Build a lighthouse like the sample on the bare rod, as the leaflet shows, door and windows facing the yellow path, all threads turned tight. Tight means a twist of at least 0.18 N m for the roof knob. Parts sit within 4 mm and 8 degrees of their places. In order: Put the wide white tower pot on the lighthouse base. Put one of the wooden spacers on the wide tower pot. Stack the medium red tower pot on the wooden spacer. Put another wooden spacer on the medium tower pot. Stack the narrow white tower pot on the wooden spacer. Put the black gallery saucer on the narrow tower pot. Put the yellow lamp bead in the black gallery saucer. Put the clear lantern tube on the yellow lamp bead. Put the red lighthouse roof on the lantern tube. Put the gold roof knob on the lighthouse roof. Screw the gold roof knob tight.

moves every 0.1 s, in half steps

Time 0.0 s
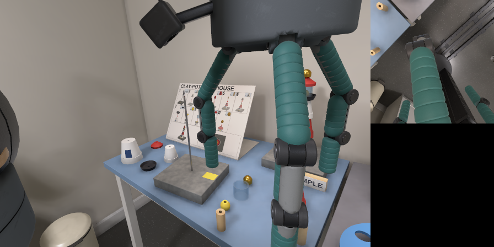C519 R517536294500600500571501430128e470436271

R500500500500500500477
R496500509500498500500
R488502522500494498500
R475504541499490498500
R464504559499486498500
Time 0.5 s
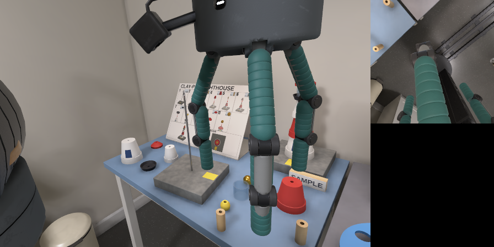C519 R514536301501600500575499434105e468436273

R456506576499480496500
R449508586499478496500
R444506589499478496500
R444506591499476498500
R444508591499476498500
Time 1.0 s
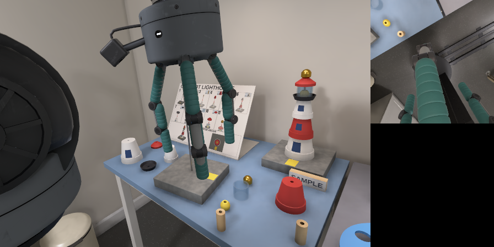C519 R500538324505600498587494451105e466436282

R446508591499476496500
R446508590501476496500
R446508591501478496500
R444508589500478498500
R446506591499476498500
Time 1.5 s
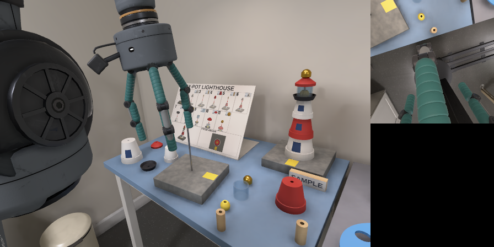C519 R485541349510600498595490471105e465436299

R446506591499476496500
R444508591501476496500
R444508589501476496500
R446510590501476496500
R448514592501476496500
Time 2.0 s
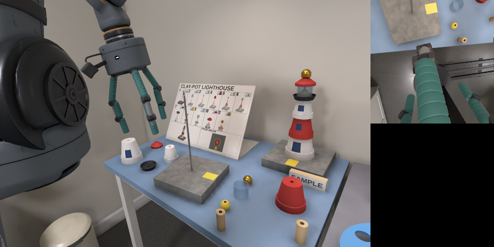C519 R471543373514599499599486493105e459439321

R446518590501476494500
R446520590501476494500
R447524588501476496500
R449530588503476497500
R451534587503476495500
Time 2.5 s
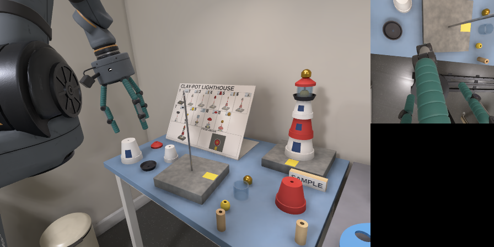C519 R456550398518598502597481515105e449447343

R450538584503476495500
R450540584505476495500
R452542585505476495500
R452542585505476495500
R452544585505476497500
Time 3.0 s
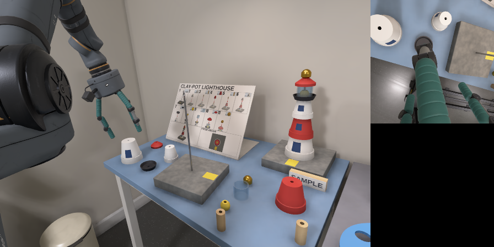C519 R443561421522597508590477536105e438459362

R452544585505476497500
R452542585505476495500
R452542585505476495500
R456538577503478495500
R464534569503482495500
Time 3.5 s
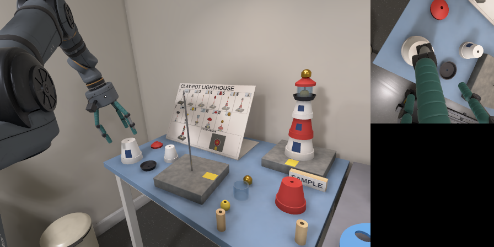C519 R430573442523596514580473554105e426476378

R472526553505486497500
R483516535504490499500
R493506521
hold
R501500502502498500500
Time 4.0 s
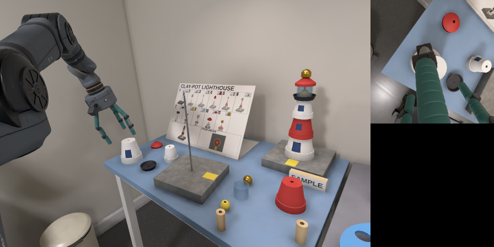C519 R426576449523596517576471558105e421484382

R502500500
hold
R499508498
R497520495
R498530493
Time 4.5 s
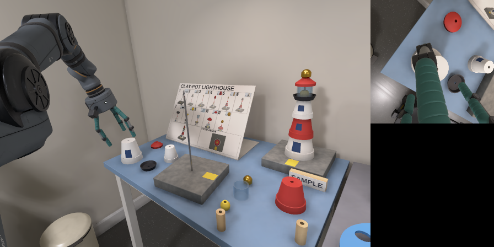C519 R426578448523596518576471558105e421485382

R499536496500502500488
R500538500
R500540500500500500483
R500534502
R500526500500500500472
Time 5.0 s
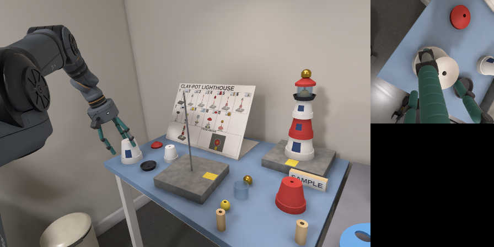C519 R426588448523596517576471558086e421491384

R500514500
hold
hold
hold
hold
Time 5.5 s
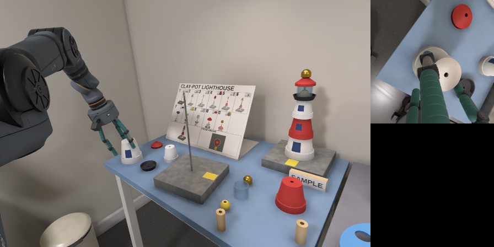C519 R426590448523596517576471558077e421492384

hold
hold
hold
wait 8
R502484499
R505466497500498500500
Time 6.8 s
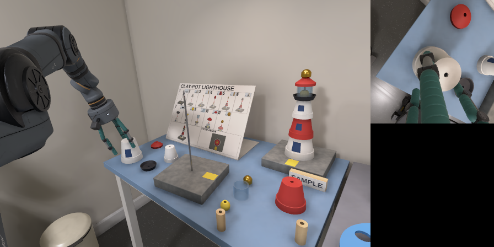C519 R426588448523596517576471558076e421491384

R513440491500492500500
R523424483500486500500e533440469
R533412475500480500500e543430459
R540406471498478501500e545418454
R541404469498476501500e546420450
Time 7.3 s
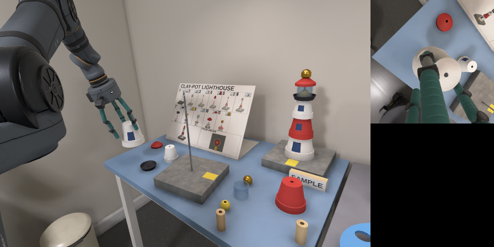C519 R434566442519596522566471570076e430473375

R541404469498476500500
R541404469499476498500
R540402471498476500500
R540402471498476500500
R543404470500476500500
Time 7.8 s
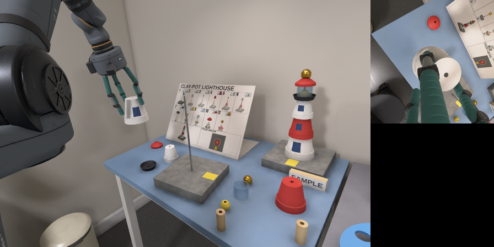C519 R445540434514596525548471583076e441456360

R543406468500476500500
R548408465498476500500
R555414462498474500500
R560422458500472498500
R568432451500472500500
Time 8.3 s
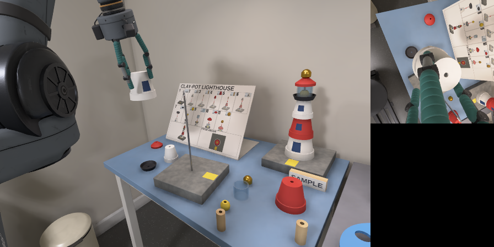C519 R459517423507596528526471592076e451446345

R576442445500472500500
R580458444500474500500
R583470443498474500500
R576482445498478500500
R564490452500482500500
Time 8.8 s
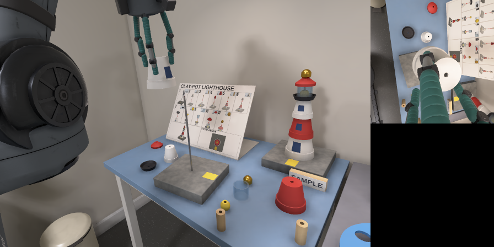C519 R480508408500596529504471596076e463442331

R546496466500488498500
R528498478500492498500
R513500491
hold
hold
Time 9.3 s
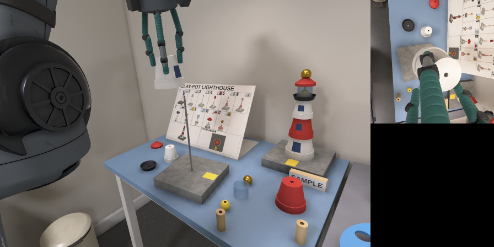C519 R485508404499596529498471596076e467442326

hold
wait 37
R512500493
R526502486
R543508476
R551516472
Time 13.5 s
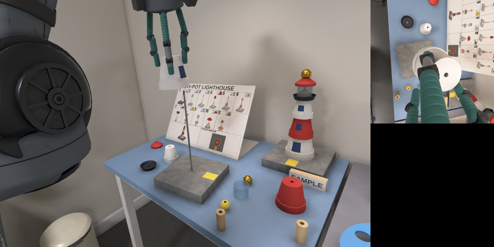C519 R490509401499596529498471596076e469442324

R538538479
R519560490
R505570497
R500568500
R498556500500500500500
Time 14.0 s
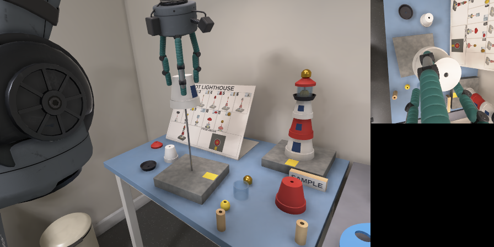C519 R495524398499596529499471596076e473443323

R499544498
R500530498
R500518500
R500510500
R498510500
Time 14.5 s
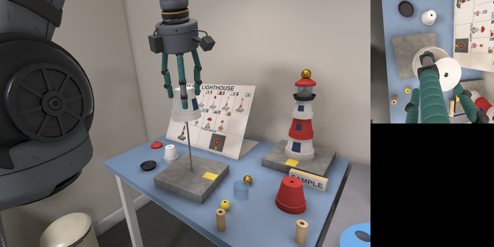C519 R496532398499596529499471596076e474444325

R498508500
R500506500
R500504500
hold
hold
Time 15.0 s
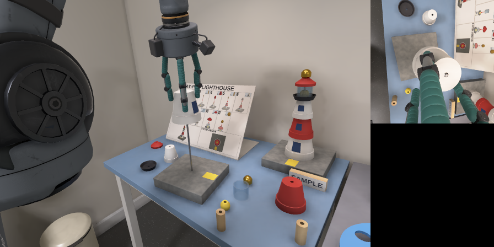C519 R495534398499596529499471596076e474444325

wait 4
R500514500
R500532500
R500554498
R500570498
R500582500
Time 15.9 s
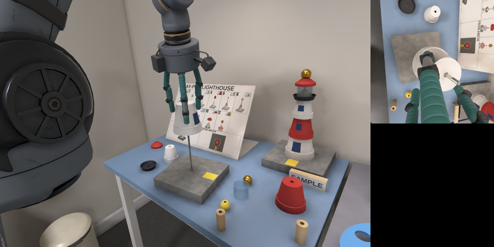C519 R495545398499596529499471596076e476447328

R500586500
R500586498
R500586498
R500584498
R500578500
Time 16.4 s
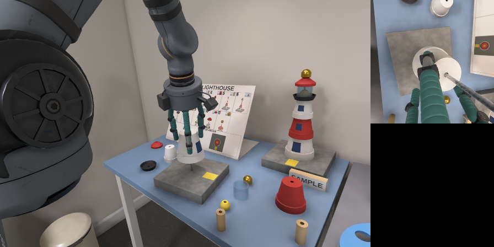C519 R496569398499596529499471596076e481456338

R500562500
R500544500
R500528500
R500516500
hold
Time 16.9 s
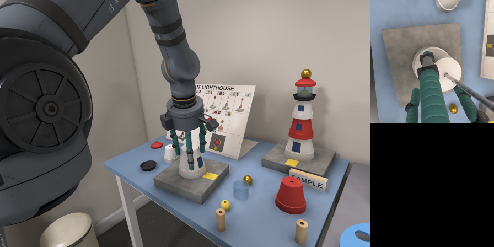C519 R496581398499596529499471596076e483464342

R500502500500500500524
hold
hold
hold
hold
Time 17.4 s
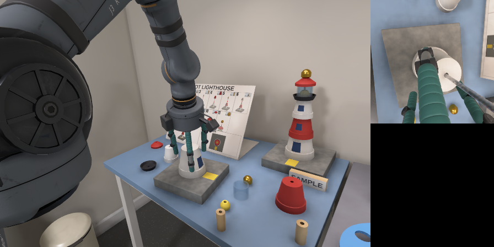C519 R496581398499596529499471596096e483464342

hold
hold
hold
R500484498
R500464500
R498438500
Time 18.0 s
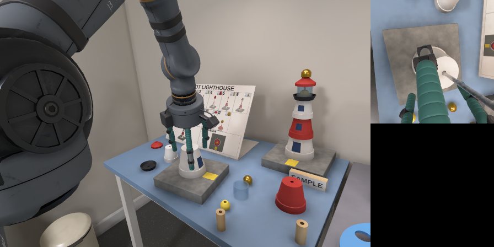C519 R496577398499596530499470596100e483461341

R498418500
R500404500
R500396500
R500392500
R500390500
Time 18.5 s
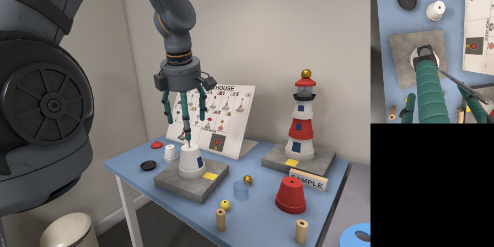C519 R495551398499595530499470595100e477448330

R500390500
R502392499498502500460
R518404484498516500460
R537420466500532500460
R557452444502550500460
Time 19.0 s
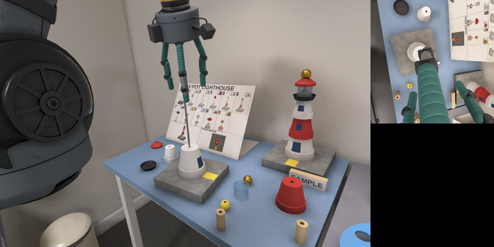C519 R499524394503595530510470595088e472442320

R572482429502564500462
R577508425500570500500
R574526428500572500500
R566548434500574498500
R559564439499574496500
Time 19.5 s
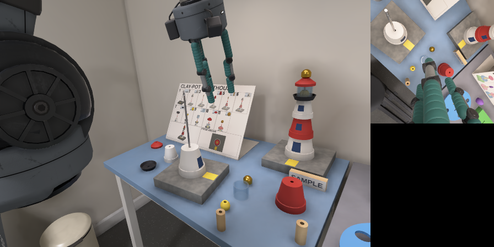C519 R518528375521595523565469569050e472439311

R553576445499572496500
R552584449499570498500
R550586449499570498500
R551586447499570496500
R549584446499570496500
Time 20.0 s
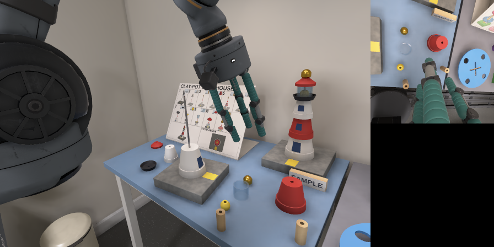C519 R531548361531595506593468520050e479443322

R548584448499570496500
R548586450499570496500
R548584448501570496500
R545580452501566496500
R542572455499560496500
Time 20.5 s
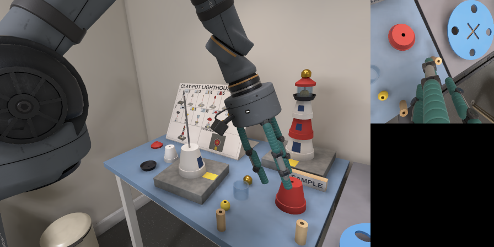C519 R545572346529594482582466454050e496457333

R534560463499550496500
R526548471501540496500
R518534480500526498500
R512520486500516498500
R507508496500508498500
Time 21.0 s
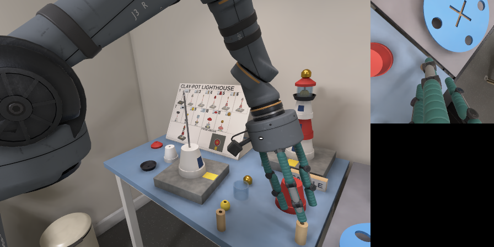C519 R551584338523593473562464430050e506468336

R502502500
hold
hold
R500510502
R500522502
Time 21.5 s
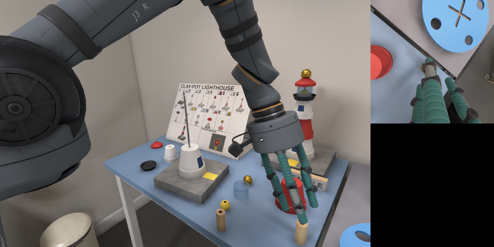C519 R551585338523593473561464429050e506469336

R500530500
R498534500500500500492
R498532501
R498530501500500500486
R500524502
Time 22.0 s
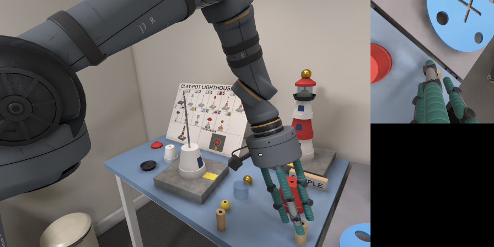C519 R551594338523593472561464429038e509475339

R500518500500498500474
hold
R500500500
hold
hold
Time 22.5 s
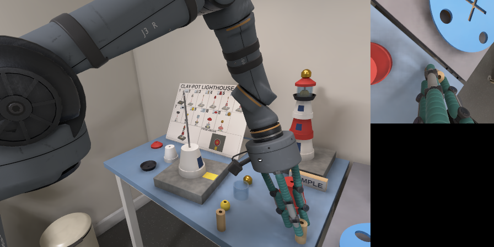C519 R551596339523593473561464430025e509477339

hold
hold
hold
hold
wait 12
R498484501
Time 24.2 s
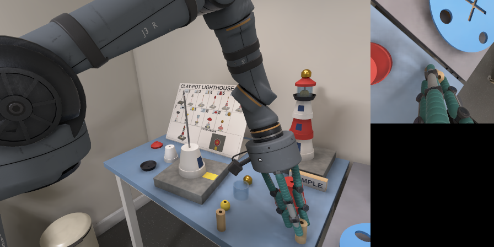C519 R551596339523593473561464430024e509477339

R495464505500498500500
R483446518500490500500
R471432532500480500500
R462422544500474500500
R457418549498472501500
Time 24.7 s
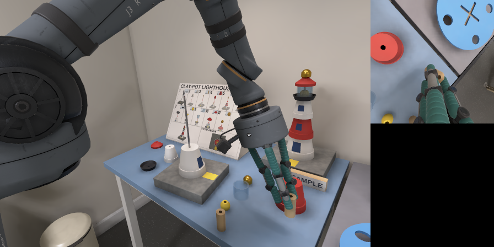C519 R546580345528593477570464438024e500464338

R454418550498470501500
R454418552500468502500
R452416552500468502500
R452416552498470501500
R453416554498470501500
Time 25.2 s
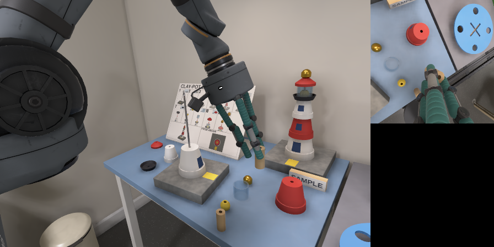C519 R533557359533593486585464461024e482449335

R453416554500470502500
R453416554500468500500
R453416554500468500500
R453416554498468500500
R453418556498468501500
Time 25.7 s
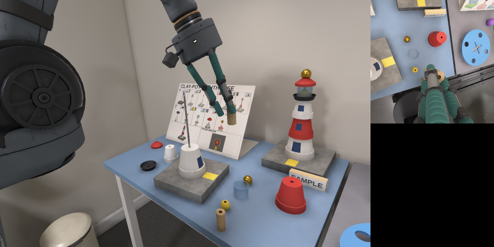C519 R520534374536593496593464489024e467442330

R450424559500468502500
R444430564500468500500
R439442571500466500500
R434456574500466500500
R437472571500470500500
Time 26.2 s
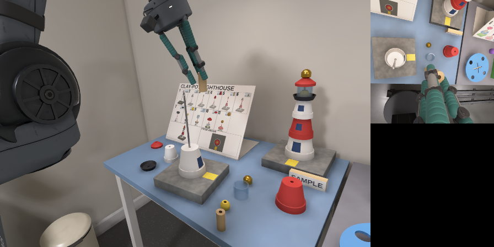C519 R505517392535594507592465518024e459440331

R445484562500474500500
R462492546500482500500
R476498529500490500500
R488500514
R497500503502498500500
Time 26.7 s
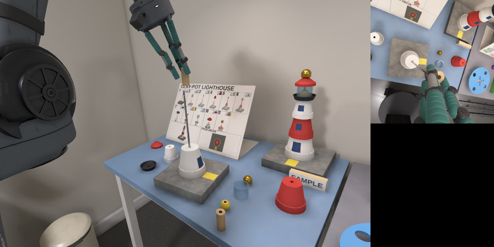C519 R495515402534593511588464531024e456442337

hold
hold
hold
hold
hold
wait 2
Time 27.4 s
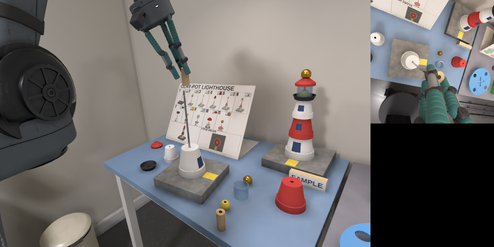C519 R495515402533593512588464531024e456442336

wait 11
R492506500496500499500
R485512500492500500500
R487514501492500500500
R496514501
R500512500
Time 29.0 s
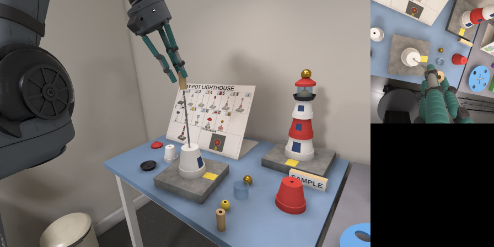C519 R493517402534594508588466533024e455443340

R500512500
R500510500
R500508500
R500504500
hold
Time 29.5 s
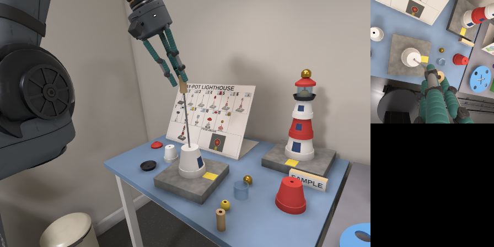C519 R493520402533594508588466533024e455443340

hold
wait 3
R500516500
R500534500
R500554500
R500570500
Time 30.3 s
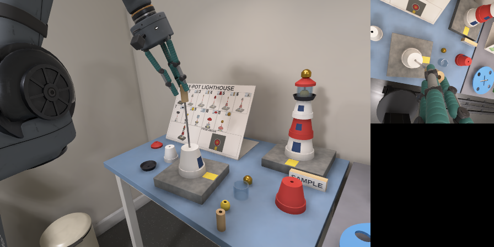C519 R493529402534594507588466533024e456444341

R500580500
R500584500
R500584500
R500586500
R499584498
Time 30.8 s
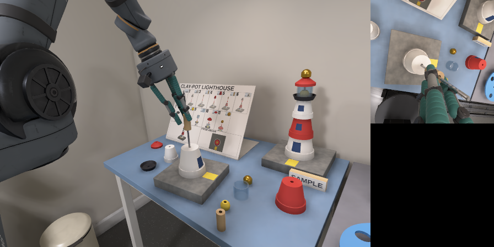C519 R493552402534594507588466533024e458448348

R499578498
R500560500
R500542500
R500526498
R500516500
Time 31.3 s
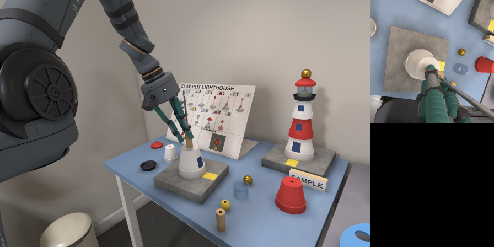C519 R493565402534594508588466533024e460454355

hold
R500502500500500500526
hold
hold
hold
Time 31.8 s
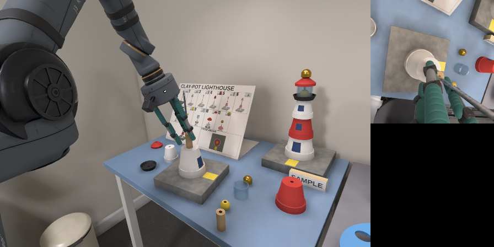C519 R493565402534594508588466533043e460454356

hold
hold
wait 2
R500486500
R500466500
R498444500
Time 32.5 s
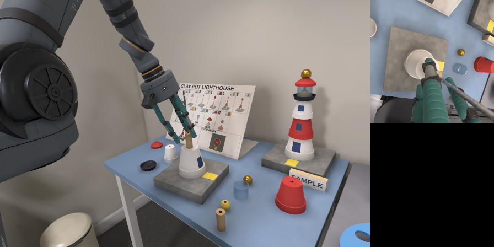C519 R493562402534594508588466533050e459453354

R500426500
R500410500
R502402499
R502398499
R505402497498498500525
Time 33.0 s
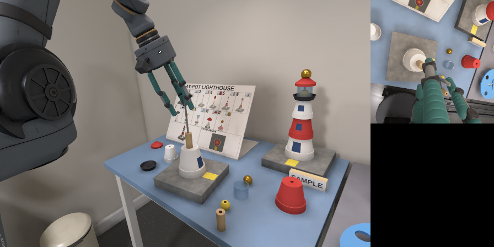C519 R493538402533594508588466533050e457445343

R528428487497486503500
R557462471495474505500
R578502460494468507500
R585534458494466509500
R583548457493464511500
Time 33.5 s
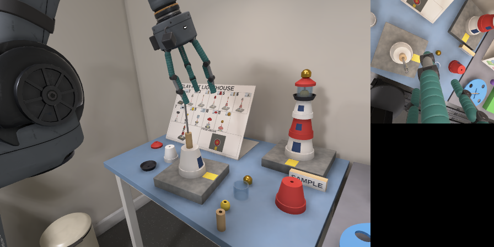C519 R508531394526596511580472554075e466443334

R579548458494462509500
R579548458494462509500
R579552458494462509500
R576558460494462507500
R574560461494462507500
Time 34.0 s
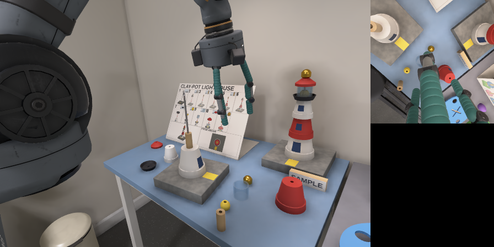C519 R529545383513598512557482580075e486450331

R570564462492462506500
R568568461492462506500
R565572465491462504500
R562574466491464502500
R560576468491464502500
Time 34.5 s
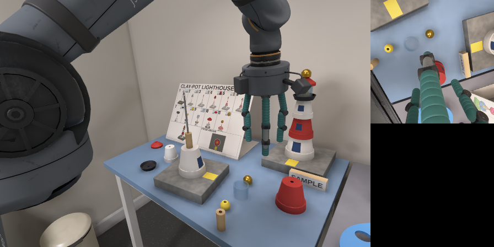C519 R547564373503600507526492596075e505465332

R560576468491464502500
R552568472491468502500
R543556478494472500500
R531540485496480499500
R519524490498488500500
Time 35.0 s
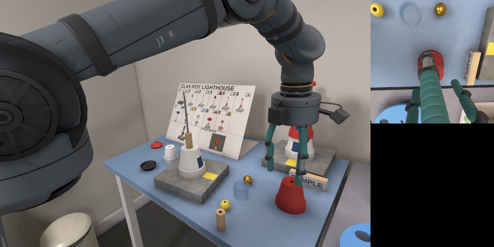C519 R559581366499600500499500600075e516484333

R509510496
hold
hold
hold
hold
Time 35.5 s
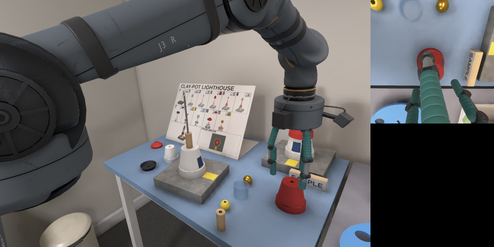C519 R561582365500600500497500600075e517485333

R502500500500506500500
R502500500500516500500
R500500500500526500500
R500500500500536500500
R500500500500548500500
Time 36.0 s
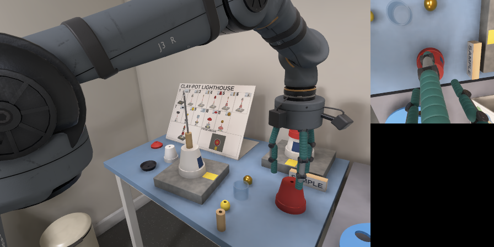C519 R561582365500600500520500598075e517485333

R500500500500558500500
R500500500500564500500
R500500502500568500500
R500500500500570500500
R500500500500572500500
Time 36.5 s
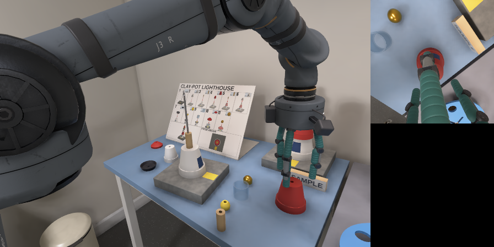C519 R561582365500600500574500567075e517485334

R500500500500572500500
R500500500498572500500
R498500500500570500500
R500500500500570500500
R500500500500572500500
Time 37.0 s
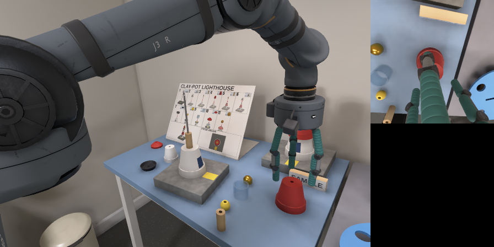C519 R561582365499600500600501506075e516485335

R500500500500572500500
R500500500500572500500
R498500500500570500500
R500500500500570500500
R500500500500572500500
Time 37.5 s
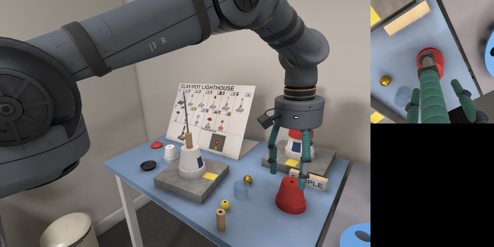C519 R561582365499600500581501442075e516485336

R500500500500572500500
R500500500500570498500
R500500500500570498500
R500500502500572500500
R502500500500572500500
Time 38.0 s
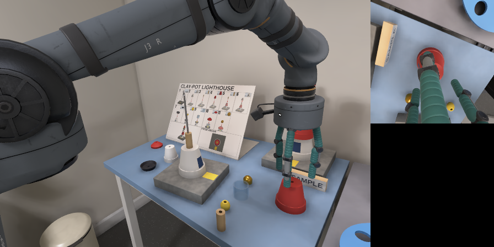C519 R561582365500600500526500404075e515485337

R500500500500570500500
R500500500500564500500
R500500500500556500500
R500500498500548500500
R500500500500538500500
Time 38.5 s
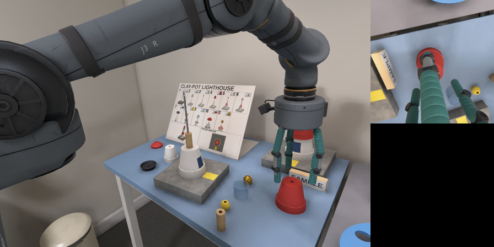C519 R561582365499600500473500404075e514486338

R500500500498526500500
R500500500498514500500
R500500502500506500500
hold
hold
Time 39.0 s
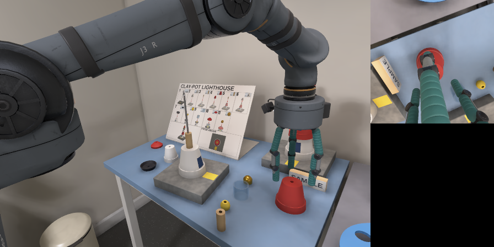C519 R561582365499600500463500407075e514486338

R500514500500500500488
R500526500500500500482
R500530500
R502522500
R500512500
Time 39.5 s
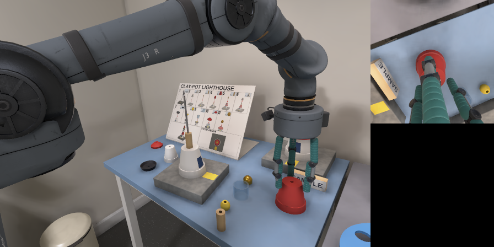C519 R561588365499600500463500407057e515489339

hold
hold
R500500500500500500476
hold
hold
hold
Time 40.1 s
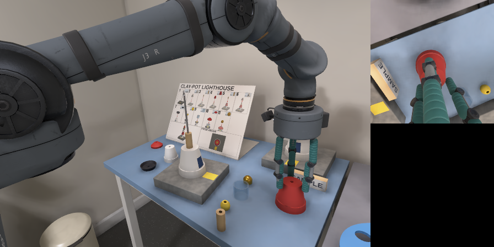C519 R561588365499600500463500407051e515490339

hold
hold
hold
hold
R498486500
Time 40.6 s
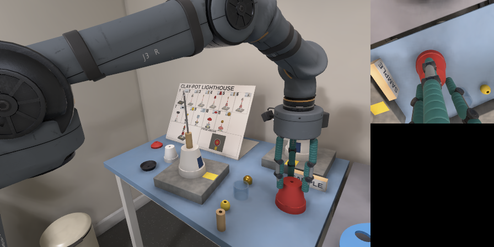C519 R561588365499600500463500407050e515490339

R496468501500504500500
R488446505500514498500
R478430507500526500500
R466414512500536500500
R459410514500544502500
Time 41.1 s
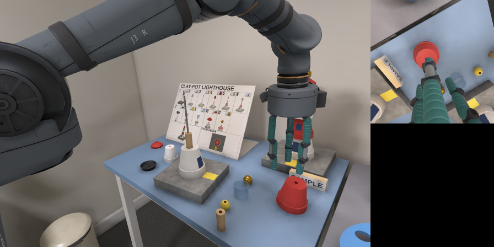C519 R556573367501600501447501415051e508477339

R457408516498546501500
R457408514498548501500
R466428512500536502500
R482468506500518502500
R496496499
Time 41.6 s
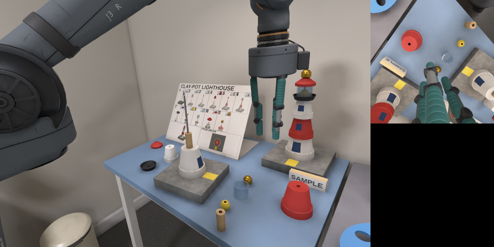C519 R547553371501600501422501437033e499465339

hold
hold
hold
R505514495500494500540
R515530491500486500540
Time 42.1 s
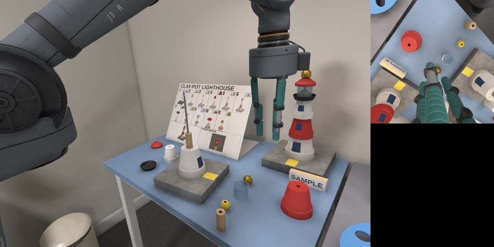C519 R548554370500600500423500436034e499466340

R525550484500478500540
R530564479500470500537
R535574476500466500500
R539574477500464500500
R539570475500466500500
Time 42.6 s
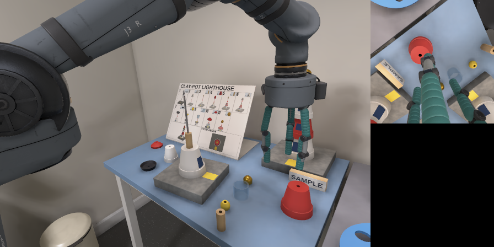C519 R556571365499600500443499418073e509476338

R535562476500472500500
R527544482502478499500
R517526490502486499500
R509512496
hold
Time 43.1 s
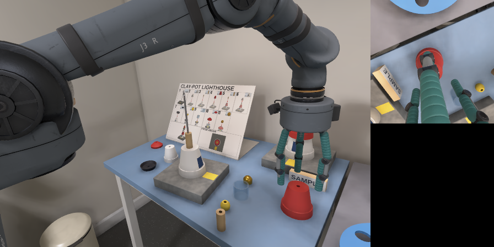C519 R562582360499600500459500409076e515484335

hold
hold
R500512500500500500488
R500526500500500500482
R502530500
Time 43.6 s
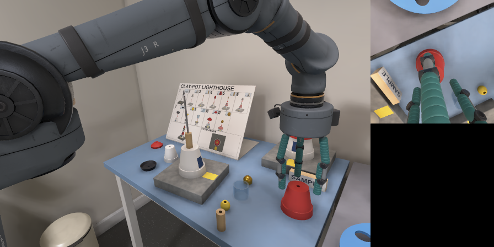C519 R562586360499600500459500409066e515486336

R502522500
R500512500
hold
hold
R500500500500500500476
hold
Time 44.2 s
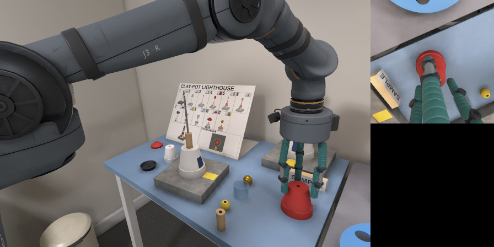C519 R562588360500600500458500409058e516488336

hold
hold
hold
hold
hold
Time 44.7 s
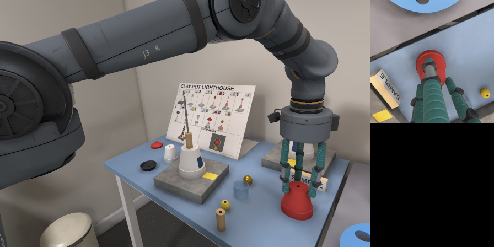C519 R562588360500600500458500409049e516488336

hold
hold
hold
R500488500
R500476500
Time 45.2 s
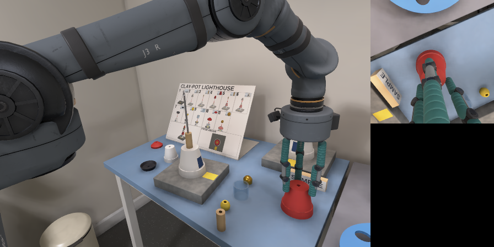C519 R563586360500600500458500409049e516487336

R500472500
R498478500
R500486500
hold
hold
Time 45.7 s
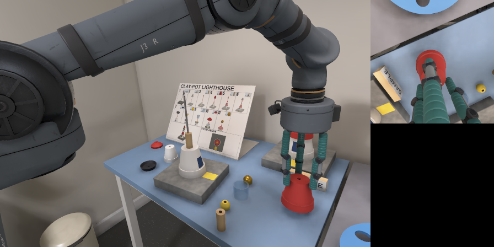C519 R562582360499600500458500409049e515485335

hold
R498484500
R493466502500506500500
R480444507500518500500
R466430514500530500500
R451420521498542500500
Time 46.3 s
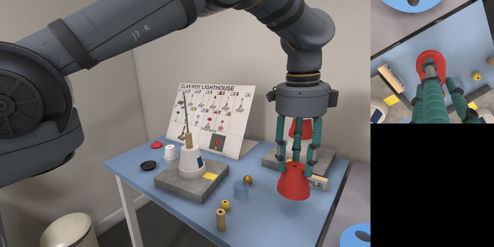C519 R559572362500600501447501415049e510476336

R442414525498552501500
R440412526500556502500
R440412526500556502500
R440410524498554501500
R438410525498554501500
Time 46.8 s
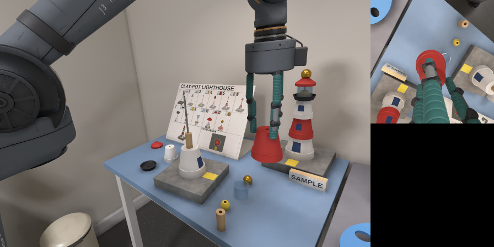C519 R545550368500600501416501446049e494460338

R440412526500556500500
R440412526500556500500
R440410526500556502500
R439410528500556502500
R437414527500556502500
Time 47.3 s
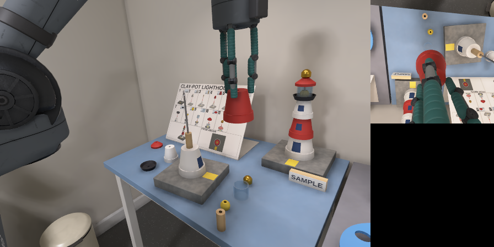C519 R527524376500600500400500501049e480452339

R431420530500556502500
R424434532500558502500
R419450535500556502500
R423468534498548500500
R435482529498540500500
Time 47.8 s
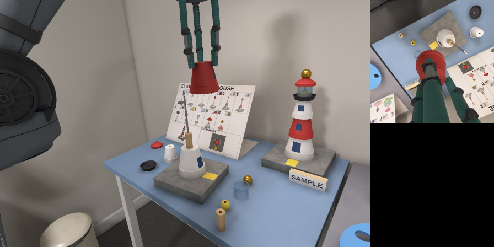C519 R507508384500600500413500549049e468448343

R453492521500528502500
R470498513500518502500
R486500505
R496500501
hold
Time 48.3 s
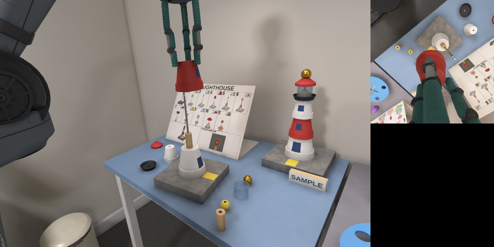C519 R500507388500600499422500562049e463448345

hold
R496502516502502500500
R492504533
R484508554500504500500
R481518565500506500500
R486544556500506500500
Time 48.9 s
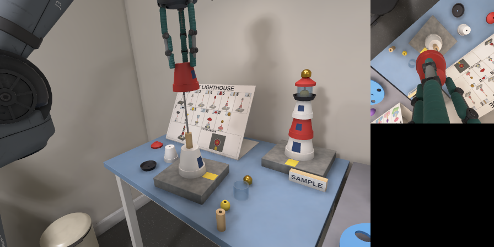C519 R497509398500600499424500565049e465453353

R488566538502506500500
R493568521
R498558510502502499500
R500540502
R500526500
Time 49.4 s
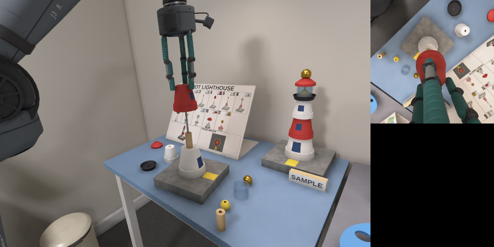C519 R495525404499600500426500567049e461456357

R500516498
R500512498
R500510500
R500508500
hold
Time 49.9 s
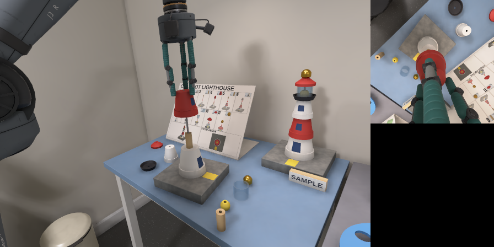C519 R495528404499600500426500567049e461456357

R500500500
hold
R500500500
R500502500
R500512500
R500528500
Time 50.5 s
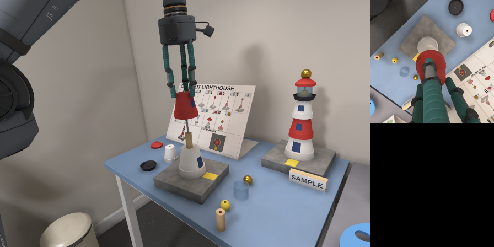C519 R495531404499600500426500567048e461456357

R500548500
R498564500
R500574500
R500576500
R500574500
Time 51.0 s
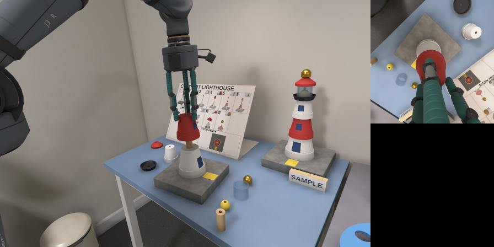C519 R495549404499600500426500567048e460460359

R500568500
R498554500
R500538500
R500522500
R500514498500502500500
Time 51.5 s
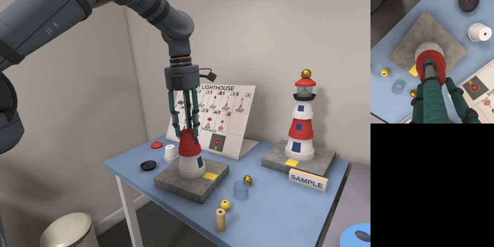C519 R495561404499600500426500567048e461465362

hold
R500504498500500500523
hold
R500502500
hold
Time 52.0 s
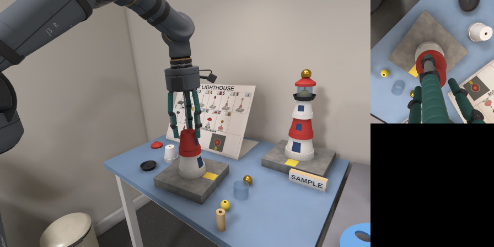C519 R495562404499600500426499567068e461465362

hold
hold
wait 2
R500484500
R500466500
R500442500
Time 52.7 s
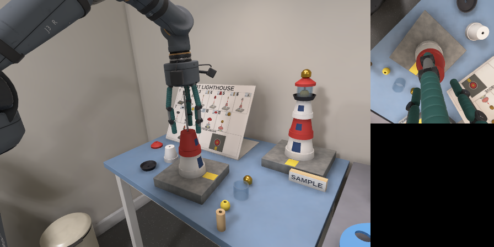C519 R495556404499600500426500568072e461464361

R499422498
R500406500
R500398500
R500396500
R500396498500498502472
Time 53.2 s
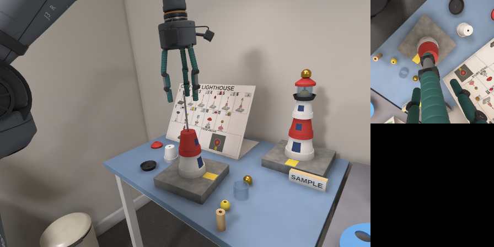C519 R495530404500600501426500567072e460456356

R502398490500494502500
R507412479498488501500
R516470454498474501500
R521530433500460502500
R522564421500456502500
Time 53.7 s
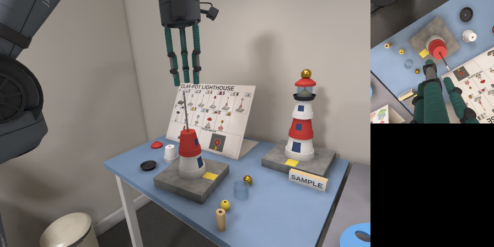C519 R499521392499600500412499548044e462450349

R522570423500456500500
R521574427500456500500e492488467
R520576431498456500500
R519578433499456498500
R520582437499456498500
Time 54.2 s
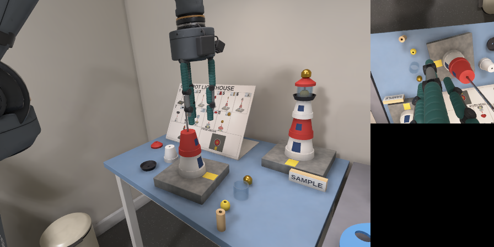C519 R504543373499600500400499508044e461447340

R519586441500456500500
R518588445500456500500
R517592449500456500500
R514592452499456498500
R514594454499456498500
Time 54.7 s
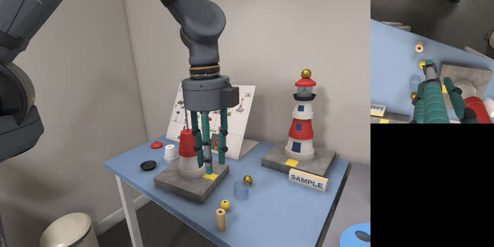C519 R508568359499600500406499467044e471451338

R513592458500458498500
R512582462500462498500
R511568466500468498500
R508548477500478500500
R504530484500486500500
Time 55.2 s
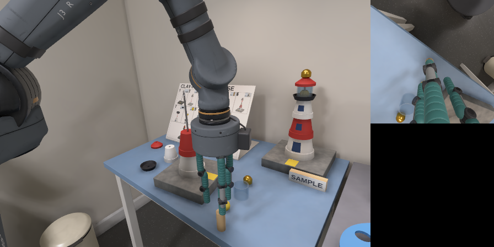C519 R511586350499600500419499441044e484461338

R504514493
hold
hold
hold
hold
R500510500
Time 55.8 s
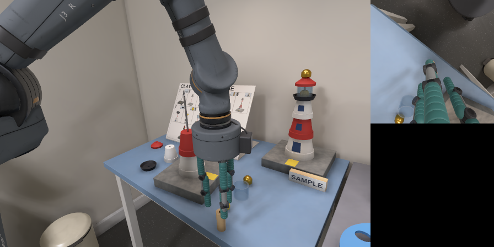C519 R511588349500600500420500440044e485462338

R500522500500500500492
R500532500
R500534500500500500486
R498528500
R500518500
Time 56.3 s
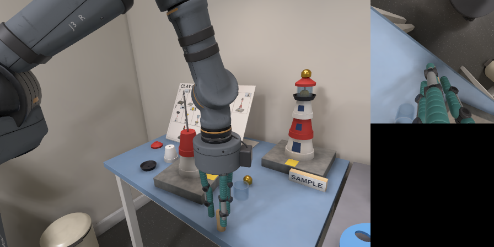C519 R511595349499600500420499440030e489467339

R500508500
hold
hold
R500500500500500500478
hold
hold
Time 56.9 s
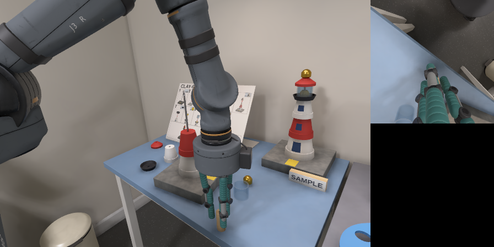C519 R511596349500600500420500440026e489468340

hold
hold
hold
hold
hold
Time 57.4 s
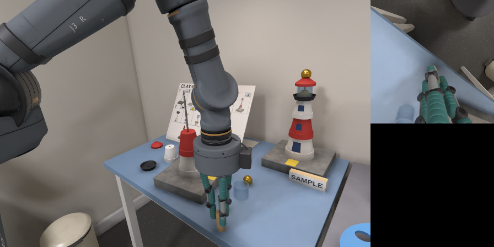C519 R511596349500600500420500440020e490468340

hold
hold
R500486502
R499466504
R497444512
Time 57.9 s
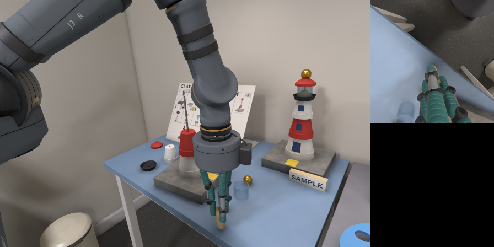C519 R511594350500600500420500440019e488466339

R493428519
R491414527
R489406534
R489402536
R487402536
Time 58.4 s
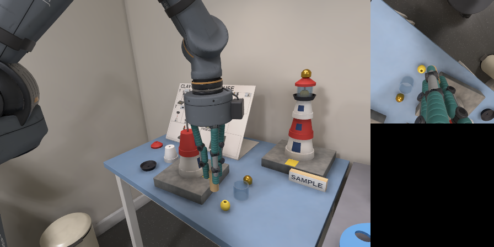C519 R509569357500600500420500440019e474452338

R489402536
R489402536
R488402538
R488402538
R488402538
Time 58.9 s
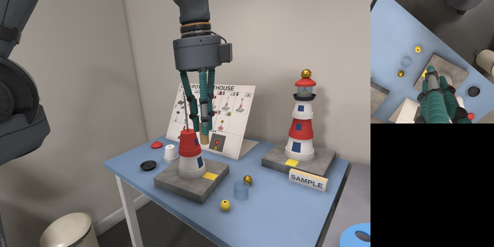C519 R506542367500600500420500440019e462444335

R489404543
R485412552500498502500
R482422563
R478436577
R474450586
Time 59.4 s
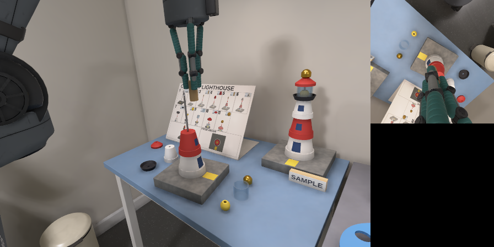C519 R501519382499600500421499439019e461445340

R474470584
R477486575
R484494554
R491498535
R496500517
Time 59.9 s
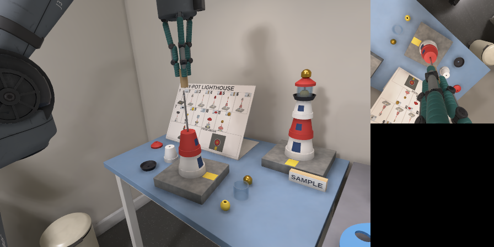C519 R496515399499600499421499439019e464452352

hold
hold
hold
R499504512
R496508524
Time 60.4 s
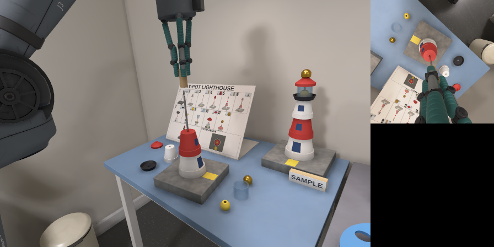C519 R496515401499600500421499439019e464453353

R497512522
R499514512
R500514502
R500512500
R500510500
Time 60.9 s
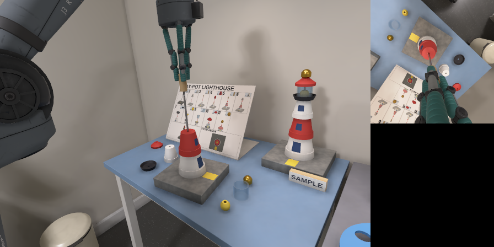C519 R495519404499600500421499439019e465455355

R500508500
R500504500
hold
hold
R500514500
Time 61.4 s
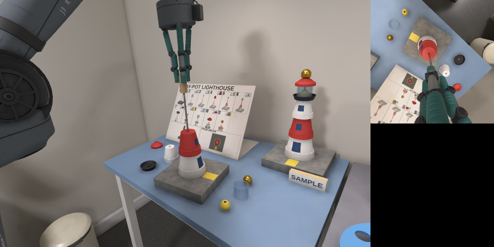C519 R495520404499600500421499439019e464454355

R500530500
R500548500
R500560500
R500570500
R500576500
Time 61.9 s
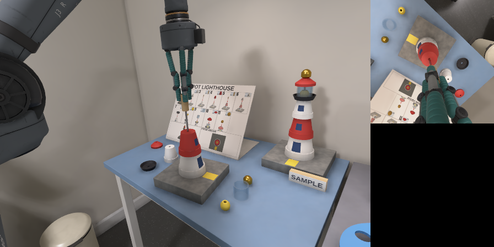C519 R495536404499600499421498439019e463455356

R500574500
R500566500
R500550500
R500534500
R500522500
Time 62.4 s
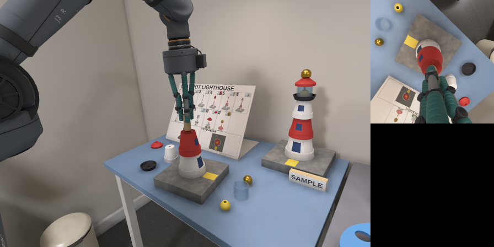C519 R495550404499600500421499439019e463458358

R500514500
R500506500
R500502500500500500524
hold
hold
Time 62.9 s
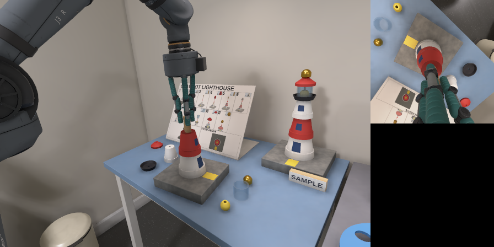C519 R495551404499600500421499439031e463459359

hold
hold
hold
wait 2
R500484500
R500464500
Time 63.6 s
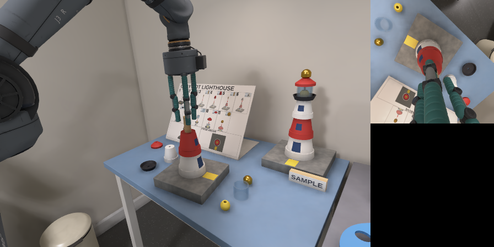C519 R495549404499600500421499439043e463458359

R500438500
R500420500
R497404503500498500500
R493398511500494500538
R481406532500480498500
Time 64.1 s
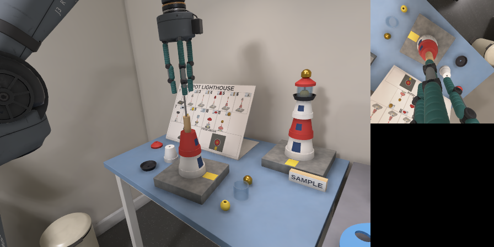C519 R495525406500600501423501436044e462454355

R469428556502466499500
R459468570502456499500
R459508572505448497500
R465552563506446500500
R471582550508448500500
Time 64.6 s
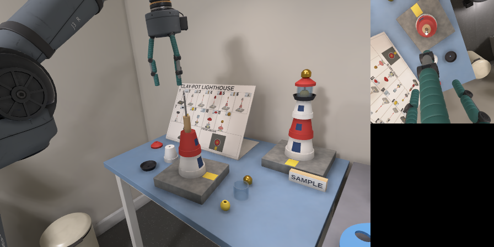C519 R485525422501600505458505409082e462462366

R477598544508450500500
R477602542508450500500
R477602542508450500500
R477602542510452501500
R478602540510452501500
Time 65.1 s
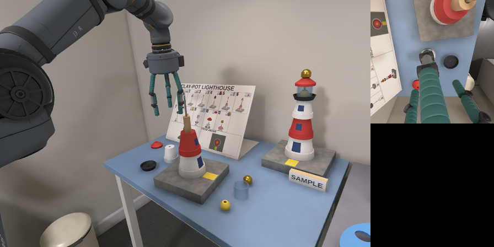C519 R479552433497599511503511401081e460467370

R479602540508450500500
R479602540508450500500
R479602540510452501500
R479592536508456500500
R482576529508464500500
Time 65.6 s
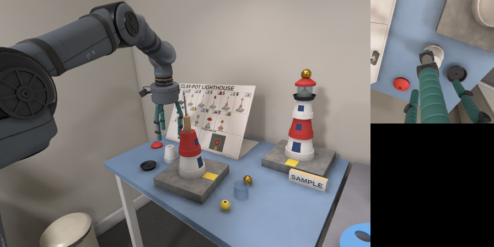C519 R473578443491599514544517412081e462484379

R488556524506474501500
R494536515504484501500
R496518507504492501500
R499506504
hold
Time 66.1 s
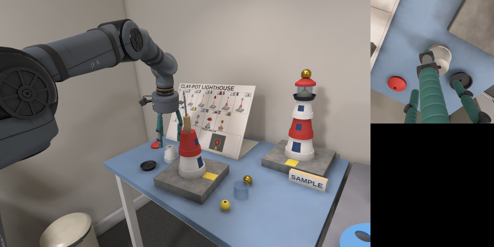C519 R472584446489598516553519418081e463493381

R500502500500500500500
hold
hold
R498512500
R500524500500500500488
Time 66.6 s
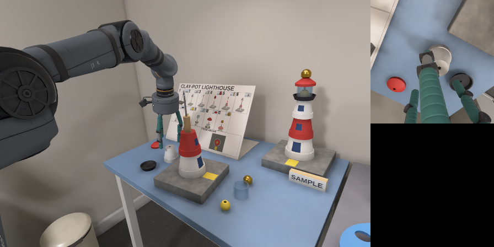C519 R472586445489598516553519417081e463493381

R500534500
R500534500500500500484
R500530500
R500520502500500498474
R500510500
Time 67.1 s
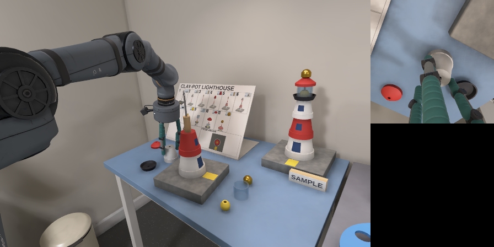C519 R472594446489598515553519417057e463499382

hold
hold
hold
hold
R500498500
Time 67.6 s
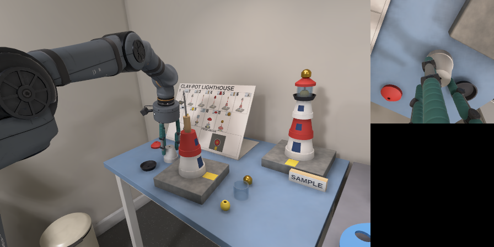C519 R472594445490598516553519417054e462499382

hold
hold
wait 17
R500484500500502500500
R502468499500506500500
R504452493500518500500
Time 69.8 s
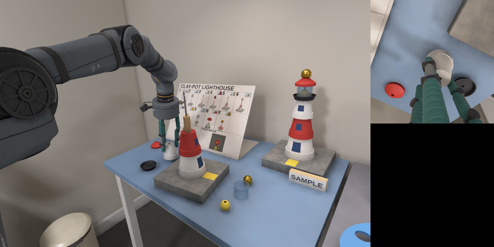C519 R472589445490598516550519416054e462495382

R505442487500530502500
R507432481500544502500e482426483
R510426478498554500500
R508420477498562500500
R511414474498568500500
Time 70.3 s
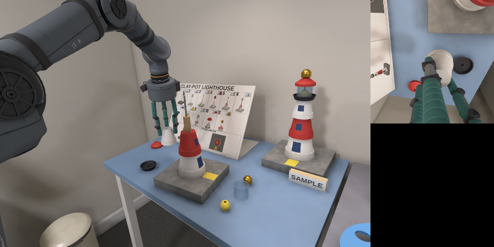C519 R475569440498598520505520402054e457475376

R513412472498570500500
R513412472498570500500
R511412474498570500500
R513412474498570500500
R513410472498570500500
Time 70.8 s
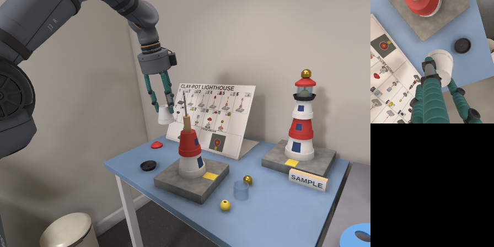C519 R478545433510598517444520419054e450461368

R513410472498570500500
R513412472498570500500
R514416470498570501500
R515422467498572501500
R519432459498572500500
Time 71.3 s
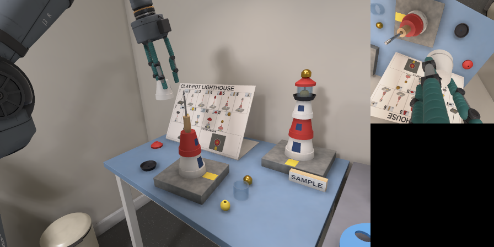C519 R482522425517598507406519471054e448458365

R521444452498570500500
R523456444498568500500
R525470442498564501500
R523480444498558501500
R521488450498546500500
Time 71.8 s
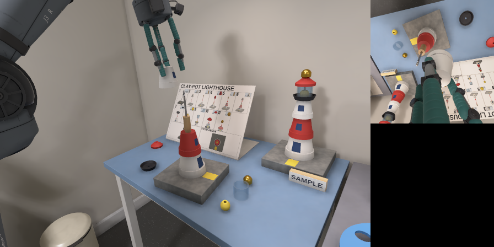C519 R488513410518598496405518527054e451456362

R517494457498536500500
R510498469498526500500
R507500481498516500500
R504502491
R501500496500502502500
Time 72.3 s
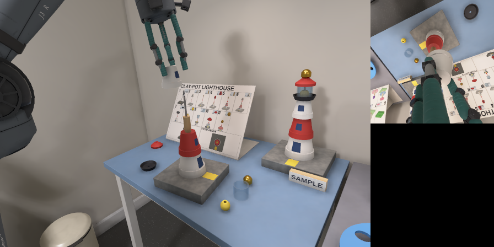C519 R490512404517598492411519542054e451454359

R500500500
R500500500500500500500
hold
hold
hold
hold
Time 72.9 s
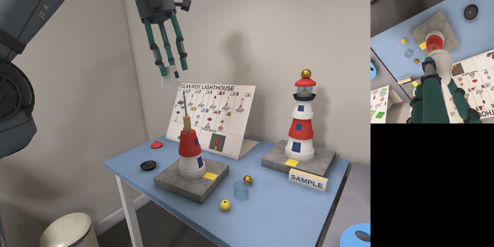C519 R490512404517598491411519543054e452454360

hold
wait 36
R515502498
R533508494500502500500
R542526490
R540546489500504500500
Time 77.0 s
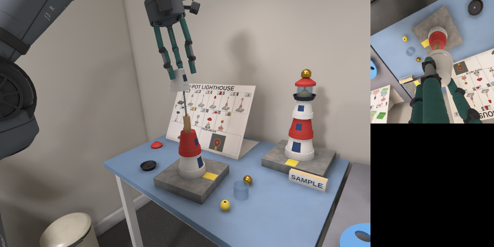C519 R497517402516598491412519544053e455455359

R522558495
R506560500502500500500
R498546501
R498528500
R500516500
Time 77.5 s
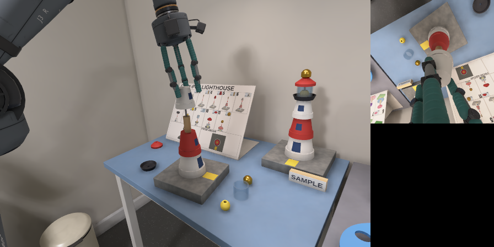C519 R498529402516598491412518544054e454457359

R500512500
R500510502
R500508500
R500506498
hold
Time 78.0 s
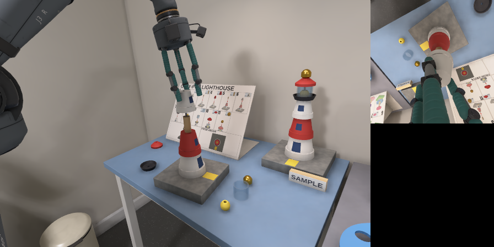C519 R499531402516598492412518544054e454457359

hold
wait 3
R500502500
R500516500
R500532500
R500554502
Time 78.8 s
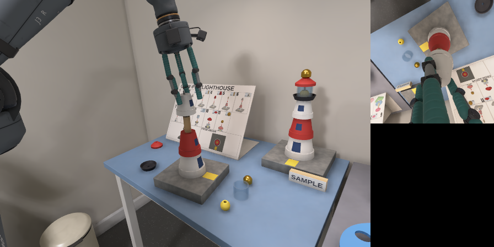C519 R499535402516598491412518544053e454458360

R498568501
R500562500
R500546500
R500528500
R500516500
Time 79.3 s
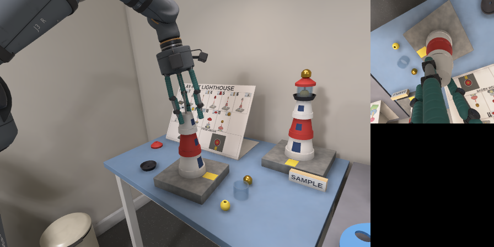C519 R498549402516598491412518545053e454462362

R500508500
R500502500500500500524
hold
hold
hold
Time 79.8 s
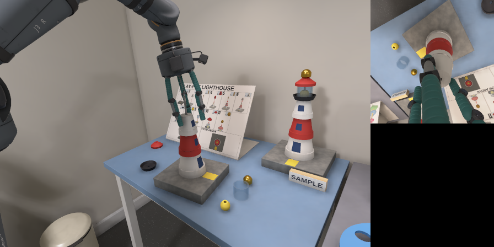C519 R499550402516598491412518545068e454462362

hold
hold
hold
hold
R498484500
R498464500
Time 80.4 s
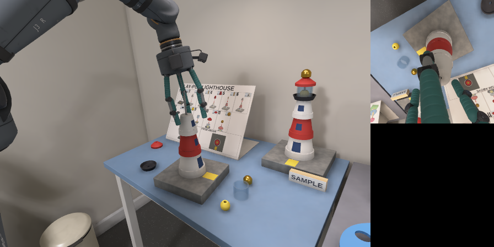C519 R498548402516598491412518545078e454462362

R500440500
R500424500
R495408505500498500500
R483406510500492502514
R452430527499480504500
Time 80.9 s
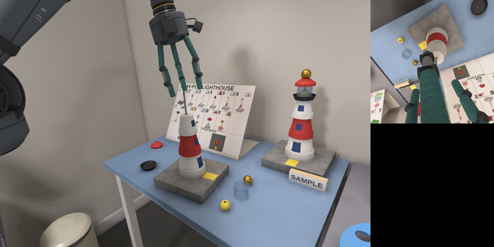C519 R496525404516598493410517541079e453456359

R425460543499470504500
R410488554499462504500
R408508555500458506500
R415534551500456508500
R427558543500454508500
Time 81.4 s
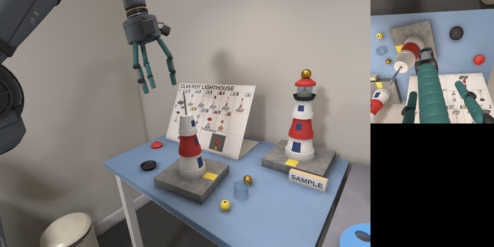C519 R473527418512599498401513504092e444456364

R446580534500454506500
R461594523500458506500
R471602517499460506500
R475604516499462506500e490532522
R476604514499462506500
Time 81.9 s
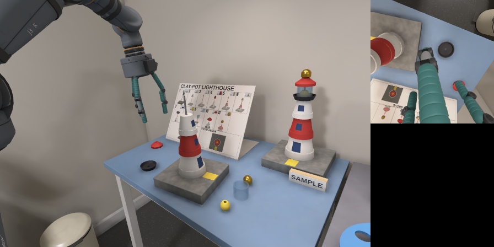C519 R463553423507600500406507466092e439462369

R474604514500462506500
R476604514501462504500
R476604514501462504500
R474604514499462506500
R478602515499462506500
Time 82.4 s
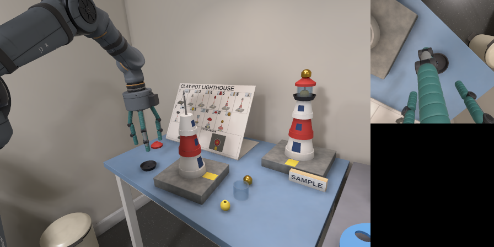C519 R456581427502600499424501435092e439475378

R480592514501466504500
R483578510501472504500
R488556507501480502500
R495536505501488502500
R497516503502494500500
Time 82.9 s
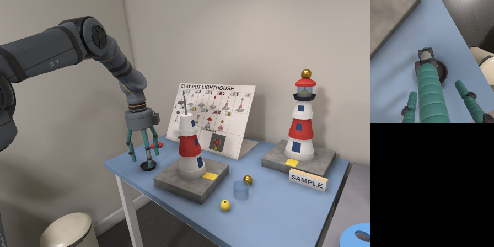C519 R452597430500600499439499421092e440488384

hold
hold
hold
R502512500500500500488
R502522500500500500482
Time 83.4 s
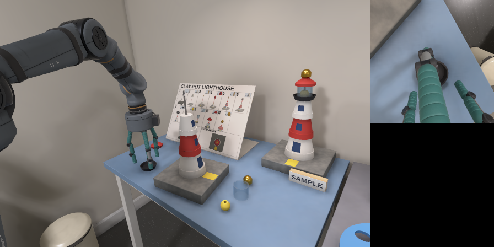C519 R452599429500600499439500420088e440489384

R500524500
R500518500
R500510500
hold
R502500500
R502500500500500500476
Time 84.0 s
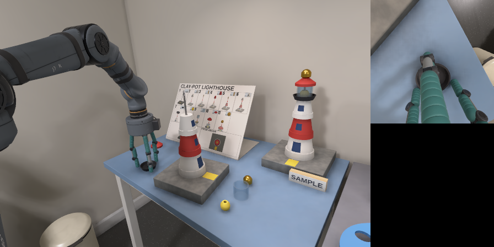C519 R452602430500600499439500420074e440492385

hold
R500500500
hold
hold
hold
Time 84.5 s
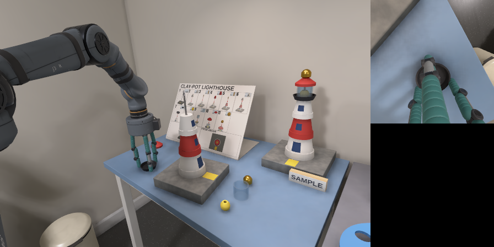C519 R452602430500600499439500420062e440492385

hold
hold
hold
hold
R500484498
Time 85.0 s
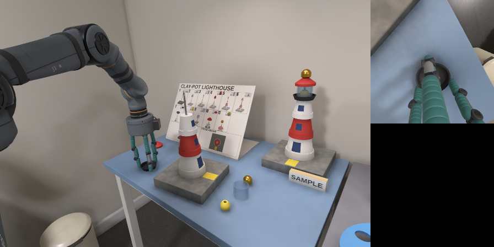C519 R452602430500600499439500420061e440492385

R503466497
R508440492
R514422485
R519406480
R524400477
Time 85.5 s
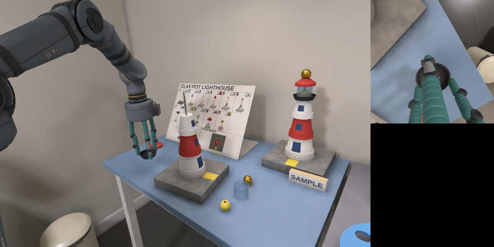C519 R455585427500600500439500420061e441478380

R527396476
R527396476
R527396476498500501500
R527398476
R527398476
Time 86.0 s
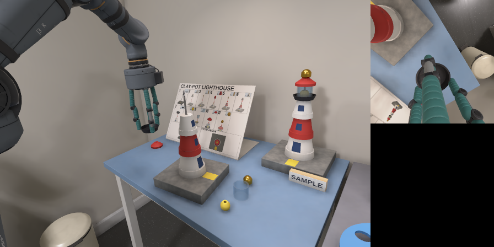C519 R462557421500600501440500420061e444461369

R527396476
R527396476
R527398474
R535404468
R546414458
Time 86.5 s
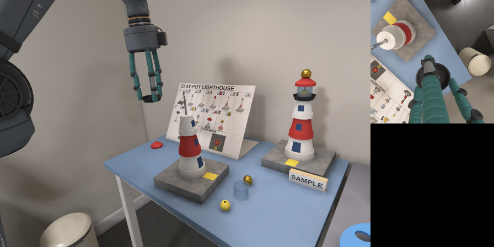C519 R470529413500600500440500420061e447452359

R559434447
R570456437
R570482437
R561502445
R542510463
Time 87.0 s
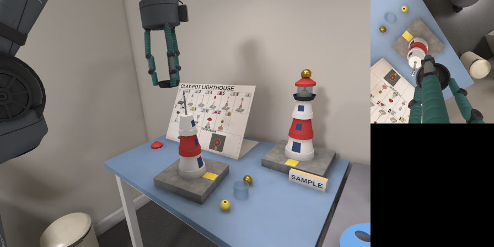C519 R487520398499600500440500420061e456447348

R526508478
R513504489
hold
hold
hold
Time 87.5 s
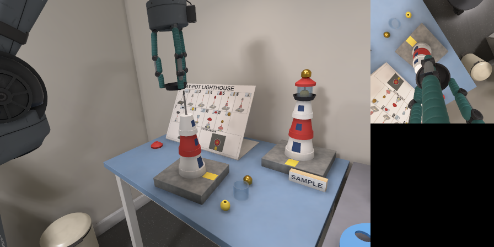C519 R490521395499600500440499420061e457447347

R507502514
R514502526
R521506538
R525506541
R517510529
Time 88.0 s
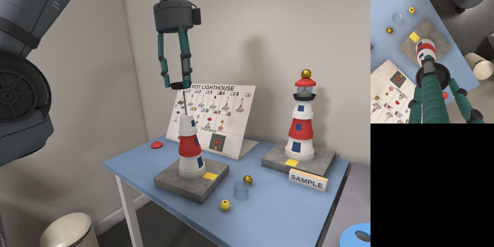C519 R495522402499600499440499420061e463452353

R505512514
R501512502
R500510500
R500510500
R500510500
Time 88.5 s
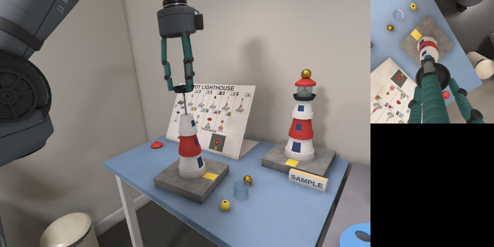C519 R495525404499600500440499420061e463454355

hold
hold
hold
R500514500
R498534500
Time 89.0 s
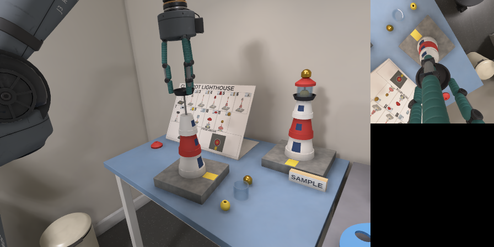C519 R495528404499600500440499420061e463454355

R500554500
R500562500e492510508
R500556500e491512510
R500542500
R500528500
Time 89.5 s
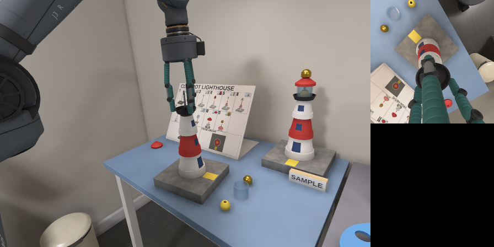C519 R495541404499600500440499420061e462456357

R500516500
R500506500
R500502500500500500526
hold
hold
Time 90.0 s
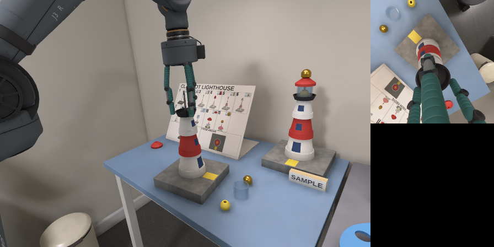C519 R495544404499600500440499420071e462457357

hold
hold
hold
hold
hold
R500484500
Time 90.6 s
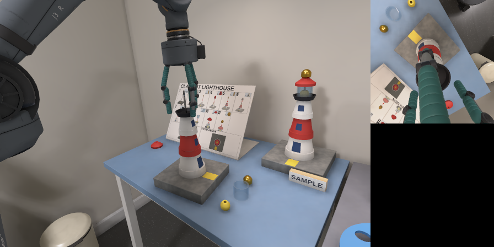C519 R495543404499600500440499420087e462457357

R500466500
R500444500
R501432494500498500460
R515444475500486500500
R527472451500474500500
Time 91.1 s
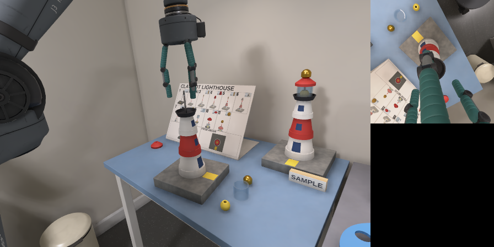C519 R497529400500600500446500416076e462453354

R537512435500464502500
R541546428498460501500
R541564430498460500500
R538568431500460500500
R535570435500458500500
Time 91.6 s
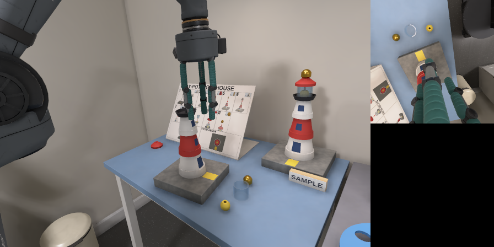C519 R508543381500600500480500402047e467449344

R534576440500458500500
R529586450500458500500
R525590459500458500500
R519594468498458500500
R515598475500458500500
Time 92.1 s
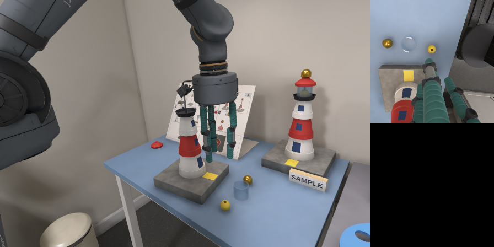C519 R514565370499600500516500401047e478454343

R511600480500460498500
R508598484500462498500
R505586489500466500500
R506572491500470500500
R505552495500478498500
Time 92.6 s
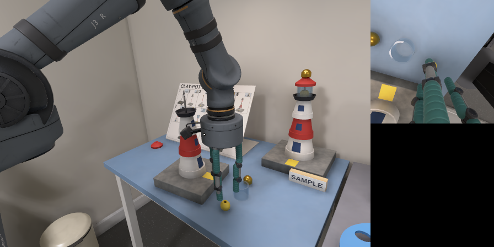C519 R517591366499600499550500414047e490467347

R501532496502486499500
R499514498
hold
hold
hold
R500510502
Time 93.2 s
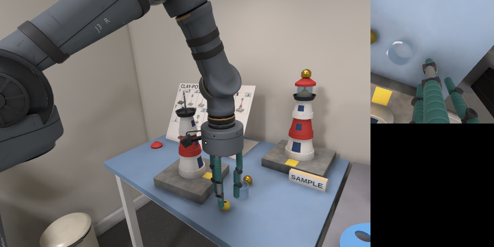C519 R517594365500600500554500416047e492469348

R501520502500500500492
R502526500
R500526500500500500487
R500522500
R500516500
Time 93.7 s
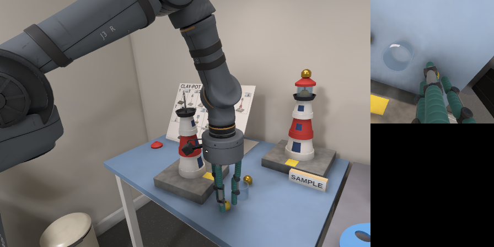C519 R517600365500600500554500416034e494474349

hold
R500502500
hold
R500500500500500500476
hold
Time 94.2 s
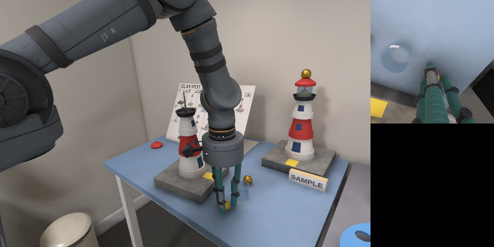C519 R517601365500600500554500416029e495475350

hold
hold
hold
hold
hold
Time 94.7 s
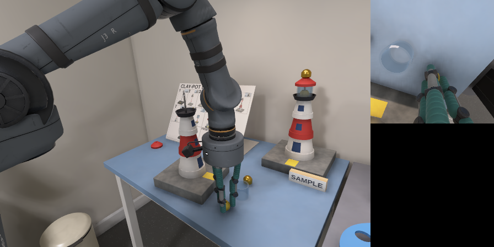C519 R517601365500600500554500416024e495475350

hold
hold
hold
R500484502
R499466504
R493444511
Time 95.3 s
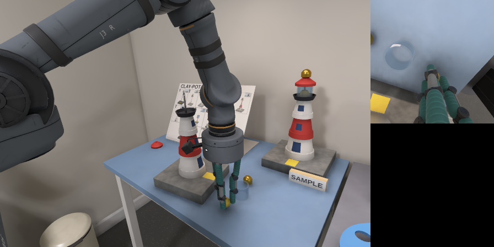C519 R517598366500600500554500416024e493472349

R489426520
R484412529
R481406532
R481402534
R480400536
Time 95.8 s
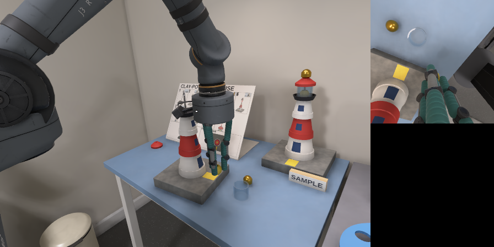C519 R513574373500600500554500416024e481458346

R482400537
R482402537
R483402535
R483402535
R480402536
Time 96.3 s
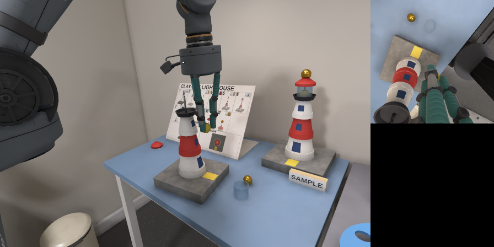C519 R508547383500600500554500416024e471449343

R480402538
R479404540
R479410542
R477432550
R473458557
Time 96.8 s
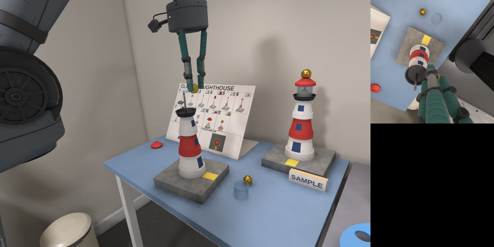C519 R502522394500600500554501416024e468449347

R476482547
R483494533
R492500516
R499500506
hold
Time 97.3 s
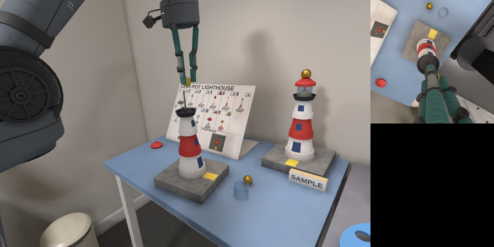C519 R498520402499600500554500416024e468453352

hold
R490504506
R481508510
R483512508499500498500
R493514504
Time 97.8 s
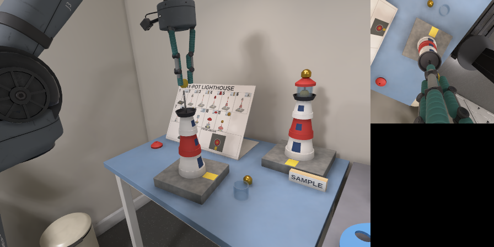C519 R496521403500600500554500416024e466453353

R498514501500500500500
R500512500
R500510500
R500508500
hold
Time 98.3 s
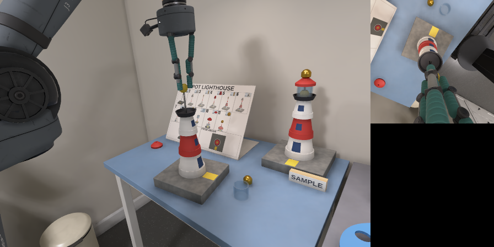C519 R495525404500600500554500416023e465453353

hold
hold
R500514500
R500532500
R500550500
R500558500
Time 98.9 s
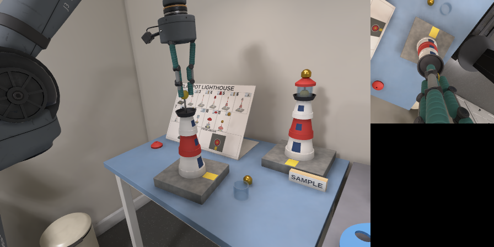C519 R495531403500600499554500416023e465453354

R500552502e492506508
R500540500
R500526500
R500514500
R500506500
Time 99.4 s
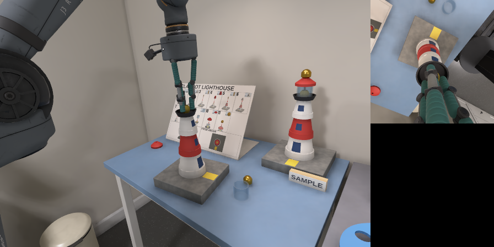C519 R495541403500600500554500416024e464454355

R500502500500500500510
R500502500500500500507
R500500500
hold
hold
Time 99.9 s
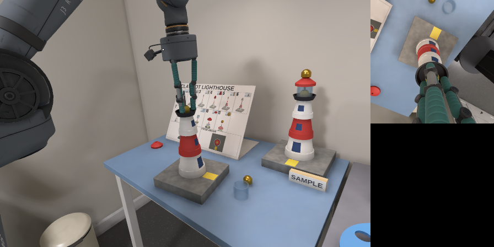C519 R495541403500600500554500416031e464454355

hold
R500486500
R500468500
R500444500
R502426499500500500540
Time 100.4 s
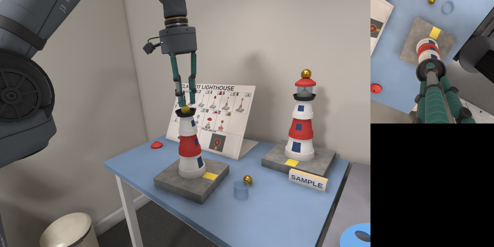C519 R495534403500600500554500416031e464453354

R518418486500498500500
R538424472500496500500
R561454456500492502500
R576488445500490502500
R580522444498488501500
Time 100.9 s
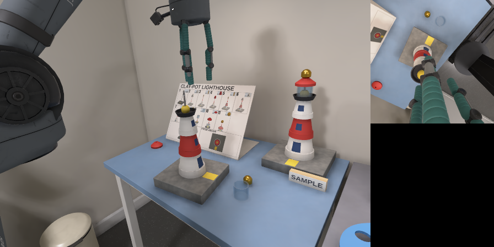C519 R505519396500600500558500419059e472452348

R573546448498488500500
R554572460500488500500
R536588472500490500500
R525596482500490500500
R520600486500490498500
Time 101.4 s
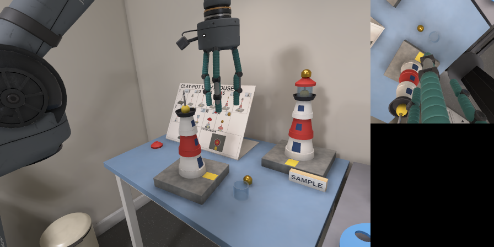C519 R520539385499600500567500426071e480454345

R520602486500490498500
R518600486500490498500
R520600485500490498500
R520602486502490500500
R520602486502490500500
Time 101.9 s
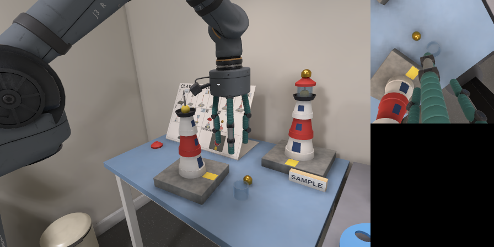C519 R526567381499600499574500433071e489463348

R520598486500490498500
R518586488500490498500
R515572491502492499500
R512552493502494499500
R507532496
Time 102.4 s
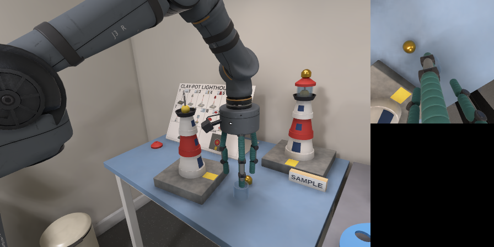C519 R530588377499600500579500439071e497475350

R502514499
hold
R498500500
hold
R500502500
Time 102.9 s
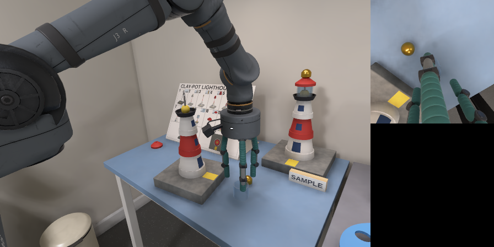C519 R530590377500600500579500439071e497476350

R500512500
R500522500500500500488
R500530500
R500530500500500500483
R500526500
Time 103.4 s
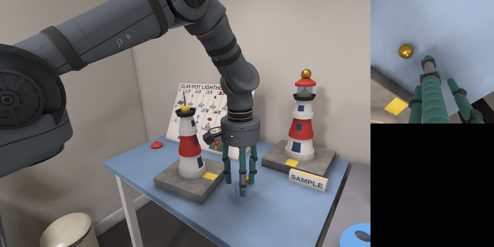C519 R530596377500600500579500439056e499480352

R500520500
hold
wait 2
R500500500500500500476
hold
hold
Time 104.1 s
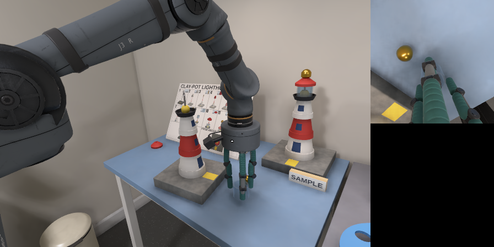C519 R530599377500600500579500439053e500481352

hold
hold
hold
hold
hold
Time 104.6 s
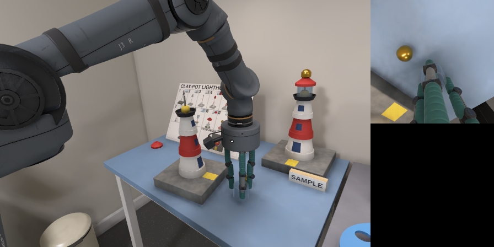C519 R530599377500600500579500439042e500481352

hold
hold
hold
hold
R500486502
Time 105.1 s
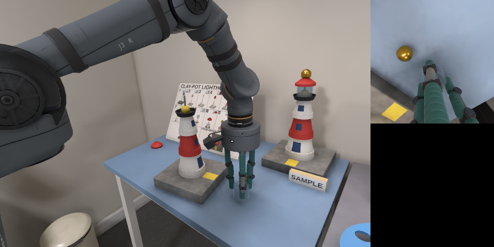C519 R530598377500600500579500439042e500481352

R497466503
R492444506
R485426509
R481410512
R478402515e454448493
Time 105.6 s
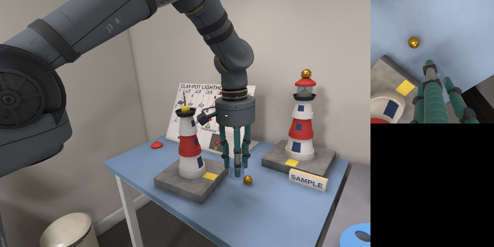C519 R527580380500600501579500439042e494470350

R475400516e455450491
R475400518
R477400517
R477398517
R477398517
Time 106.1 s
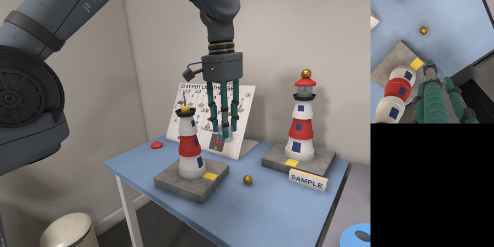C519 R521552385500600500579500439042e482457347

R475398516
R475400518
R477400519
R472402522
R464408526
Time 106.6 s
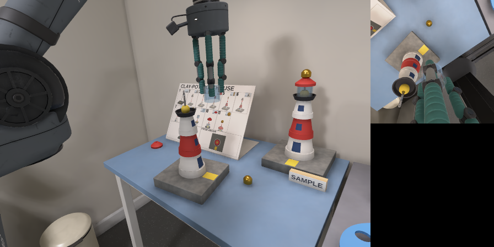C519 R514525390500600500579500439042e476452345

R449428539
R434450549
R431478551498498500500
R439500546
R457510532
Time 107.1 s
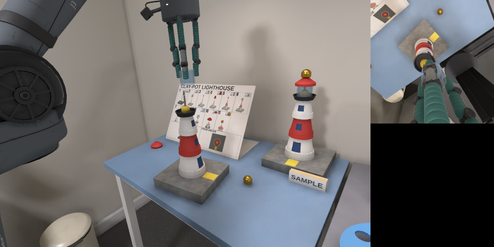C519 R498516402500600499580499440042e469453352

R472510520
R487506509
hold
hold
hold
hold
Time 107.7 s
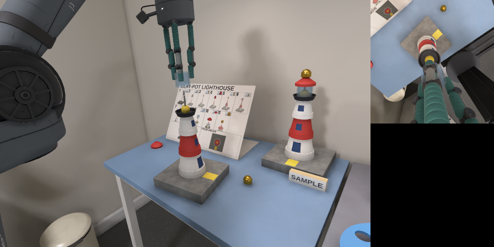C519 R495517404500600500580500440042e467453353

R500512500
R500528500
R500544500
R500556500
R500562500
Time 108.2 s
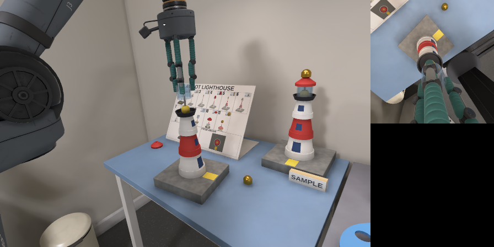C519 R495528403500600499580500440042e466453353

R500560500
R500546500502500500500
R500532500
R500520500
R498512500
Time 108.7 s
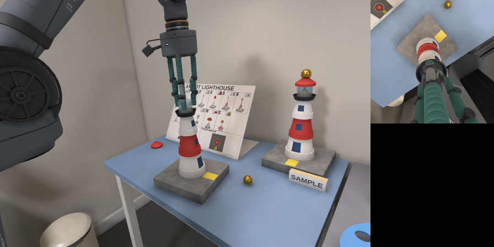C519 R495538403499600500580500440042e466453354

hold
R500502500500500500525
hold
hold
hold
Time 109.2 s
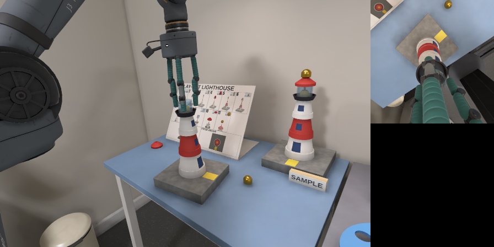C519 R495539404499600500580500440060e466453354

hold
hold
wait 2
R500484500
R500466500
R497446503500502500500
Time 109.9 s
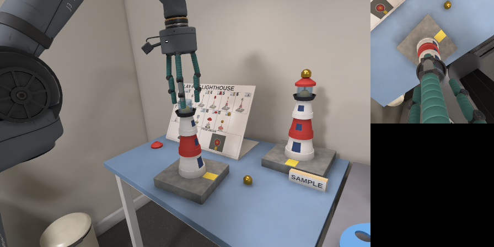C519 R495535404500600500580500440067e466453353

R493438513501504502528
R478466540505512505500
R462504569510520509500
R454532585512522511500
R454544585514524512500
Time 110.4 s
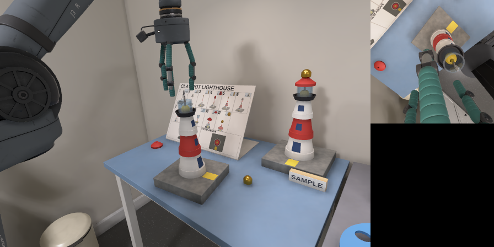C519 R490529414495600505573507432085e465458359

R454548583515524512500
R455548581516524510500
R456550584516524510500
R454554583516524510500
R457556580516524508500e471532532
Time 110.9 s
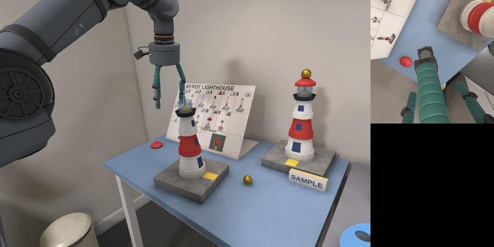C519 R476543438487597520553524418095e462467369

R459558578516524508500
R460564576519524507500
R463568573519524507500
R466570570519526505500
R467574566519526505500
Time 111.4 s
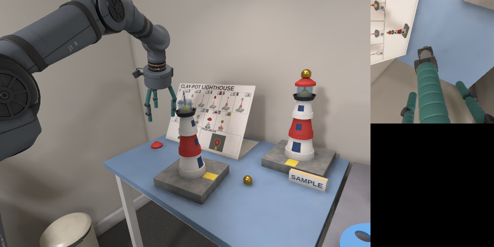C519 R466561458487592537531539413095e455478378

R467578564517524504500
R470580562518524502500
R472580561520524503500
R471578559520524503500
R475568551516522502500
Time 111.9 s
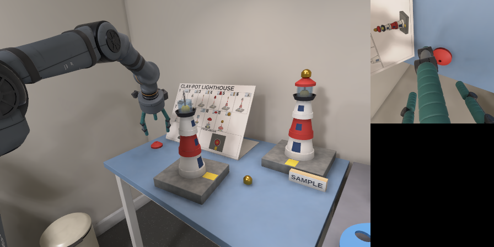C519 R458582474494585552510552415095e447494385

R478556544514518502500
R485540533512514501500
R491528520508508500500
R496512509
R497504503502502500500
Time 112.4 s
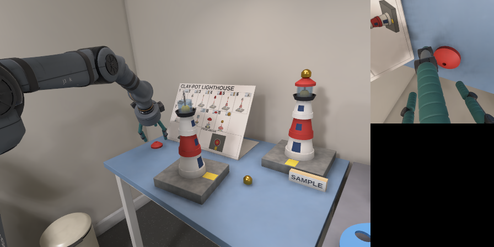C519 R454592481498581559501559419095e443505387

hold
hold
R502500500
hold
R502506500
R500516500
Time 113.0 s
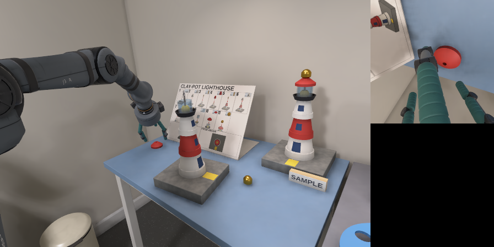C519 R454592482499581559501559419095e443505387

R500524500500500500488
R500530500
R500528498500500500483
R500522500
R502512500500500500471
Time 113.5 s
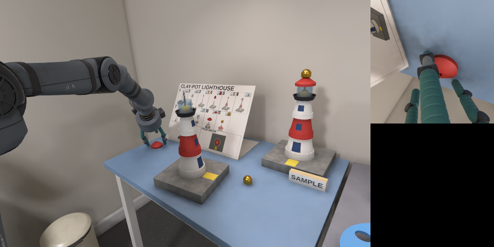C519 R454599481499581559501559419078e443511387

R500508498
R500502500
hold
R500502502
hold
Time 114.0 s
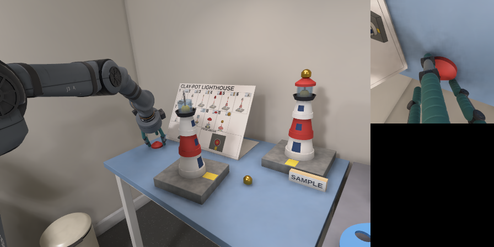C519 R454600481499581559501559419067e443512387

hold
hold
hold
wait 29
R500486498
R501466494500498500500
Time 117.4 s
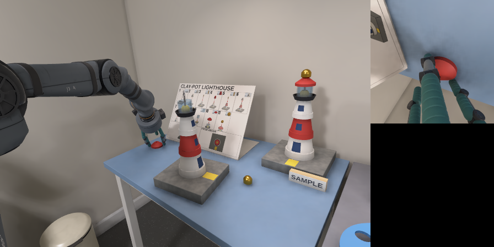C519 R454599481498581559500559419066e443511387

R508440485500494498500
R516424471500490500500e510418486
R521412460498484500500
R522406454498482500500
R522404452498482501500
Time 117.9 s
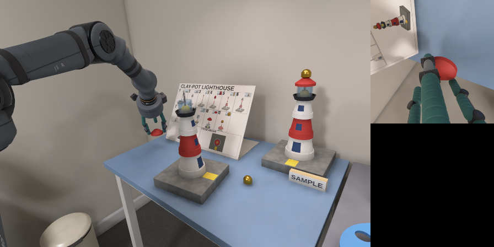C519 R458579473493580559510560420066e446489382

R523404450498482501500
R523404450498480501500
R521404452498480501500
R524404453500480502500
R524404453500480502500
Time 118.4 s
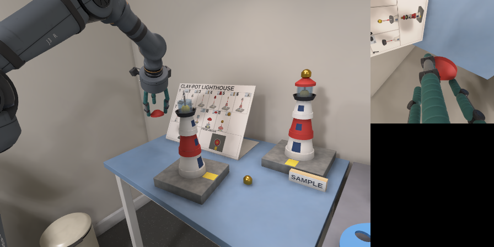C519 R464553461483580557523560423066e452469371

R525406449498480501500
R526408445498480501500
R532416438498480501500
R534424430500480502500
R541434422500478502500
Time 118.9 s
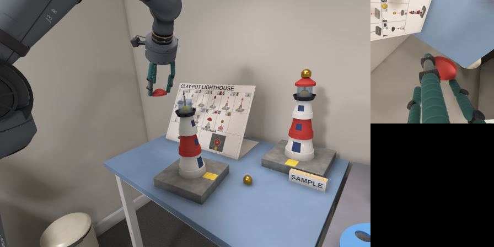C519 R471529445473580553536560428066e459456358

R543444414498478501500
R546458408498478501500
R546472407498478501500
R544484414498480501500
R538494425498484501500
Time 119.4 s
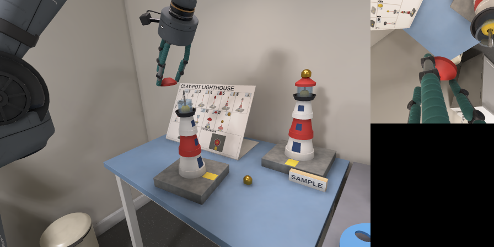C519 R482518421463580547549560437066e468450345

R526500445498490501500
R517500465498494500500
R508500484498496500500
hold
hold
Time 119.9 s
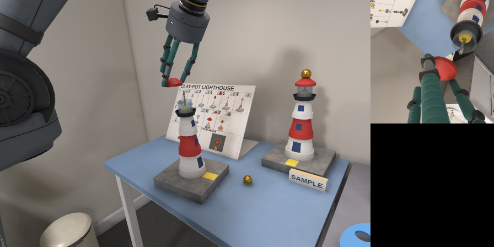C519 R486518413461580545552560439066e472449341

hold
hold
hold
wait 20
R511502488
R524502477
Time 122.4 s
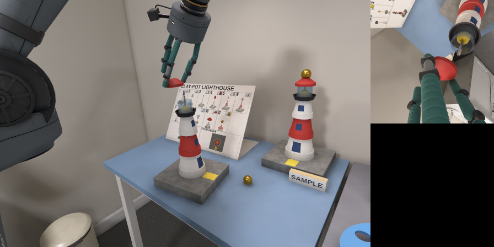C519 R487518412461581544552559439066e472449341

R535504470
R535506468
R524510477
R509512490
R502514499
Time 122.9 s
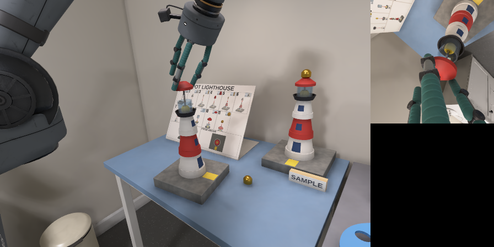C519 R494521406460580545552560439066e477449338

R500512500
R500510500
R500508500
R500506500
R500502500
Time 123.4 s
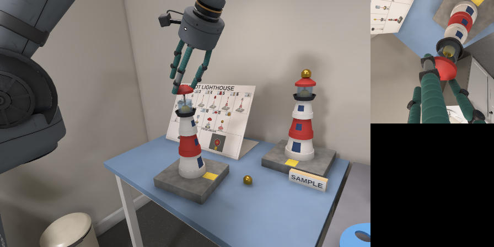C519 R494523406461580545552560439066e477450338

hold
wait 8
R500510500e497506505
R500522500
R498526501
R500522500
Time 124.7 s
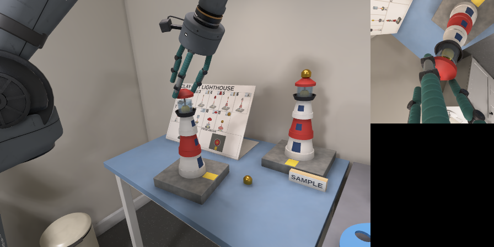C519 R494527406460580545552560439066e477451339

R500516498
R500512500
R500506500
R500502500500500500525
hold
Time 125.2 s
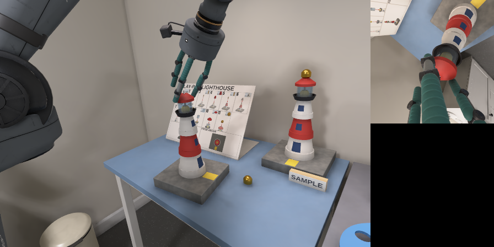C519 R494529406461580545552560439067e478452340

hold
hold
hold
hold
hold
hold
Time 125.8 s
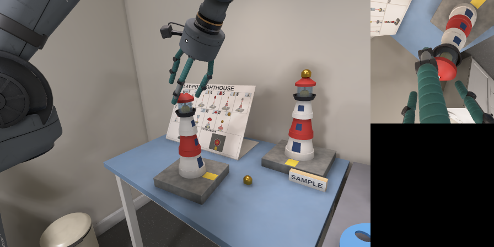C519 R494529406461580545552560439091e478452340

R500484500
R500464500
R500440500
R504424499500498500460
R529426491497488497460
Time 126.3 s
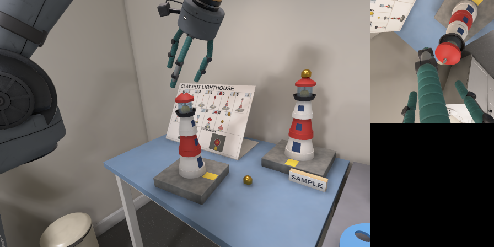C519 R495515405461581544554559440089e477449338

R554440483494476492460
R567478482494470490463
R564516483494468490500
R558540484495466488500
R551566486498462485500
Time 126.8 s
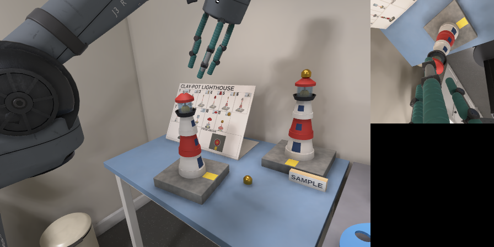C519 R509514401460587528573549453053e496463342

R545592487498460483500
R538602487499458481500
R538602489501458480500
R538602489502458478500
R540602489500460477500
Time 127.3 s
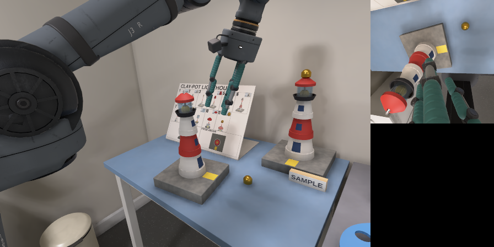C519 R521543397469594512594533489050e501474347

R539602491499460479500
R539602491499458479500
R540602489502458478500
R539602491502460478500
R539600491502460478500
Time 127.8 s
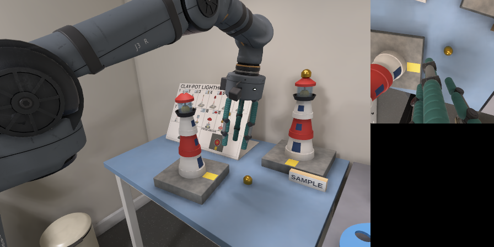C519 R531572393484599502595515527050e503483351

R539598491500460477500
R537588493501464480500
R531574493501470482500
R524554496502478486500
R515534498502486492500
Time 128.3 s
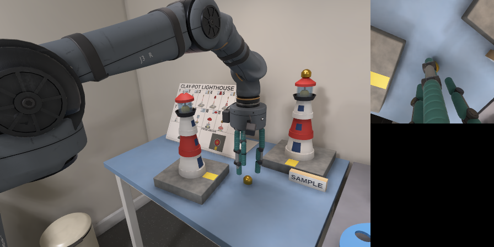C519 R539592391498600500585502553050e504491354

R508516500501494496500
hold
R500498502500500498500
hold
hold
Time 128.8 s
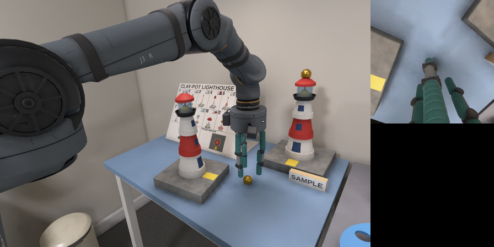C519 R540593391500600500584500554050e504491354

R500512500
R500526500500500500492
R500534500
R500536500500500500486
R500530500
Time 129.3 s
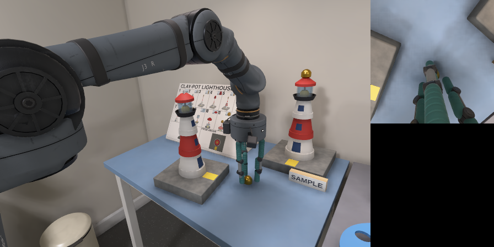C519 R539600391499600500584501554036e505496354

R500520500
R500510500
hold
hold
R502500500500500500476
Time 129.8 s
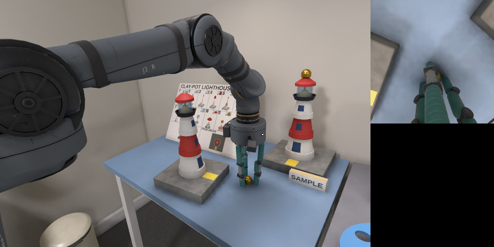C519 R539602391500600500584500554036e505498355

hold
R500500500
hold
hold
hold
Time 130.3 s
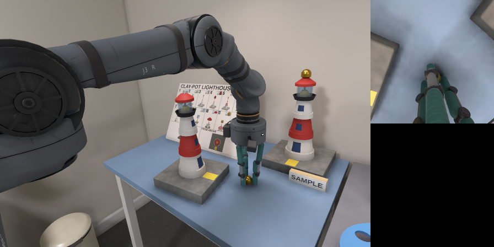C519 R540602391500600500584501554027e505499355

hold
hold
hold
hold
R500484500
R498464501500498500500
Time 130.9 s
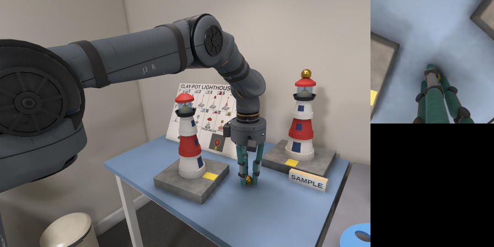C519 R540601391500600500584500554026e505498355

R489440503500490500500
R480422505500482500500e480434499
R474408506500476500500e471426501
R469400509498472501500e468432496
R466396510498468501500
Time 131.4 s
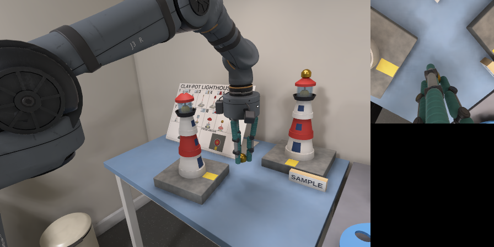C519 R534580393500600501573499568026e499480354

R467396508498468501500
R467398506498470501500
R467398508498470501500
R468396511498468501500
R468396511500468502500
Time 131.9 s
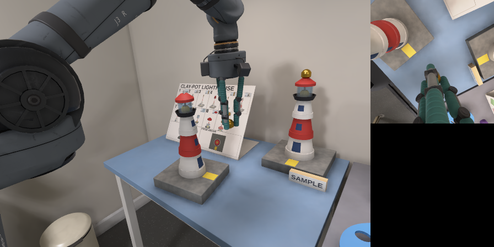C519 R527555396500600500553500585026e490466350

R468398511500468502500
R465398510498468501500
R455402515498466500500
R446412519498464500500
R428434523498462501500
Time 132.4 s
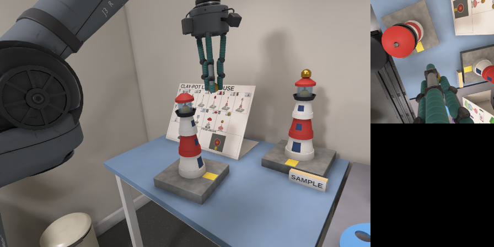C519 R515525400500600500520500598026e483460351

R417458526498460501500
R415484526500464502500
R424502522500472500500
R446508517500482500500
R466508512500488502500
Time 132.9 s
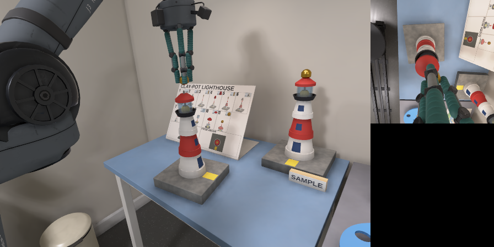C519 R495520406500600500492500600026e471456353

R484506504
hold
hold
R500498500
R502500500
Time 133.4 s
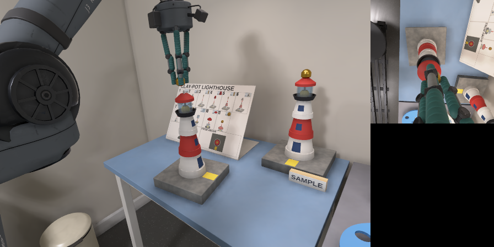C519 R493521406499600500489500599026e471456353

R507502489
R511506480502500499500
R508510484
R504512491
R500514500
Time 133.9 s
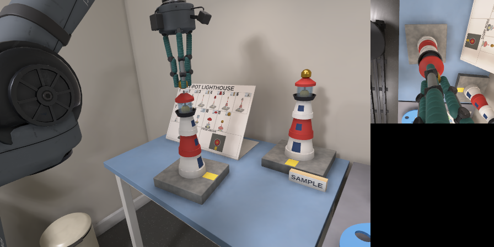C519 R495523403500600501489499599026e472453349

R500512502
R500510500
R500508498
R500506500
hold
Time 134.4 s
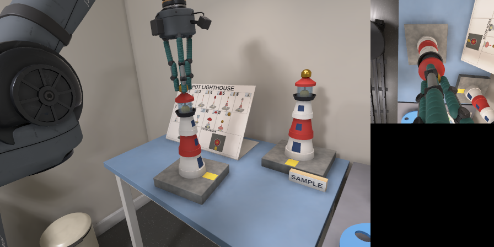C519 R495526404500600500489500599026e471453349

hold
R500502500500516502500
R500502500500536502500
R500502500500566500500
R500502502500592500500
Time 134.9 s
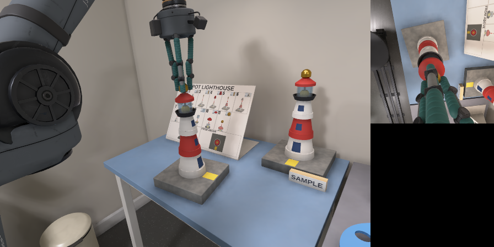C519 R495526404500600500517500599026e471453350

R500502502501606502500
R500502500502608500500
R500502500502608500500
R500502500502608500500
R502502500502608500500
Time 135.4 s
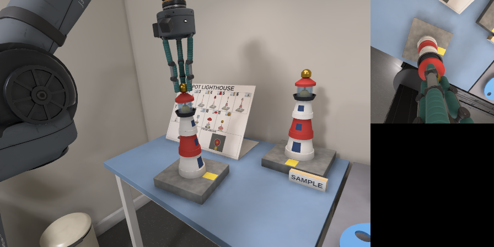C519 R495526404500600500592500538026e469453351

R502502500502608500500
R502502500502608500500
R502502500502608500500
R502502500502608500500
R502502500502608499500
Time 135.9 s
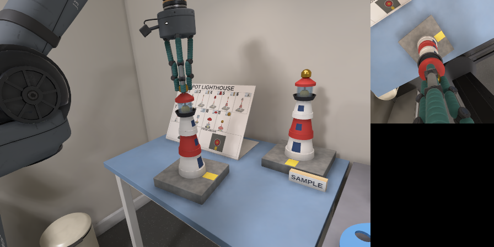C519 R495526404499600499581500442026e468453352

R502502500502608499500
R502502500502608499500
R502502500500608498500
R502502500500608500500
R500502500500608498500
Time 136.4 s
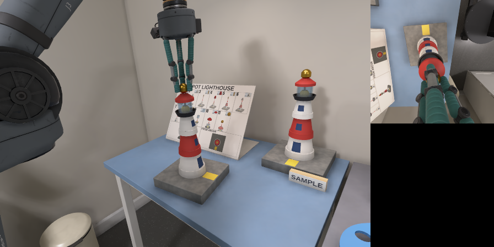C519 R495526404499600500493500400026e466453353

R500502500500608498500
R500502500500608500500
R500502500500608500500
R500502500500608500500
R500502500500608500500
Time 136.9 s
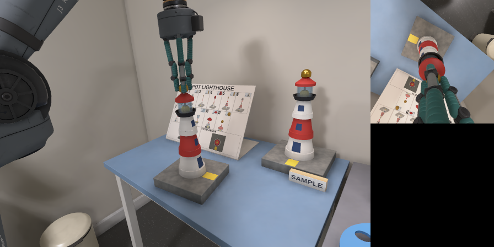C519 R495526404499600500412500453026e463454355

R500502500500608500500
R500502500500608500500
R500502500500608500500
R500502500500600500500
R500502500500564500500
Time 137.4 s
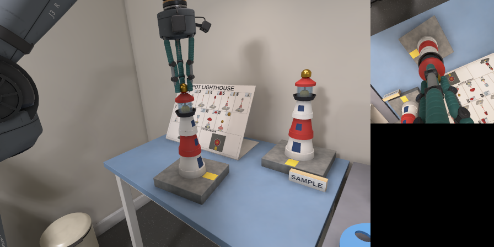C519 R495526404500600500413499549026e461455356

hold
hold
hold
R500502500500498500510
hold
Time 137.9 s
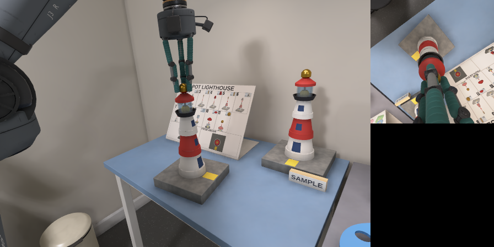C519 R495526404500600500418499558028e461456356

hold
R500498500500492500500
R500498500500456500500
R500498500500418500500
R502500500500400500500
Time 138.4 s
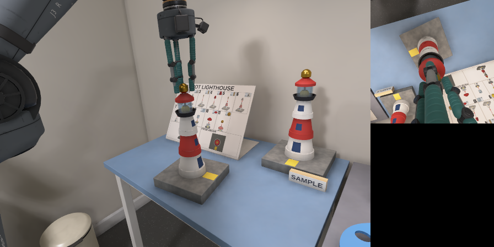C519 R495526404499600500402499520036e461455356

R502500500500396500500
R500500500500396500500
R498500500500398500500
R500500500500398500500
R500500500500396500500e503498497
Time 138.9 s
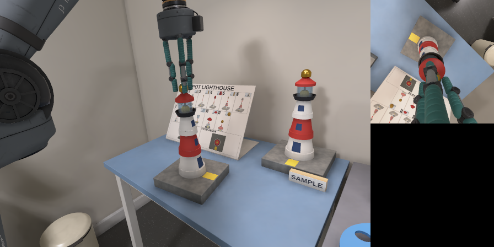C519 R495526404500600500422500437036e464453354

R500500500500396500500
R500500502500398500500
R500500500500398500500
R502500499500396502500
R500500500500396502500
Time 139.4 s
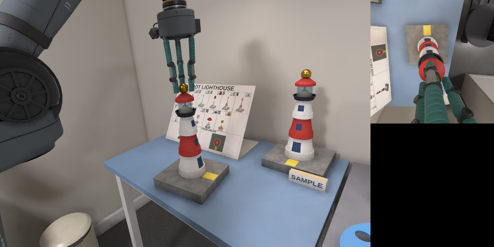C519 R495526404500600500509500400036e465453353

R500500500500398500500
R500500500500398500500
R500500500500396500500
R500500500500396500500
R500500500500398500500
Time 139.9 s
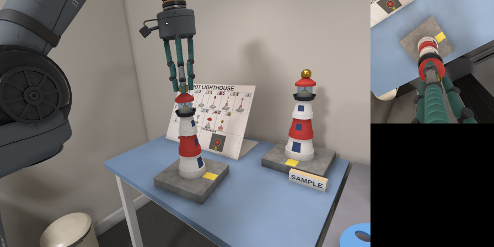C519 R495526404500600500592500460036e468452351

R500500500500398500500
R500500500500396500500
R502500500498396500500
R500500500498398500500
R500500500500398500500
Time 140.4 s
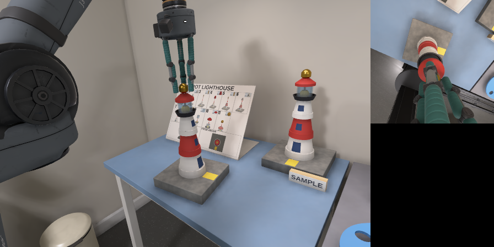C519 R495526404500600500585500553036e470453350

R500500500500396500500
R500500500498396500500
R500500500498398500500
R500502502500398502500
R500500500500404500475
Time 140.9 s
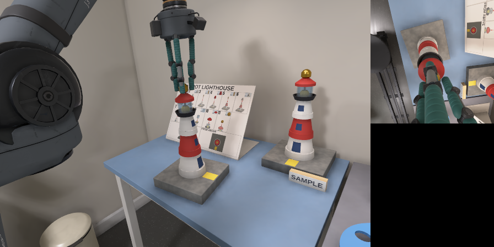C519 R495526404499600500504500600036e472454350

R500500500500440500500
R500500498500480500500
R500500500
R500500500500508500500
R500500500500546500500
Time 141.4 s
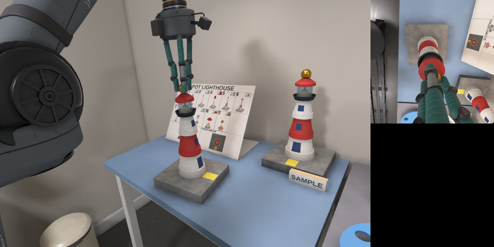C519 R495526404500600500493500600027e472454349

R500500500500586500500
R500500500500604500500
R502500500502608500500
R502500500502608500500
R502500500502608500500
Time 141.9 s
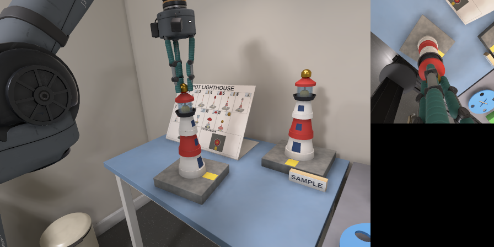C519 R495526404500600500579500562026e471453350

R502500500502608500500
R500500500502608500500
R500500500502608500500
R500500500502608500500
R500500500500608498500
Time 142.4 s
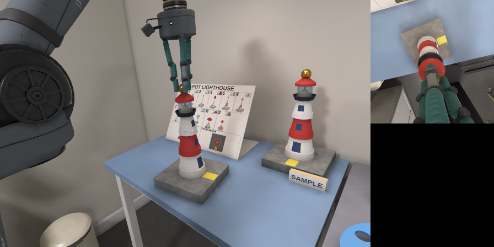C519 R495526404499600500594501465026e469453351

R500500500500608498500
R500500500500608498500
R500500500500608498500
R500500500500608498500
R500500500500608498500
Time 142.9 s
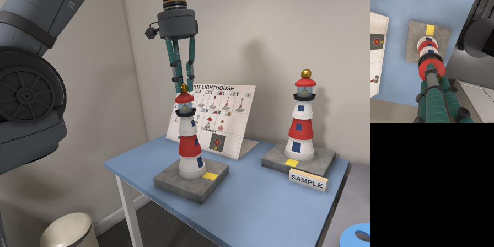C519 R495526404499600500520500402026e467453352

R500500500500608498500
R500500500500608500500
R500500500500608500500
R500500500500608500500
R500500500500608500500
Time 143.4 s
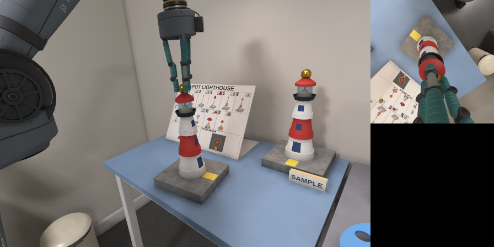C519 R495526404499600500427500432026e464453354

R500500500500608500500
R500500500500608500500
R500500500500608500500
R500500500500608500500
R500500500500608500500e487512511
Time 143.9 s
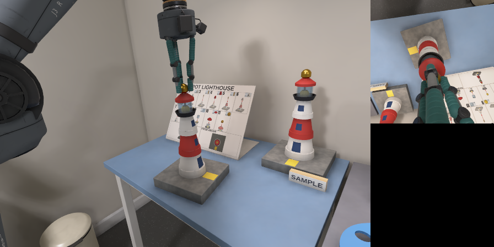C519 R495526404500600500404499527026e462454355

R500500500500608500500
R500500500500600500500
R500500500500562500500
R500500500500522500500
hold
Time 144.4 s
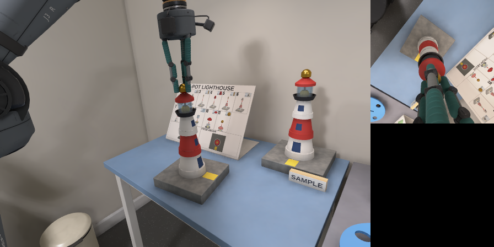C519 R495526404500600500435500576026e460457357

hold
R500500500500500500510
hold
hold
R500500500500492500500
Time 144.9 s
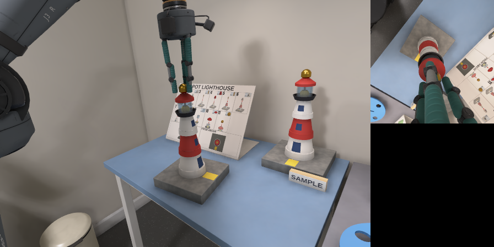C519 R495526404500600500434500575036e460457357

R500500500500454500500
R500500500500414500500
R500500500500396500500
R500502500500392500500
R500500500500392500500
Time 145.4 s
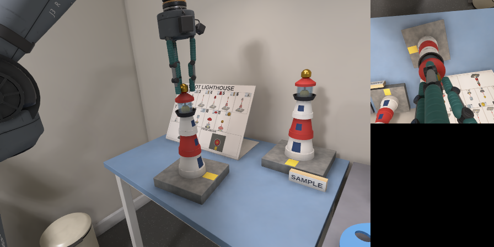C519 R495527404500600500400500501036e461455356

R500498500500394500500
R500500500500394500500
R502500500500392500500
R500500500500392500500
R500500500500394500500
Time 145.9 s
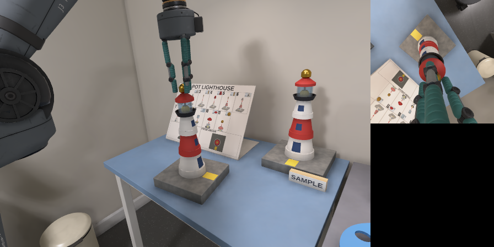C519 R495526404500600500446500416036e463453354

R500500500500394500500
R500500500500392500500
R500500500500392502500
R500500500500392502500
R502500500500394500500
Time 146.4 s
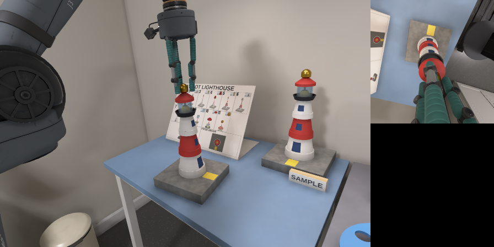C519 R495526404499600500543501410036e466452352

R500500500500394500500
R500500500500392500500
R500500500500392500500
R500500500500394500500
R500500500500394500500
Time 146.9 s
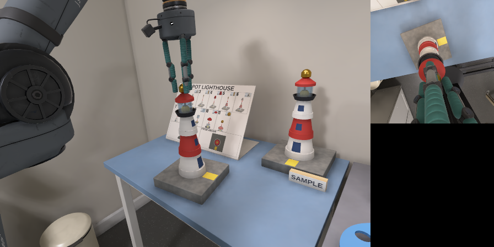C519 R495526404500600501599500488036e469452351

R500500500498392500500
R500500500498392500500
R500500500500394500500
R500500500500394500500
R500500500500392500500
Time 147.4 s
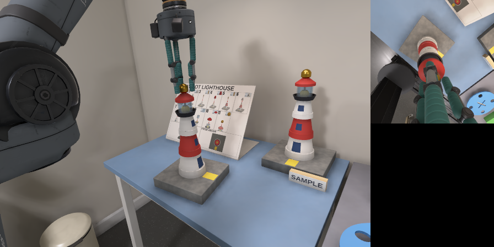C519 R495526404500600500563500578036e471453350

R500502500500392500500
R500500500500392500500
R500500500498400500475
R500500500498438500500
hold
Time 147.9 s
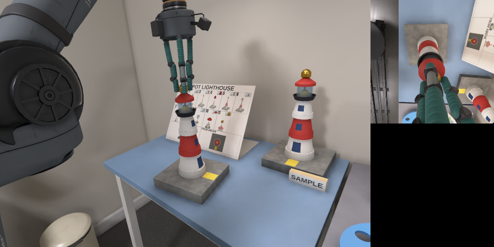C519 R495527404500600500489500599028e472454350

hold
R500500500502508500500
R500500500502546500500
R500500500500586500500
R500500500500606502500
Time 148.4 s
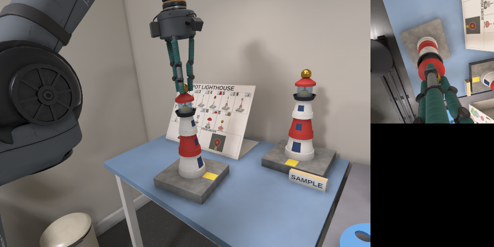C519 R495527404500600500532500595026e471453349

R500500500500608502500
R500500500500608502500
R500500500500608500500
R500500500502608500500
R500500500502608500500
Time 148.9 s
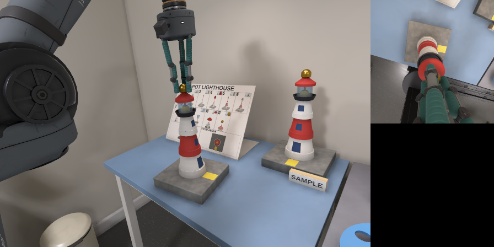C519 R495527404500600500598500522026e470453350

R500500500502608500500
R500500500502608500500
R500500500502608500500
R500500500502608500500
R500500500502608500500
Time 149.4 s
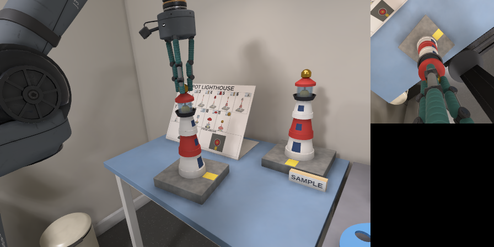C519 R495527404500600499577500436026e468453352

R500500500502608499500
R500500500502608499500
R500500500502608499500
R502500500502608499500
R502500500500608498500
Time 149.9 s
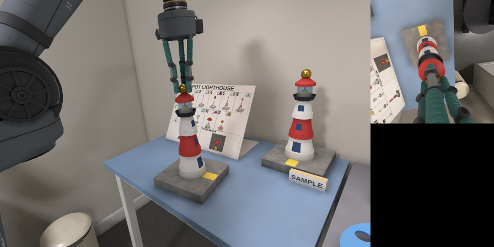C519 R495527404499600500476499403026e466453353

R500500500500608498500
R500500500500608498500
R500500500500608498500
R500500500500608498500e483506508
R500500500500608498500
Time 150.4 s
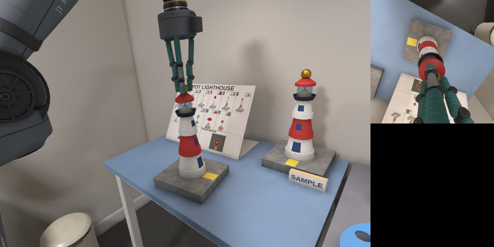C519 R495527404499600500405499470026e463454355

R500500500500608498500
R500500500500608498500
R500500500500608500500
R500500500500608500500
R500500500498600500500
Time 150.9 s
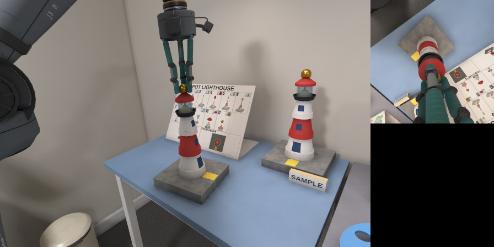C519 R495527404499600501424499565026e461456356

R500500500498562500500
R500500500500522500500
hold
hold
R500500500498500500510
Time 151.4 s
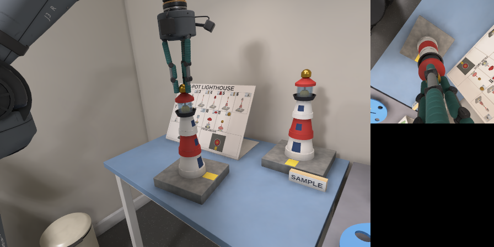C519 R495527404499600501437499578026e460456357

hold
R500500500500498500500
R500500500500490500500
R500500498500454500500
R500500500500414500500
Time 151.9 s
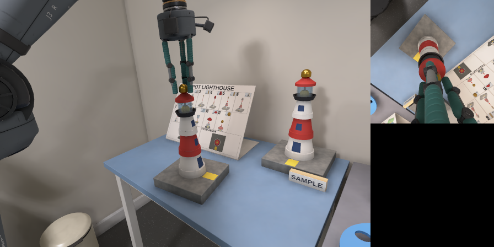C519 R495527404500600500420500560036e460456357

R500500500500396500500
R500500500500392500500
R500500500500392500500
R500500500500392500500
R502500500500392500500
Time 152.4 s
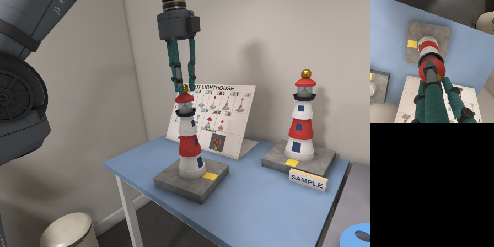C519 R495527404500600500407500464036e462454355

R500500500500392500500
R500500500500392500500
R500500500500392502500
R500500500500392502500
R502500500500392500500
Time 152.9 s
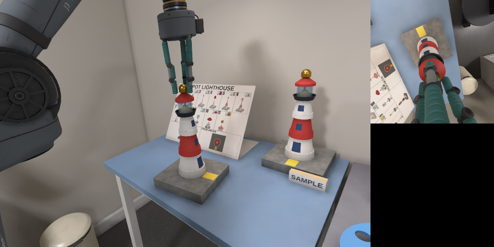C519 R495527404500600500472500404036e465453353

R500500500500392500500
R498500500500392500500
R500500500500392500500
R500500500500392500500
R500500500500392500500
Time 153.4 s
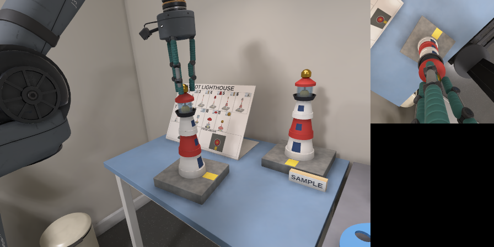C519 R495527404500600500574500433036e467452351

R500500500500392500500
R500500500498392501500
R500500500498392500500
R500500500500392500500
R500500500500392500500
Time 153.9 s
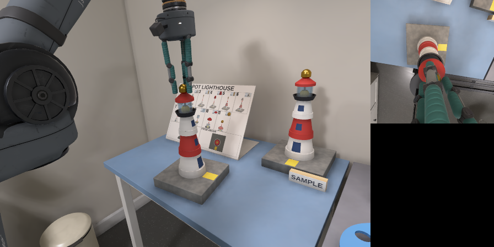C519 R495527404500600500596500529036e470453350

R500500500500392500500
R500500500498392500500
R500500500498392500500
R500500500500392500500
R500500500500392502500
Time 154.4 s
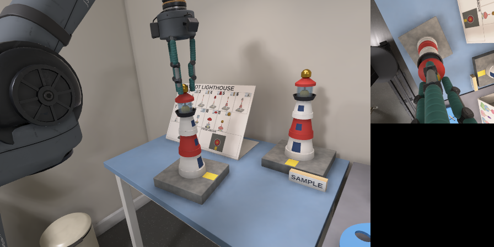C519 R495527404500600500526500597036e471453349

R500500500500400500475
R500500500500438500500
R500500500500478500500
R500500500
R500500500500508500500
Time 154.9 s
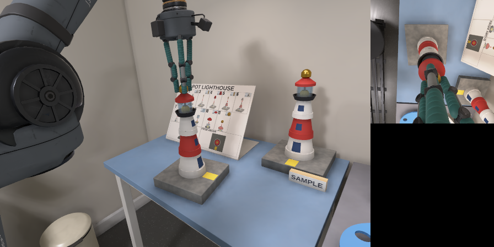C519 R495527404500600501488499599027e472454349

R500500500500546500500
R500500500500586500500
R500500500500606500500
R500500500500608500500
R500500500500608500500
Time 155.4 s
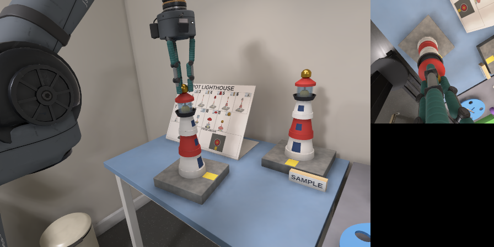C519 R495527404500600500566500575026e471453350

R500500500500608500500
R500500500500608500500
R500500500500608500500
R500500500502608500500
R500500500502608500500
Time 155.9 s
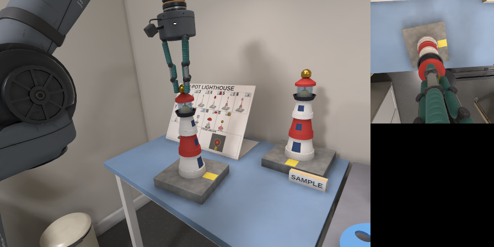C519 R495527404500600500600500493026e469453351

R500500500502608500500
R500500500502608500500
R500500500502608500500
R500500500502608500500
R500500500502608500500
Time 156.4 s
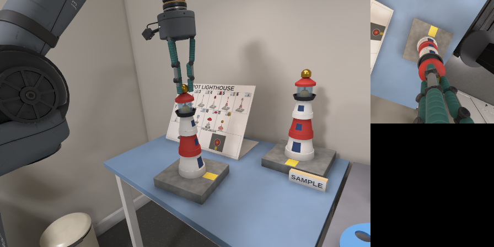C519 R495527404500600500547500412026e467453352

R500500500502608500500
R500500500502608500500
R500500500502608499500
R500500500502608499500e482500508
R500500500502608499500
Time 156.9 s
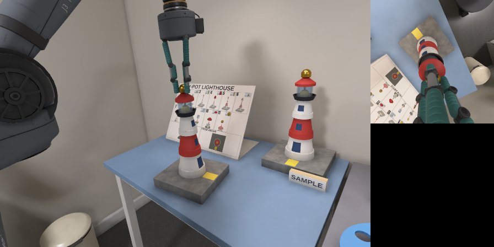C519 R495527404499600500441499419026e465453354

R500502500500608498500
R500502500500608498500
R500502500500608498500
R500502500500608498500
R500502500500608498500
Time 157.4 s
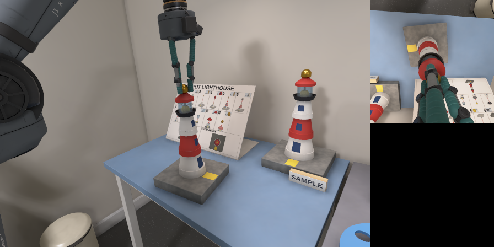C519 R495527404499600500400499508026e462455356

R500502500500608498500
R500502500500608498500
R500502500500600498500
R500502500500562498500
hold
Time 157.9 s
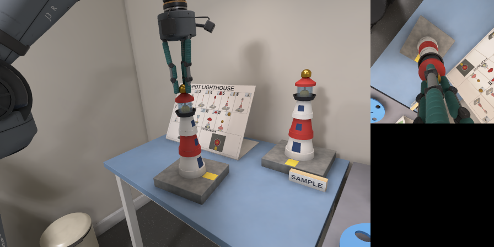C519 R495527404499600500435499576026e460456357

hold
hold
R500502500500500498510
hold
hold
R502498500500490500500
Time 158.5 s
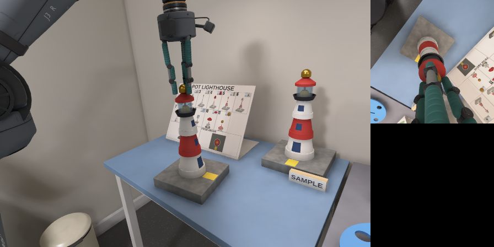C519 R495527404499600500436499577036e460456357

R502498500500456500500
R502500500500420500500
R500500500500402500500
R500500500500398500500
R500500500500398500500
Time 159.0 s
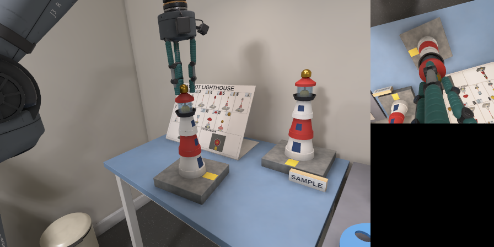C519 R495527404499600500401499517036e462455356

R500500500500400500500
R500500500500400500500
R500500500500398500500
R500500500500398500500
R500498500500400500500
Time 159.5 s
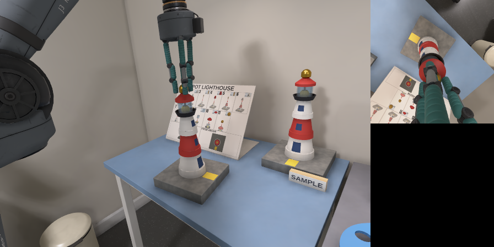C519 R495527404500600500429500429036e464453354

R500500500500400500500
R500500500500400500500
R500500500500400502500
R500500500500398502500
R500500500500398500500
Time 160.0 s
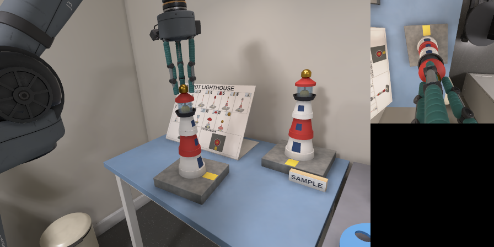C519 R495527404500600500516500401036e466453353

R500500500500400500500
R500500500500400500500
R502500500500398500500
R500500500500398502500
R500500500500400502500
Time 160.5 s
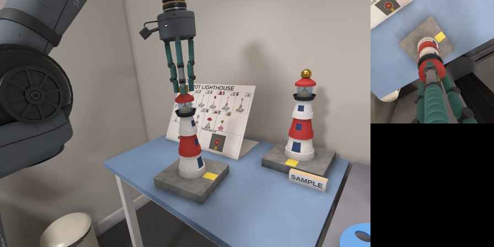C519 R495527404500600500590500457036e469452351

R500500500500400500500
R500500500500400500500
R500500500500400500500
R500500500500406500475
R500500500500440500500
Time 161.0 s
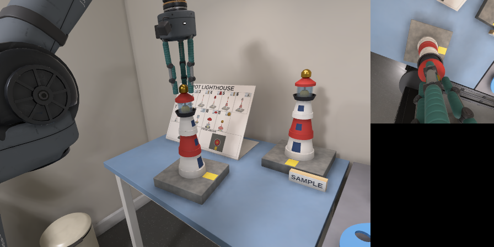C519 R495527404500600501589500546035e471453350

hold
hold
R500502500500508500500
R500502500500546500500
R500500500500586500500
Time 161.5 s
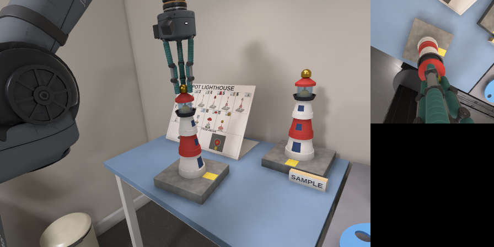C519 R495527404500600501591500542026e470453350

R500500500500602500500
R500500500500604500500
R500500500500606500500
R500500500500606500500
R500500500500606500500
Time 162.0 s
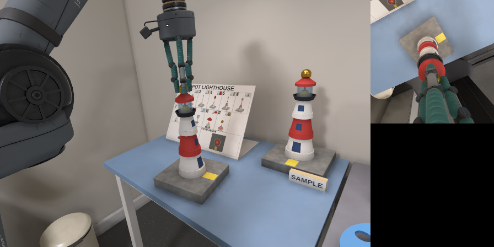C519 R495527404500600500585500448026e468452351

R500500500502606500500
R500500500502606500500
R500500500502606500500
R500500500502606500500
R500500500502606500500
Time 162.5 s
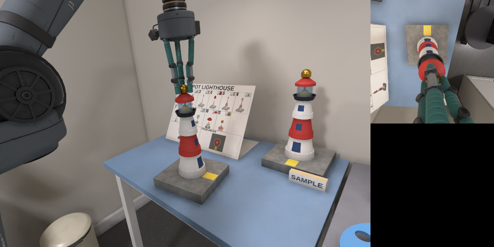C519 R495527404500600500502500400026e466453353

R500500500502606500500
R500500500502606500500
R500500500502606499500e483502508
R500500500502606499500
R500500500500606498500
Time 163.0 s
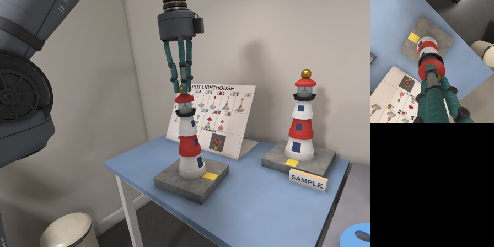C519 R495527404499600500418499443026e463454354

R502500500500606498500
R500500500500606498500
R500500500500600498500
R500500500500566498500
hold
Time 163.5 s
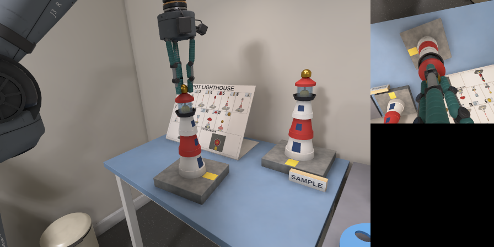C519 R495527404499600500403499524026e461455356

hold
R500500500500504500500
hold
R500500500500504500529
hold
hold
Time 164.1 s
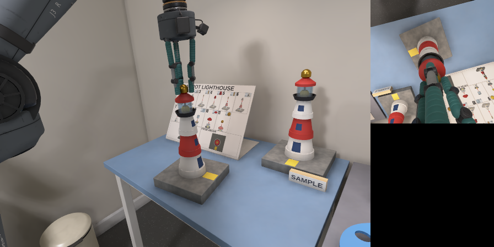C519 R495527404499600500404499527036e461455356

hold
hold
hold
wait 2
R500498500
R500486500
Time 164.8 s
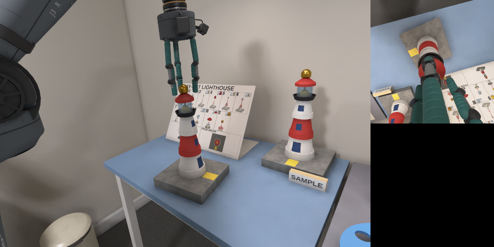C519 R495527404499600500404499527055e461455356

R502470499
R503450497
R506438491
R523450465
R539474438
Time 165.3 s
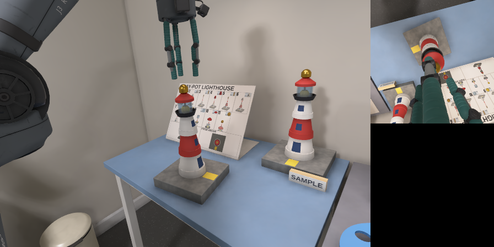C519 R497515401500600501404500527055e464453353

R544490431
R536496441
R525500459
R515500473
R508500485
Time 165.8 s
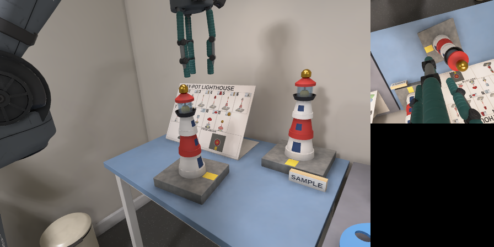C519 R506513387499600501404499527055e466448344

hold
hold
R500502502
hold
hold
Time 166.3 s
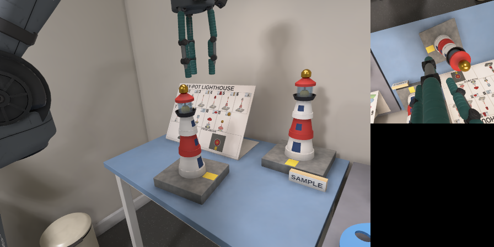C519 R506514386499600500404499527055e466448344

hold
hold
hold
hold
hold
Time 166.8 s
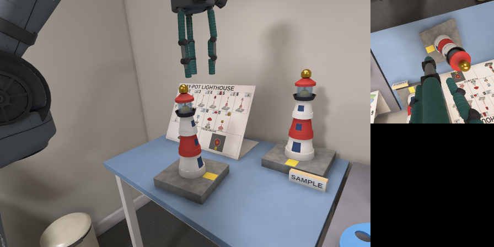C519 R506514386499600500404499527055e466448344

hold
hold
hold
hold
hold
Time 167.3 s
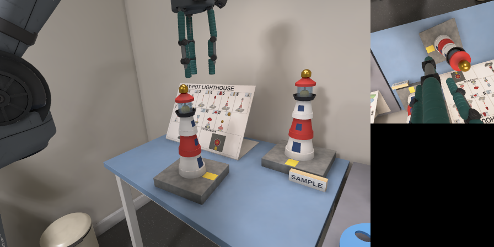C519 R506514386499600500404499527055e466448344

done
